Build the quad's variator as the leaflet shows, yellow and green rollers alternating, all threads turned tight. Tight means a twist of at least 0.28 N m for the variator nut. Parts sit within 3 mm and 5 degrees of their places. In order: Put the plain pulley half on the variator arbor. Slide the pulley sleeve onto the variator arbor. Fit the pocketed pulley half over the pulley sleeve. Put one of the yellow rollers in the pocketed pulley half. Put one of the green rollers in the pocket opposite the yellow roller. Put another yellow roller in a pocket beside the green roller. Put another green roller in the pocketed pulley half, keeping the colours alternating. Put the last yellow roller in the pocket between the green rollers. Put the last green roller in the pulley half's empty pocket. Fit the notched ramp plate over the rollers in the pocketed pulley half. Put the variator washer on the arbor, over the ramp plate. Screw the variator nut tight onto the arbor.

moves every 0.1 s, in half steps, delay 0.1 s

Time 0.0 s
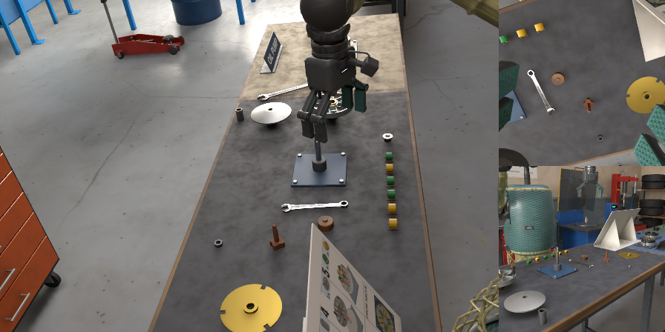C535 R518635466500600501430500428112e580591568

hold
B499500504
B497500515
B495500530
R501500496 B492500544
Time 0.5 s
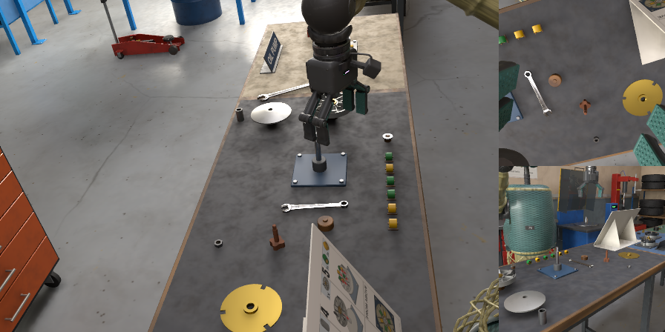C535 R519635461500600500433500426112e579591566

R499500494 B490499555
B488499564
R502500497 B487499569
B487499571
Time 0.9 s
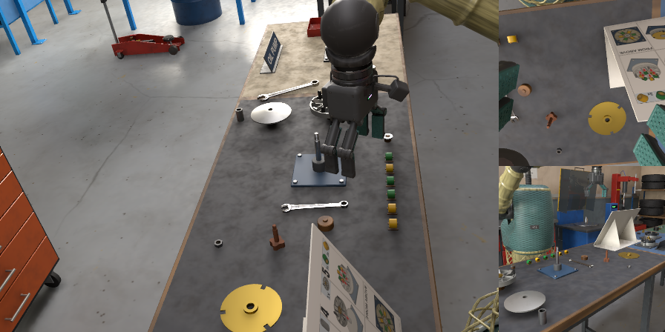C535 R525635434500600500446500416112e566591550

B487499570
B488499565
B489499557
B491499546
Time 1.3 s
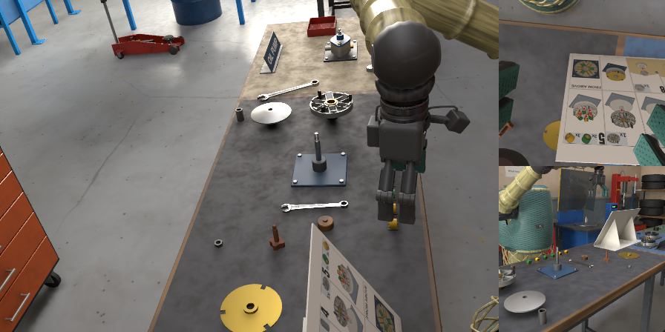C535 R538635405500600501465501406112e554591526

R499500502 B494500532
B497500518
R497500505
hold
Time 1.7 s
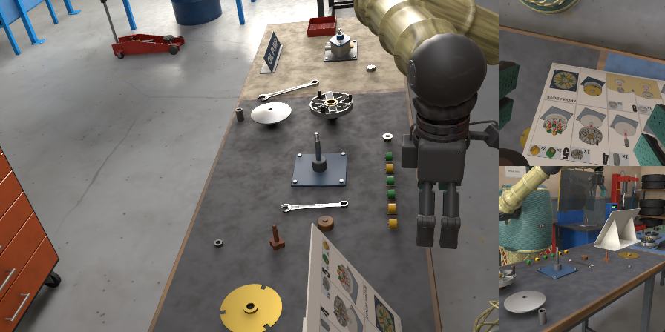C535 R545635394500600501473501404112e550591514

hold
hold
R491502532
R481504566500500500495
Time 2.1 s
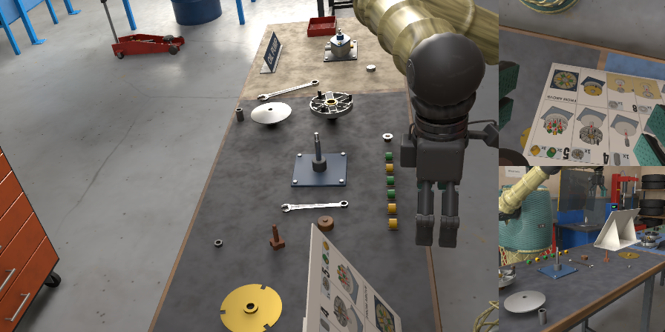C535 R544635395500600501473501404112e550591514

R474514591
R472524598500500500492
R472530598
R470530600500500500497
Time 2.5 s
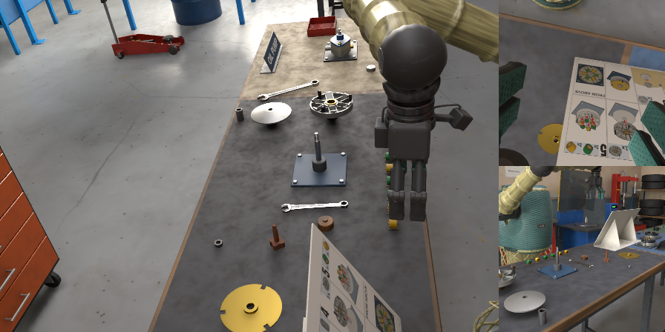C535 R539639415500600500473500404104e549595532

R471532603
R470530600503500499497
R472530598
R473530597
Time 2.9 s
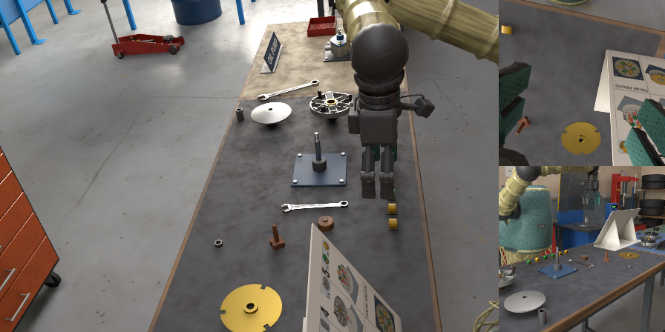C535 R532646437500600500473500404098e551601553

R472530598
R470530600500500500495
R470530600
R470530600502500501497e530540579
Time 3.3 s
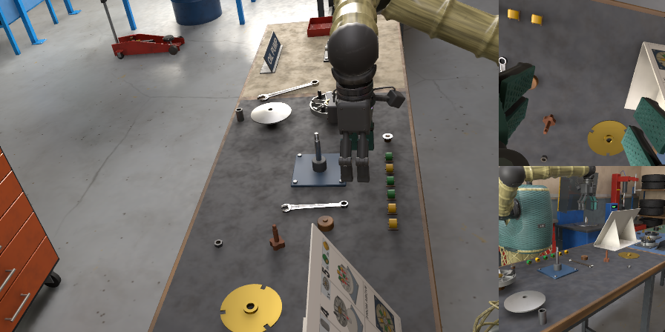C535 R526653459500600500473500404093e557609573

R472530598
R472530598501500498497
R472530598
R470528597502500501497
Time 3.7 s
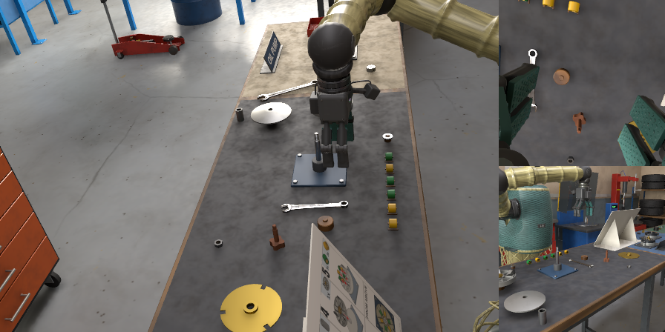C535 R520660481500600500473500404087e564617590

R472530598
R472530598e541536558
R472530598512498500500e532526542
R472530594523496498495e527484520
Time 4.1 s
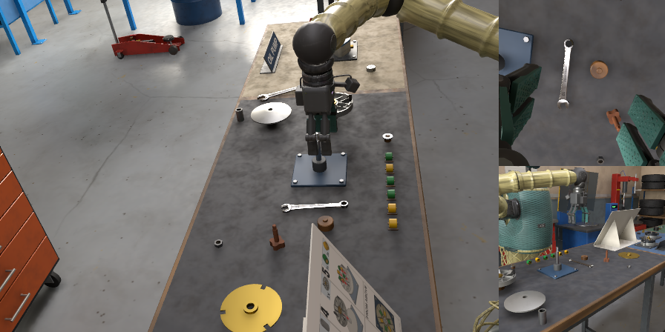C535 R514667503500600501473501404084e574625604

R473526590533494497500e527442503
R475524589537492498500e524422489
R475524589538492496500e520416480
R473524592540492497495e515424474
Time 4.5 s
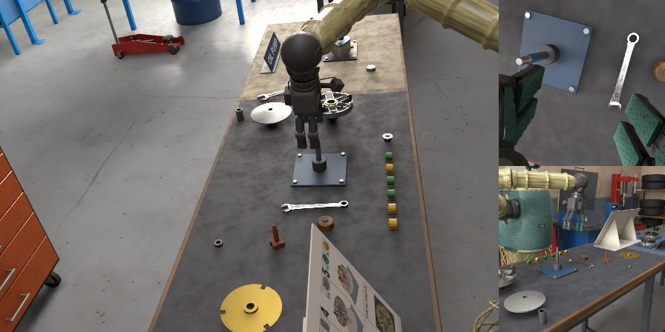C535 R508673524502597524479524405079e580616606

R471524591540490497500e511428469
R474522591540490497500e506438468
R474522591539492499500e501444465
R473524590539492499495e499452466
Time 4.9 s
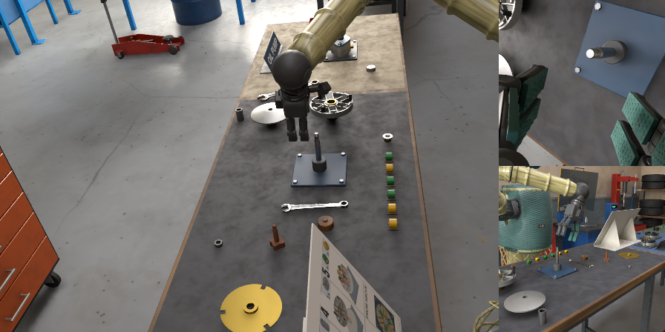C535 R502679544502586551486550415074e582602601

R471522591540492497500e491472470
R473522590540490497497
R474524591538490496500
R474524591540490497500e481474459
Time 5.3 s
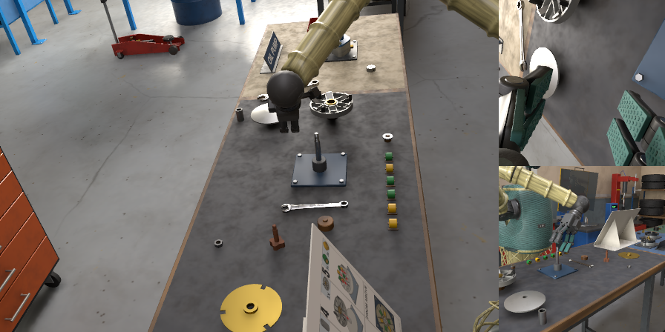C535 R497684565500569573493573432066e581596595

R474524588539492499500e476474453
R473520585539492499495
R471522588537490498500
R473526590537490498500
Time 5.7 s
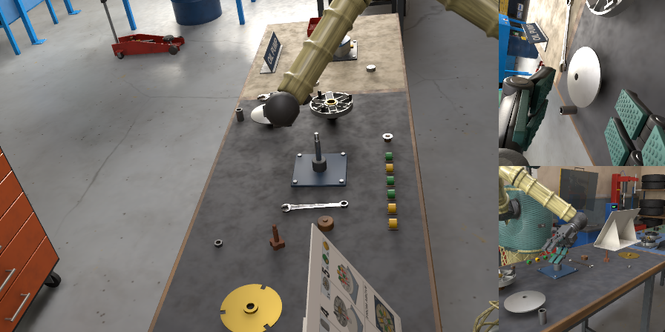C535 R491690585497546589498589454061e576594588

R476526573534492499500
R482524553528492497500
R490514527517494499500
hold
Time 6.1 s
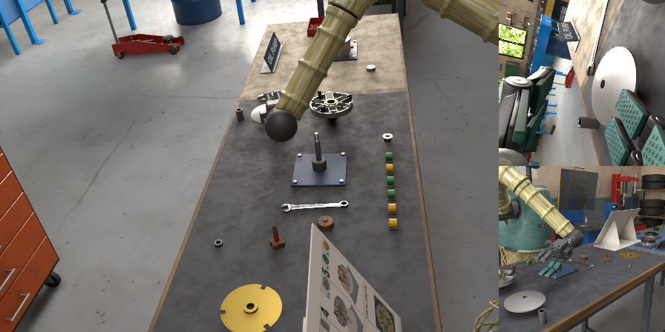C535 R487696600492525596503597475061e570598585

hold
hold
hold
hold
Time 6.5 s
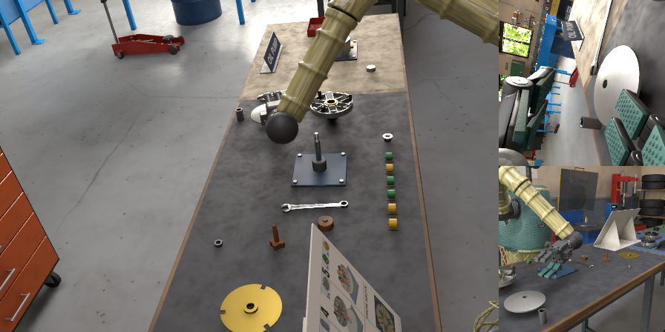C535 R486696600491524597502597476061e569599584

hold
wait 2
R496524507503500499490e489522502
R495548516507500500479e477540499
R492564519509500501500e468550494
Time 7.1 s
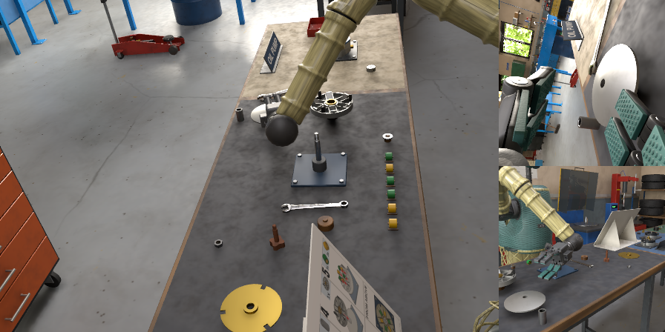C535 R486699601491522597502597478058e568600584

R494564520509500501486e468550494
R495552523507500500500
R495534530
R496520536
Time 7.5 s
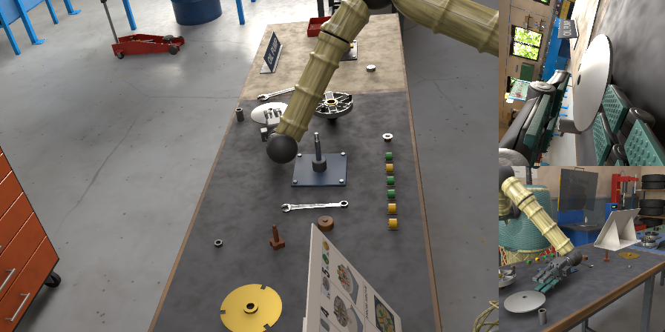C535 R484711606492517598502599483036e562611583

R498510537
R498504537
R498504532
R499502521502500501500
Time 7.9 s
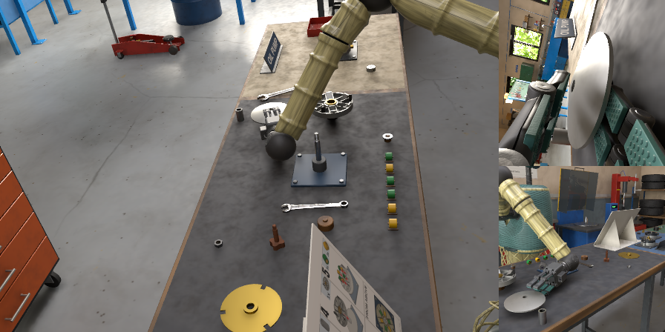C535 R484714614492517598502599483036e563613585

hold
hold
R501498498500500500465
hold
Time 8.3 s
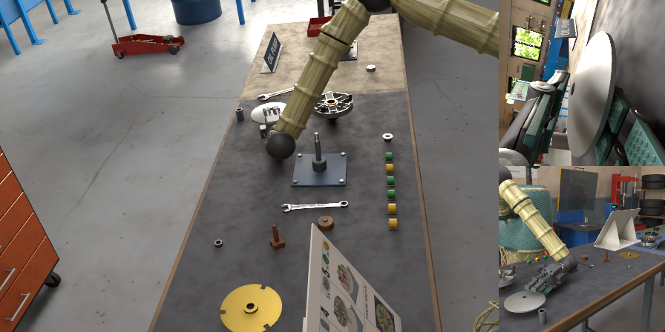C535 R483714616492516598501599484036e563614586

hold
hold
hold
hold
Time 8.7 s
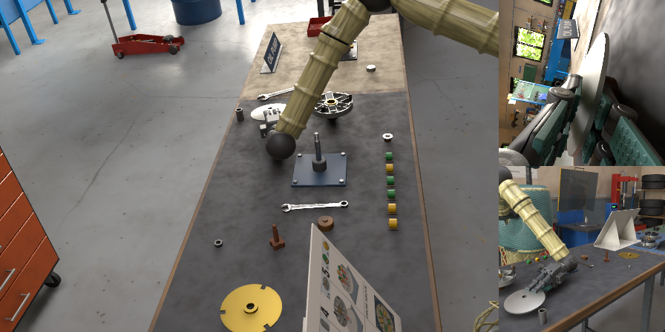C535 R484714616492515599501599485013e563614586

R499484497509500501500
R499462497521498501500
R498442499522494503500e501476484
R501434498519488503500e513464494
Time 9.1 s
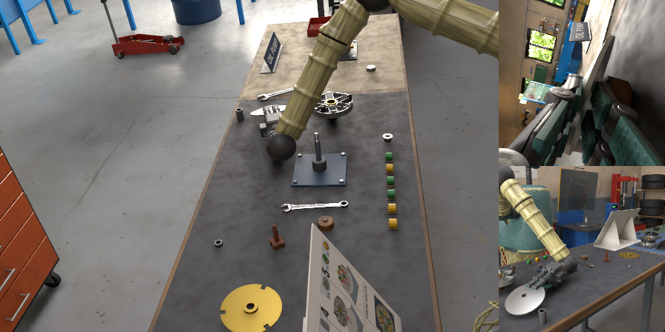C535 R483709616490506599501600494012e562612583

R501436498509478504500
R498438499505468503500
R498440499503466502500
R498438499503464502500
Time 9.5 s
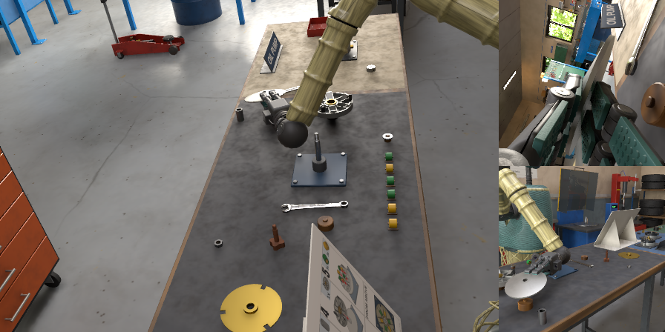C535 R483695616471500596499600500012e568601584

R498440496502464504500e556442520
R501440496502466504500e560448522
R508446488502466504500
R514454478502464504500
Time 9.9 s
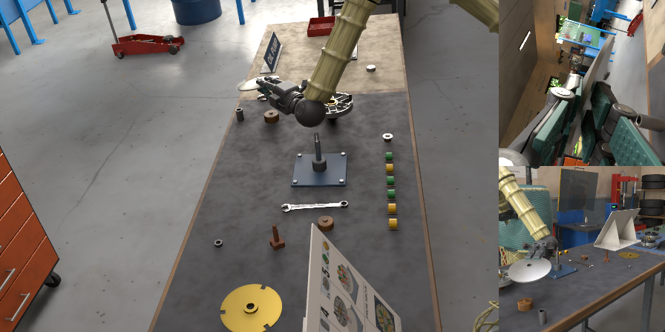C535 R483683615446498584497600500012e580588588

R523470465502464504500
R530486455502466504500e543476518
R532498451502466504500e536486521
R531504453502466504500e533492522
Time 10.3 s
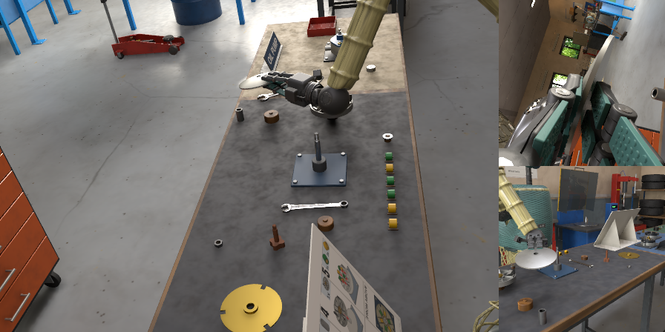C535 R488678607426496567495600500012e592579591

R532504451502464504500e532494521
R534502451502464504500e532496521
R533502450502464504500e532496521
R532504451502464504500e529500521
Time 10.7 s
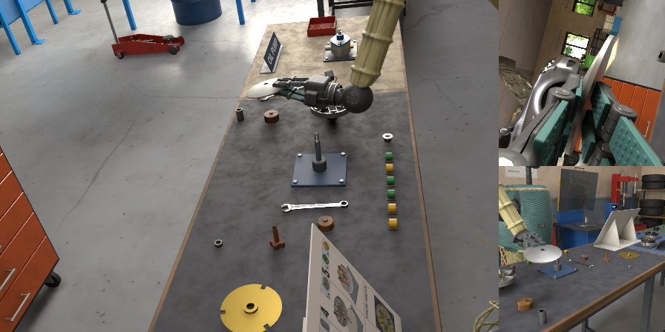C535 R495679596410494544493600499012e600577596

R532504451502464504500e529502521
R533502453502464504500e529502521
R534502451502464504500e526504519
R533502453501466506500e523506520
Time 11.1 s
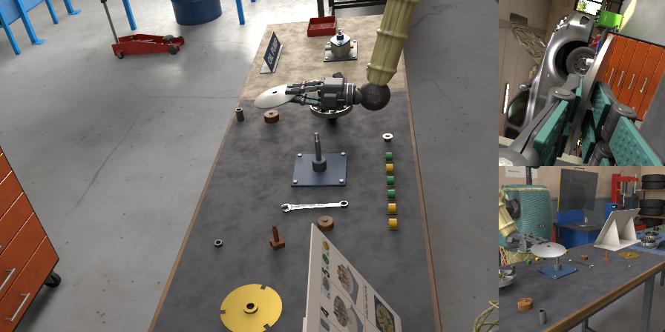C535 R503680586402492518492600498012e607577600

R532504451501464506500e521506519
R532502451502464504500e519506515
R534502451502464504500
R534502451501464503500
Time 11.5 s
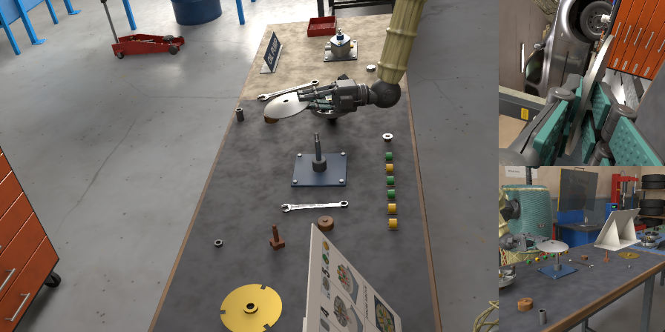C535 R510681575401490490490599496012e612577604

R533504453499464504500
R532504451501464506500
R532504451501466506500
R532504451501464503500
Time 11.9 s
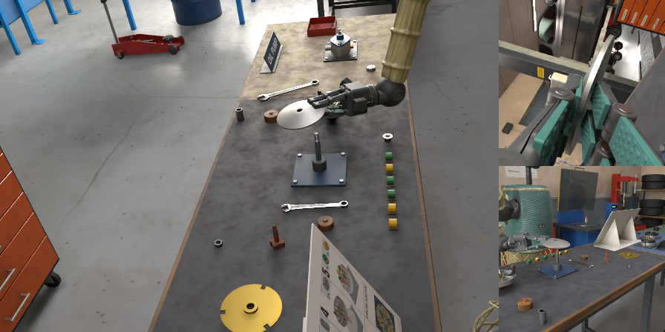C535 R518682564407488464489599494012e614578605

R530510458501466503500
R524514468499472504500
R511512483501482503500
hold
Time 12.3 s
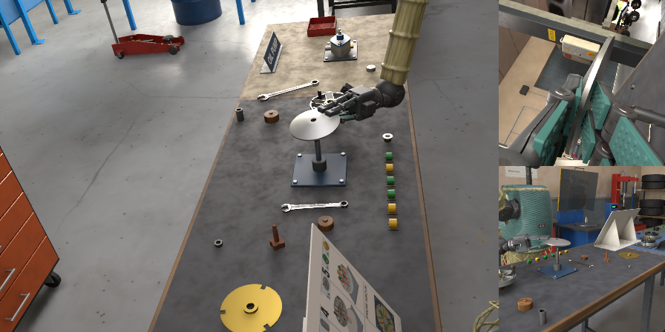C535 R524684556418487444490599492012e612579605

hold
hold
hold
R498510499495500508500
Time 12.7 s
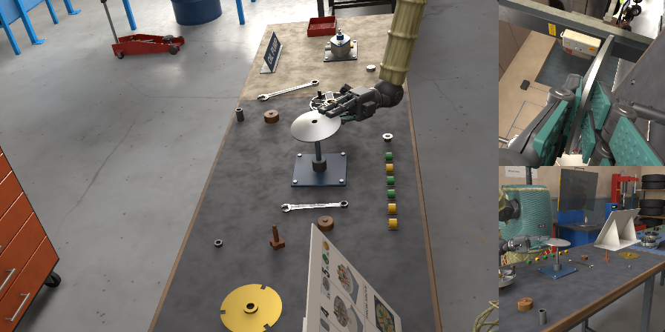C535 R524685556419487443490599493012e611580605

R501520496491500513500
R499528497492500512500
R501526498495500508500
R502522497497500505500
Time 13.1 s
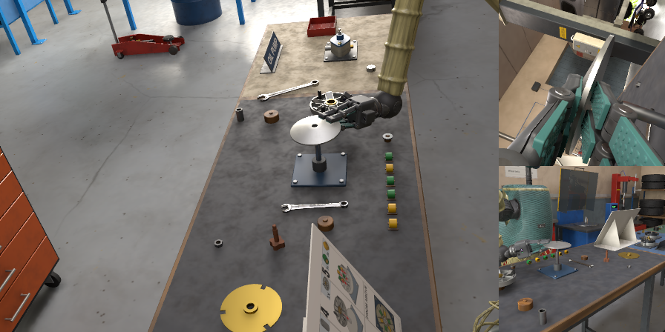C535 R523689556420479443483598488012e608588610

R502520497
R501520498
R500520500
R498520499500500500500
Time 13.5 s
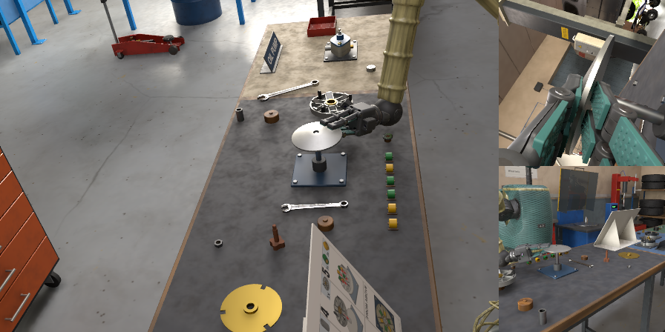C535 R524694555421478443482597487012e605594612

R499518497501500498500
R501510498
hold
hold
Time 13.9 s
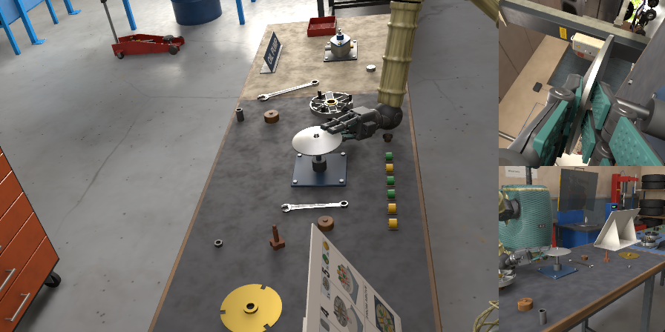C535 R524698555420478443482598488012e603597613

R499498497
R499500497501500498510
R501506498508500488506
R501512498516500479510
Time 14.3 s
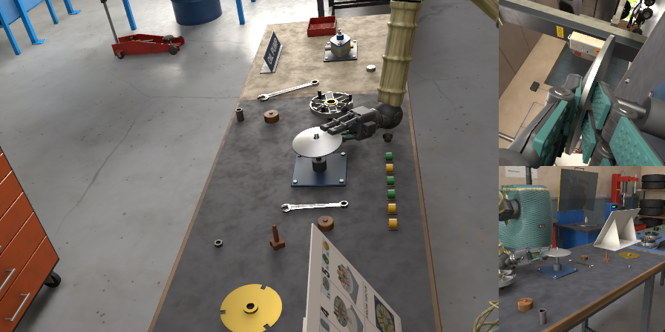C535 R524698556420481443485598489019e602596612

R501518496518500476500e495450461
R499524497518500476508
R498528499517500478500
R497528498513500480503
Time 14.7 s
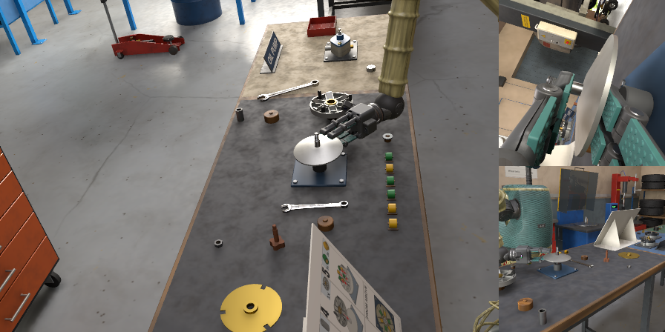C535 R524703555418503442502600502027e601586604

R497526498512500482500
R497524498513500484503
R498524496512500486500
R498524496509500487500
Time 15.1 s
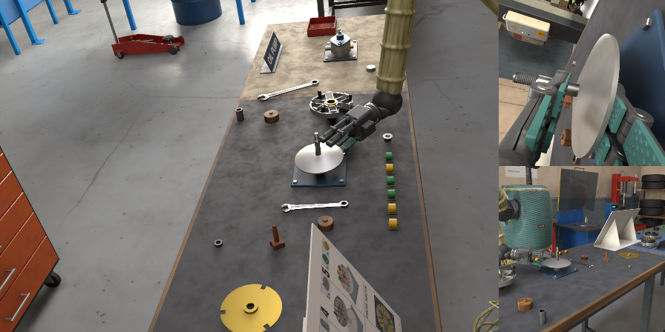C535 R523709555420519443515598511034e596581596

R498516499507500490500
hold
hold
R522492514
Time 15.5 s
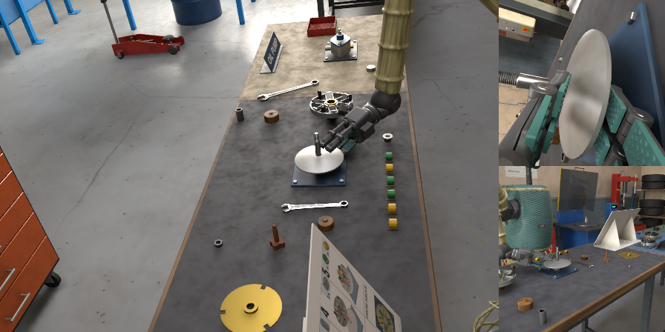C535 R523712555421526444521597515034e593579592

R542484527
R549472532
R539462528500502500503
R520444518504512498500
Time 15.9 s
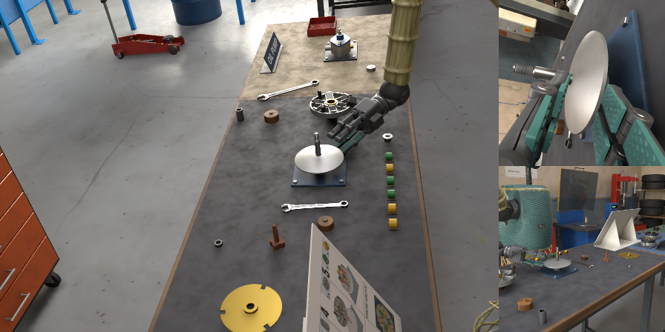C535 R531707561421526444521597515034e599576594

R500428512507522497506
R480428516509530497500
R464440529510536495503
R450462544512536493500
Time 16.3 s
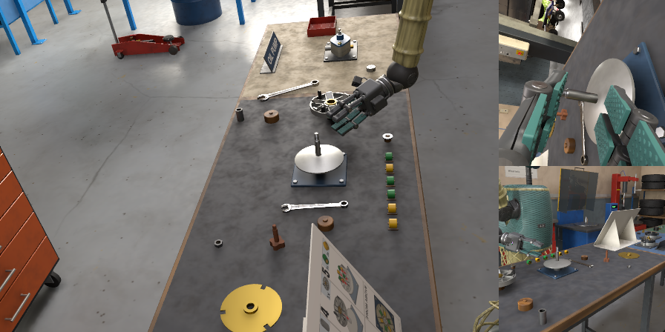C535 R530693565413530461526595516042e609561584

R442482553512536493503
R438494555510538495500e463486440
R438498555512538496500e452492435
R439498556513538494500e442496424
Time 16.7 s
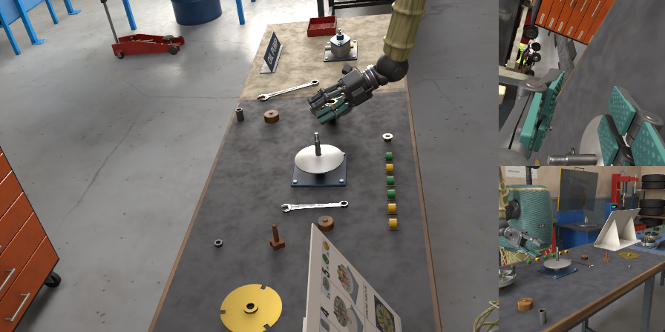C535 R518690576408537488535593515046e606554570

R439500556512538493505
R439500553510536492500
R438500555509532489503
R439502553503520478500e472504458
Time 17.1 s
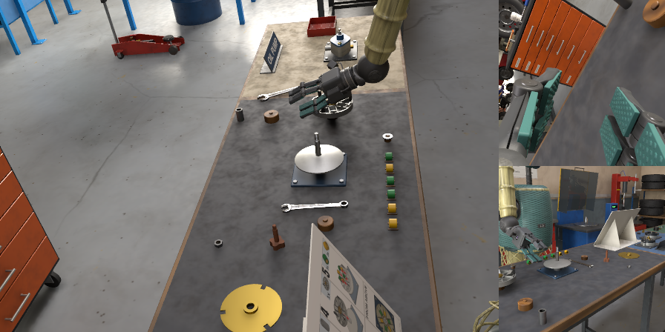C535 R505689589410542515544589512053e594554554

R440502552495510468503e508498510
R442500555491504463500
R443502554491502463500
R442500553491504463500
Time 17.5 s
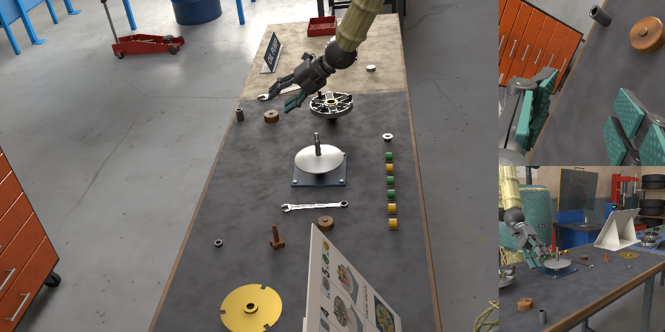C535 R491690601424562519564577506057e594554554

R442500553491504463505
R445500555490502465500
R447500556488504463503
R445500555489504462500e483584589
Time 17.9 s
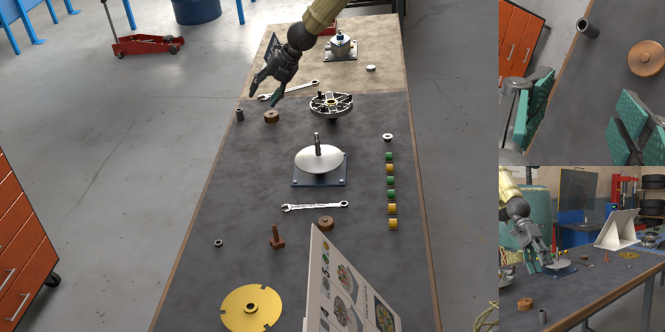C535 R478690613445582515583556499064e601564581

R443500551491502463503e454584551
R444500549490502465500
R446502550490502465500
R448512550491502466500
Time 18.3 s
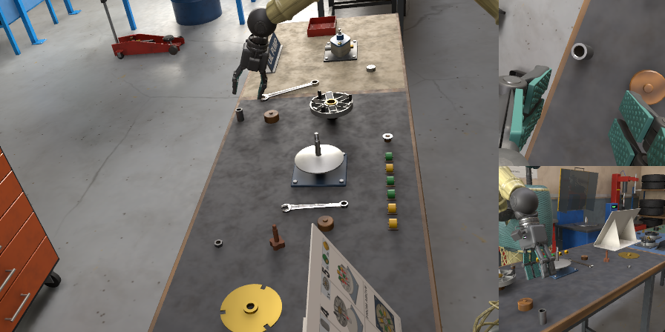C535 R466690625470595509595531493068e593583595

R451524542490504467500
R462534533493504471500
R472542525493502474503
R485530512497500483500
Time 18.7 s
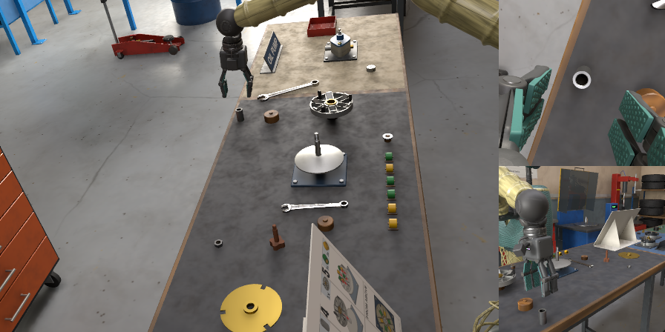C535 R457696634494600501599506489068e572606593

R493514503
R501496498503500499500
R502494497
hold
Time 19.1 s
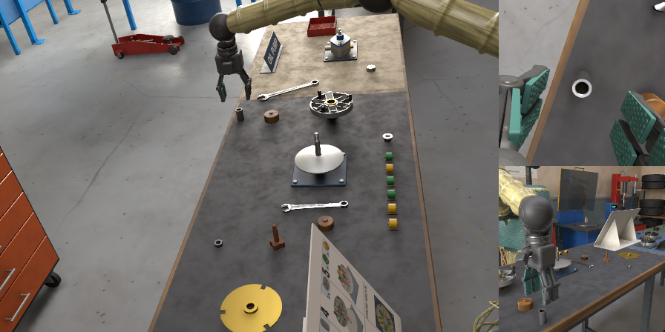C535 R456699635500600500599500489071e565616590

R499502502
hold
hold
hold
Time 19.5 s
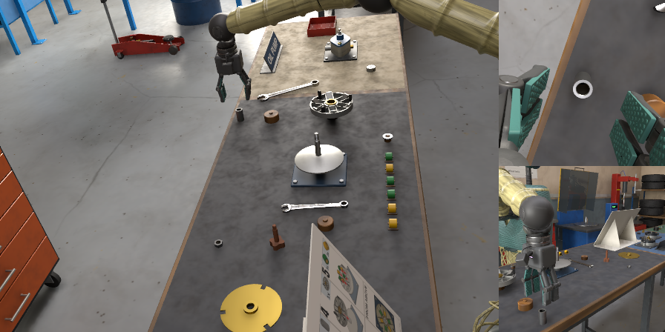C535 R456699635500600501599501490071e565616590

R501524498500510500473
R502548497500518500467
R502554497500512500500
R501546498500506500490
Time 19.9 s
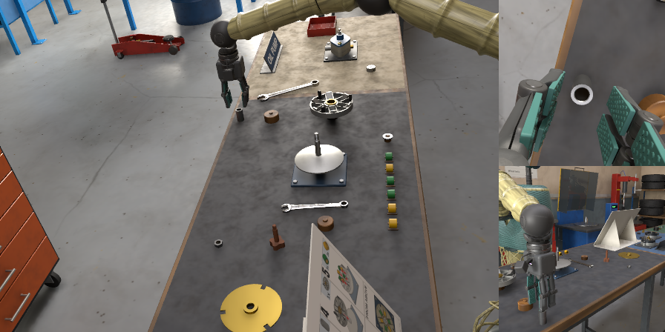C535 R456706635500600501598500482038e564618590

R501540498
R501536498
R501524498
hold
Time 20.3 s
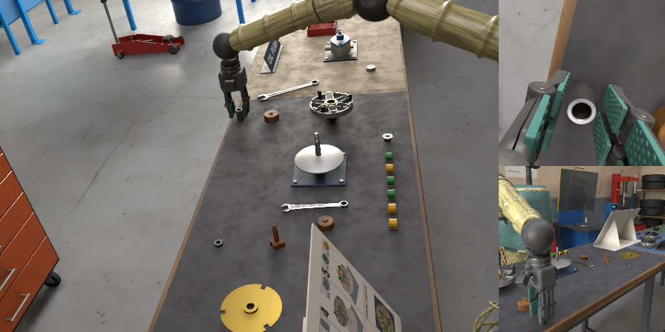C535 R456715635500600500598500480036e563622591

hold
R498496499500500500464
hold
hold
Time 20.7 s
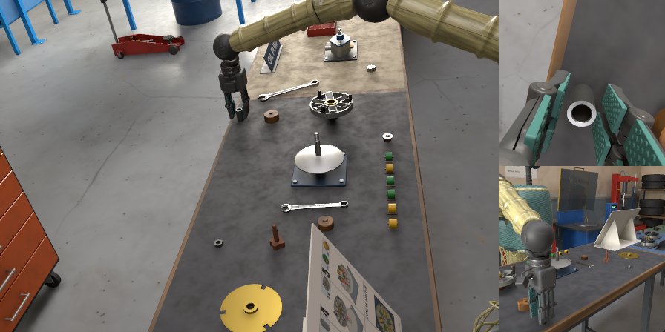C535 R456715635500600500598500480028e563623591

hold
hold
hold
R503466495
R508436488
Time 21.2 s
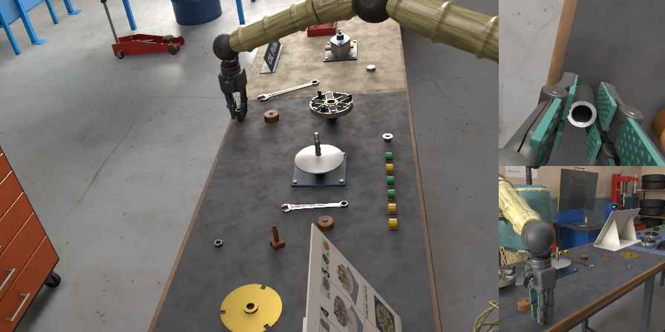C535 R456714635500600500598500480021e563623591

R525426466
R541440441
R549454425
R554468418
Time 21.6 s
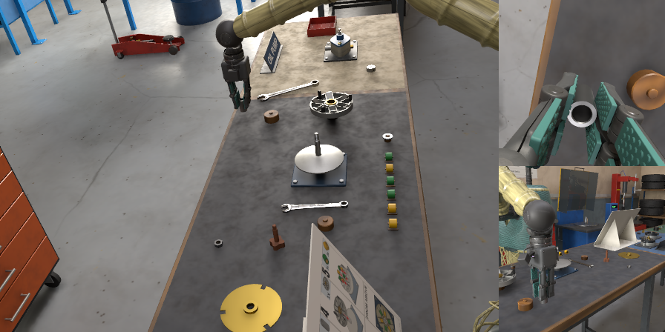C535 R462701626499600501598501480021e570607590

R556474415
R556474415
R557474413
R556474415e544436484
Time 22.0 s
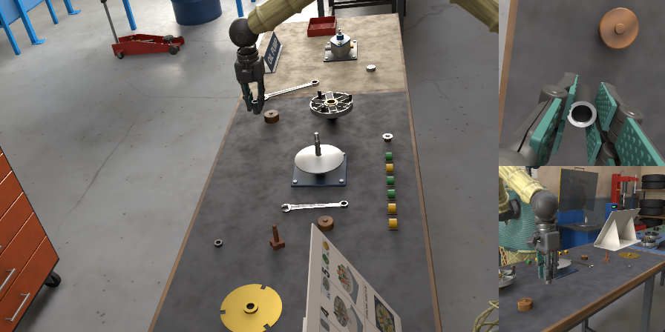C535 R474695608499600501598501480021e580587587

R556474415
R556474415
R556474415
R554474414
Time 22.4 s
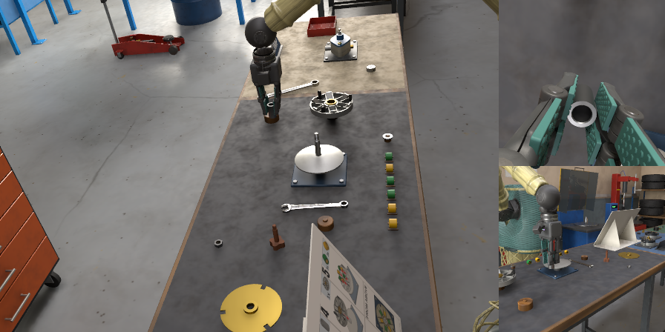C535 R486690589499600501598501480021e590573582

R556474415
R556474415
R556474415
R554474414
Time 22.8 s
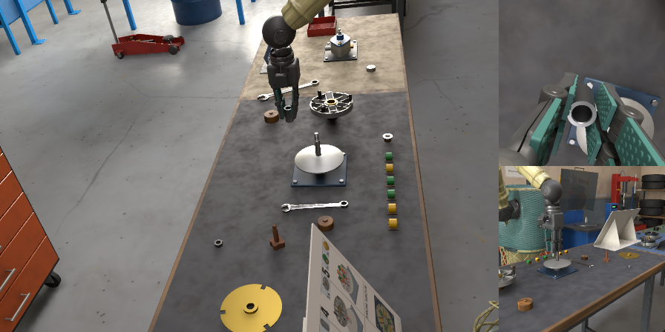C535 R499684571499600501598501480021e598561574

R556474415
R554476418
R544488433
R532500451498498499500
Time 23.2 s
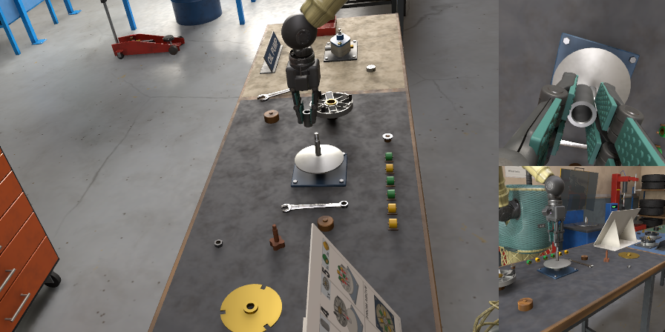C535 R510679553499600501598501480021e607551565

R515504474
R503502492
hold
hold
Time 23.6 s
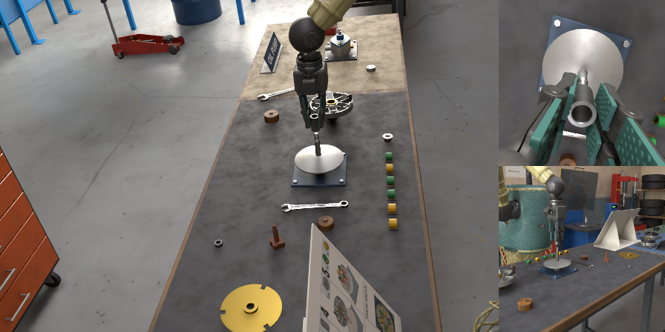C535 R513680548500600500598500481021e609549562

R500516500
R502532501
R502538501
R500534500
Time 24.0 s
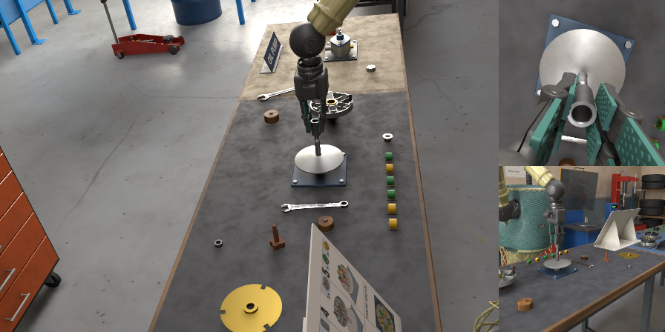C535 R514685549500600500598500481021e607550562

R501534498
R501538498
R500544500
R500546500
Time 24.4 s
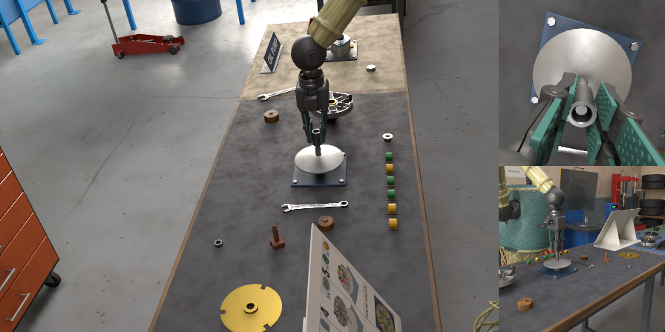C535 R514693549500600500598500481021e602553562

R500538500
R500526500
R501512498
hold
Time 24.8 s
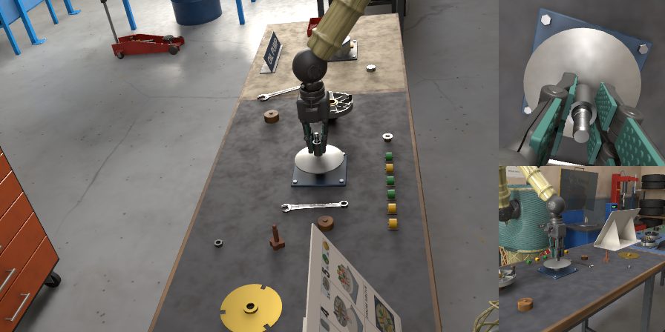C535 R514701549500600500598500481021e597556562

hold
hold
R500500500500500500513
hold
hold
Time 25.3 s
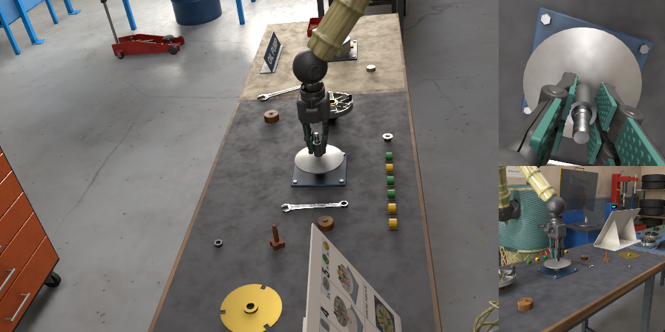C535 R514701549500600500598500481024e596556562

hold
R501480498
R501448498
R506430513500500500504
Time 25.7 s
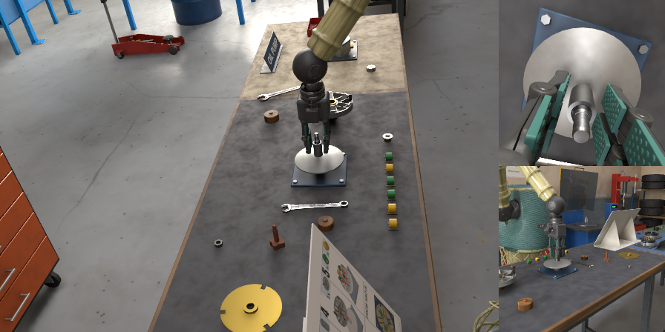C535 R514699549500600500598500481034e597555562

R511438538
R516462568501500498510
R520488590
R525502600500500500506
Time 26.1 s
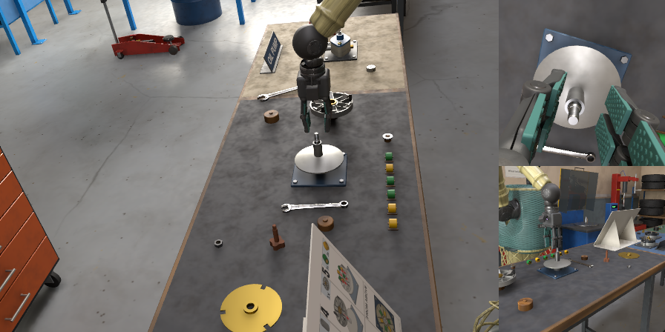C535 R516687557500600501598500481044e608552567

R526506603
R526504606500500500506
R525504605
R526506603501500498506
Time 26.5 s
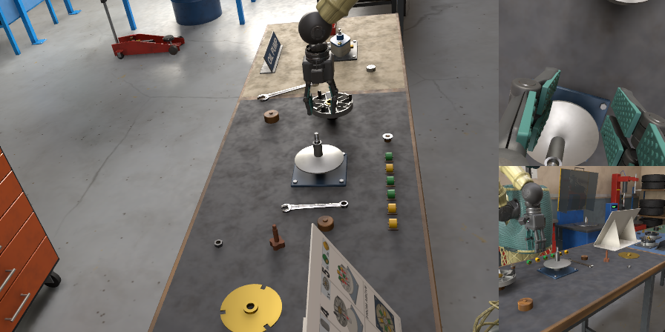C535 R522687579500600500598500481056e616555580

R527506601
R526504603502500501506
R526504603
R522506591
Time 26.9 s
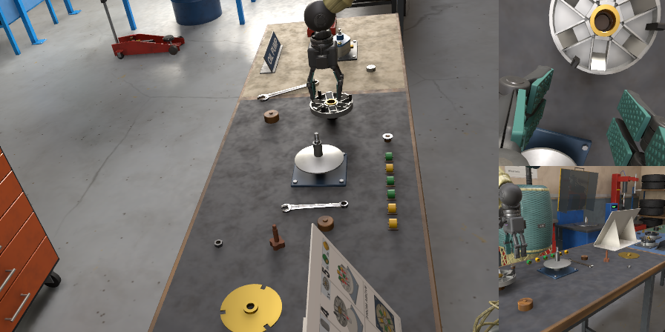C535 R527689602500600500598500481068e625560592

R516514570
R510514543
R505506515
R502498501503500499503
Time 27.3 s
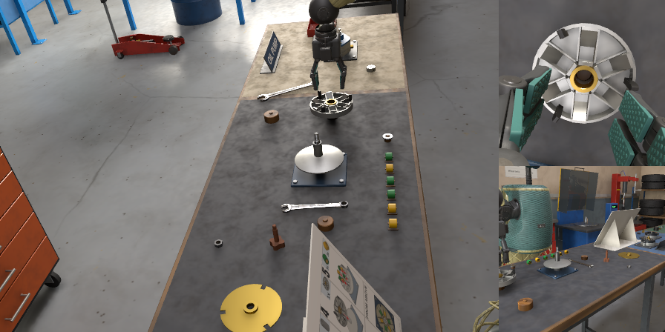C535 R531691618499600500598500481068e629565599

hold
hold
hold
hold
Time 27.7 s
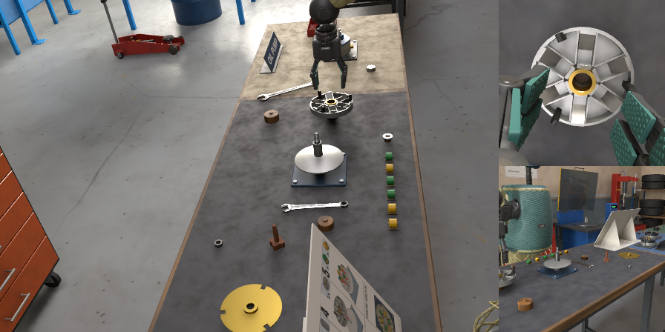C535 R532691618500600501598500481071e629564599

hold
hold
hold
R500522500500500500488
R499544502500500500479
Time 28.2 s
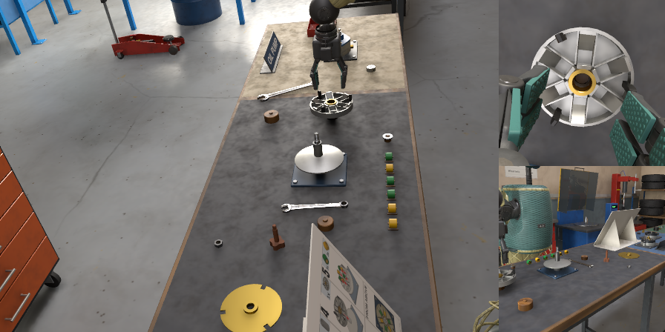C535 R532691619500600501598501481071e629564599

R499554502
R502548501500500500493
R503538499
R501530498
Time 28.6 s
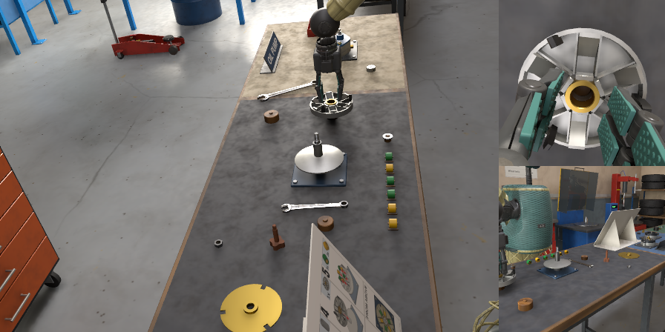C535 R532703619500600500598500481046e624568601

R498516499e495510508
hold
hold
R501498498500500500460
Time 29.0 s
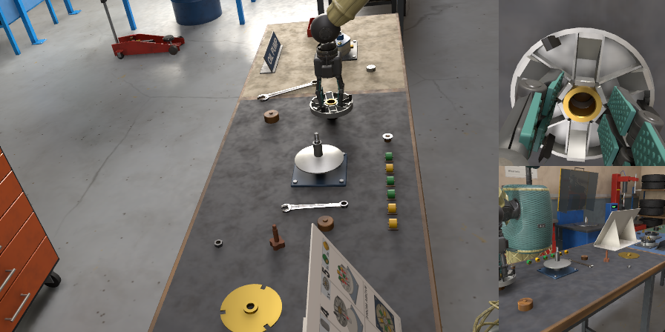C535 R532706619500600500598500481046e622570602

R499498497500500500460
R501500498500500500460
R500500500500500500465
hold
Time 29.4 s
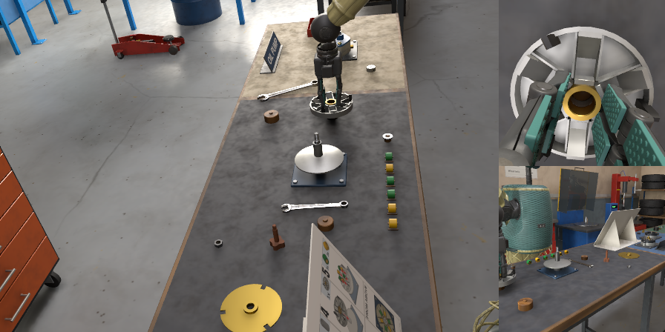C535 R532706619500600500598500481034e622570602

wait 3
R501466496500502500500
R497432486500504500500
R489420455500504500500
R481428423500506500500
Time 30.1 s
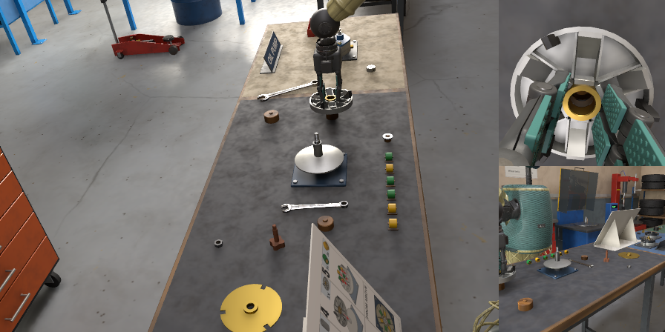C535 R531699618500600500598500479034e625567600

R474442404502506501500
R475454400500506500500
R476462398500506500500
R475462400500506500500
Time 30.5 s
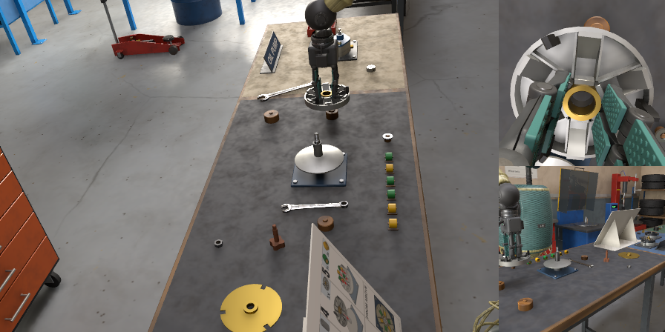C535 R527688599500600500597500475034e623558588

R475462395500506500500
R474462397500506500500
R474464397500506500500
R474464397498506499500
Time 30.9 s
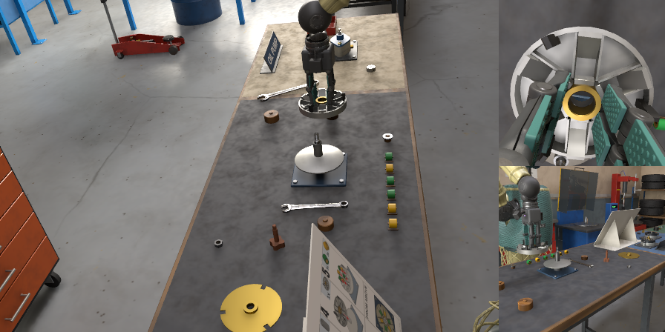C535 R521680577500600501596500470034e618551575

R476464398498506499500
R475468403499506502500
R481494423499506502500
R486516448500504500500
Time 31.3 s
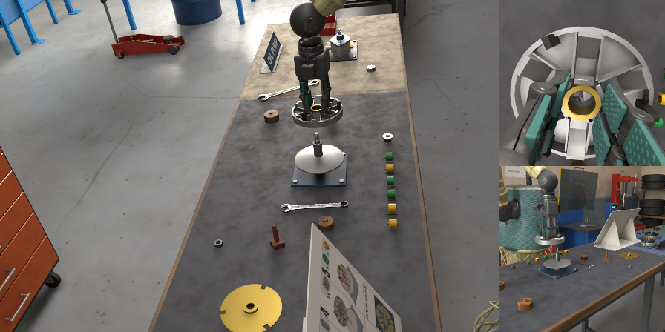C535 R515674556500600501594500466034e613546561

R492516476500502500500
R498504492
hold
hold
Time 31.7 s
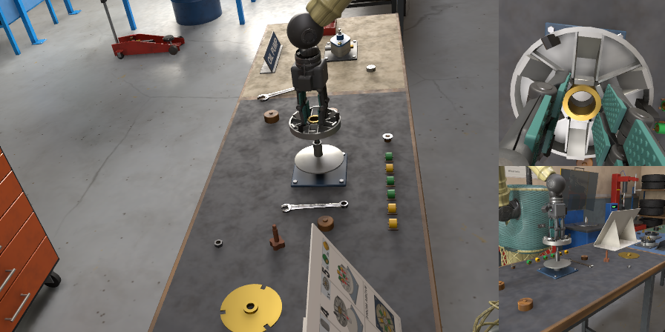C535 R513677549500600501593500464034e609546557

R500520500
R500542500
R500544500
R500534500
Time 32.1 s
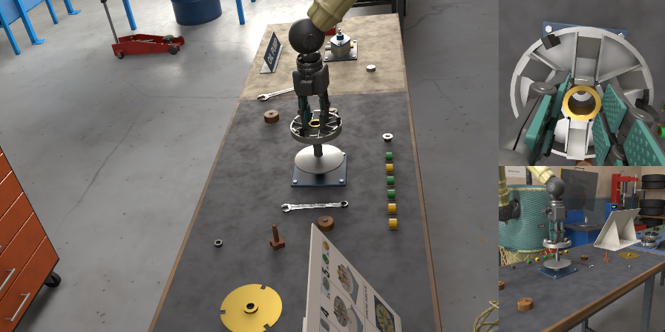C535 R514682549500600501593500464034e606548557

R503524499
R501520498
R501528498
R500538500
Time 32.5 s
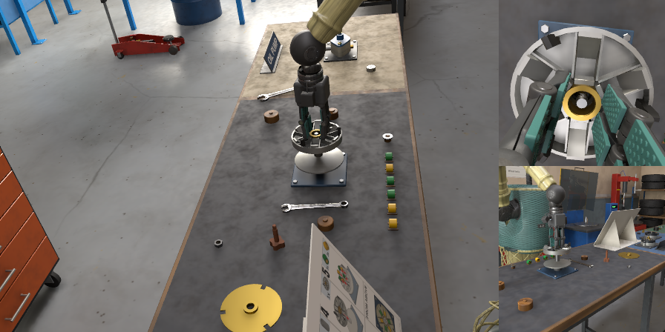C535 R514689549500600500593500464034e602550557

R500534500
R501524498
R503510499
hold
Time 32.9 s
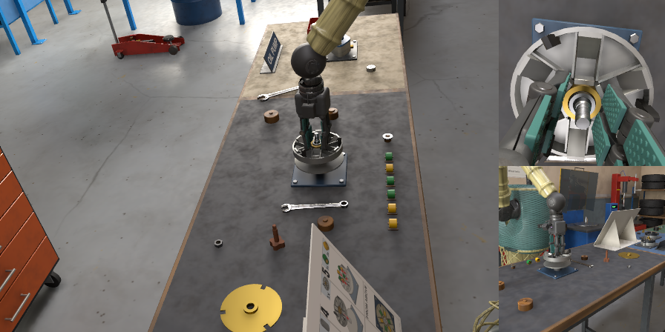C535 R514697549500600500593500464034e597553557

hold
hold
hold
R499498497502500501512
hold
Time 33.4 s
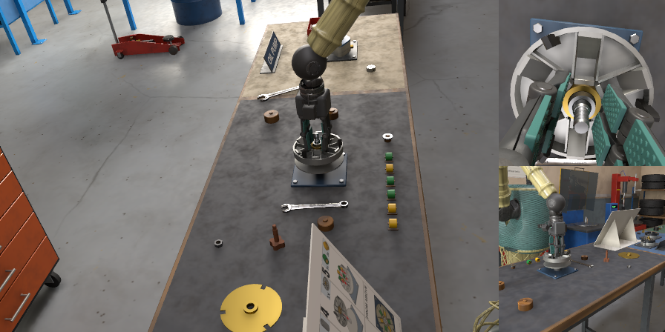C535 R514698549500600501593500464034e597553557

R501498498
hold
hold
hold
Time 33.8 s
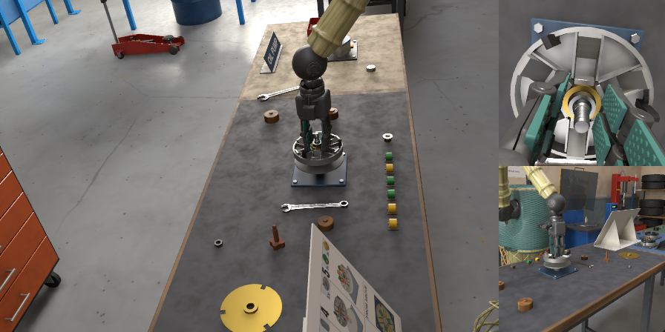C535 R514698549500600501593501464040e597553556

hold
hold
R500486500
R500464500
R500444500
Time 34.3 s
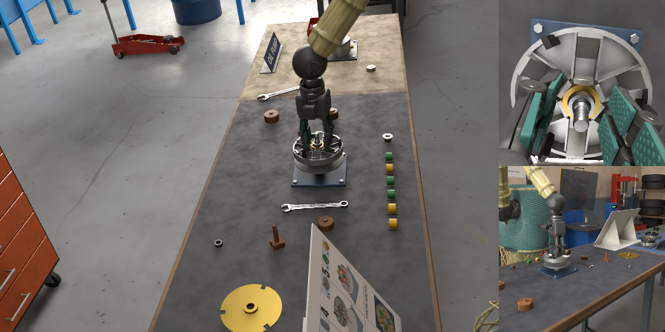C535 R514697549500600501593501464046e598553556

R501430498
R500434500
R500448500
R500466500
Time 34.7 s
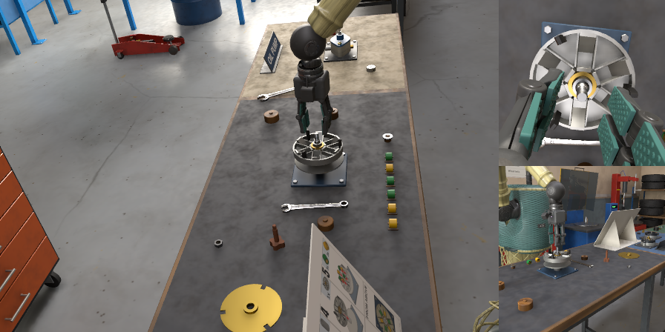C535 R514683549499600501593501464046e606548556

hold
R499498497
hold
hold
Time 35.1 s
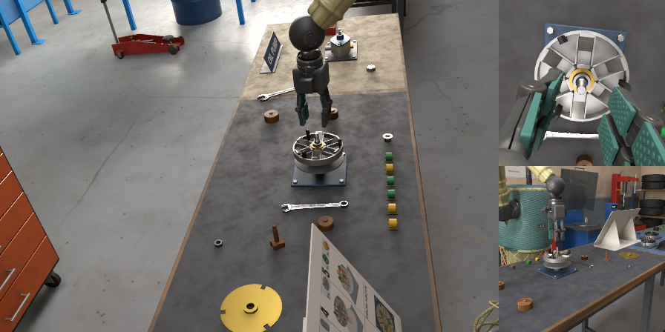C535 R514679549500600501593501464046e608547556

B496500504
B484500515
B468499529
R506494494 B456498540
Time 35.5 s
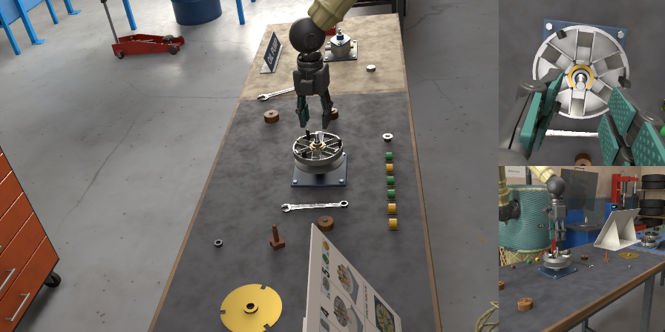C535 R514680546500600501594500465046e609547555

B452498544
R499498497500498500500 B454498541
B463499533
B477499519
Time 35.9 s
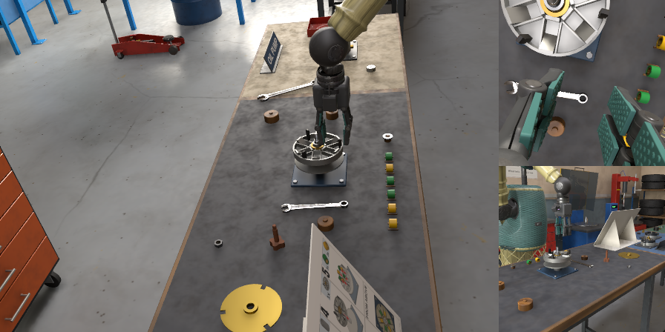C535 R524679521500600501598501478046e616547543

R498502503500502500500
hold
hold
hold
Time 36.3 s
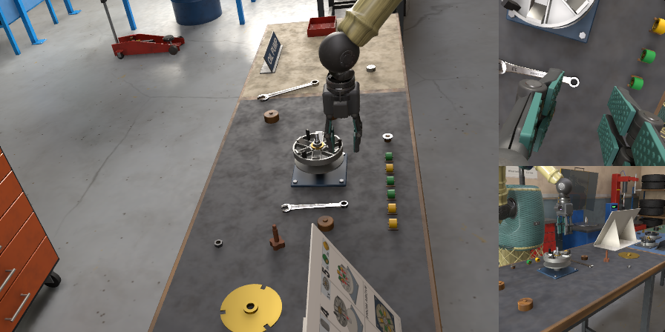C535 R527679515500600501598501481046e619547540

hold
hold
hold
hold
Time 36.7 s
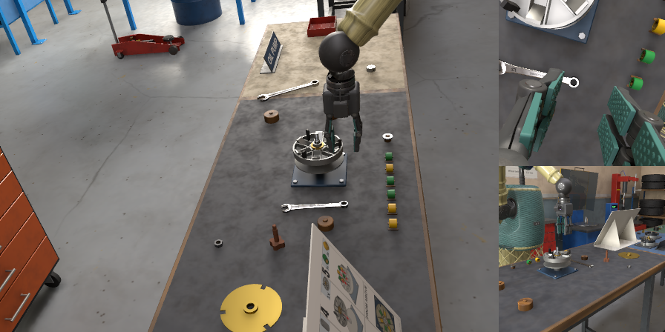C535 R528679515500600501598501481046e619547540

hold
R501498498
R508504505497500501500
R530514517494500501500
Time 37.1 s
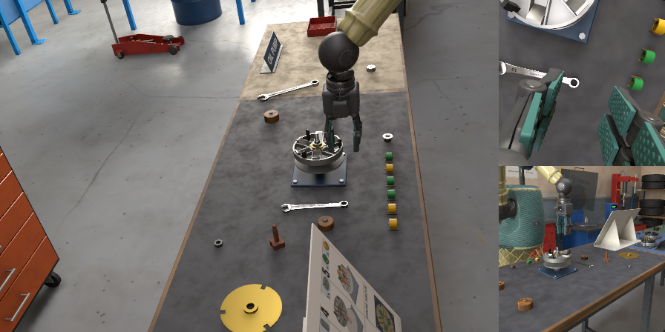C535 R528679515500600501598501481046e619547540

R550528530492500502500
R564544537489500502500
R567558539487498501500
R569562540487498501500
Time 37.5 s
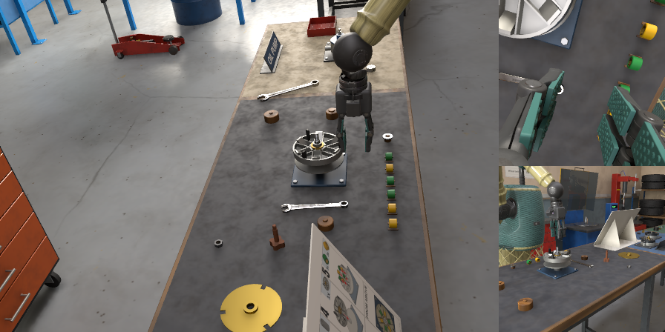C535 R537685521498600495598501481046e624547550

R569560540487500501497
R570560539487500501500
R562556536487498501500
R546548528490500501500
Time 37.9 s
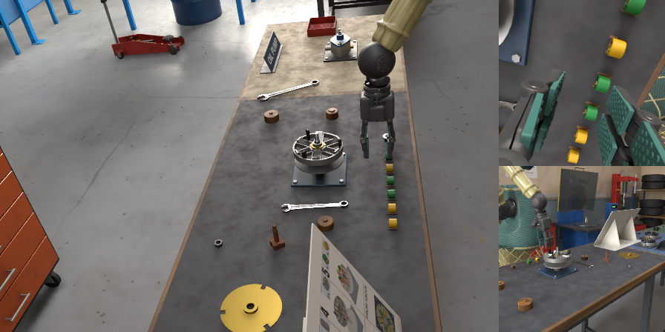C535 R552699530497599485598500482043e630552566

R528532516494500501500
R514514504
hold
hold
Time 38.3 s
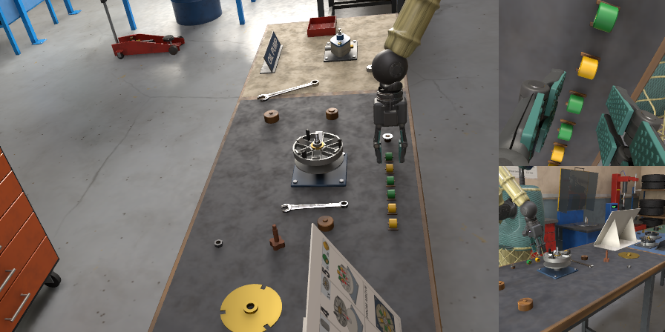C535 R560706534496598479598500482043e633557575

hold
hold
R500520500500502500487
R499540502500502500485
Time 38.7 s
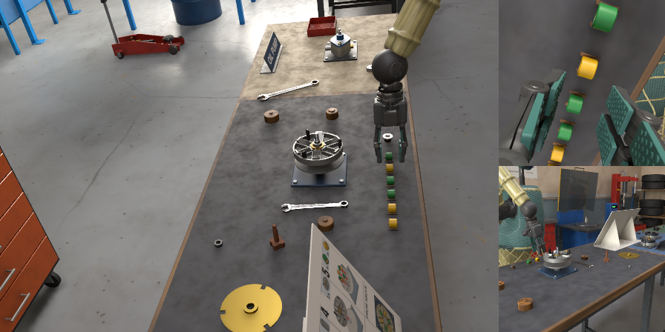C535 R560706534496598480598500482043e632556575

R496544502
R497534501
R501516498
R503504499
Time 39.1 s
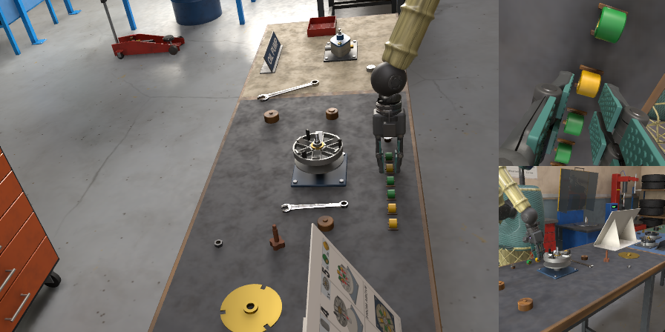C535 R559715534496598480598500481028e625560574

hold
R500500500500500500472
hold
hold
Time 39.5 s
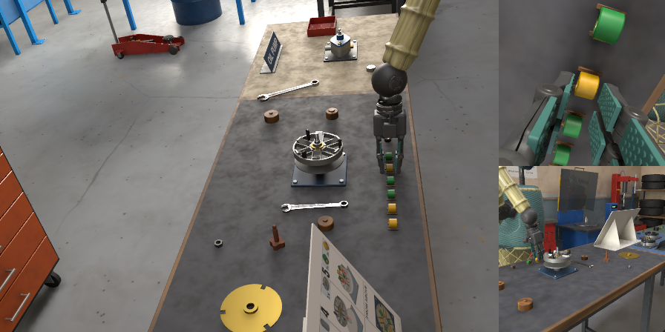C535 R559715534496598480598500481020e625560574

hold
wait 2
R498468499500508500500
R496436499500516500500
R490418501501524498500
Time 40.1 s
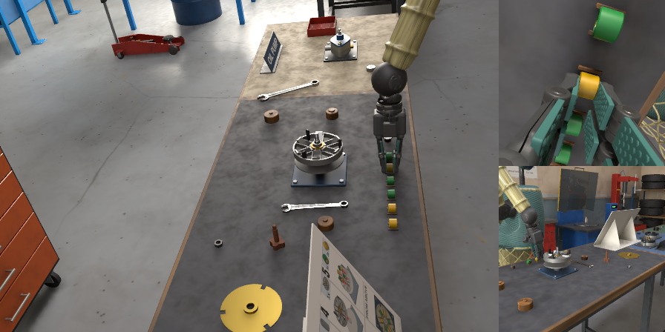C535 R559713535495598480598500479017e627559574

R477416502501532498500
R456424505500534500500
R440434508500534500500
R425450513500534500500
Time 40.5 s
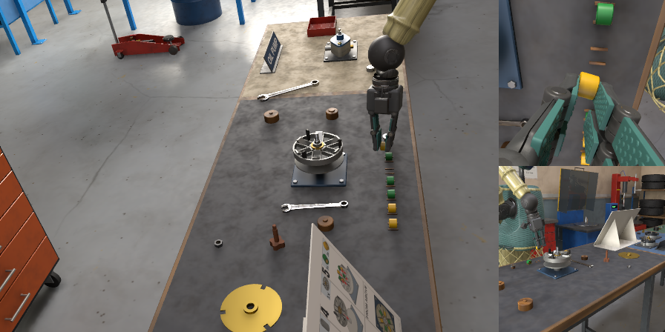C535 R554695535491598482591500458017e637550568

R416466515500536500500
R411474516500536500500
R411476516500534500500
R412478514502534501500
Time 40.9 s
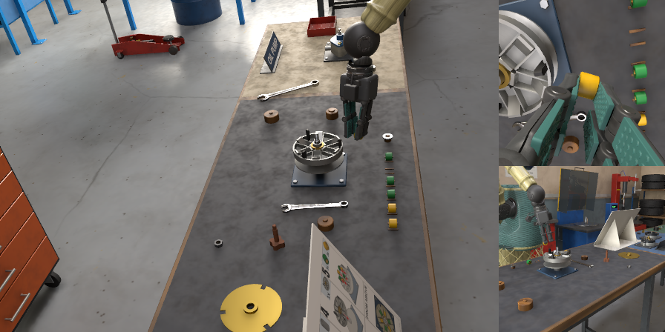C535 R536686539487598484576499435017e631548560

R412478514501536503500
R412478514501536503500
R414482515502536501500
R422502513502534501500
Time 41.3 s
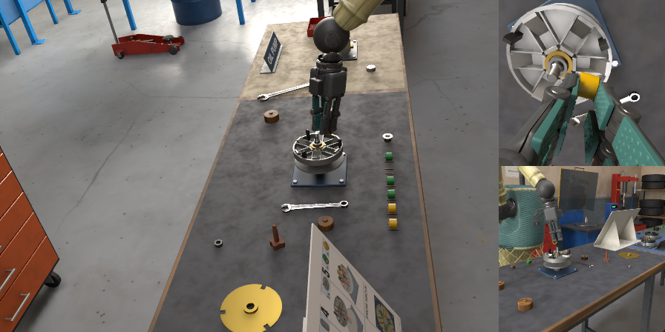C535 R517681542484598488556500417017e620550550

R433526511501532503500
R460544507499524502500
R486548503500514500500
R502530501502506501500
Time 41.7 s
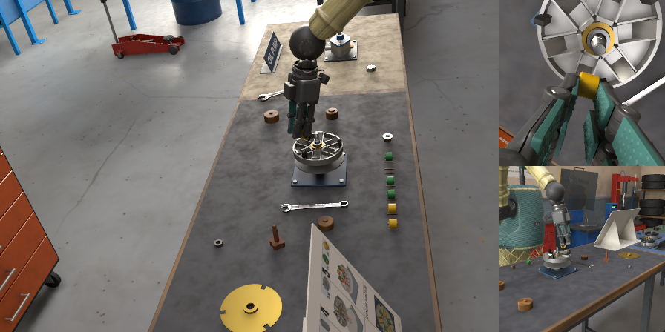C535 R502686545481598492536500407017e608555543

hold
hold
hold
hold
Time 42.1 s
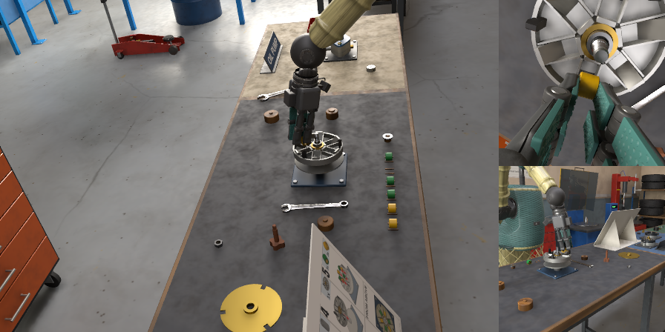C535 R502690545481598494533501406017e606556541

hold
R501516498
R499534497
R498540499
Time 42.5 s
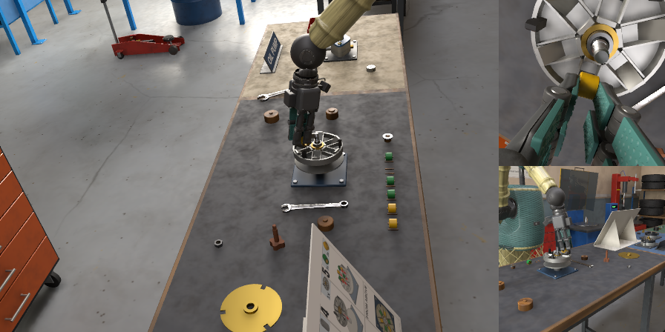C535 R503691545481598494533500406017e605556542

R500530500500500500510
R503514499500500500505
hold
hold
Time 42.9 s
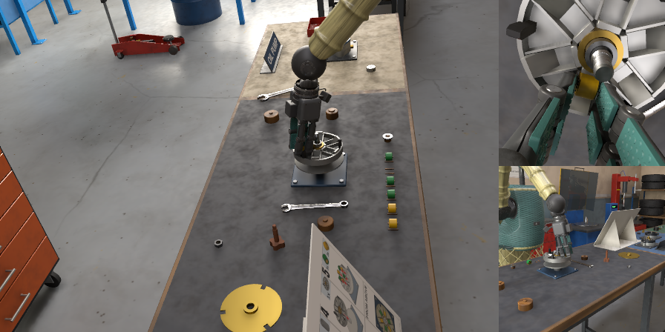C535 R503697545481598493534500406023e602559542

hold
hold
hold
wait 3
R500466500500498500500
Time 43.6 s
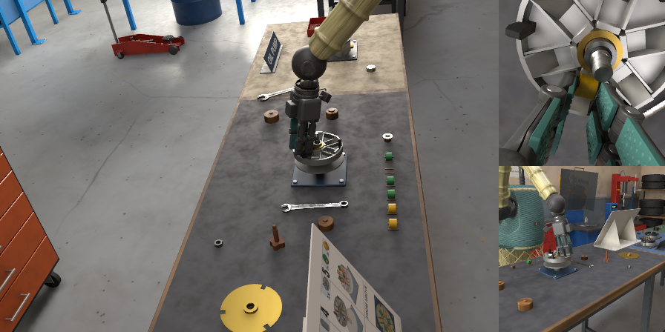C535 R503697545481598493534500406022e602559542

R504436501503492499505
R528430504506482494500
R553446506510472492507
R572478511511466490500
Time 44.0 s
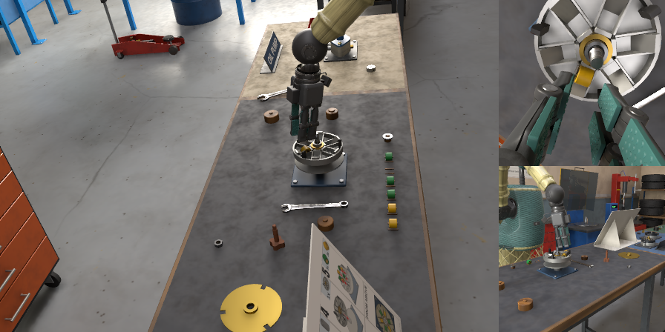C535 R507686545484599495542502409029e608554542

R584502514511464490503
R589514513512464489500
R589516513512466489503
R591516511512466489500
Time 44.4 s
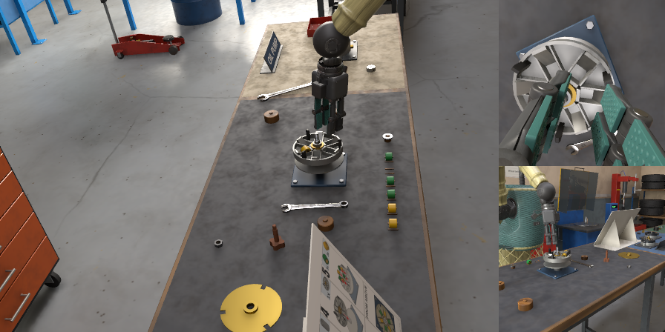C535 R525686548491600500565506424035e618548544

R589516513511466490503
R591516514510466488500
R591514514510466488504
R589516513512466489500e531480485
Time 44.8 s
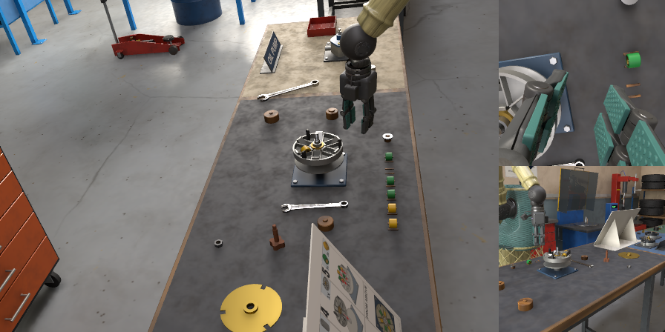C535 R545689551498600507583505444042e627544545

R585520513511466490500e526482479
R570538510511464490500e499494480
R552560508512466489500e466508475
R528568504511470490500
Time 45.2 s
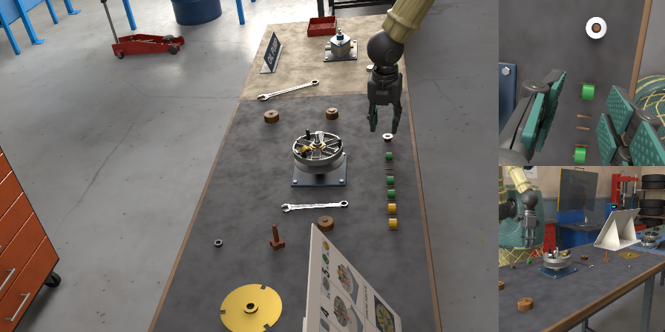C535 R562696554502599515595503469043e632541542

R507558500509478494500
R500532500505488496500
hold
R500500500
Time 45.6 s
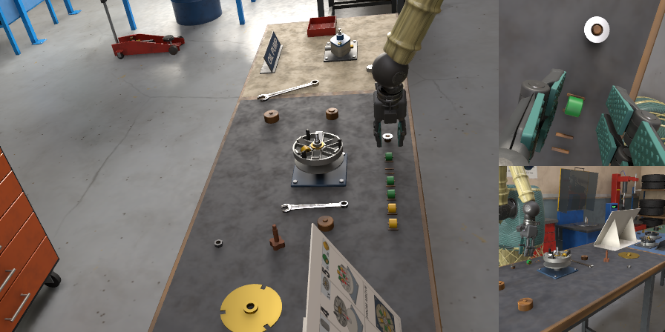C535 R564706554504598521598500482043e621545536

hold
hold
hold
R500518500500500500487
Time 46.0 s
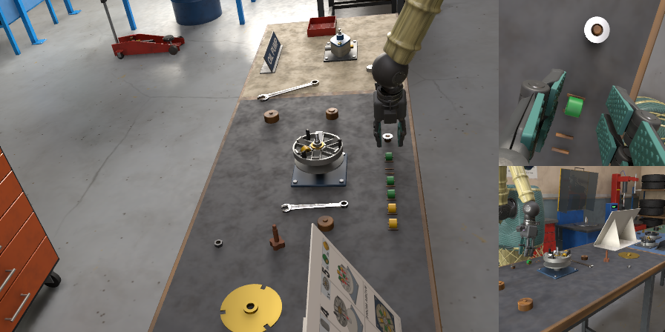C535 R564706554504598521598500482043e621545536

R497538501500502500485
R496544499
R497534501
R502516501
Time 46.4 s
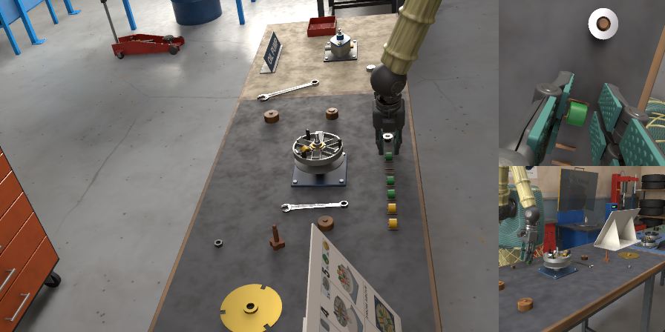C535 R563714554504598520598499481028e614549535

hold
hold
R501500498500500500472
hold
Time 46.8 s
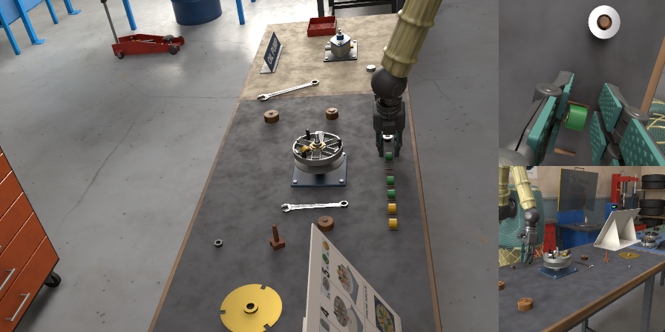C535 R563715555504598521598500481027e612550535

hold
R500498500
hold
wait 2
R498474499500508500500
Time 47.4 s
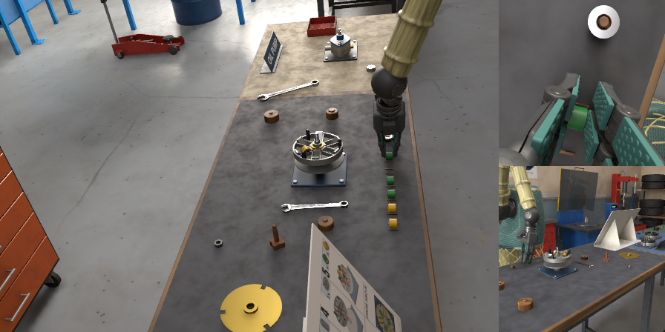C535 R563715554504598520598500481017e612550535

R498448499500516500500
R494436498500524500500
R487438498500532500500
R473446497501534498500
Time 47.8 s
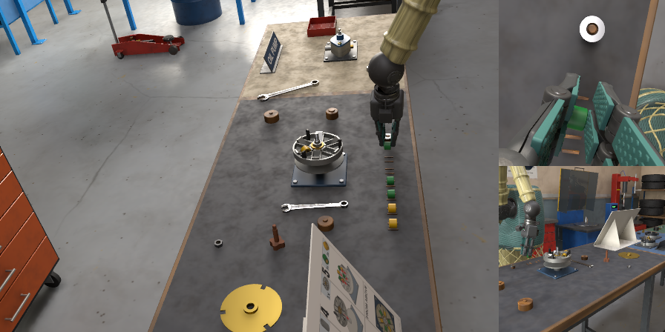C535 R562704554507598520594500467017e619546535

R462452496501534498500
R452458497500534500500
R447464497500536500500
R445472497500536500500
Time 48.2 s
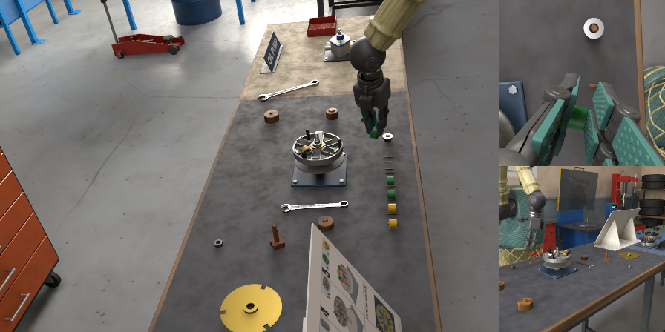C535 R553694554512598518583500444017e622544533

R442474498500534500500
R440474497500534500500
R443474496500534500500
R443476496500534500500
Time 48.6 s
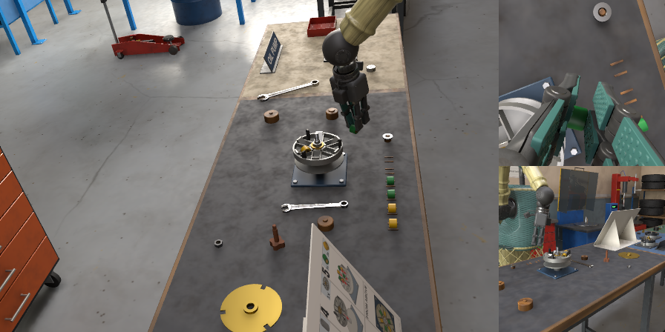C535 R540688553517598514565500424017e616546530

R442478498499534502500
R443486496499534502500
R447498497502532501500
R466520497502524501500
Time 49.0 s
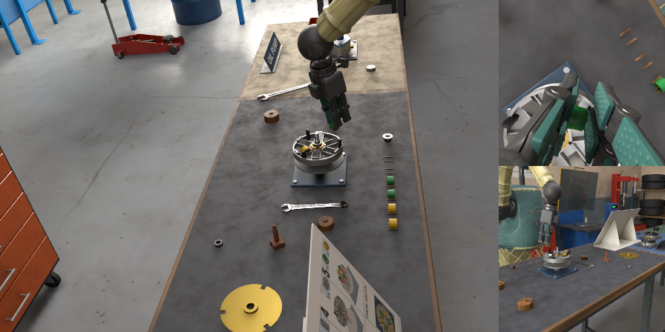C535 R528684553519598509543500410017e608550527

R488536497500516500500
R502526501
R502508501
hold
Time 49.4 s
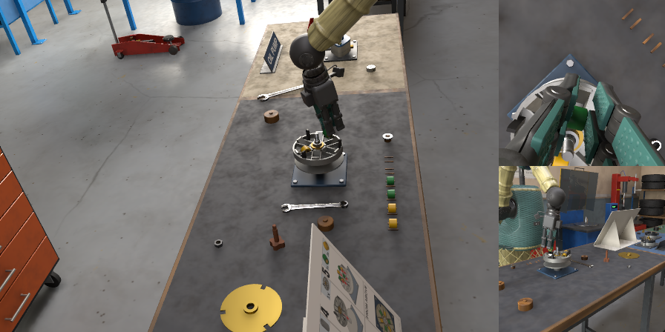C535 R525690553520598507533500406017e602555526

hold
R503516499500502500500
R503532499
R501536498
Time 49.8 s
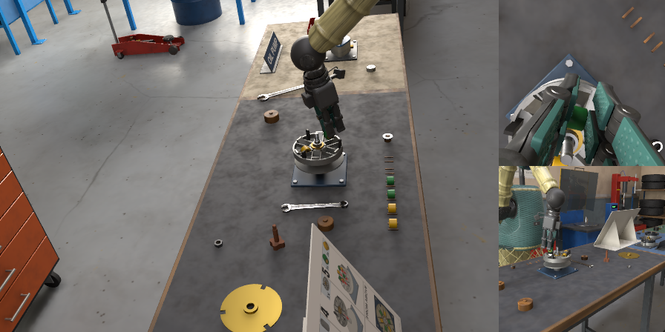C535 R525692553520598507533500405017e601555526

R500530500502500501510
R500516500502500501505
hold
hold
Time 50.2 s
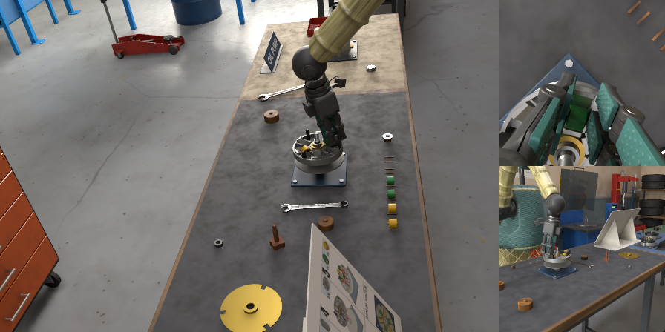C535 R525697553520598507533500405022e598558526

hold
hold
R501468498500498500500
R502440497500494500505
R512434482499482502500
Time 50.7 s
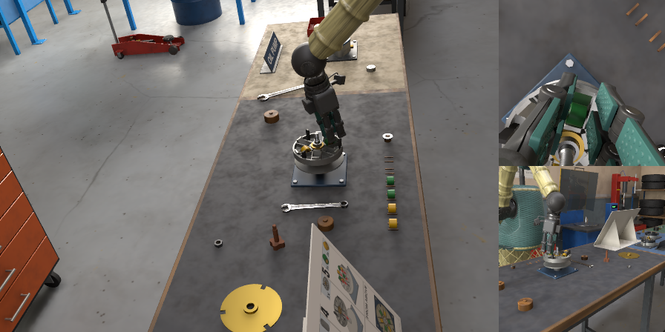C535 R525693553520598508534500406022e600557526

R521452464500470500506
R527484448500466500500
R532512437500464500503
R535526432498464499500
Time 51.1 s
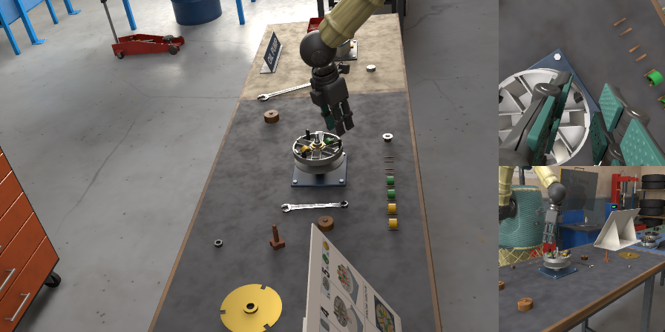C535 R530686544517598511553501415032e608550523

R537528433501464498500
R537528433500466500500
R538528431498466499505
R535528435498464499500
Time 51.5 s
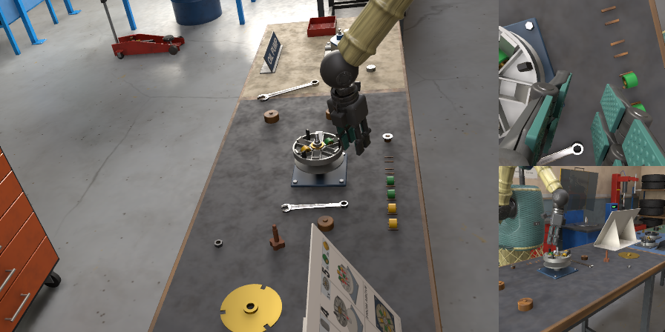C535 R538692529514598516574500433035e611547517

R535528435500464500503
R537528433500466500500
R537528433500466500500
R535528435498466499500
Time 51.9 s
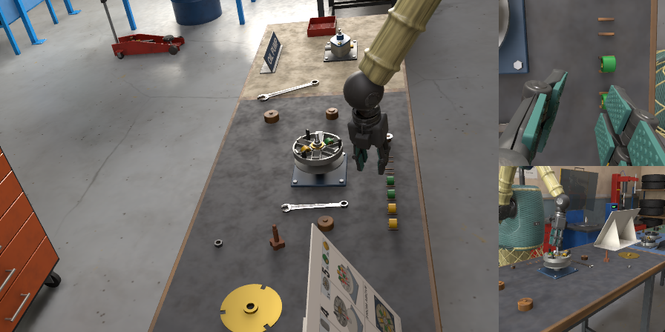C535 R546698515509598520589500455040e613546510

R534528436498466499504
R528528446498470499500
R522528459500476500500
R511518479499486502500
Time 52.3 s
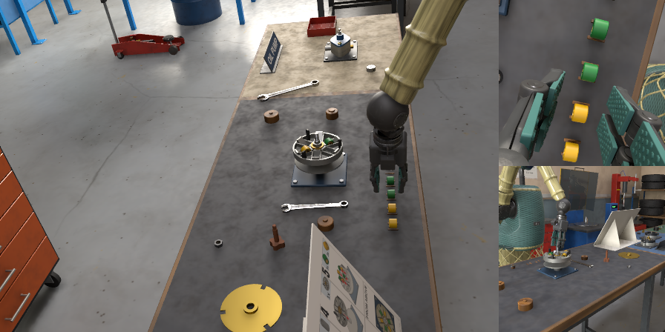C535 R552705502505598521598500478044e612546503

hold
R500498500498500499500
hold
hold
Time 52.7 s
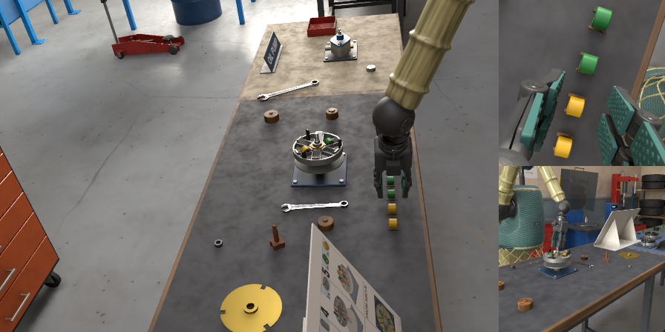C535 R553706500504598521598500482044e612547502

R500520500500502500486
R501540503500502500484
R499542502
R500532500
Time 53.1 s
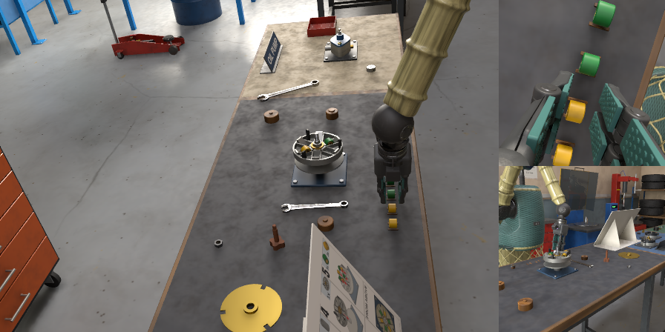C535 R553712500504598521598499481028e608549501

R501516498
hold
R500500500
R500500500500500500472
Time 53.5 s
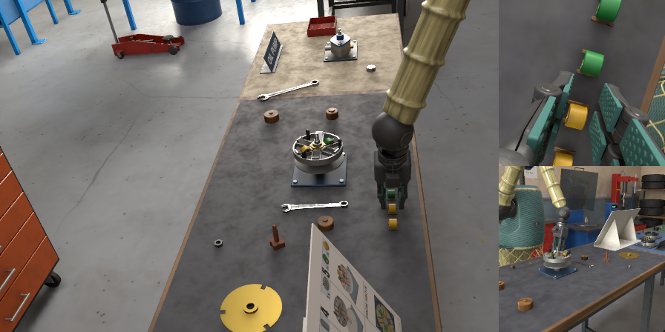C535 R553715500504598521598500481028e605551499

hold
hold
hold
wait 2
R499468502
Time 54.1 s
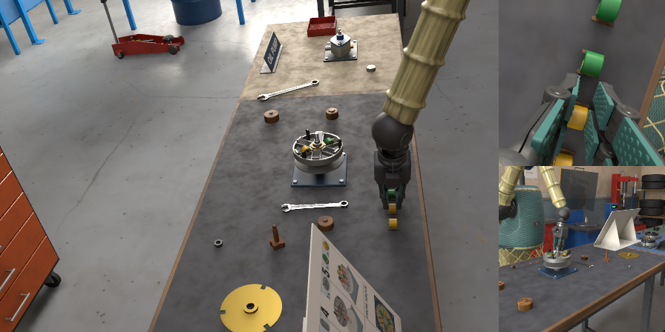C535 R553715500504598521598500481017e605551499

R495438508
R483428530
R467436555
R453452572
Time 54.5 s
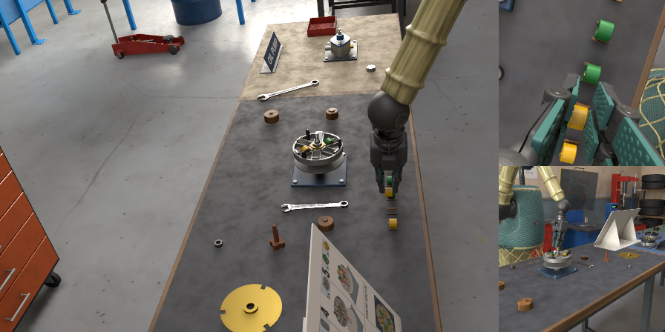C535 R550703505504598520598500481017e612546505

R450462580
R450466580
R450466580
R450466580
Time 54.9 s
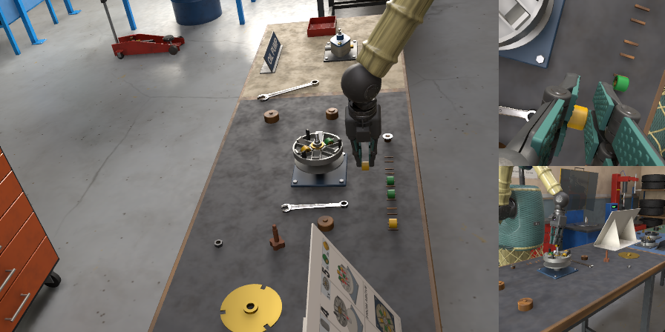C535 R540694522505598520598499481017e614546520

R450466580
R450466580
R447464580
R449466581
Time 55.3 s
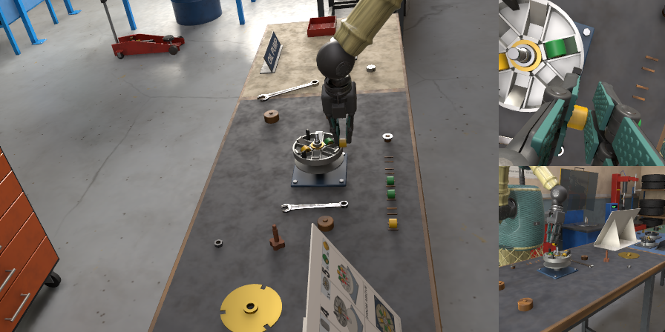C535 R529686540505598520598499481017e614548533

R450470580
R455490573
R460514562
R474536536
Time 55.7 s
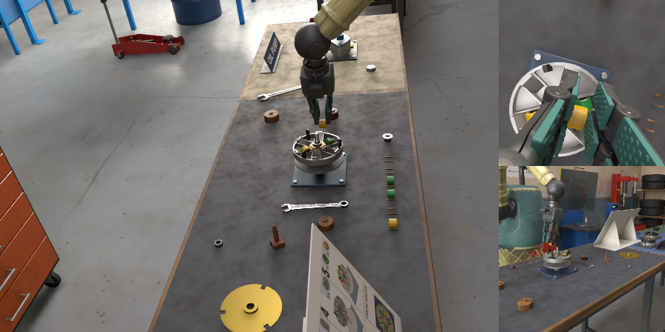C535 R518682557505598520598499481017e612552543

R491546513
R500530500
hold
hold
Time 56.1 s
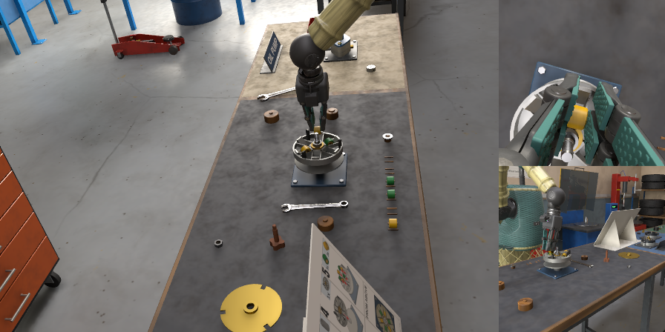C535 R516690561504598521598500481017e607557546

hold
R501518498
R501532498500502500500
R500534500
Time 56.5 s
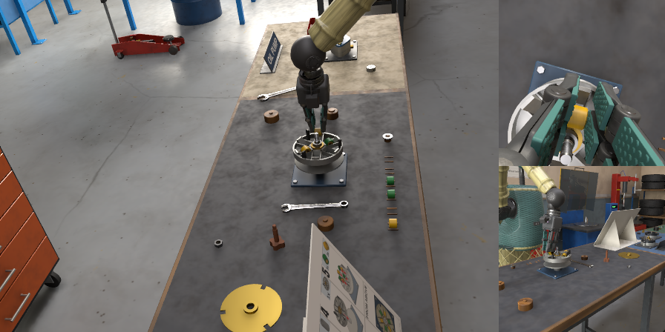C535 R516692560504598521598500481017e606557546

R500528500500500500510
R501516498500500500505
hold
hold
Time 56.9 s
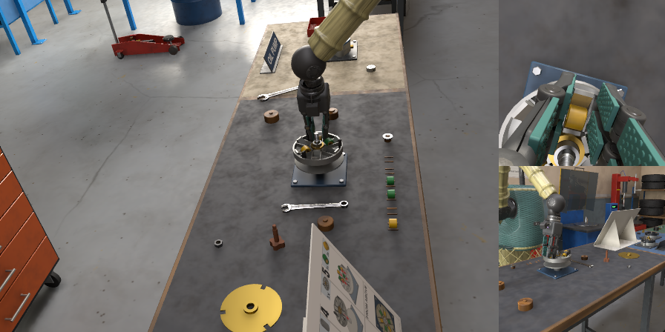C535 R516697561505598521598499481022e603560545

hold
hold
R500470500499500502500
R505440496497500501505
R522434481492498502500
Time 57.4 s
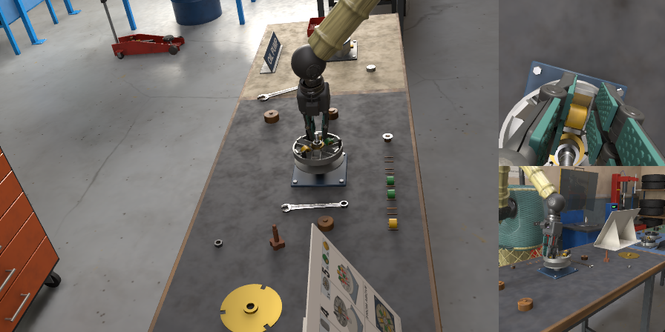C535 R516695561504598520598500481022e604559545

R538450463486498503505
R553482448484500502500
R562510438484500502503
R567524434483500503500
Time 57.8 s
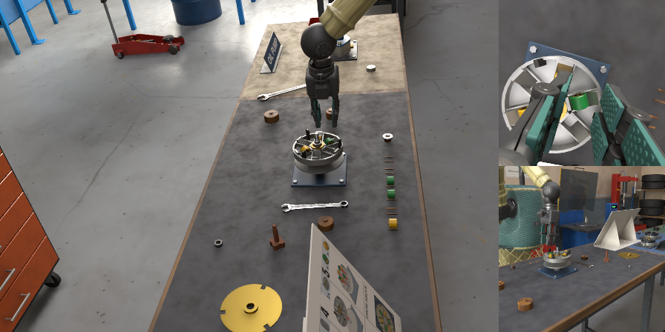C535 R523685553502599512598500481031e616552550

R569526435483500503503
R570526436482500502500
R570526433482500502504
R568526432483500501500
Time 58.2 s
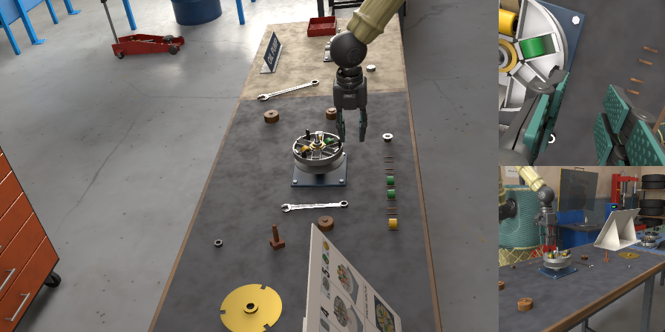C535 R538690539499600500598501481037e624549554

R566526436483500501503
R563538441482498502500
R553548448483498503500
R534552467487500501500
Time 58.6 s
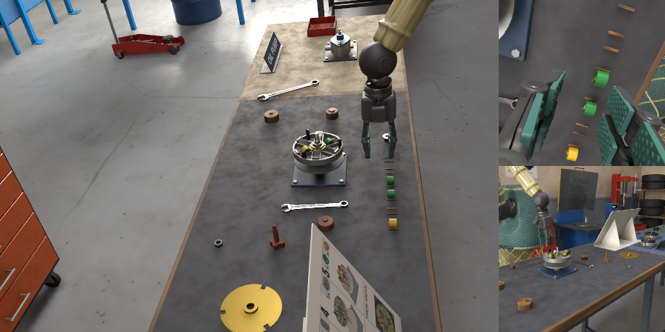C535 R553697525497599488598500482044e629549559

R514546485490500501500
R503528495493500500500
R502510501
hold
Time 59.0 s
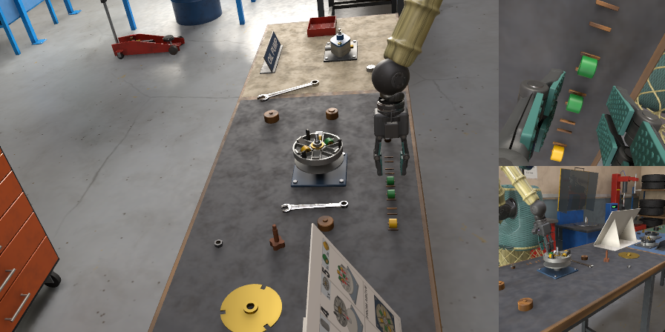C535 R557706520496598480598500482044e625554564

hold
R498520499500500500486
R499540502500500500484
R499544502
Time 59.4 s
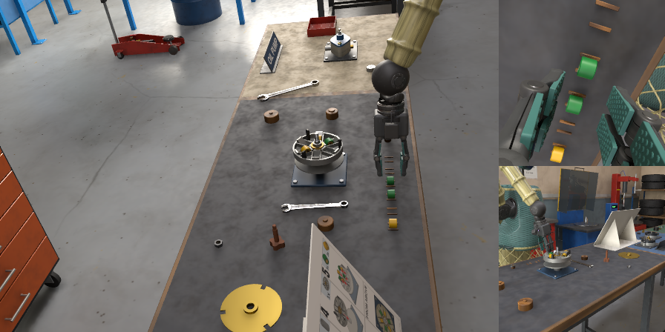C535 R557708521496598480598500482044e624555564

R498532499
R501516498
hold
R500500500
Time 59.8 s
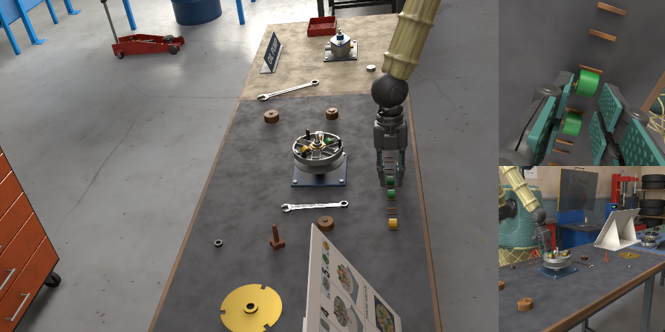C535 R557715521497598480598500482028e618558564

R500500500500500500472
hold
hold
hold
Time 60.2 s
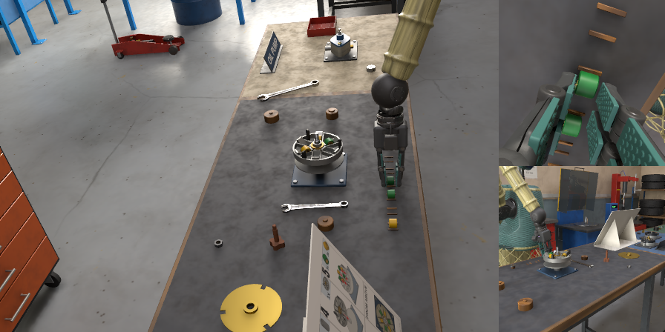C535 R557715521497598480598500482017e617558564

hold
hold
R497466501
R492434502
R470422509
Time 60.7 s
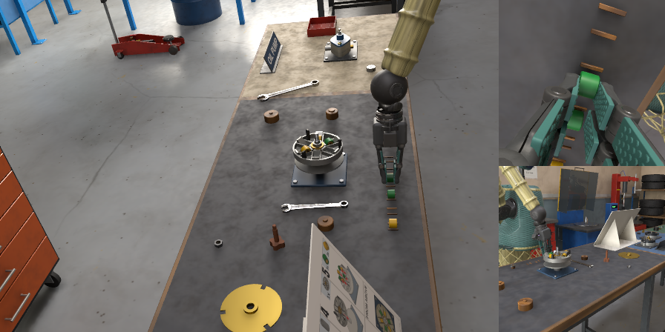C535 R556710521496598480598500482017e620557564

R443428518
R420440527
R414448530500502500500
R414452530
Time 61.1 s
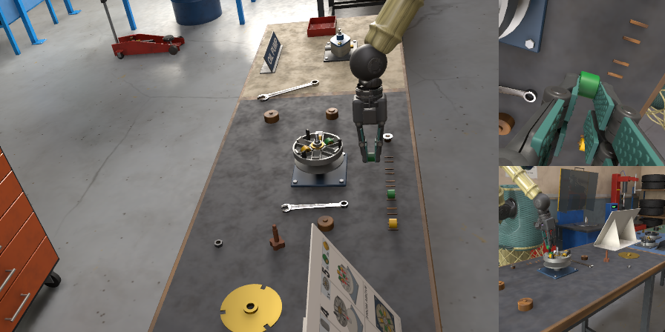C535 R543696526497598480598499482017e627555568

R413450527
R412452529
R414456530
R418476527
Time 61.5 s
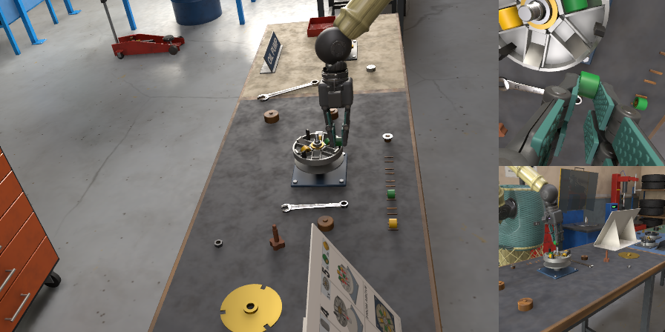C535 R524685532497598480598500481017e622559570

R427502524
R455528514
R484544506
R500530500
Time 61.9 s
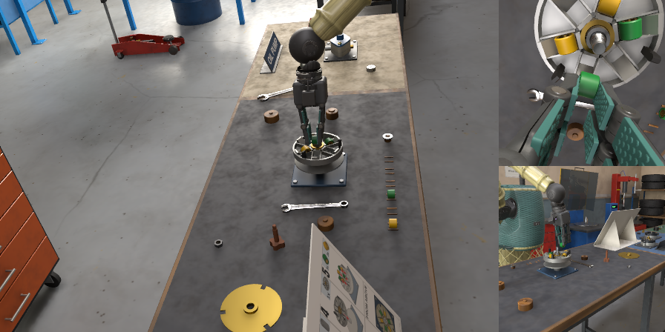C535 R511687537497598480598499481017e613565570

hold
hold
R501500498
hold
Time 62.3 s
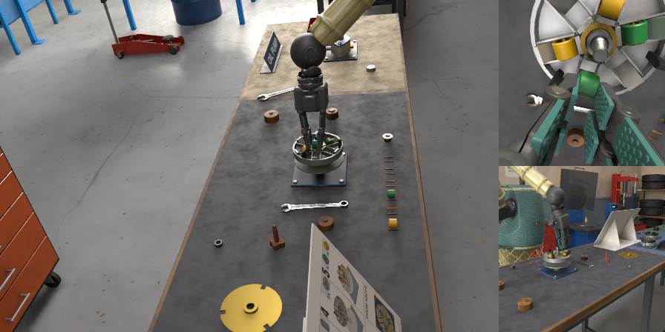C535 R511689537496598480598500481017e612566570

hold
R500516500
R500532500
R500536500
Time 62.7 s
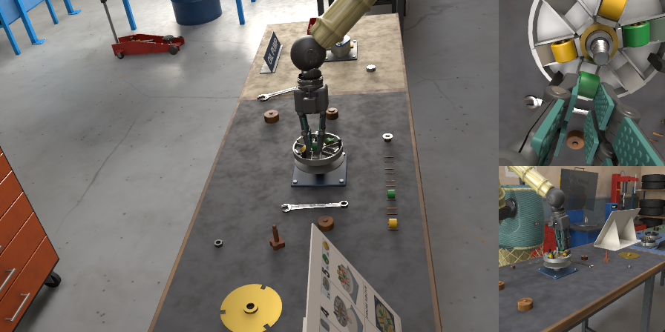C535 R511692537496598480598500481017e611567570

R502528501500500500510
R503514499500500500505
R501502498
hold
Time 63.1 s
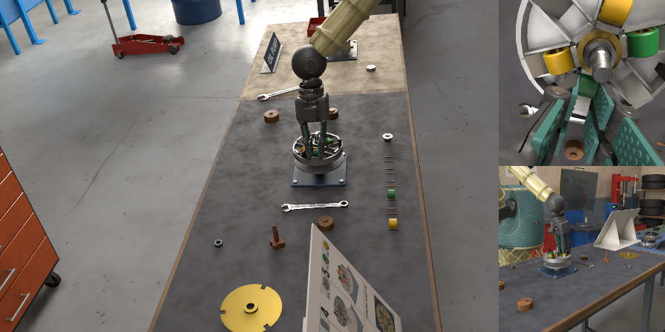C535 R511697537496598480598500481017e608569571

hold
hold
hold
hold
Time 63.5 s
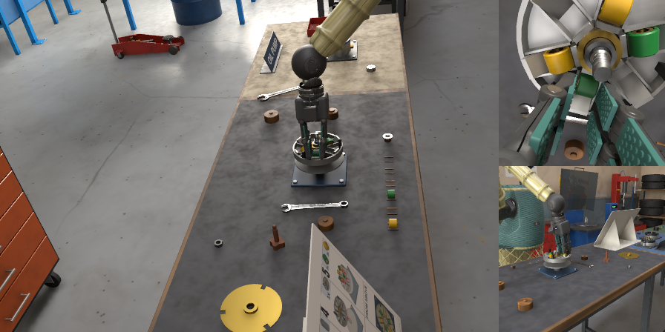C535 R511697537496598480598500481022e608569571

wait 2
R501468498
R504440493500500500505
R522450467
R542484439500500500508
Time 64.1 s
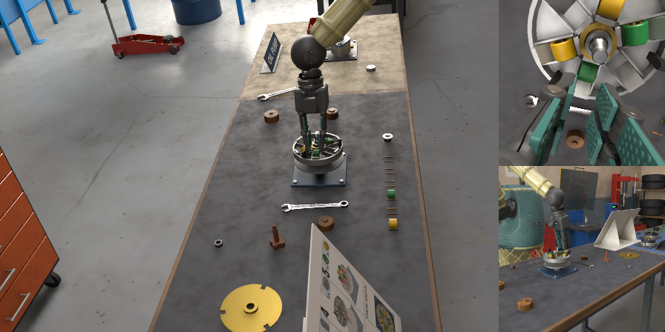C535 R512689536496598480598500481026e611566570

R550510423
R553520420500500500503
R555526419
R555526419500500500503
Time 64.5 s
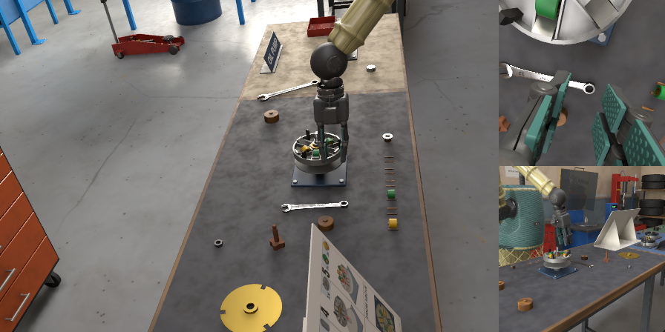C535 R523691519496598480598500481033e614560563

R554526418
R556526417500498500503e491480444
R555526419e491482441
R555526419498500499503e489486443
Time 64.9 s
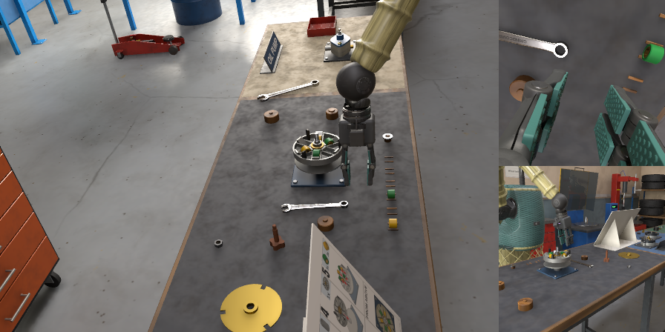C535 R535698501496598480598501482040e613555552

R555526419
R553526422
R540526438
R527526458
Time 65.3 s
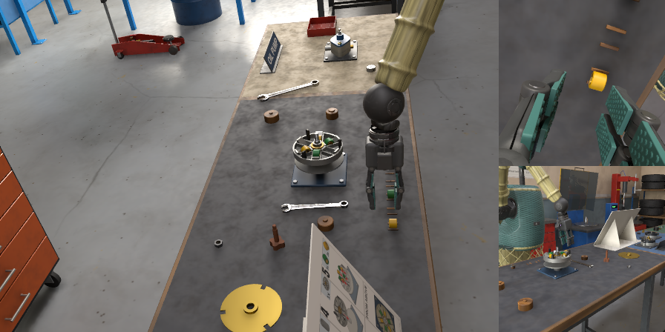C535 R547703484496598480598500481043e611551538

R514516478
hold
hold
R500500500500498500500
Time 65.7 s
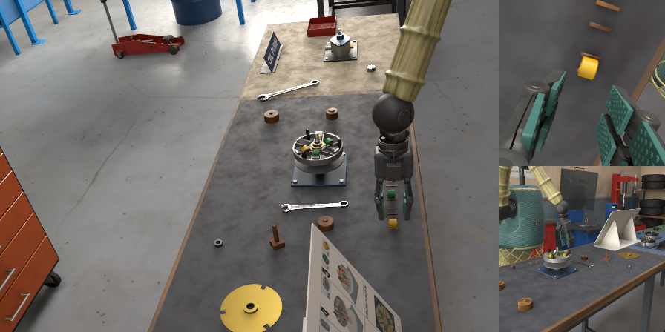C535 R549706480496598480598500481043e608552533

R500504500500498500488
R500520500500502500500
R499536502500504500487
R499540502
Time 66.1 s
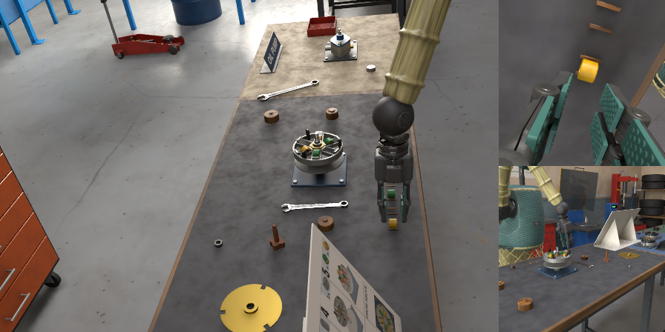C535 R549709480496598480598500481028e607553533

R500534500
R503518499
hold
hold
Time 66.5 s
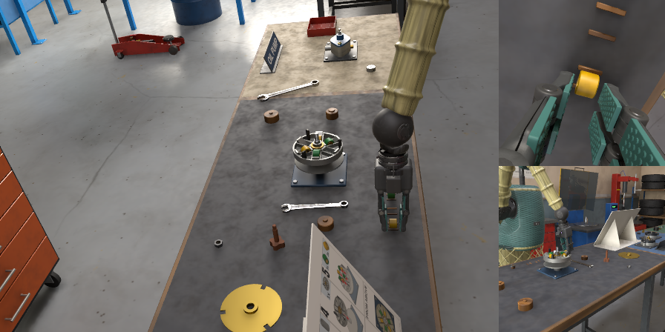C535 R549715480496598480598500481028e602556531

R500500500500500500472
hold
hold
R500498500
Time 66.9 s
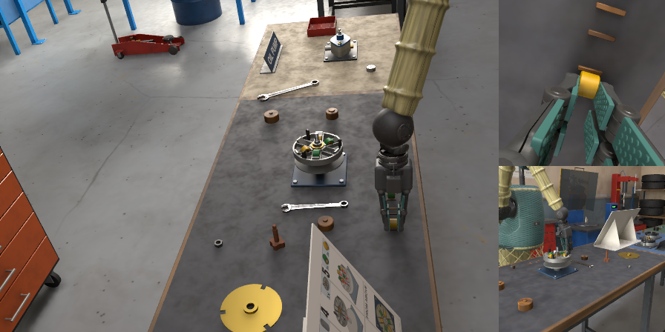C535 R549715480496598480598500481017e602556531

hold
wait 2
R496476509500492500500
R489452524500484500500
R479450546500474500500
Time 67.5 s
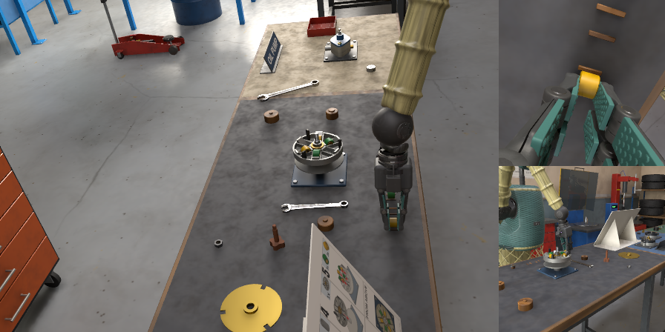C535 R549713481496598480599500483017e603555533

R472460565500468500500
R466466574500466500500
R465466575500464500500
R466466574501464498500
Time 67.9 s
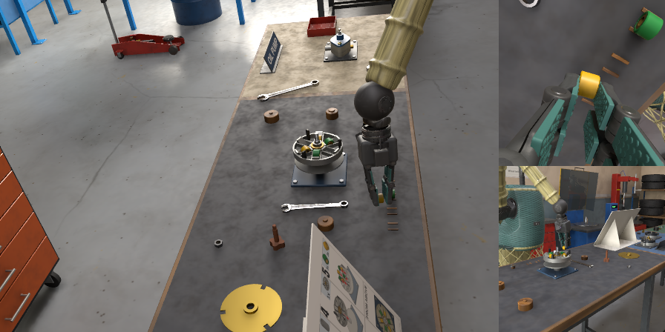C535 R543704494501598479600500505017e609558552

R466464574503466499500
R466466571502466501500
R467464572500464500500
R466466574500464500500
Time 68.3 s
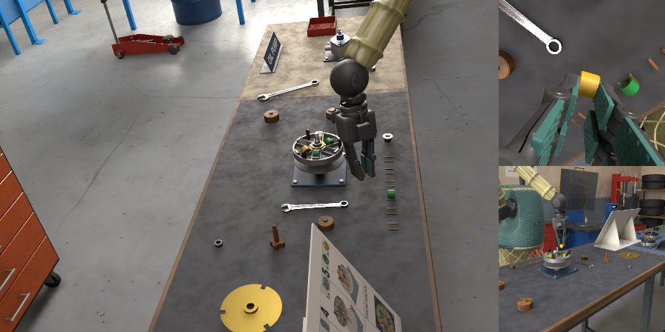C535 R536696510506598480595500532017e614564570

R466468574500466500500
R466466574502466501500
R466464574502464501500
R467472572501464498500
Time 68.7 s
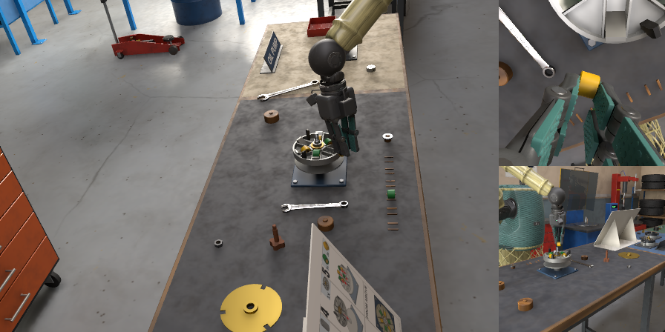C535 R529688527511598482583500556017e617571582

R469488566501468498500
R480514542502476501500
R493534514502486501500
R500528500
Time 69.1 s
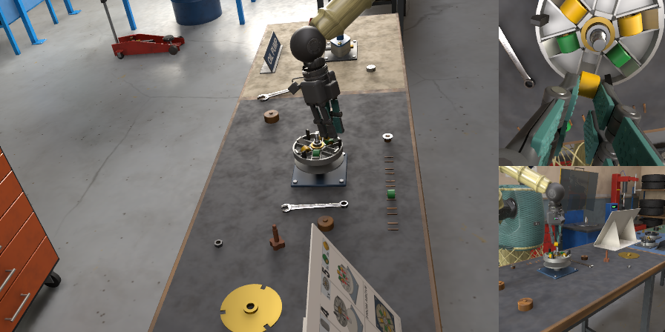C535 R523686541516598486568500574017e616577588

hold
R501500498
hold
R501502498
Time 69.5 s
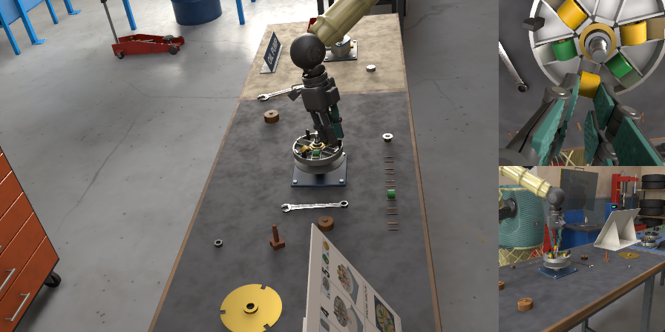C535 R523690541516598487566500575017e614579588

R501516498
R501532498500498500500
R500536500
R500530500500500500510
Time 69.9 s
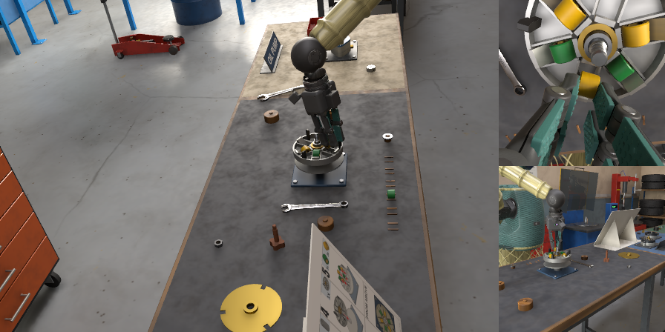C535 R523693541516598487565500576017e612580588

R501514498500500500505
hold
hold
hold
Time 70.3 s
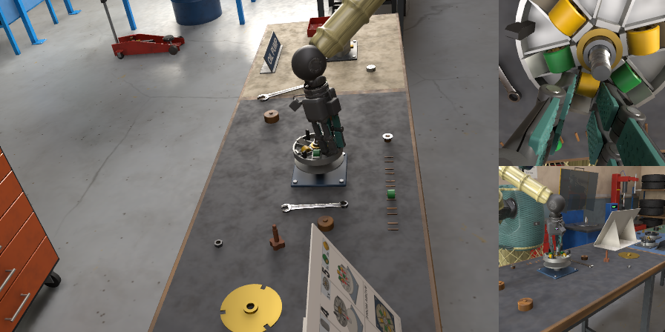C535 R523697541516598487565500576022e611581588

R500500500
hold
hold
hold
R501472498502502501500
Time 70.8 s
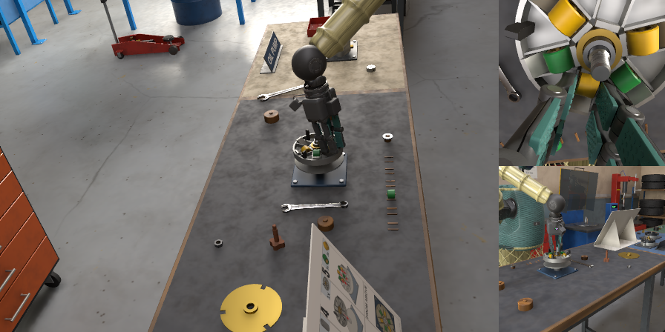C535 R523697541516598487565500576022e611582588

R502446497502506501504
R513446487505516503500
R526468479511528505504
R536492471514534504500
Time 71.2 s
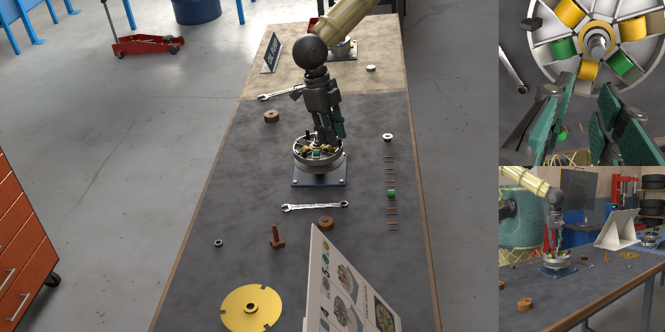C535 R524689540514598488570499572026e615576586

R540508464514534504503
R543516464514532504500
R543516464514532504503
R546516463514534504500
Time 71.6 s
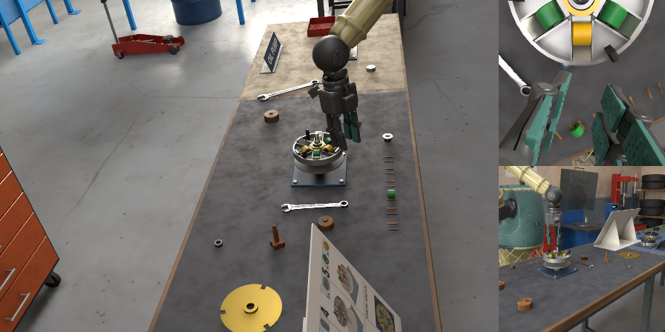C535 R532690533508600495585496552033e619565576

R545516465514534504503
R543516464514534504500
R543516464514534504504
R542518465514532504500
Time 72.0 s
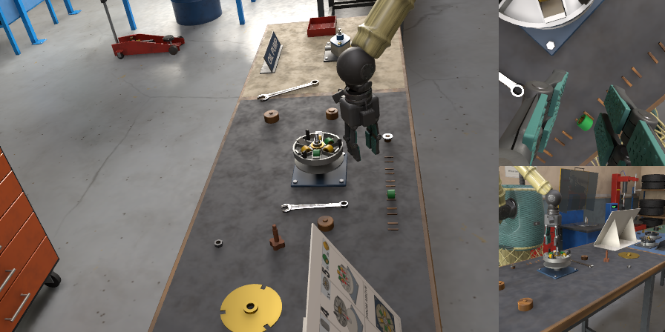C535 R542694525504600504596495527039e620553557

R542522465512532503500
R538530467512534503500
R533536471514532504500
R530540476514530504500
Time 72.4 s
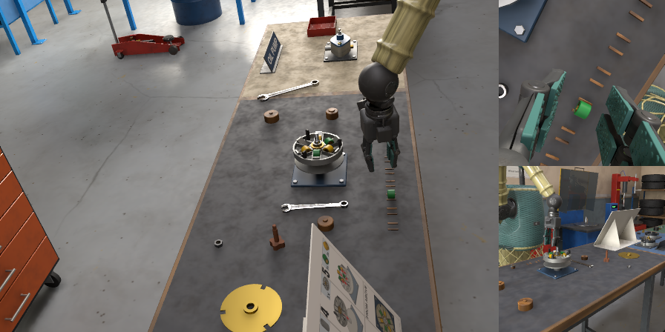C535 R551699518503599513600497501043e618546535

R522536481511528505500
R513524492506518502500
hold
hold
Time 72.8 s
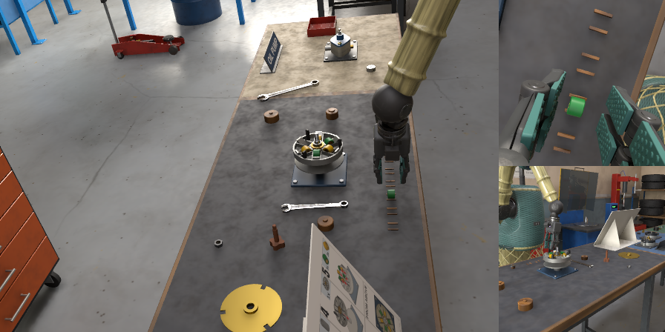C535 R556706514504598521598500482043e613546515

hold
hold
hold
R500520500500500500487
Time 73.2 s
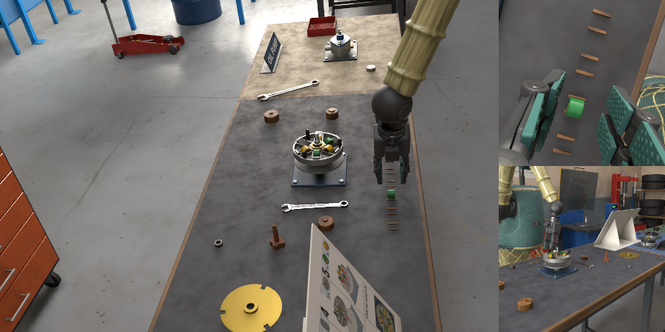C535 R556706514504598521598500482043e613546515

R501538498500500500485
R499540497
R498532499
R500518500
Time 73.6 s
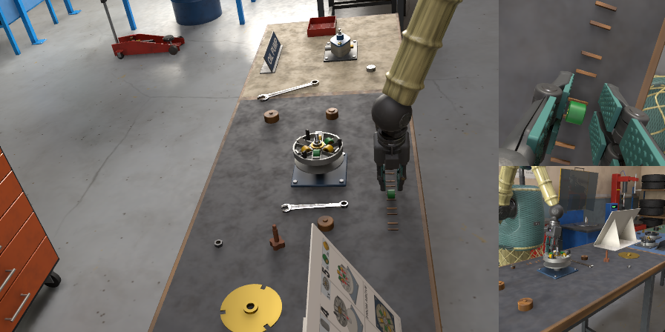C535 R556713514504598521598500482028e608549512

hold
hold
R500498500500500500472
hold
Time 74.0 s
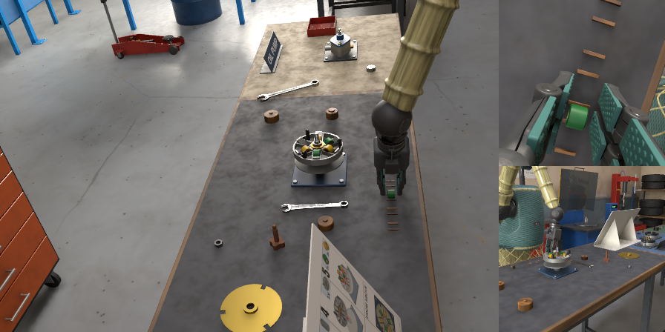C535 R556715514504598521598500482028e605551511

hold
hold
hold
hold
R499468502500494500500
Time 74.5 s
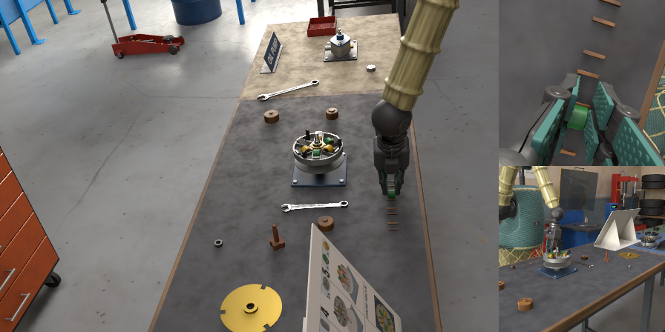C535 R556715514504598521598500482017e606551511

R494436506500484500500
R477426521500476500500
R454432537500470500500
R434444553500466500500
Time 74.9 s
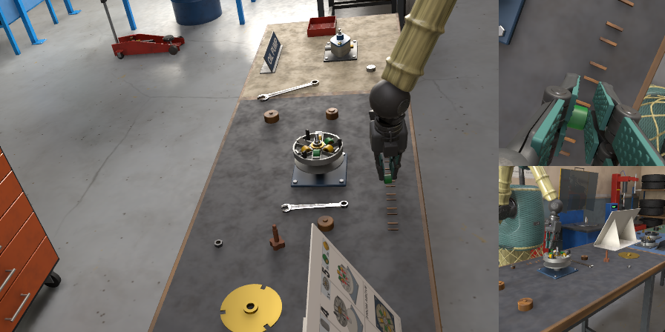C535 R552702517501598521600500496017e614546519

R430456559500464500500
R430456559500464500500
R428456558502464501500
R428458558502464501500
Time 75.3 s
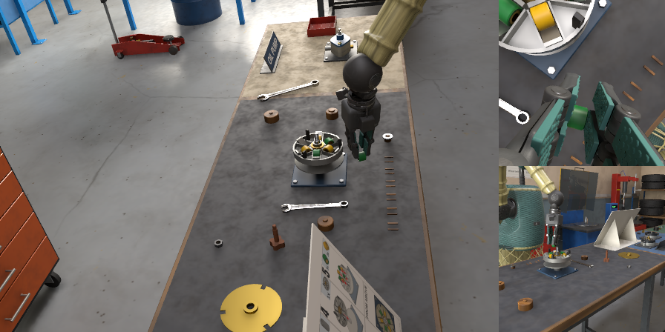C535 R537692530496598520597499522017e618547538

R428458558502464501500
R427458560500466500500
R427458560499466502500
R426460559501464503500
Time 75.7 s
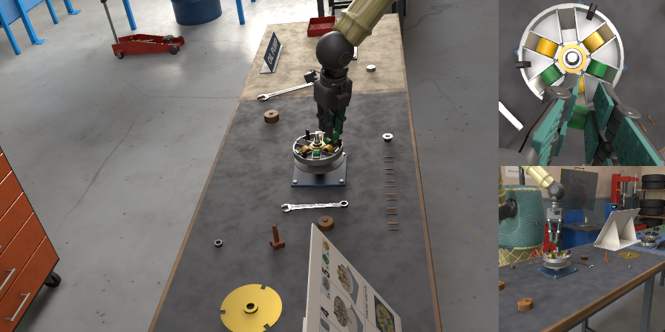C535 R521682543491598518588499548017e619552555

R431470555502464501500
R441506547502466501500
R453544539499468502500
R474562521499476502500
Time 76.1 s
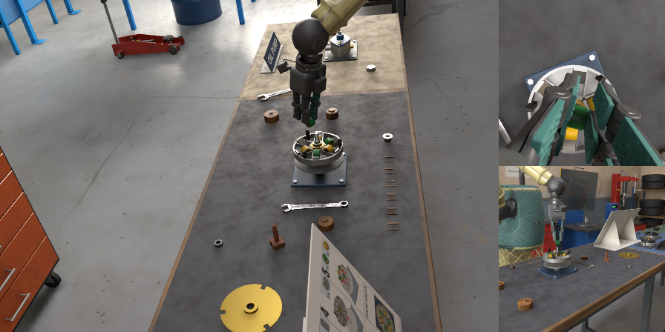C535 R507680555486598515572499569017e617561568

R492556505502486501500
R501530496502494501500
hold
hold
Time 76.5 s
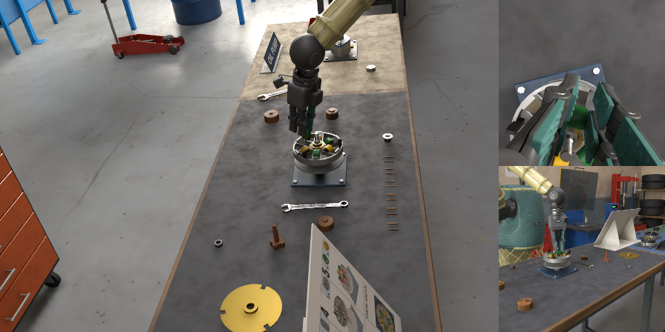C535 R504690556485598514565499576017e612568572

hold
hold
hold
hold
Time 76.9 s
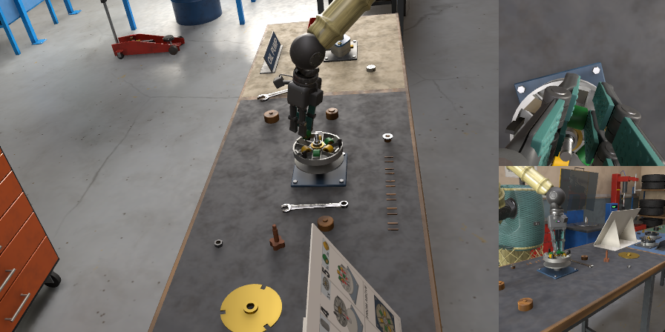C535 R504690557485598514565500576017e612568573

R501500498
hold
hold
hold
R499516497500498500500
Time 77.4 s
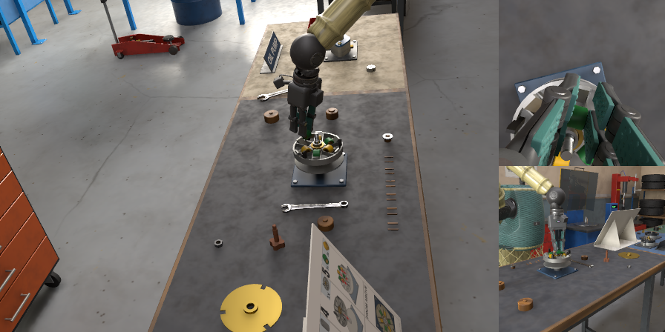C535 R504690556485598514565500576017e612568572

R499532497500496500500
R498536499
R500528500499498502510e490512505
R501514498499500502505e496508507
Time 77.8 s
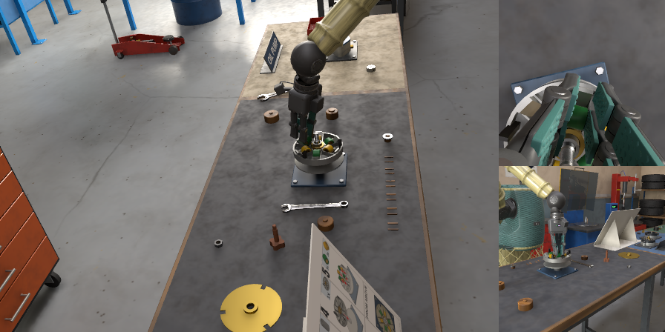C535 R504695556485598514564499577017e609570572

R501502498500500500500e498504503
R500498500
hold
hold
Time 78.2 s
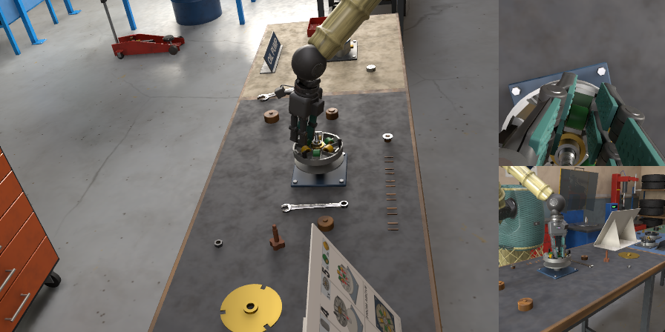C535 R504697556484598513564500577022e609571573

hold
hold
R500500500
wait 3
R500466500
R499434494500498500506
R491428466499494497500
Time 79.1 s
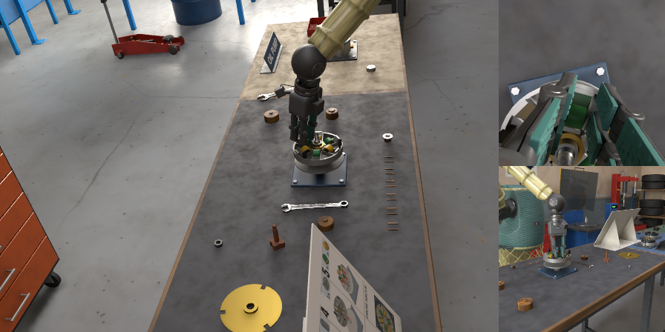C535 R504695557484598513564500577022e610570574

R482450436498490496507
R469482415499488494500
R467506404499488494504
R467516400498488496500
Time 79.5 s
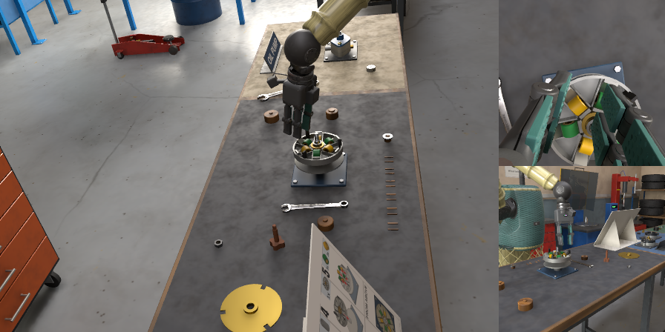C535 R500684545486598511558499581032e609567569

R467516400498488496504e447518456
R469516401498488496500e449522454
R467516400498488496504e451522451
R469516398497488498500
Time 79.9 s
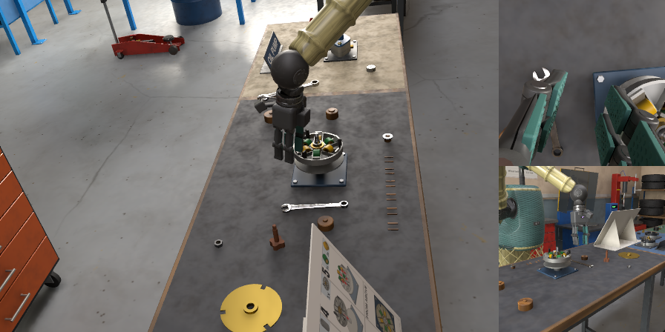C535 R493687523489599509551498586040e597571558

R467514400497488498504
R469516401498488496500
R469518401498488496504
R467516400498488496500
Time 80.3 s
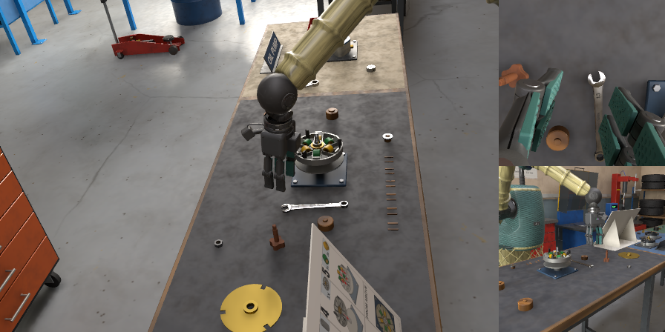C535 R486691501491599507543498590049e585576546

R467514400497488498504
R468516403497488498500
R469518401498488496504
R467516400498488496500
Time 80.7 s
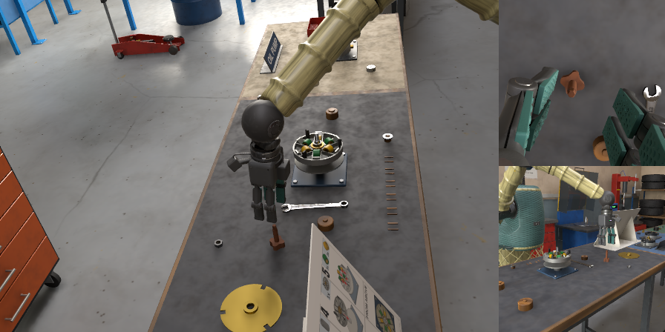C535 R479695479493600504534498594057e575584532

R467516397497488498504
R467516400498488496500e462554437
R468516403498490496504
R468518403497490498500
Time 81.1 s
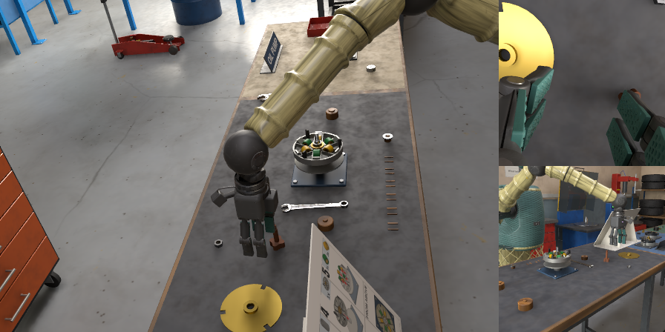C535 R471698457497600502525498597065e566595517

R470518404497488498500
R475518421498490499500
R482522443498492499500
R490514472
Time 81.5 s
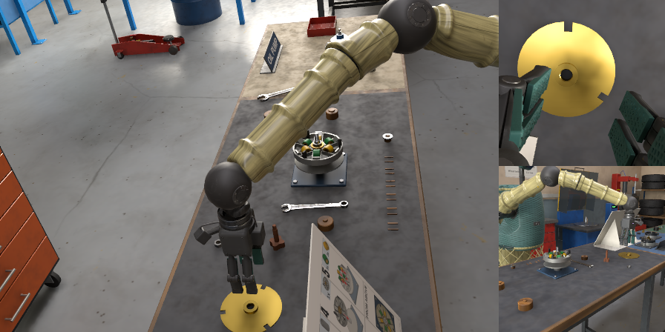C535 R465702437500600501518499598069e560607501

R497504493
hold
hold
R501524498500500500488
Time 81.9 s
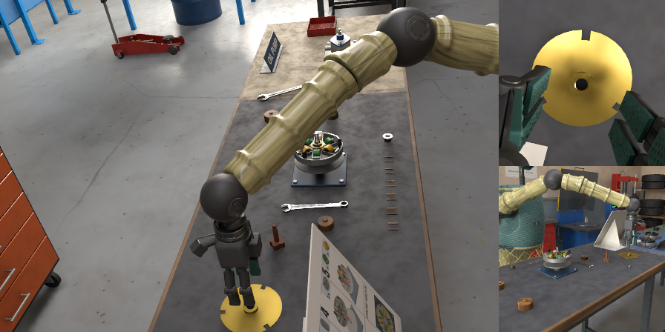C535 R463704433500600500516500599069e559611498

R500548500500500500478
R500554500
R502548501500500500489
R503538499
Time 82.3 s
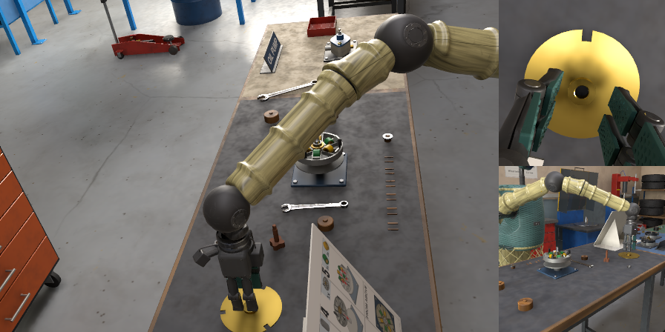C535 R463712433500600500516500599047e557614498

R501530498
R500518500
hold
hold
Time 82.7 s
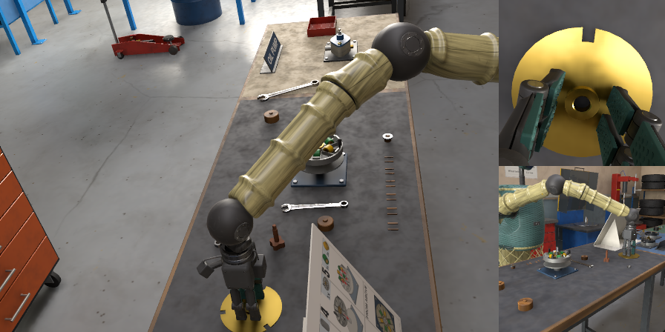C535 R463719433500600500516500599044e556618497

R500498500500500500460
R500500500500500500460
R500500500500500500460
R500500500500500500470
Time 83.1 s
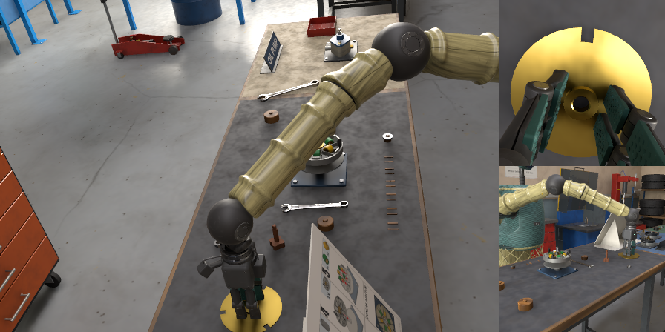C535 R463719433500600500516500599030e556618497

hold
hold
R502466501500506500500
R504432505500512500500
R511410527500518500500
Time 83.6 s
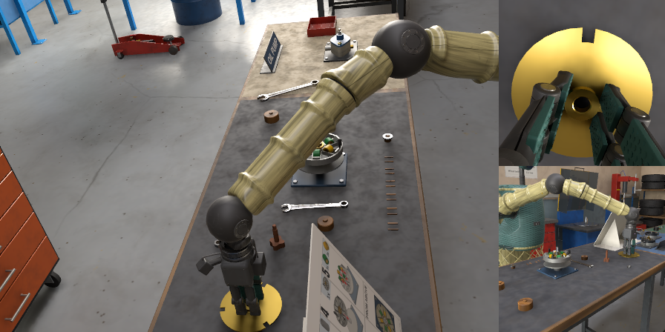C535 R463715434500600500519500598030e557616497

R523416549500524500500e523432549
R530438575500528500500
R537462589500528500500
R541474594498528499500
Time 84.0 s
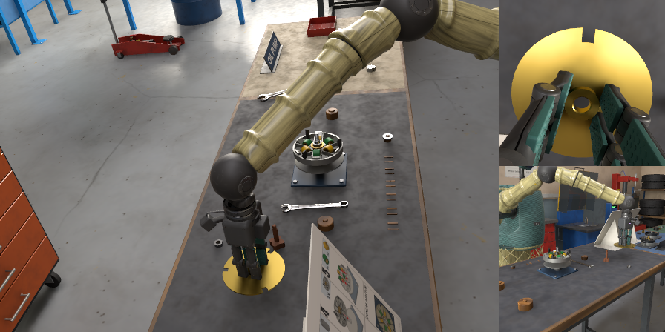C535 R469700446499600500537500593030e562601507

R542476597501528498500
R541476598501528498500
R542478597501528498500
R542478597501526498500
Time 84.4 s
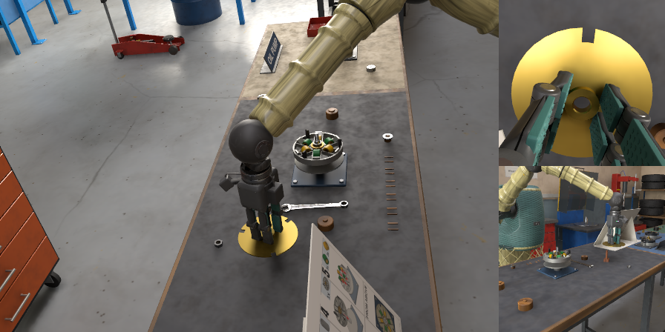C535 R478695467499600500555500583030e570588522

R541478594500526500500
R542476597500528500500
R542476597501528498500
R541478594501528498500
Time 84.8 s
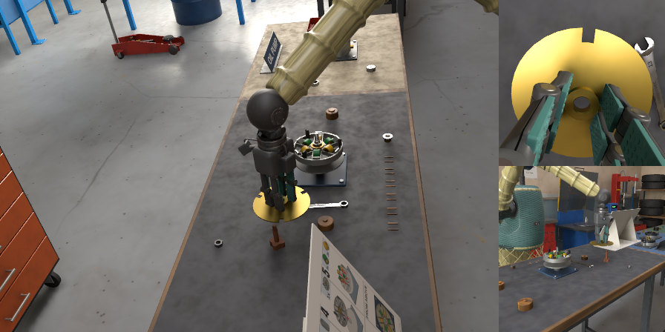C535 R487691488499600500571501570030e581578536

R540478593501526498500
R540478596501526498500
R542478597500528500500e551474557
R542478597500528500500
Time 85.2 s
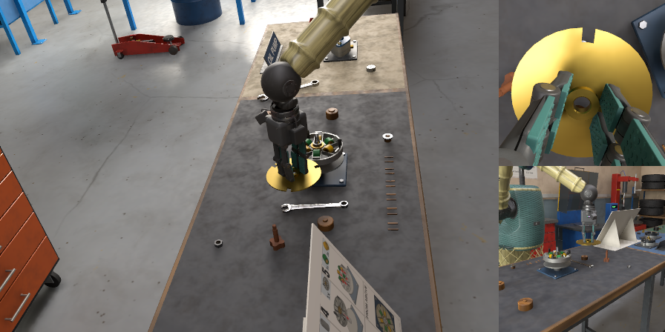C535 R496687509500600500584500554030e592570547

R541476594501526498500
R540476593501526498500
R540478593501528498500
R540480596500528500500
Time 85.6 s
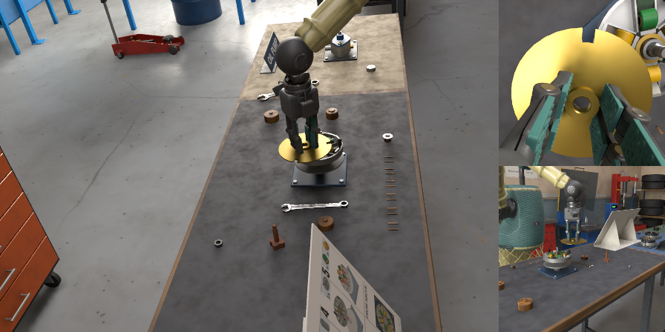C535 R505682530500600500594500535030e604565559

R539486590500526500500
R531504570503522499500
R519522544503516499500
R509518520
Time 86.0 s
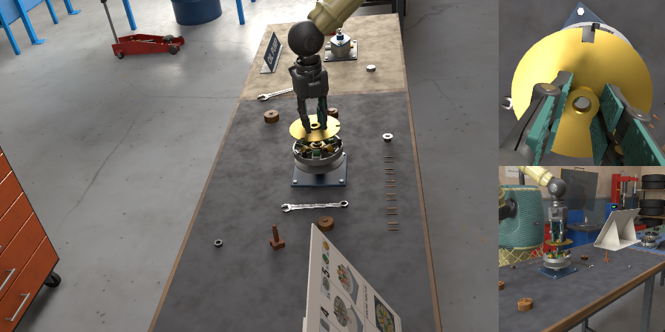C535 R513682547500600500599500517030e614562567

R502504504501502498500
hold
hold
R498514499
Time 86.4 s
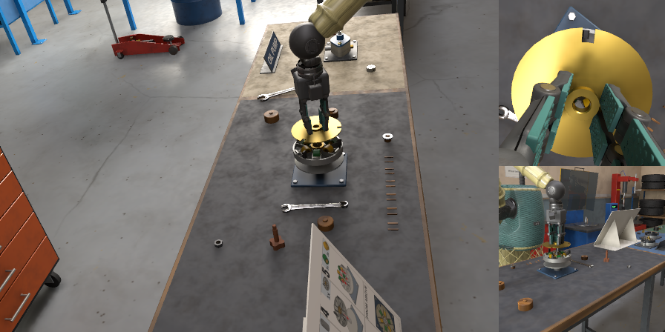C535 R514684549500600500599500515030e614562568

R500530500
R500534500
R501530498
R502524497501500503500
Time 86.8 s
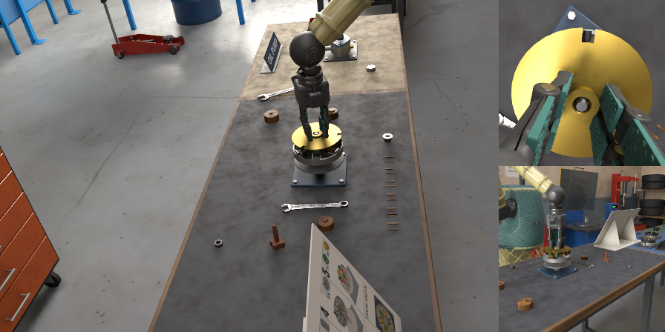C535 R513690549501600500599499515030e611564568

R501518498
R501508498500500500500
hold
hold
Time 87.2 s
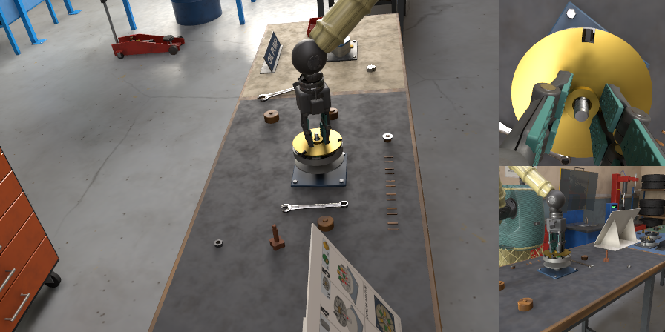C535 R514694549500600501599500515030e610566567

R501498498500500500511
hold
hold
hold
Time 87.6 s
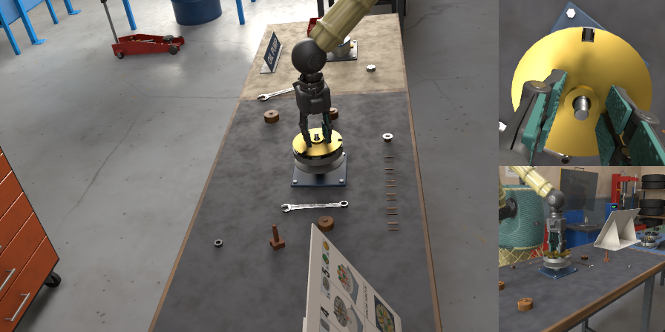C535 R514694548500600500599500515041e609566567

R500496500
R500472500500498500500
R504446501500496500504
R527440510500486500500
R550456523500476500507
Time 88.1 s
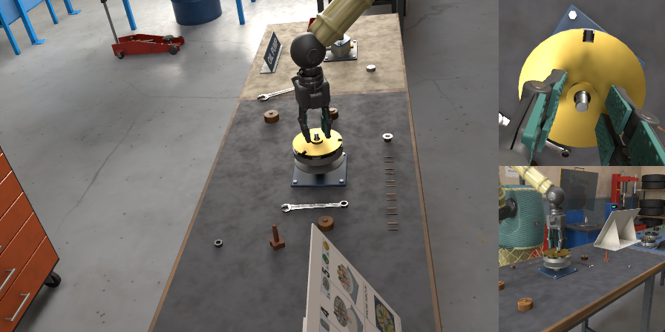C535 R514688549500600500599500517041e613564568

R566490534500470500500
R575522539500470500503
R579536540500470500500e558514562
R580534538501470498503e559516560
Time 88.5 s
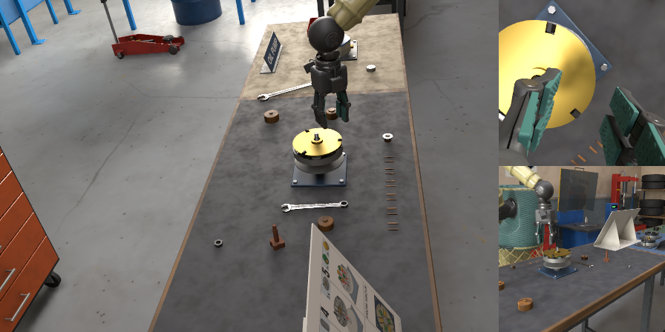C535 R527685555499600500593501536051e626562578

R580534538501470498500
R580534538501472498503
R580534538501472498500
R580536538498470499503
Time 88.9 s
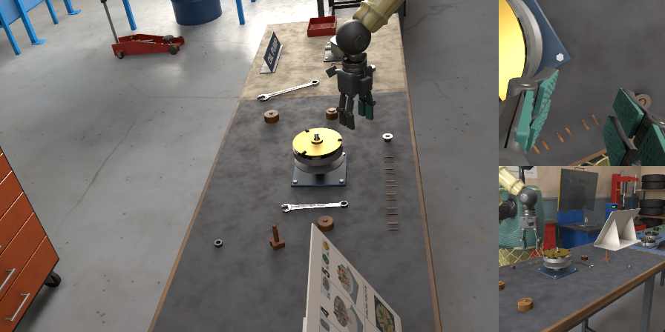C535 R545693564499600500583500556057e640565590

R577538539498470499500
R571538537501472498500
R553538525501478498500
R535536513501484498500
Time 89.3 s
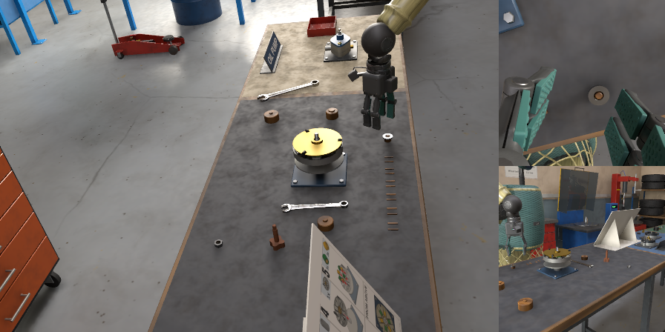C535 R562701573499600500568501573060e654570601

R516522505501492498500
Re499506504
hold
hold
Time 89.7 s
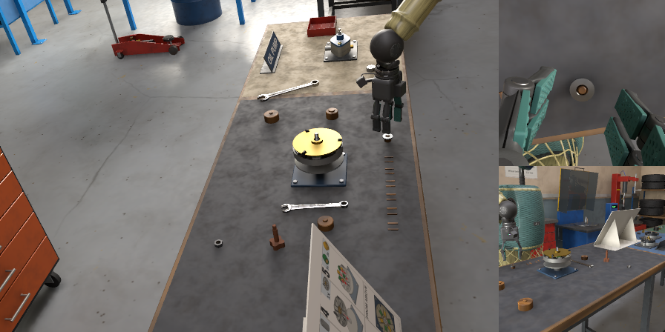C535 R567706574500600500562500578060e656573604

R500522500502500501482
R502542501502500501479
R500544500500500500500
R501534498
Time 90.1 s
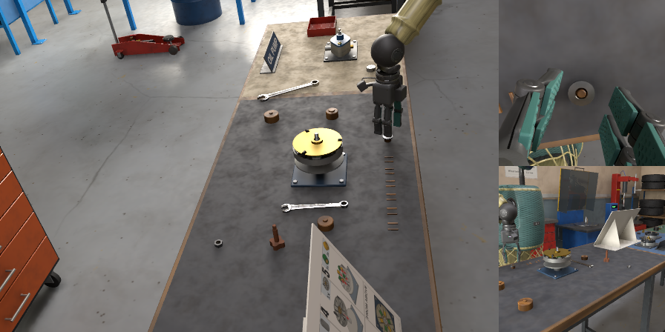C535 R567711575500600500562500578040e653574604

R501518498
R501506498
hold
R500498500500500500461
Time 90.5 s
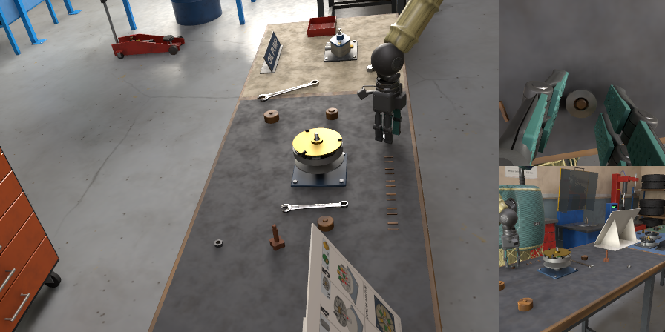C535 R567716574500600500562500578039e649575604

hold
hold
hold
hold
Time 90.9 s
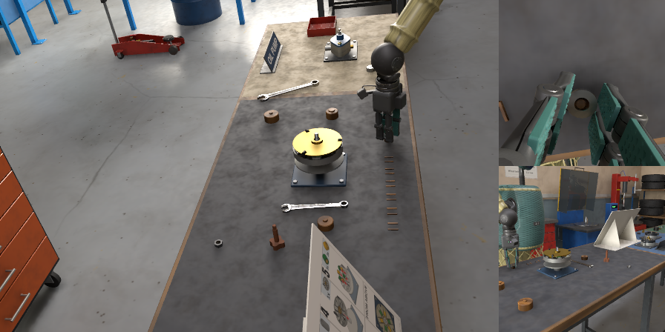C535 R567716575500600500562500578026e649575604

hold
R488472492500496500500e509496501
R472444484500494500500e511490498
R448434473500492500500e489488488
R429440463500488500500e465492480
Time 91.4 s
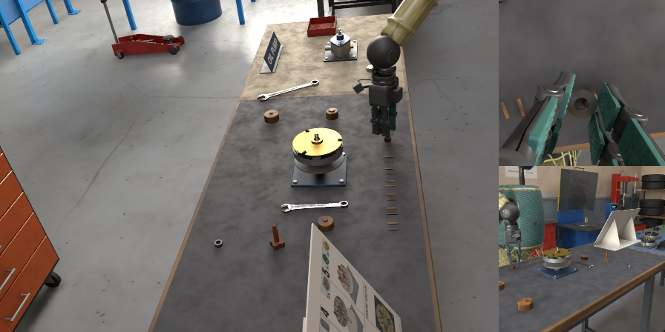C535 R563708572500600500560500580026e651574604

R418442458500488500500e454494475
R418442458500488500500e453494474
R419440459499488502500
R419440459499488502500
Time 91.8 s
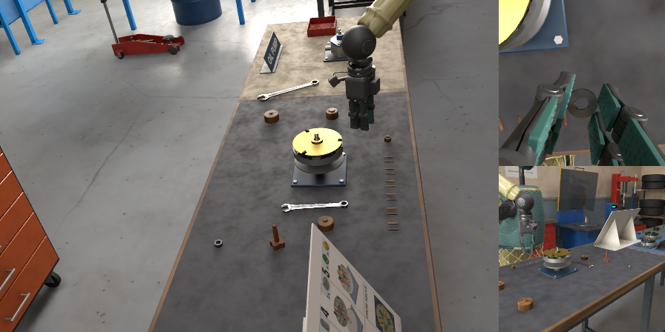C535 R545695564500600501552499585026e641572598

R419442459500488500500
R418442458500488500500
R419444459499488502500
R424446460499488502500
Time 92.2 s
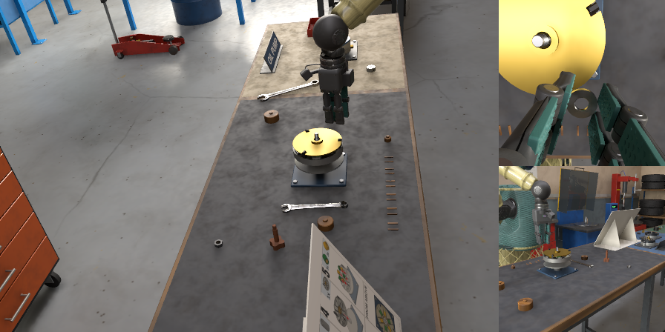C535 R527682555501600500544499590026e630571591

R434462466499488502500
R452484475500492500500
R475496486
R493498496501498503500
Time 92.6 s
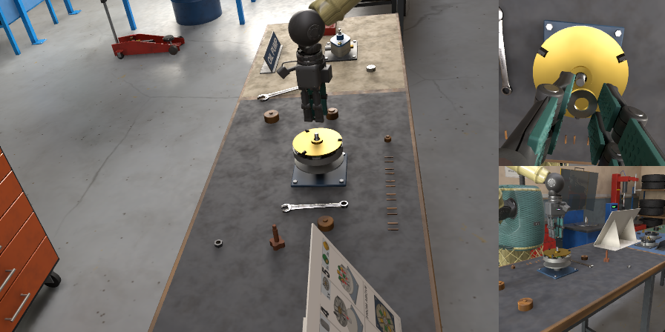C535 R514676549501600500537500593026e619571584

hold
hold
R500526500
R499552502
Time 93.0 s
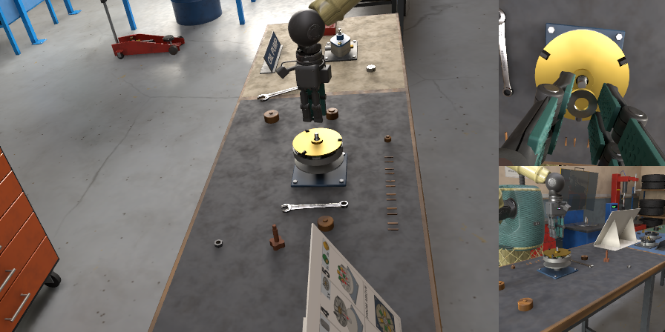C535 R514676548499600500537500593026e619571584

R499554502
R500542500
R502530497
R502524497e491512506
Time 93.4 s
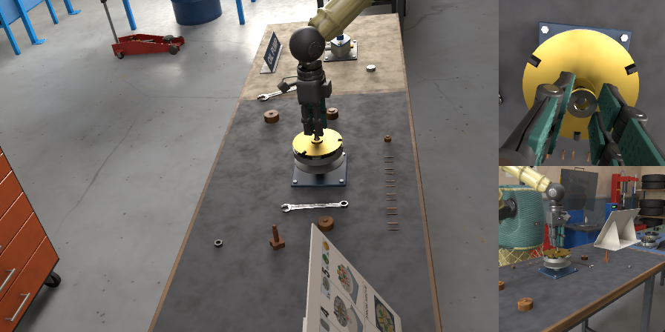C535 R514687549500600500537500593026e615574584

R500524500
R500524500
R501514498
hold
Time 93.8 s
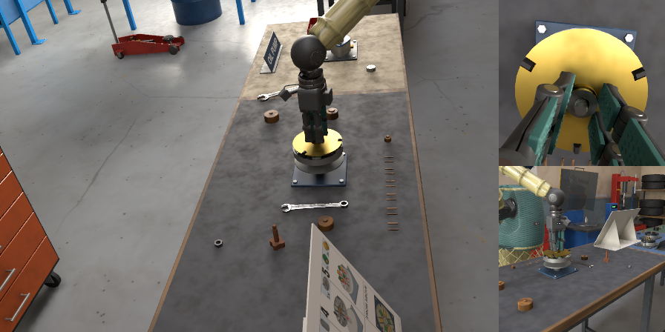C535 R514692549500600500537500593026e613576585

hold
R500500500500500500510
hold
hold
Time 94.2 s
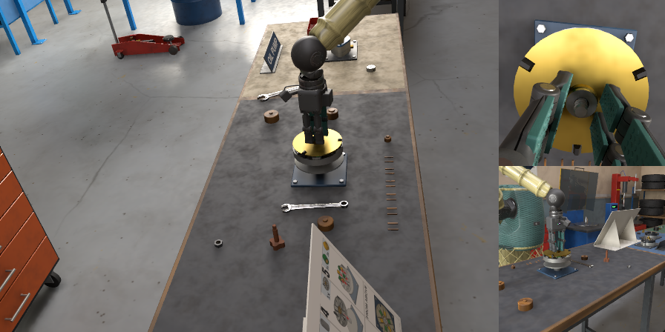C535 R514693549500600500537500593036e613576585

hold
R499480497
R496450495
R478448479500498500505
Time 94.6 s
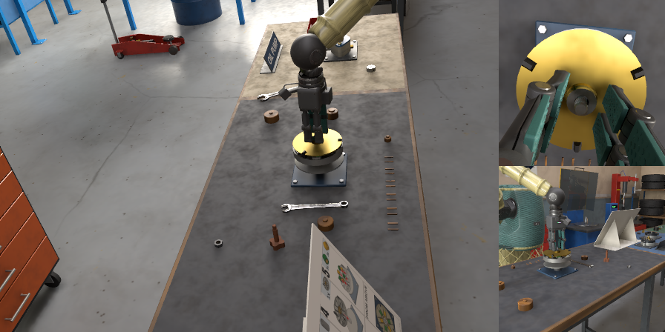C535 R513690549500600500537500593036e614576585

R450476453500496500500
R428508434501496498508
R421524427501494498500
R424524429500494500503
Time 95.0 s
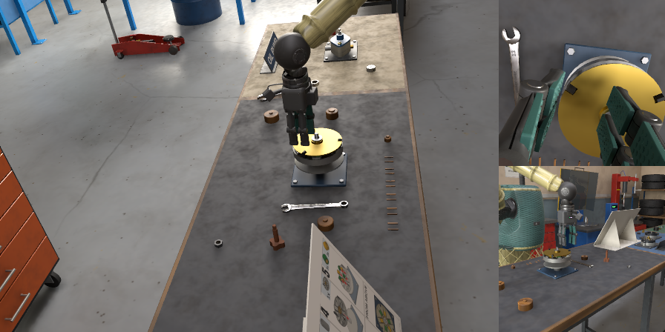C535 R502686538501600501534499594045e606576577

R424522429499494502500
R423522431499494502503
R422524430499494502500
R422524430501496503503
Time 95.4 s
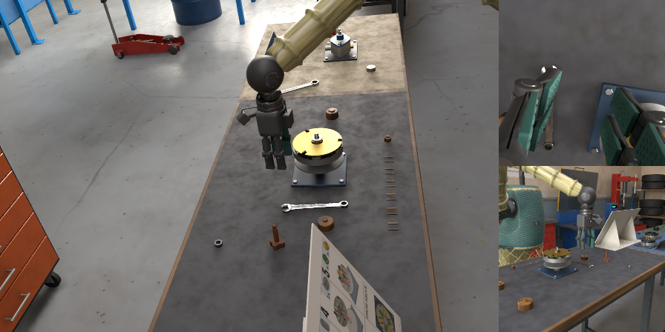C535 R485691523501600500530500596051e589583564

R424522429501496503500
R424524429501494503504
R423524428499494502500
R422524430499494502503
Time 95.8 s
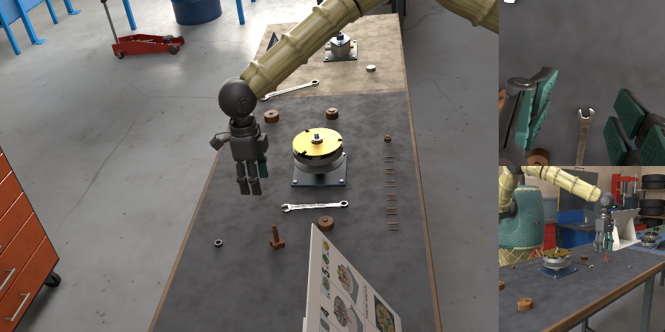C535 R468696507501600500526500597058e575593549

R423524431501494503500
R425524432501496503503
R423524431501496503500
R436532444501494503500
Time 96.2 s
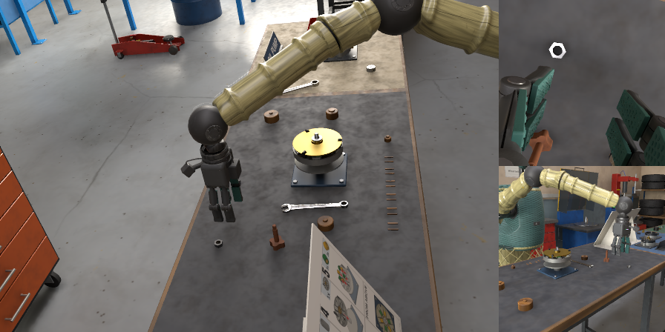C535 R451701492501600500522500598064e562608531

R461542465
R481534485499498502500
R495516497
hold
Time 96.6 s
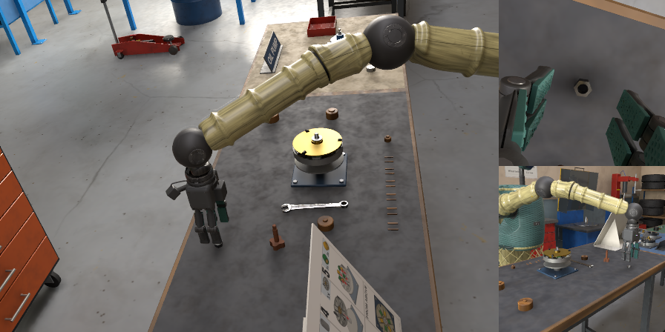C535 R443709485500600500519500598064e555622520

R500498500502500501500
hold
hold
hold
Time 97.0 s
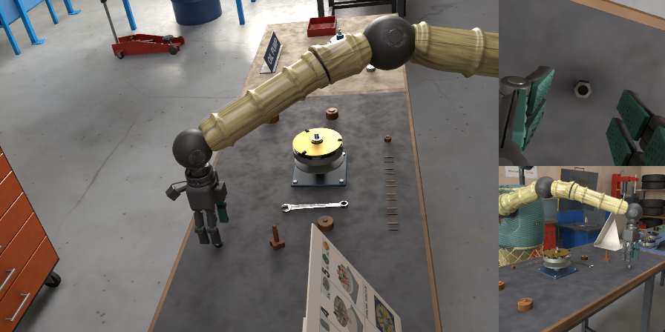C535 R443709485500600500519500598064e555622519

hold
R502498501
hold
hold
R500500500
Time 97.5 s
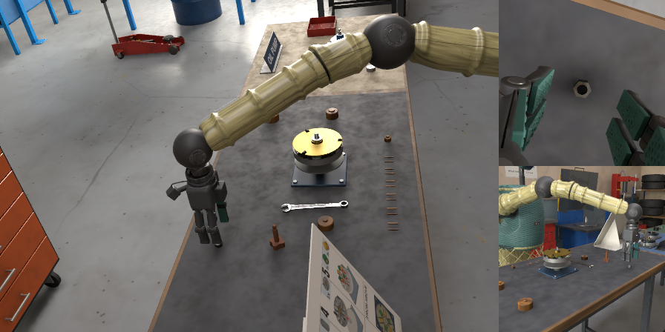C535 R443709485500600500519500598064e555622520

hold
R500502500500498500481
R500514500500490500500
R500528500500484500470
R500534500500484500500
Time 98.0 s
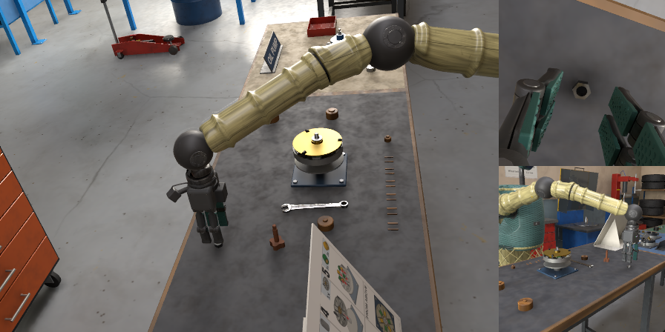C535 R443711485500600500514500599039e555622520

R502534501500488500500
R502532501500494500500
R500528500e495520504
R500516500e497514508
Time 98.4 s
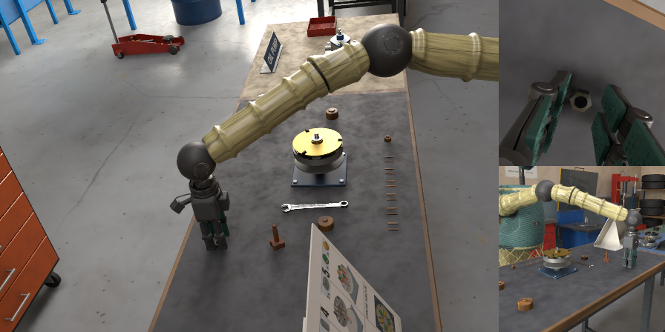C535 R443718486500600500507500600034e554626520

R500504500500500500497e499506504
R500500500500500500490
R501500498500500500469
hold
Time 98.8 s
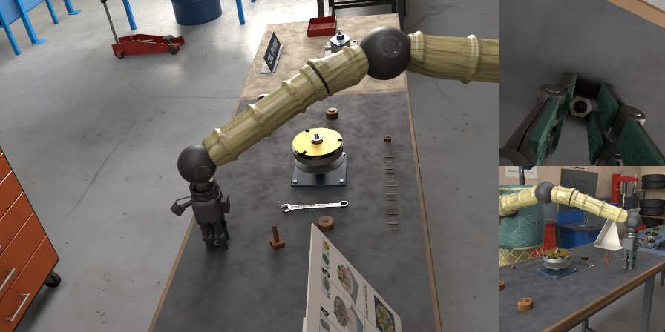C535 R443720485500600500507500600020e554628521

hold
hold
hold
R511474509
R525450521500502500500
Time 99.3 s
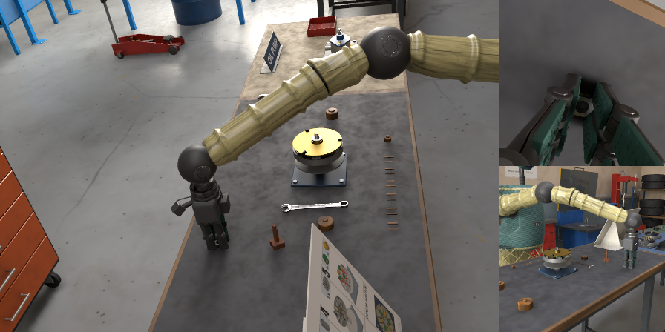C535 R444719486500600500507500600015e554628521

R546440542500504500500
R564450559500506500500
R572456566498506499500
R573458564499506497500
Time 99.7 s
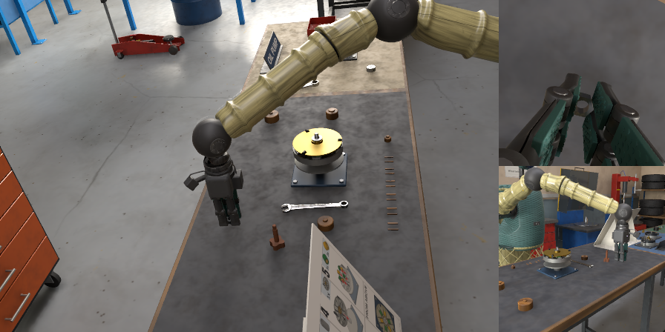C535 R455708496499600500511500599015e560612533

R573458564499506497500
R573456564499506497500
R572456566501506498500
R572456566501506498500
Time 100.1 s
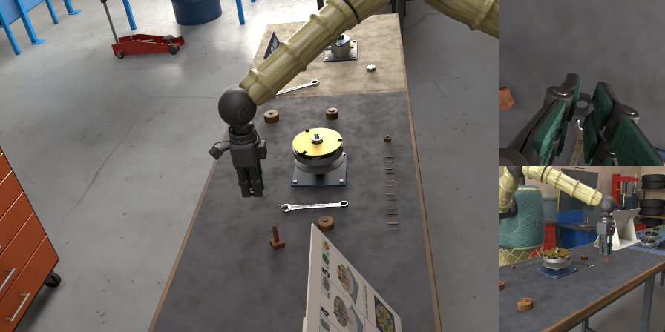C535 R470699510499600500515500599015e573596549

R571456563499506497500
R572456566499506497500
R572458566501506498500
R572458566501508498500
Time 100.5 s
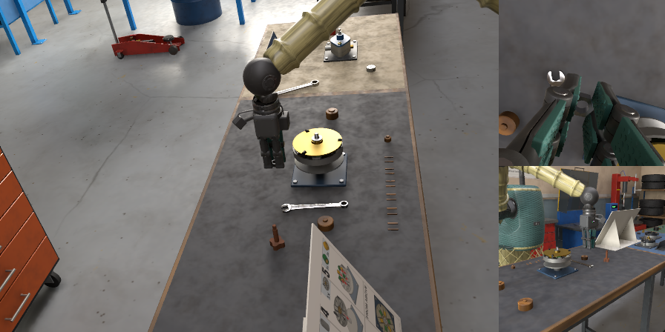C535 R486689524499600500519500598015e587584563

R573456564501506498500e575468561
R572456566501506498500
R572456566501506498500
R568460564501506498500
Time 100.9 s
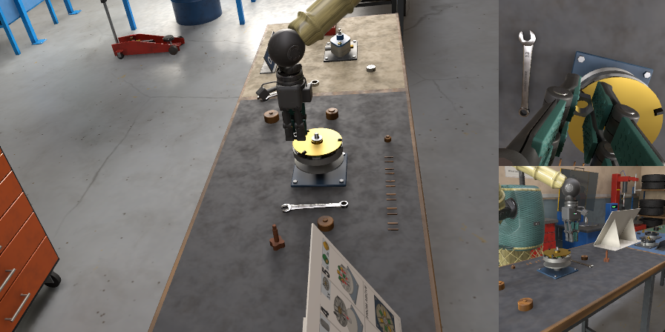C535 R502680538499600500524500597015e604576576

R557474552501504498500
R543490537499504497500
R523500520
hold
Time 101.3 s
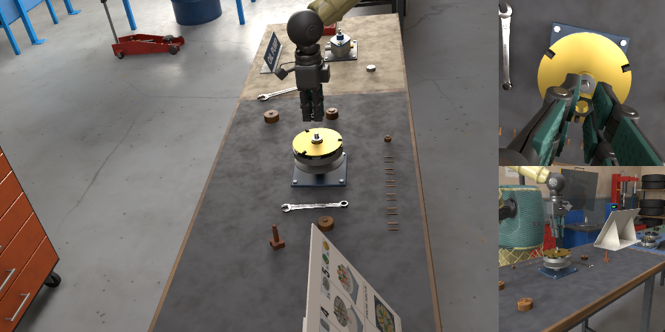C535 R513676548500600500528500596015e618573585

R500500500
hold
R500502500
R500522500
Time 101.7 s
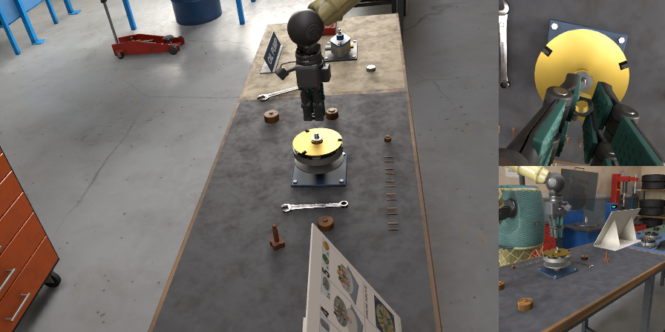C535 R514676549500600500528500596015e619573585

R500544500
R500548500
R500540500
R501528498502500501500
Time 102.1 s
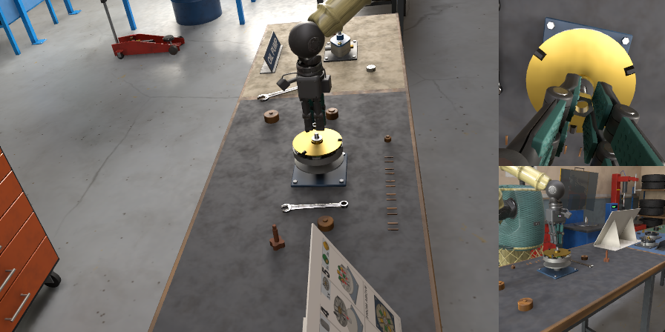C535 R514685549500600500528500596015e617575586

R501520498
R501516498
R501516498
hold
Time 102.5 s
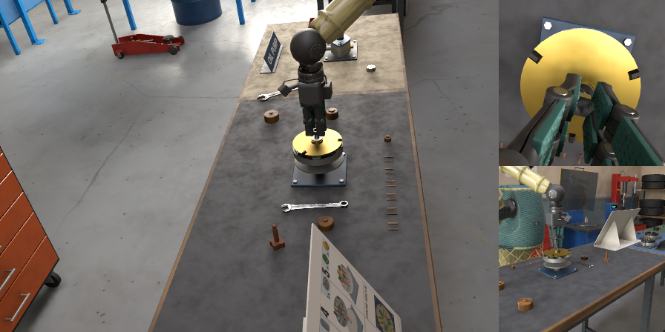C535 R514688549499600501528500596015e615576585

hold
R500510500
R500504500
R501498498
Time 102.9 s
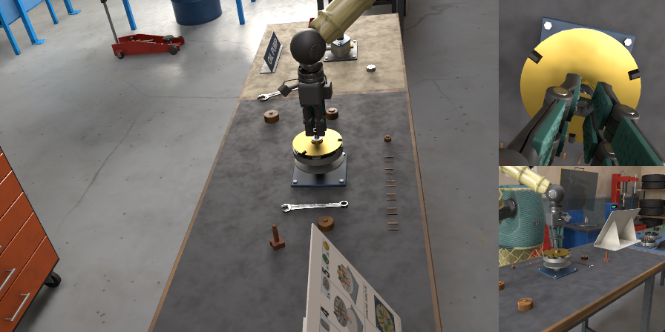C535 R514688549500600500528500596015e615576585

R501494498
R501492498
hold
hold
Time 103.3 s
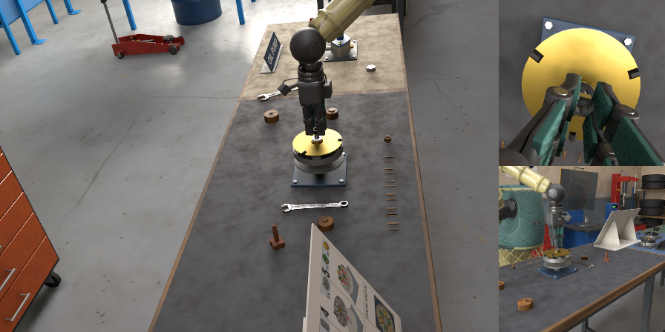C535 R514687549500600500528500596015e615575585

hold
R498502499
R499504497
R499506497
R501508498
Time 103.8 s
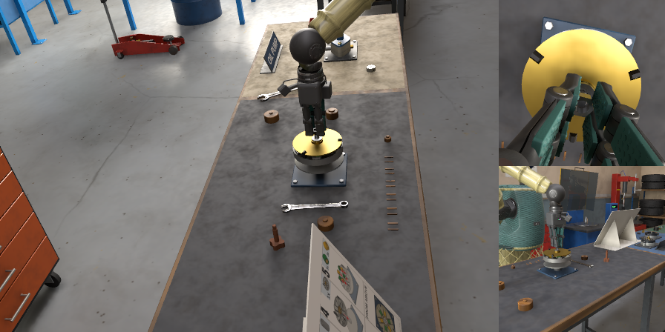C535 R513688549500600500528500596015e615576585

R500510500
R500512500
hold
hold
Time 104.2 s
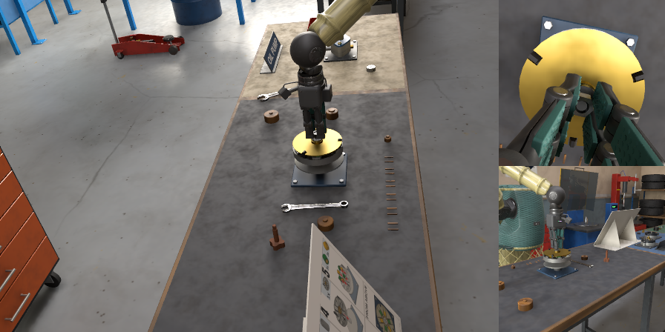C535 R513690548500600500528500596015e614576585

hold
R500500500500544500500
R500500500500588500500e496466459
R500500500500604500500
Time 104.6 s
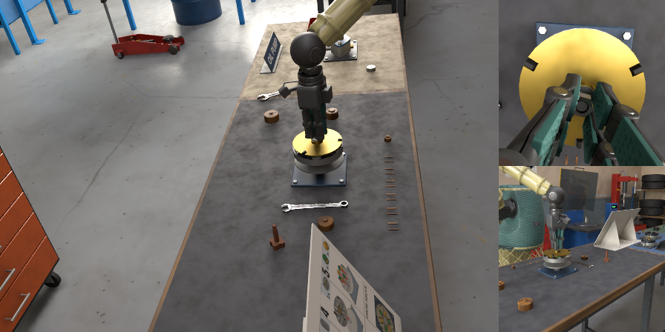C535 R513690548500600500549500587015e614575583

R500500500500606500500
R500500500501606498500
R500500500503604499500
R500500500503604499500
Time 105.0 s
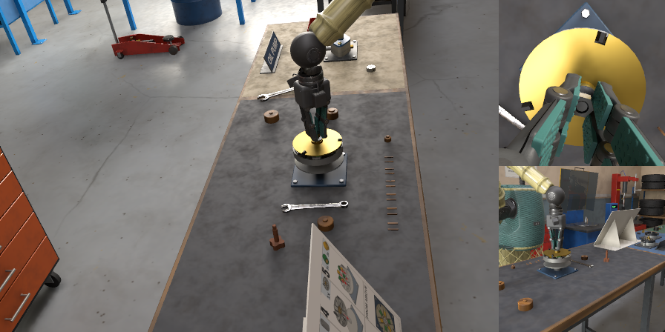C535 R514690549500600500597500526015e612566571

R500500500501604498500
R500500500501604498500
R500500500501606498500
R500500500501606498500
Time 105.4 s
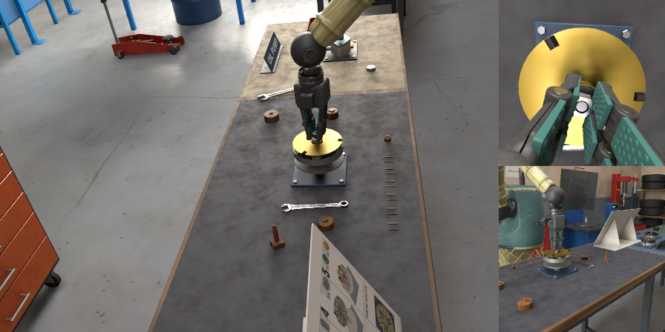C535 R514690549500600499586500450015e609559554

R500500500501604498500
R500500500501604498500
R500500500501606498500
R500500500501604498500
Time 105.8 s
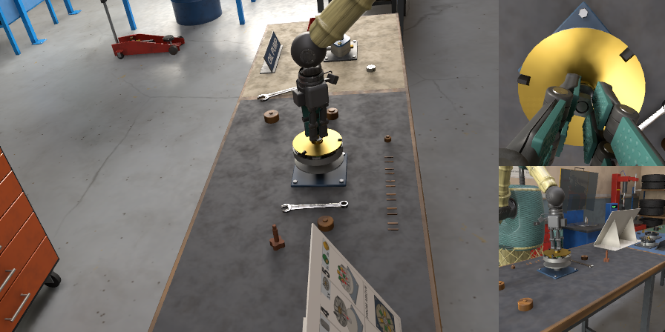C535 R514690549499600499524500403015e605555536

R500500500501604498500
R500500500501604498500
R500500500501604498500
R500500500501604498500
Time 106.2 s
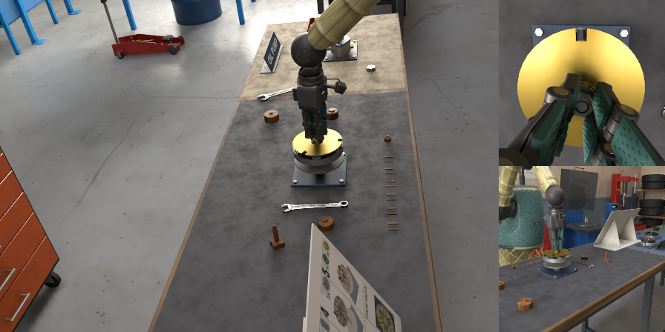C535 R514690549499600500447499415015e600555517

R500500500501604498500
R500500500501604498500
R500500500501602498500
R500500500501598498500
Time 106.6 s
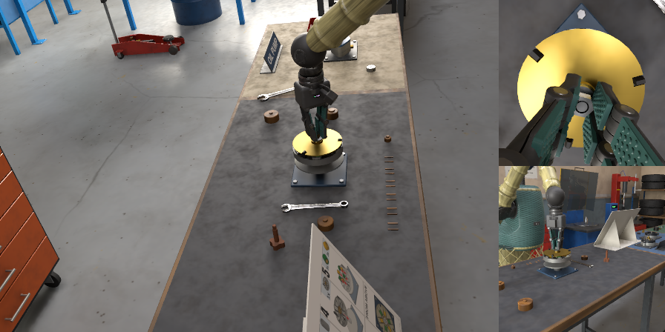C535 R514690549500600500402500479015e595559499

R500500500501594498500e483524446
R500500500501590498500e489518466
R500500500501590498500e494508484
R500500500500574500500e499502497
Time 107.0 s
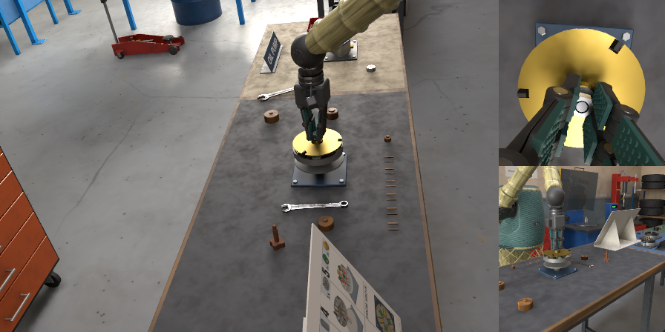C535 R514690549500600500412500547015e591564488

R500500500500538500500
hold
hold
R500500500500500500512
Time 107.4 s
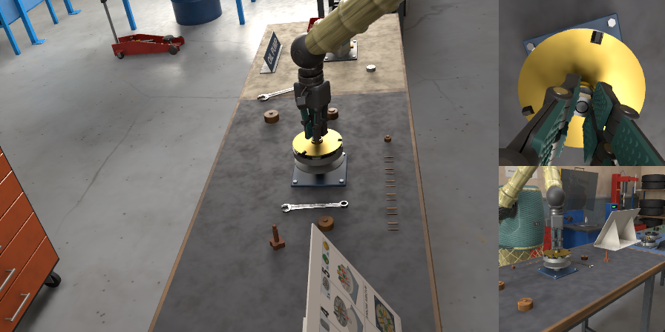C535 R514690549500600500427500568015e591564487

hold
hold
R501500498
R501500498500494500500
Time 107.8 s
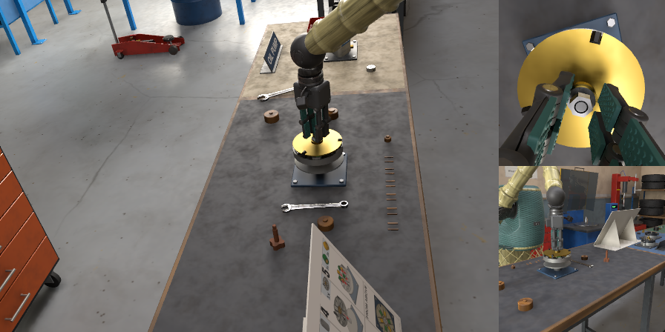C535 R514690549500600500427500568027e591564487

R501498498500460500500
R500498500500418500500
R502498501500398500500
R502500501500394500500
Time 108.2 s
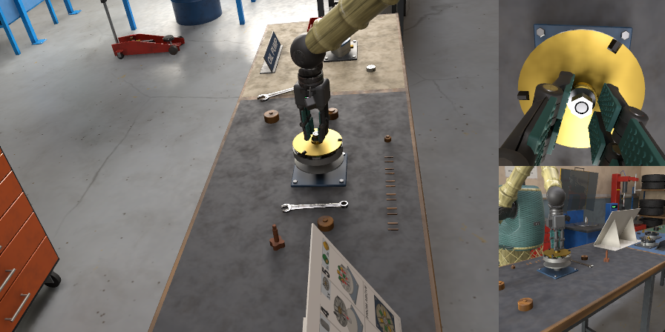C535 R514690549500600501406500533027e593561493

R498500499500394500500
R498498499498394499500
R500498500498396499500
R500498500500396500500
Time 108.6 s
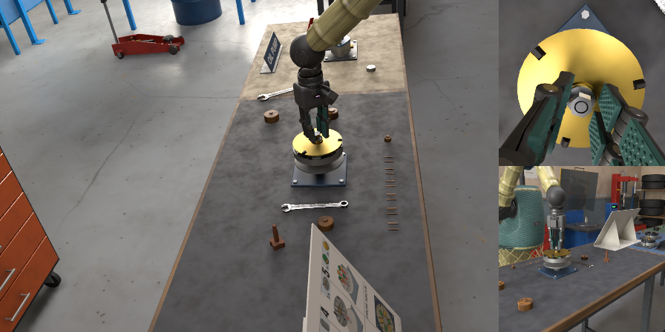C535 R514690549501600500411501455027e598556511

R501498498500394500500
R501500498500394500500
R500500500499394502500
R500500500499396502500
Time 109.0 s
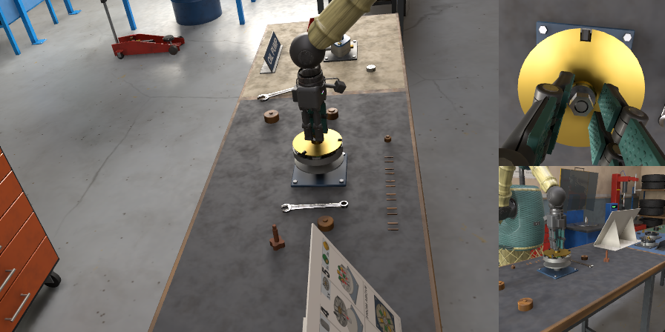C535 R514690549500600501472501404027e603555529

R501498498500396500500
R501498498500396500500
R500498500500396500500e518524593
R502500501500394500500
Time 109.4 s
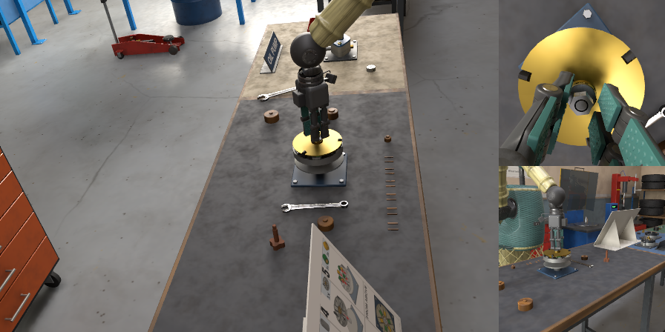C535 R513690548500600501549501413027e608557548

R502500501498396499500
R499500497498396499500
R499500497500394500500
R500500500500394500500
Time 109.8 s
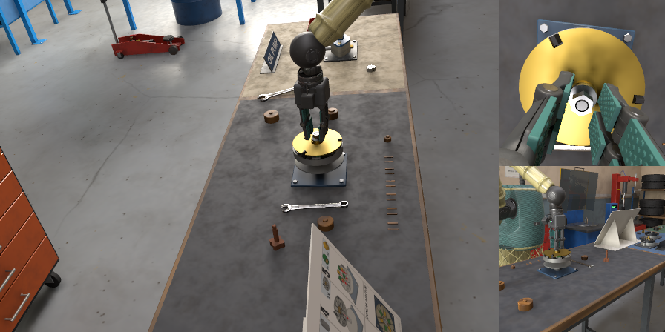C535 R513690548500600500597500474027e611564567

R500500500500394500500
R500500500499394502500
R501500498500394500500
R501498498500394500500
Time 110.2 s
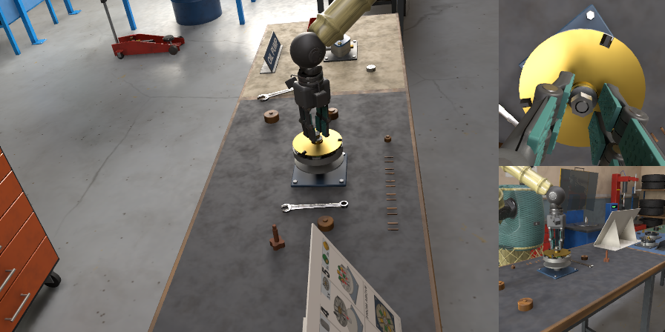C535 R513690549500600501585500552027e613573581

R501498498500396500500e505550554
R500500500500400500500
R500500500498434499500
R501500498498476499500
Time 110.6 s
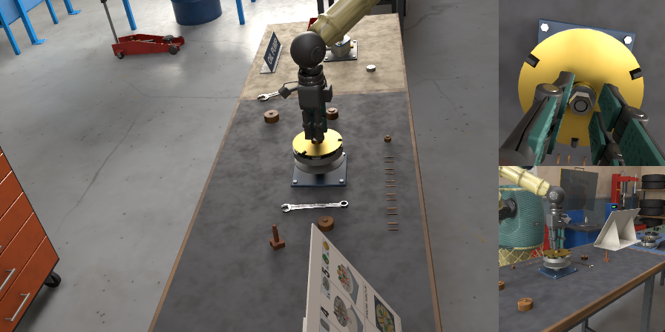C535 R513690549500600501527500596027e615583592

hold
R499498497500500500473
hold
R500500500
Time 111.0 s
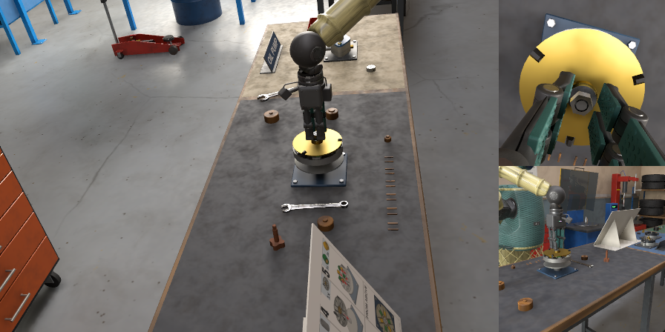C535 R513690548500600500522500598021e615584593

hold
R500500500502506501500
R500500500502540501500
R500500500500582500500
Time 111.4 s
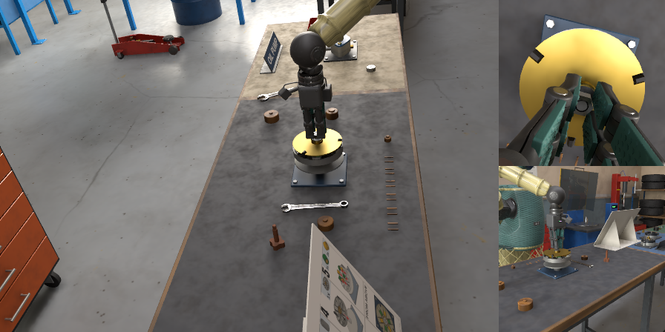C535 R513690548500600500527500596015e615584593

R500500500500602500500
R500500500500604500500e495458453
R500500500501606498500
R500500500501606498500
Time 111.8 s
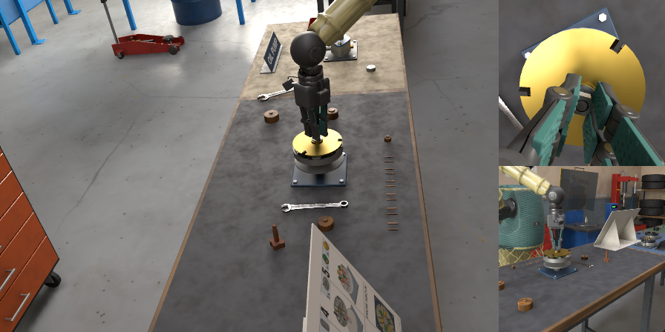C535 R513690548500600499586500552015e614576585

R500500500503604499500
R500500500503604499500e489458433
R500500500501606498500
R500500500501604498500
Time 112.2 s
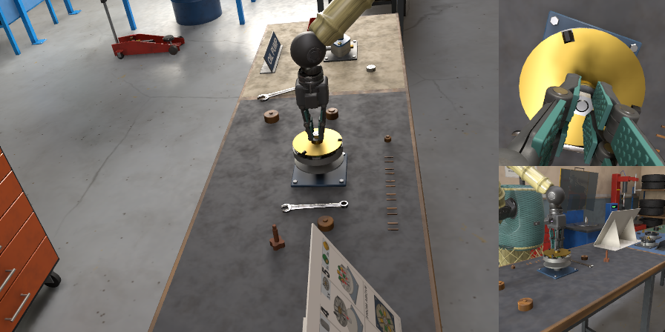C535 R514690549500600500597500475015e612566571

R500500500501604498500
R500500500503606499500
R500500500503606499500
R500500500501604498500
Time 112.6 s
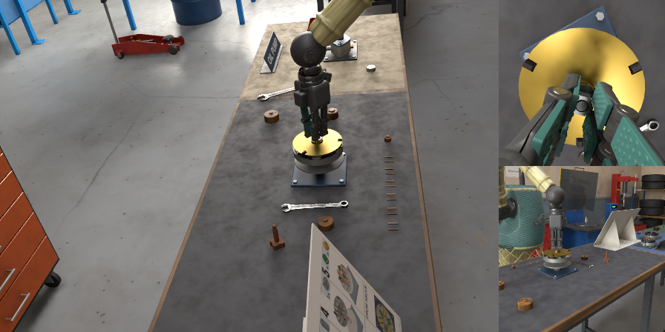C535 R514690549500600500549500413015e609559555

R500500500501604498500
R500500500501606498500
R501500498501604498500
R500500500501604498500
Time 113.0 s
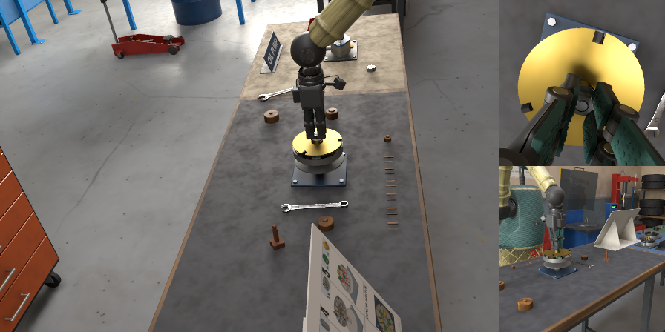C535 R514690549500600499472499404015e605555536

R500500500501604498500
R500500500501604498500
R500500500501604498500
R500500500501604498500
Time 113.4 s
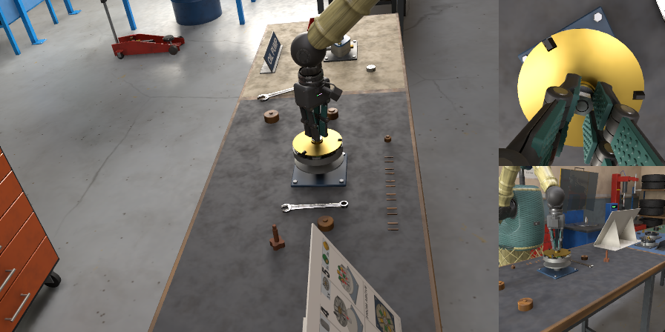C535 R514690549500600499412499453015e600555517

R500500500501604498500
R500500500502604497500
R500500500502604497500
R501500498503598499500
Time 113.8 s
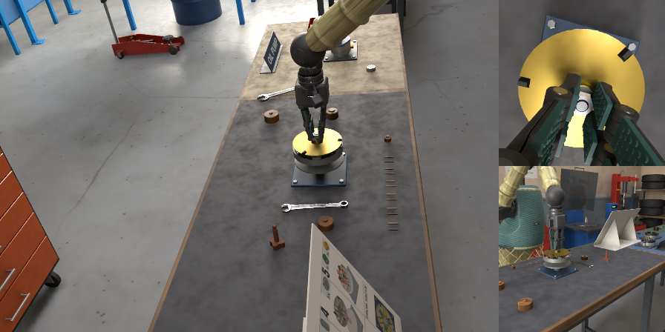C535 R514690549500600499405500530015e595559499

R500500500503564499500
R500500500501524498500
R500500500500504500500
hold
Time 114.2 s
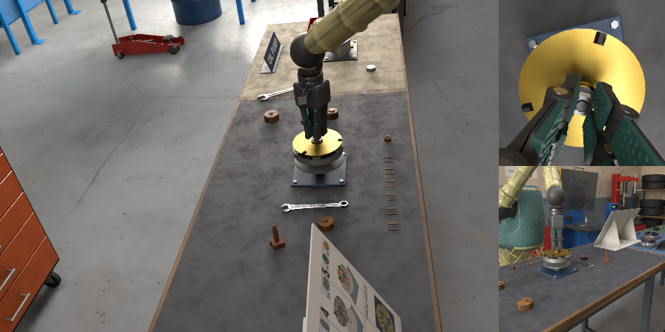C535 R514690549500600500423500564015e592564488

R500500500500498500512
hold
hold
hold
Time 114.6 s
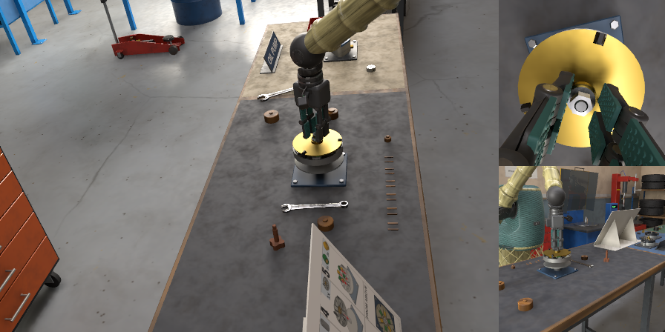C535 R514690549500600500423500564027e592563488

R501498498500496500500
R501500498500460500500
R501500498500418500500
R502498501500398500500
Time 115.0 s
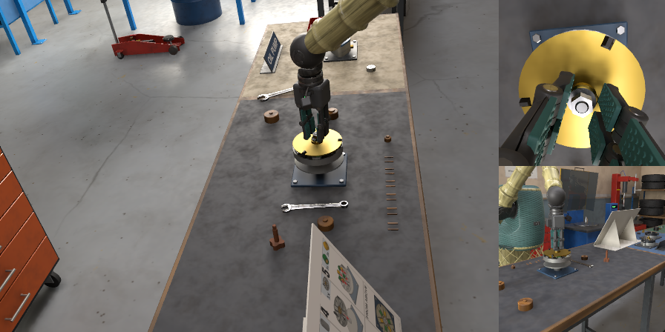C535 R514690548501600500411500546027e592562491

R502500501500396500500
R498500499500394500500
R500500500500396500500
R500498500499394502500
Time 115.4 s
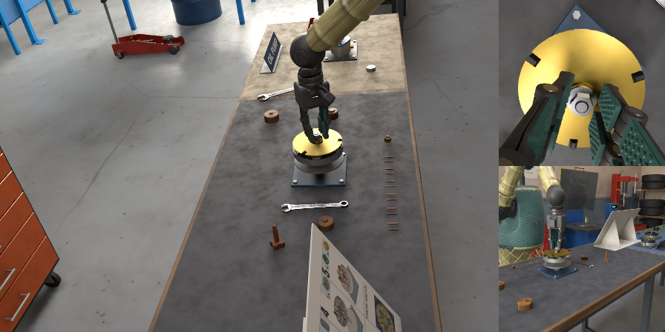C535 R514690548501600501405501468027e597556507

R500498500497394501500e525490597
R500500500500396500500
R500500500500394500500
R501498498500394500500
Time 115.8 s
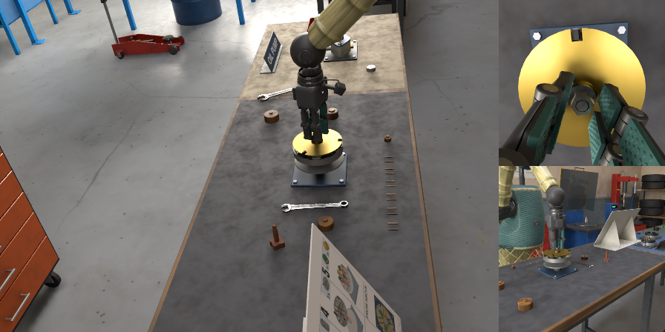C535 R514690549500600500458501409027e603554527

R500498500500396500500
R500500500500394500500
R501500498500394500500
R501500498500396500500e519526591
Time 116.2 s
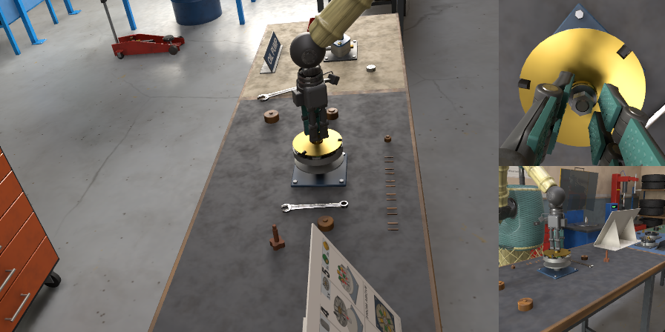C535 R513690549500600501536501407027e607556545

R500500500500396500500
R500500500498394499500
R501500498498396499500
R501500498500396500500
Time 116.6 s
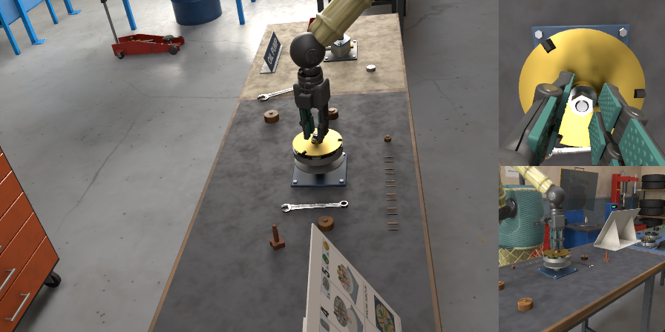C535 R513690549500600500592500461027e611563564

R500500500500396500500
R500500500500396500500
R500500500500394500500
R501500498500394500500
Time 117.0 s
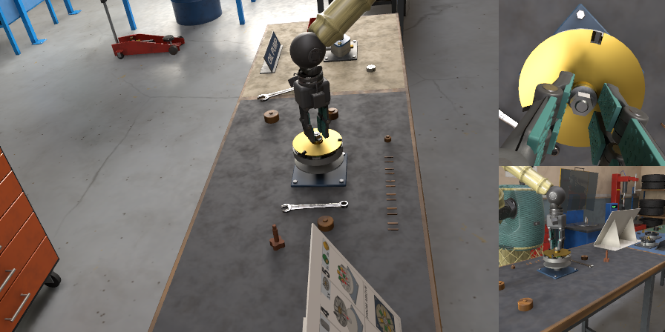C535 R513690549500600501592500539027e613571579

R501500498498394499500
R501500498498394499500e505552554
R500500500499398502500
R500500500500436500500
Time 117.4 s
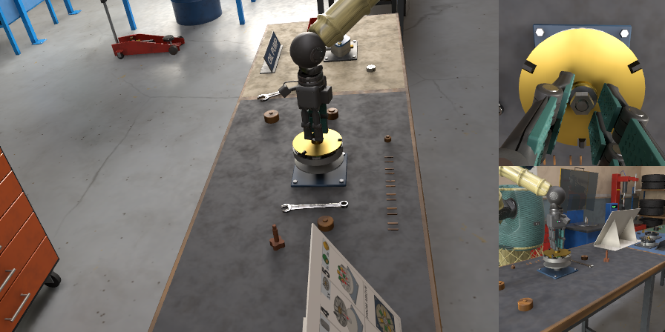C535 R513690549500600501536499593027e614582591

R501498498500476500500
hold
R501500498500500500473
hold
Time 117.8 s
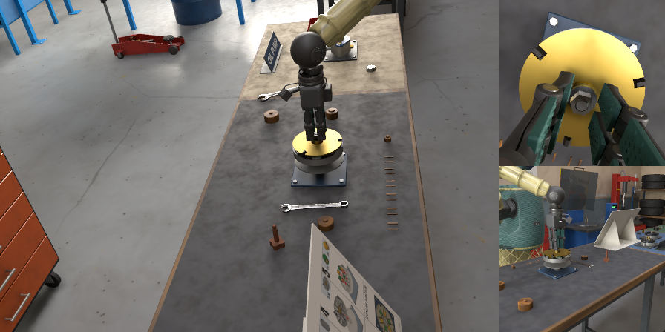C535 R514690548500600500516500599027e615585594

hold
R500500500
R500500500500506500500
R500500500500540500500
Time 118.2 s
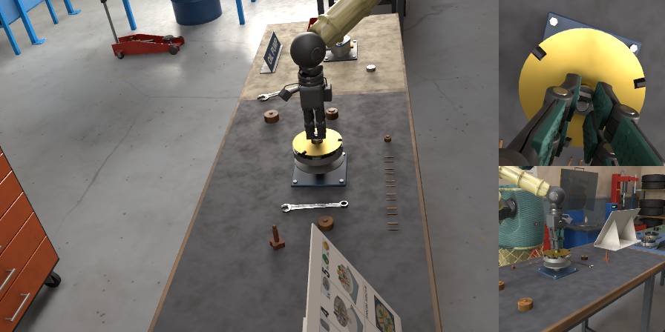C535 R513690548500600500517500599015e615585594

R500500500500580500500
R500500500500602500500e495460461
R500500500501606498500
R500500500501606498500
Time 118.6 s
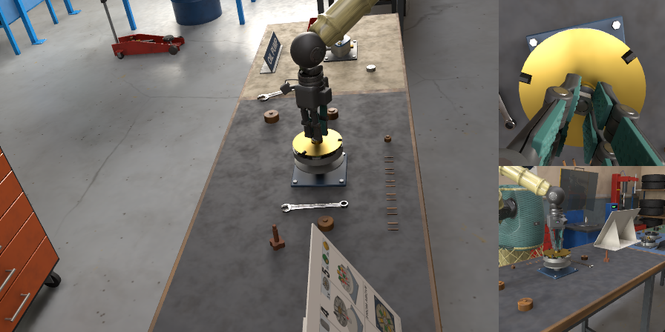C535 R513690548500600500570500571015e614579589

R500500500503604499500e494456443
R500500500503606499500
R500500500501606498500
R500500500501606498500
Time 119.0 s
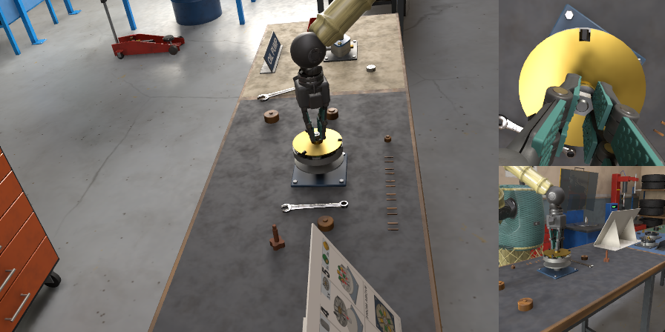C535 R514690548500600500600500499015e613570577

R500500500501602498500
R500500500503604499500
R500500500503604499500
R500500500501604498500
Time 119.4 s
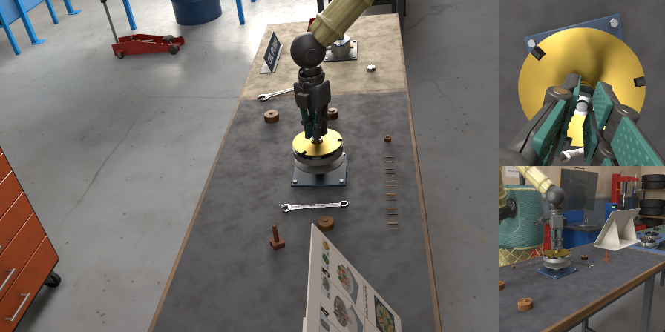C535 R514690549500600500569500428015e610561561

R500500500501604498500
R500500500501604498500
R501500498501604498500e481486416
R501500498501604498500
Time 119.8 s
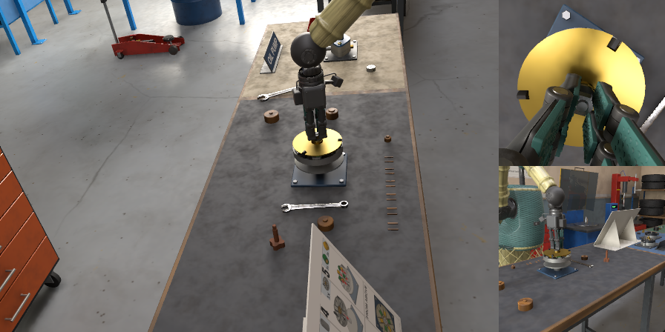C535 R514690549500600499498499400015e606556543

R500500500501604498500
R500500500501606498500
R500500500501604498500
R500500500501602498500
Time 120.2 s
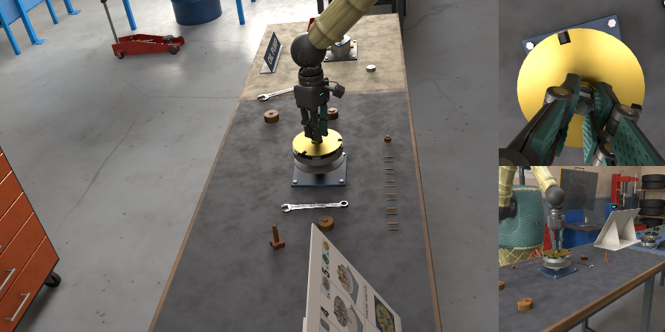C535 R514690549500600499426499432015e602554524

R500500500501604498500
R501500498501604498500
R501500498502604497500
R500500500502604497500
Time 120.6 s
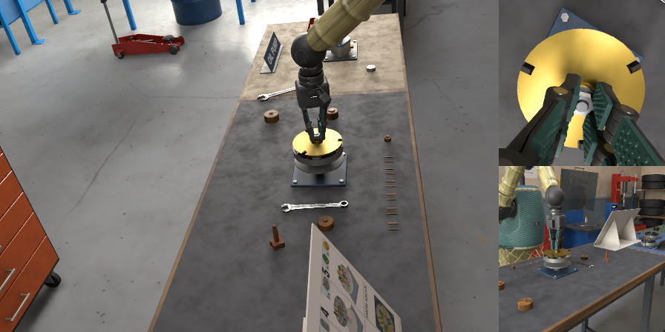C535 R514690549500600499400500505015e597557506

R500500500501600498500
R500500500503566499500
hold
hold
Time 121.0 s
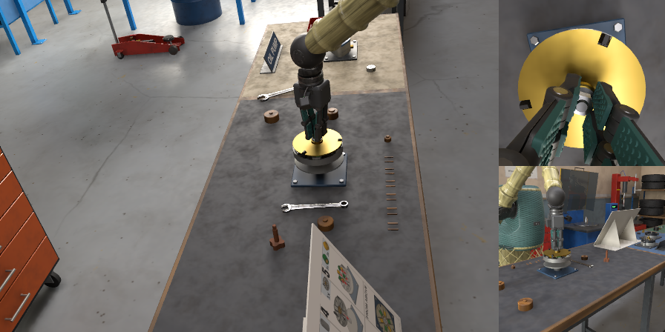C535 R514690549500600500420500560015e592563491

R500500500500500500500
hold
R500500500500500500512
hold
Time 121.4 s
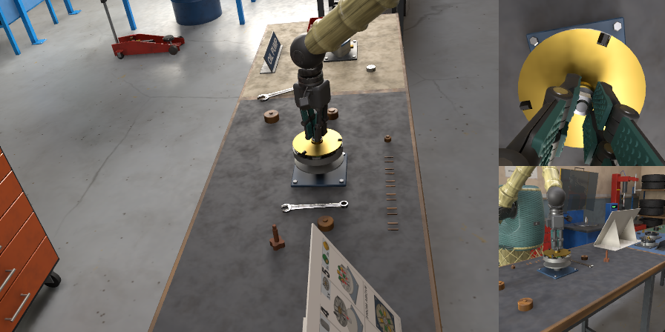C535 R514690549500600500420500560015e592563490

hold
hold
R501498498500494500500
R501498498500460500500
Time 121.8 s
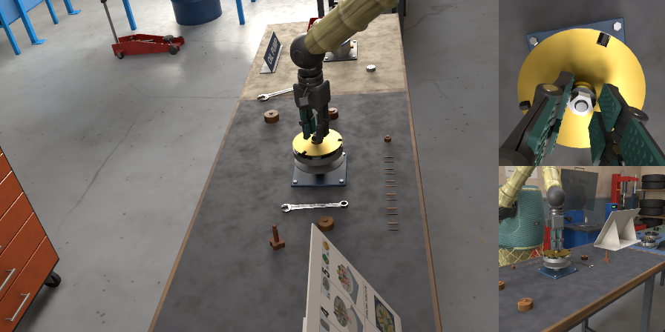C535 R514690549500600500419500559027e592563490

R500500500500418500500
R502500501500398500500
R502500501500396500500
R499498497499394502500
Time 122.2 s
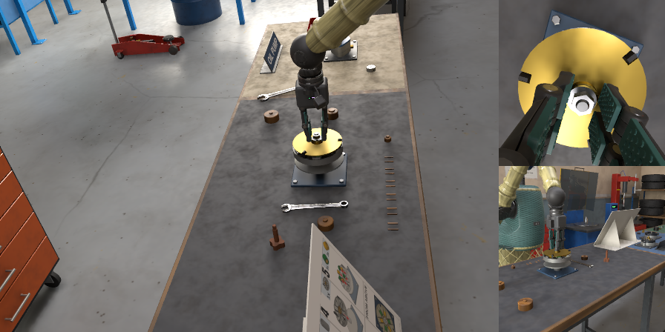C535 R514690549500600501400500503027e595559501

R499500497498394499500
R500500500500394500500
R500500500500396500500
R501498498500396500500
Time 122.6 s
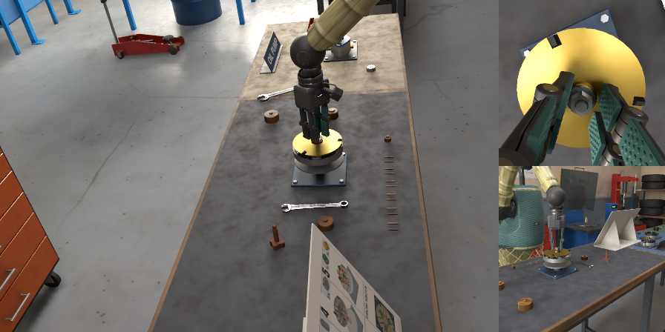C535 R514691549500600501429501429027e601555519

R500498500500394500500
R500500500498394499500e522508598
R500500500498394499500
R502500501499396502500
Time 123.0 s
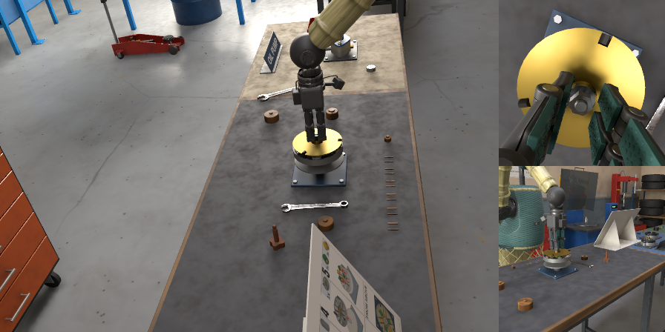C535 R514690548501600500502500400027e605555538

R501500498499396502500
R501498498500394500500
R500500500500396500500
R500500500500396500500
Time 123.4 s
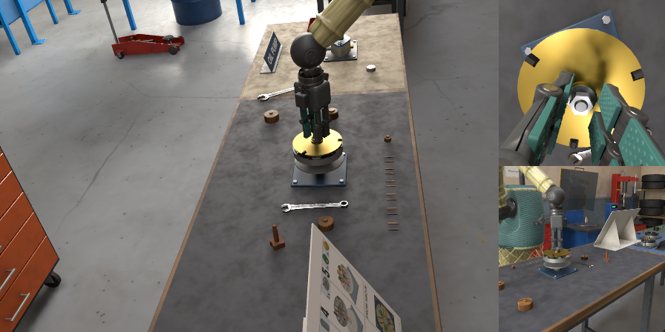C535 R514690549500600501574500432027e609560557

R500500500500396500500
R501500498500396500500
R501500498500396500500
R500500500500394500500e509550570
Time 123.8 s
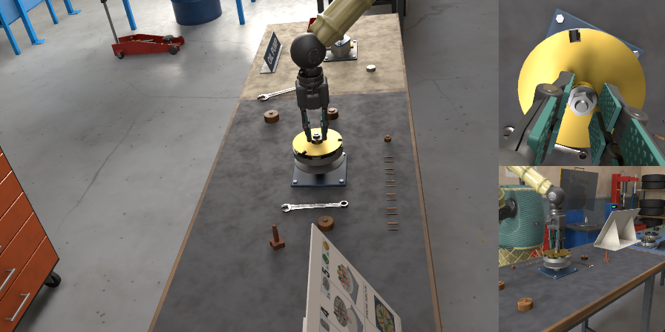C535 R514690548500600501600500505027e612568573

R500500500500394500500
R500500500498394499500
R501500498498396499500
R499500497500396500500
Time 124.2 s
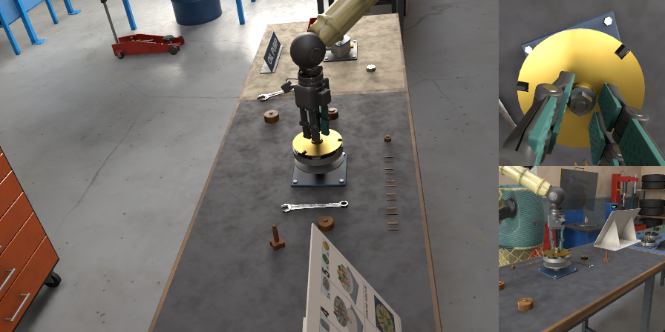C535 R513690549500600500565500576027e614578587

R499500497500398500500
R501500498500434500500
R500500500500478500500
R501500498500496500500
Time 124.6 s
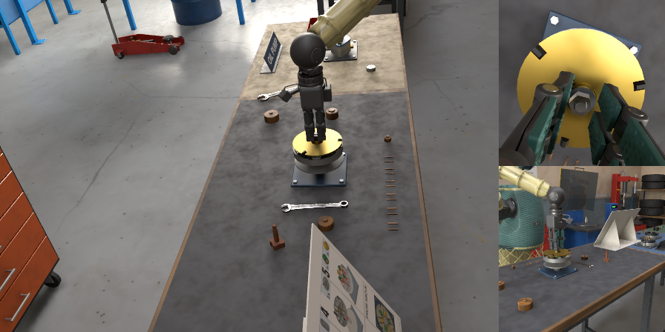C535 R513690549500600500512500599027e615585594

R501500498500500500473
hold
hold
R500498500
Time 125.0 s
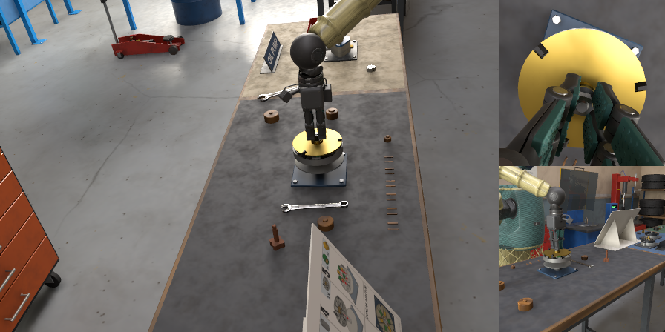C535 R513690548500600500511500599015e615586594

R500498500500506500500e502504504
R500498500500540500500e500490493
R500500500500580500500
R500500500500600500500
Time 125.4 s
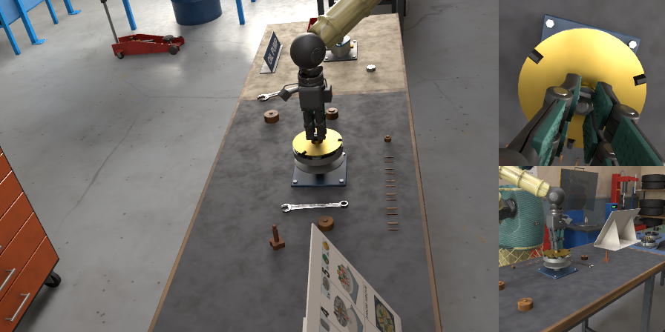C535 R513690548500600500532500595015e615585594

R500500500502606501500
R500500500503606499500e495456449
R500498500501606498500
R500500500501606498500
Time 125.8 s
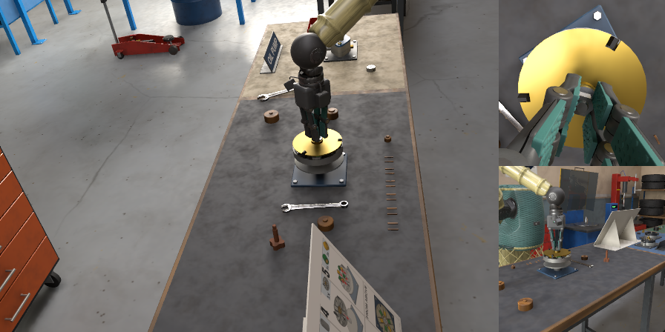C535 R514690548500600500590500544015e614576585

R500500500501604498500
R500500500503604499500
R500498500503606499500
R500498500501604498500
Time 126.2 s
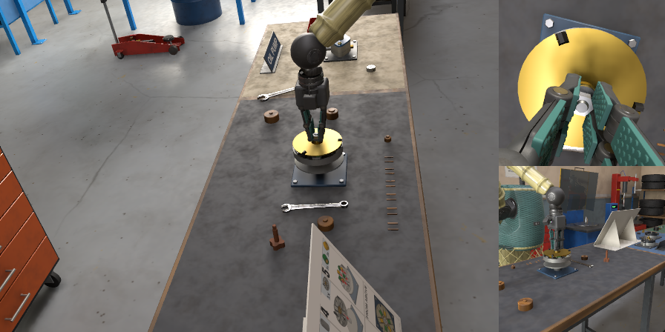C535 R514691549500600500594500466015e612566571

R500498500501604498500
R500498500501604498500
R500498500501606498500e483474417
R501498498503604499500
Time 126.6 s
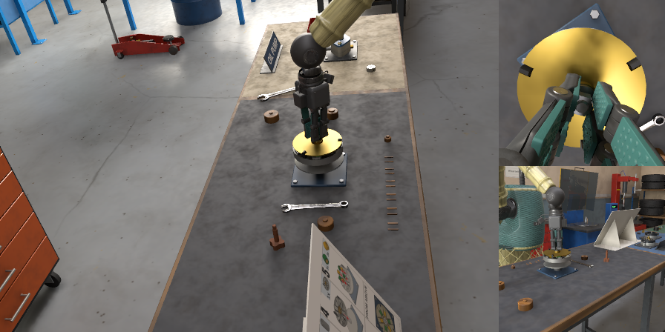C535 R514691549500600499542499409015e609559554

R501498498503604499500
R501498498501604498500
R500498500501604498500
R500498500501604498500
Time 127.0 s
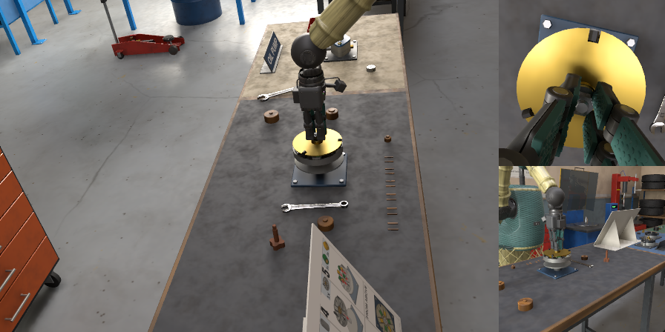C535 R514691549500600499464499407015e605555536

R500498500501604498500
R501498498501604498500
R501498498502604497500e476510413
R501498498502604497500
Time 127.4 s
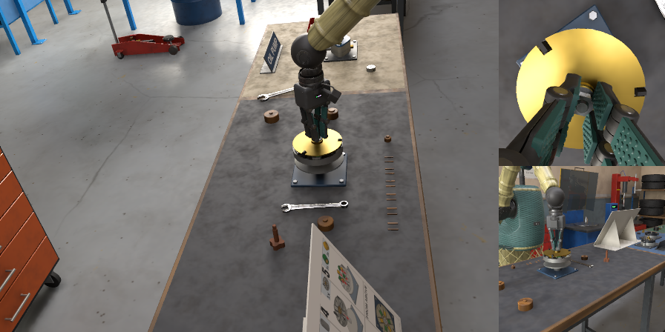C535 R514691549500600499408499460015e600555517

R500498500501606498500
R500498500503604499500
R500498500503600499500
R500498500503566499500
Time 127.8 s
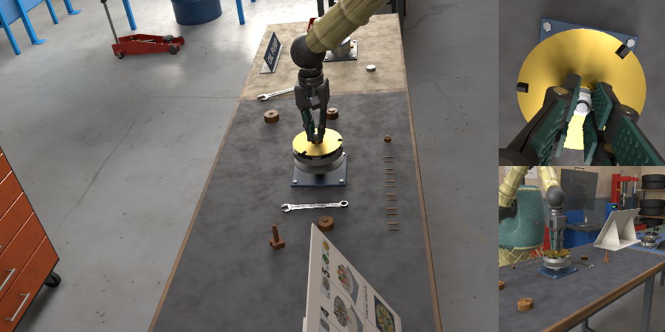C535 R514691549500600500407500538015e595559500

hold
R500498500500502500500
hold
R500498500500500500512
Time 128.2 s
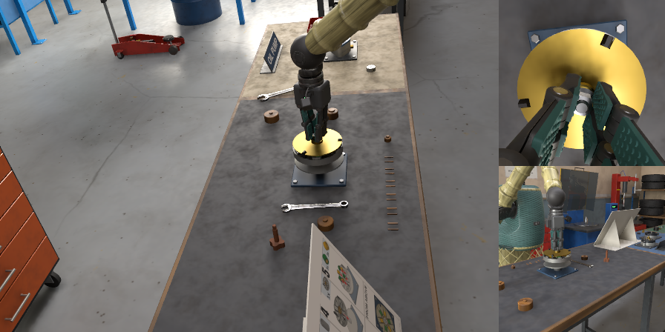C535 R514691549500600500417500555015e593562493

hold
R501500498
hold
R501500498500494500500
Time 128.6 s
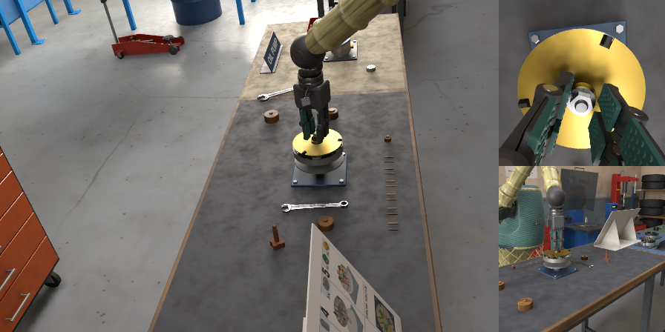C535 R514691549500600500417500555027e593562492

R500500500500458500500
R502500501500418500500
R502500501500400500500
R500498500500394500500
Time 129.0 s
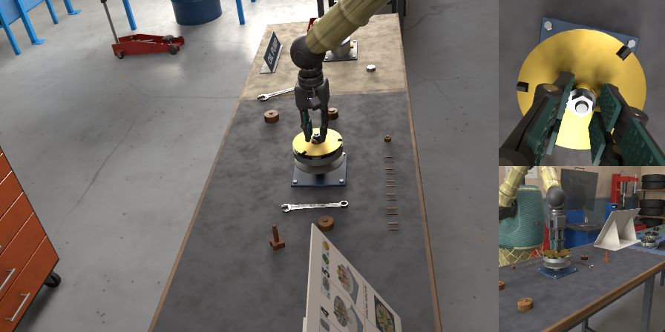C535 R514691549500600500401500517027e595559499

R498498499500394500500
R500500500500394500500
R502500501500394500500
R501498498498394499500
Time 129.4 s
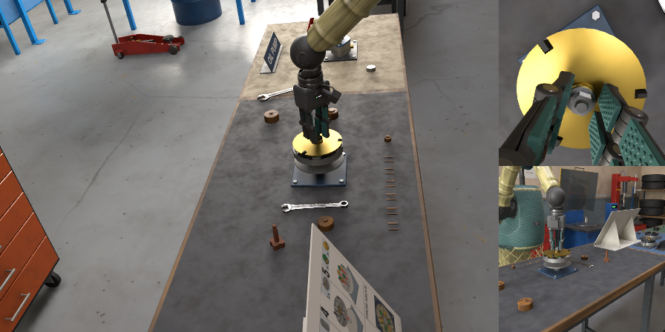C535 R514691549500600501420501440027e600555517

R501498498498396499500
R500500500499394502500
R500500500499394502500
R500500500500394500500
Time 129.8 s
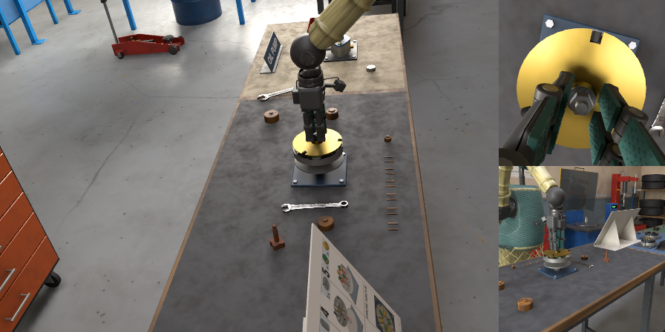C535 R514691549500600500488500401027e604555536

R500500500500396500500
R501500498500396500500e519526589
R501498498500396500500
R500500500500396500500
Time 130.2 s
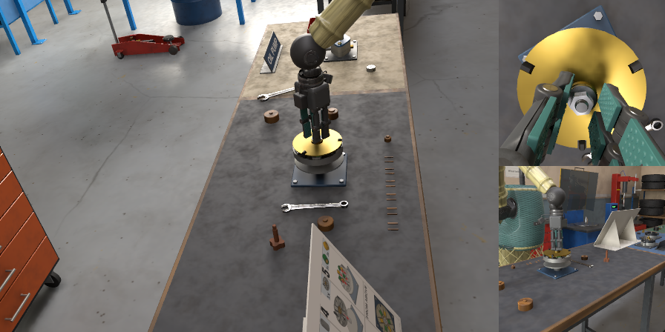C535 R514691548500600501563500422027e609559555

R498500499500396500500
R501500498498394499500
R503500499498394499500
R500500500500396500500
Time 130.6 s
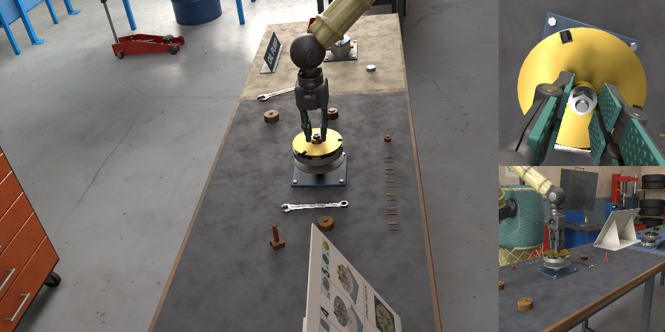C535 R514691548501600500600499492027e612567572

R498500499500396500500
R499500497500394500500e509550563
R500500500499394502500
R502500501497394501500
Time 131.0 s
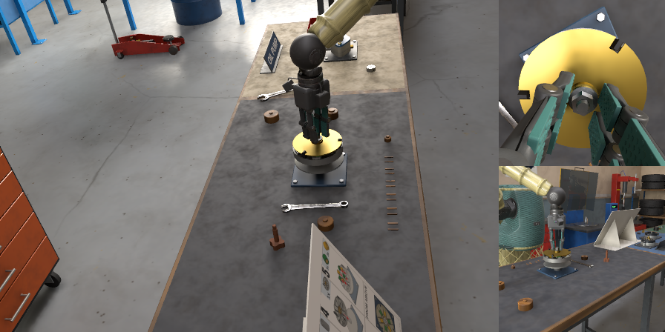C535 R513691548500600501575499566027e613577585

R501500498500396500500
R501500498500400500500
R501500498500434500500
R500500500500476500500
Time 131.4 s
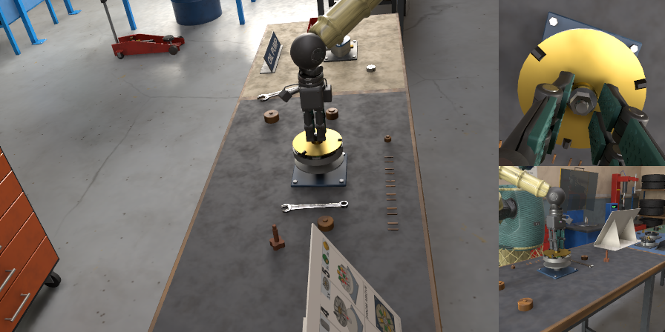C535 R513691549500600500510500599027e615586595

hold
R499498497500500500473
hold
hold
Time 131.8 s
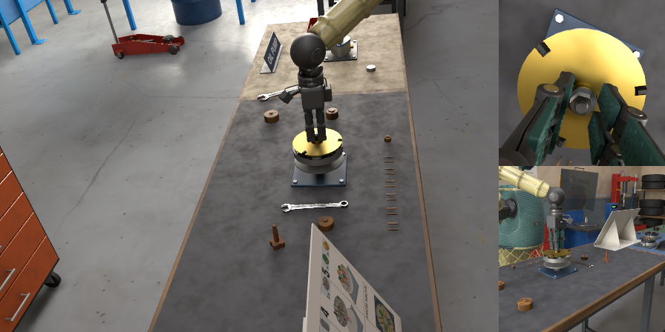C535 R513691548500600500505500600019e615587595

hold
R500500500500506500500
R500500500500540500500e499488490
R500500500500580500500
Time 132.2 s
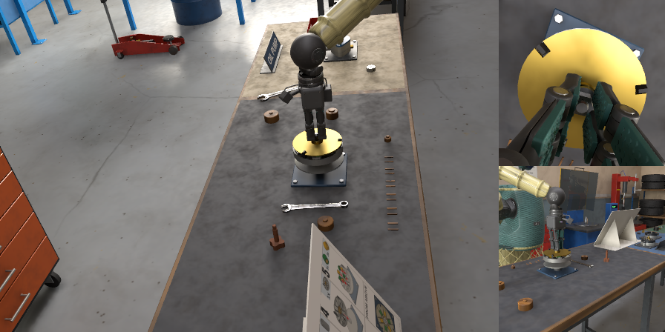C535 R513691548500600500511500599015e615587595

R500500500500600500500
R500500500501606498500e495458456
R500500500501606498500
R500500500503604499500
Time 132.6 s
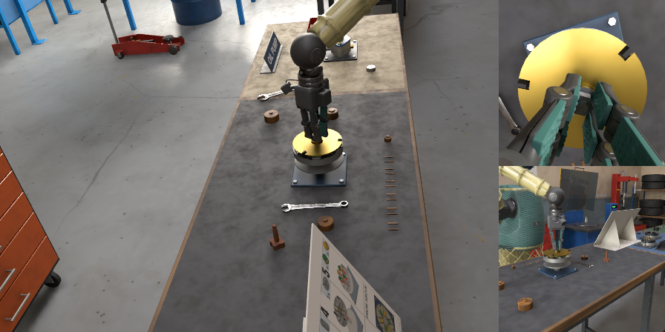C535 R513691548500600499576500565015e614579588

R500500500503606499500e491454441
R500500500501606498500
R500500500501604498500
R500500500501604498500
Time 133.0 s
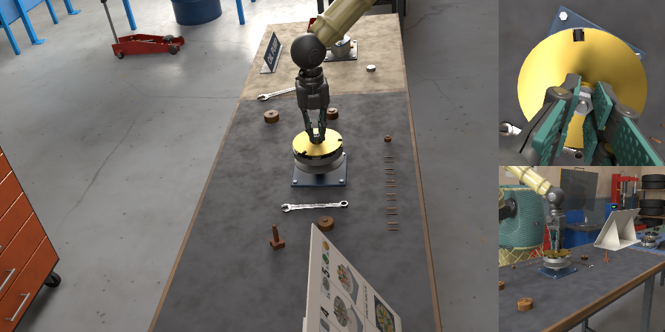C535 R514691549500600499600500491015e613570577

R500500500503604499500
R500500500503604499500
R500500500501604498500
R500500500501606498500
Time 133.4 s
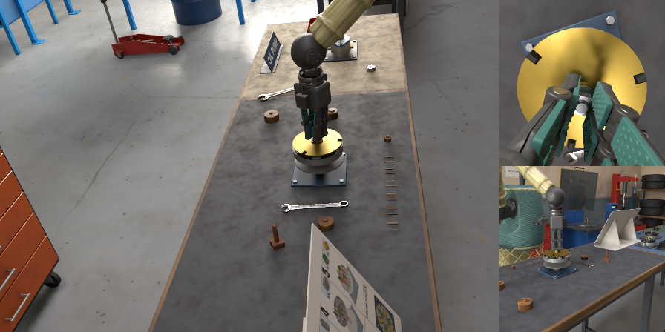C535 R514691549500600500563500423015e610561561

R500500500501604498500e483478417
R501500498501604498500
R500500500501604498500
R500500500502604497500
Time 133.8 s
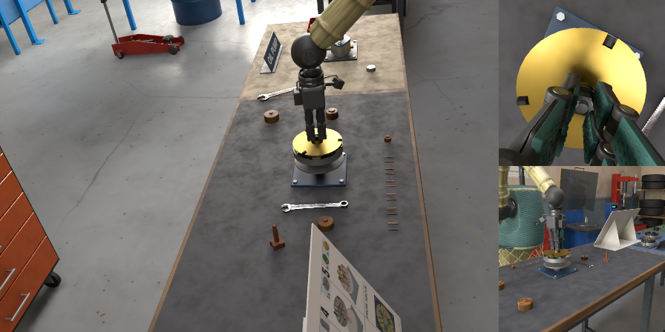C535 R514691549499600499488499401015e606556543

R501500498502604497500
R501500498503604499500
R501500498503604499500
R500500500501604498500
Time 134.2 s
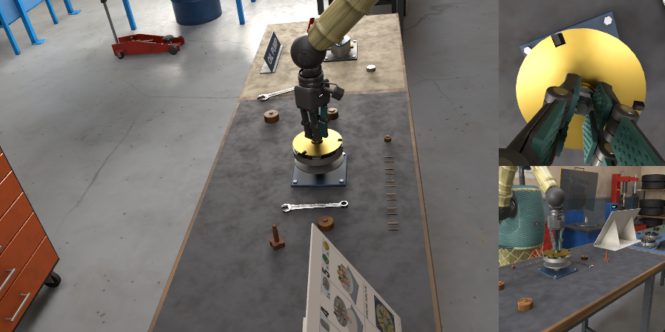C535 R514691549500600500421500439015e602555524

R500500500501604498500e477512418
R500500500501604498500
R501500498501604498500
R501500498503602499500
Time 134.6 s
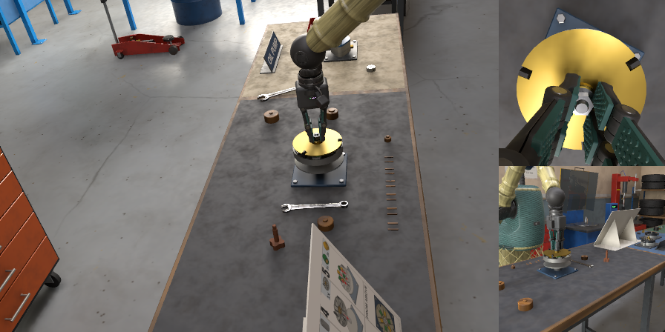C535 R514691549500600499401500512017e597557506

R501500498503568499500
R500500500500528500500
R500500500
R500500500500504500500
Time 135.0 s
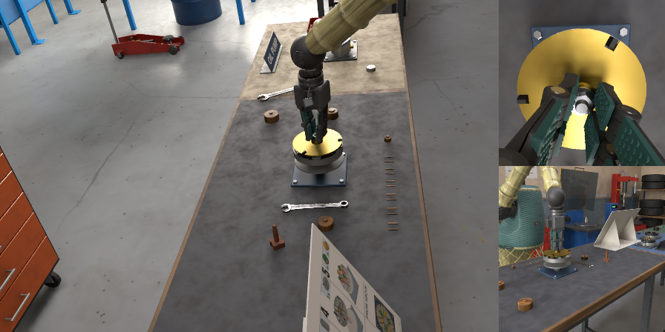C535 R514691549500600500413500549018e593561495

R500500500500504500516
hold
hold
hold
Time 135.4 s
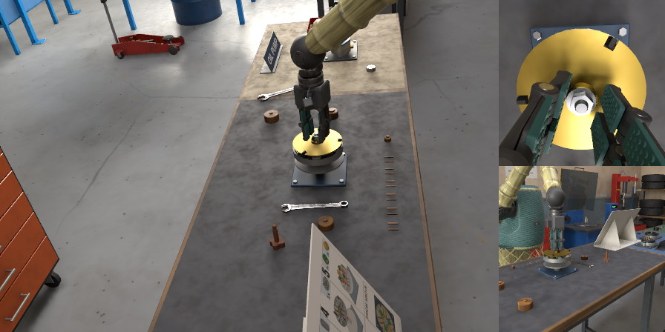C535 R514691549500600500413500550034e593561495

R501496498500500500505
R501468498
R501434498500500500507
R501408498
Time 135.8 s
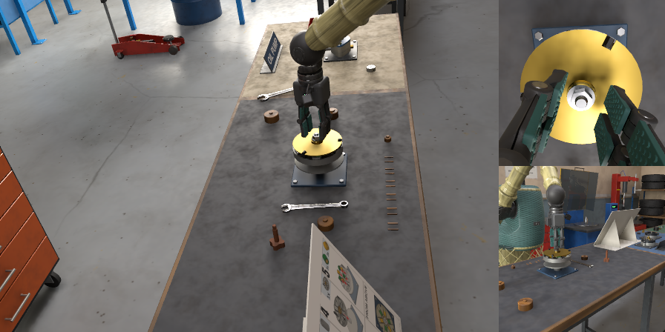C535 R514686549500600500413500550043e595560494

R500400500500500500504
R499412502
R500432500
R500460500
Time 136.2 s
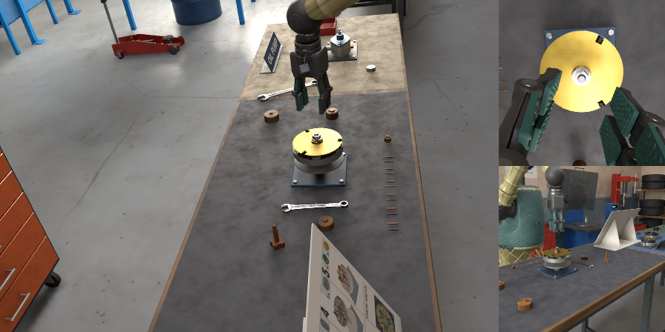C535 R514667549500600500413500550050e603554491

hold
R500500500
hold
hold
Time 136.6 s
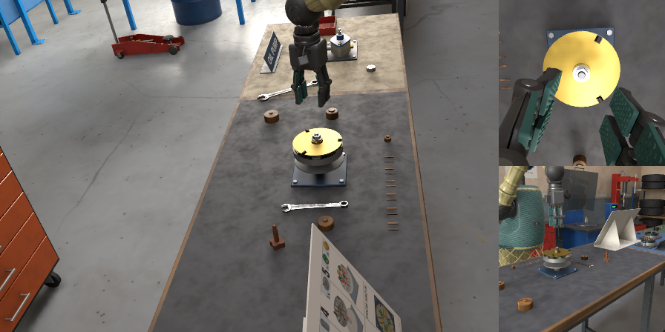C535 R514663549500600500413500550050e605552491

hold
hold
R499500497
hold
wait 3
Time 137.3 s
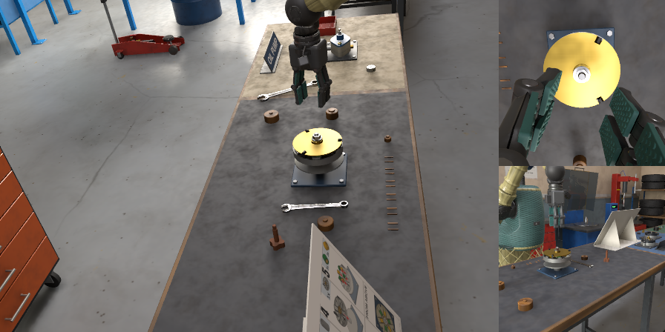C535 R514664548500600500413500550050e605552491

hold
hold
hold
hold
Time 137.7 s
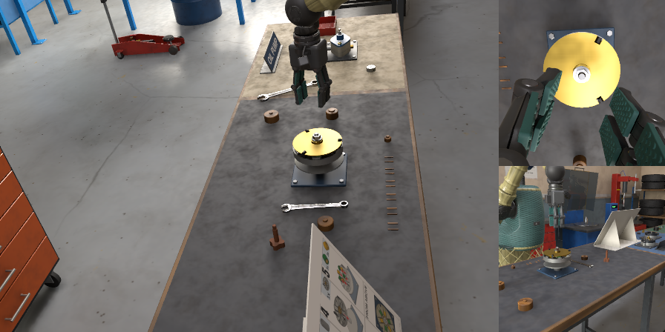C535 R514664548500600500413500550050e605552491

hold
hold
hold
hold
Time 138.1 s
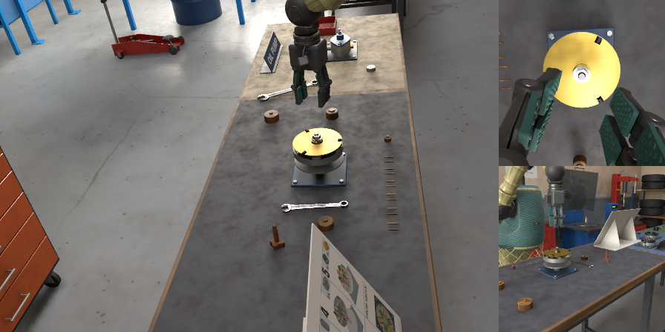C535 R514664548500600500413500550050e605552491

done
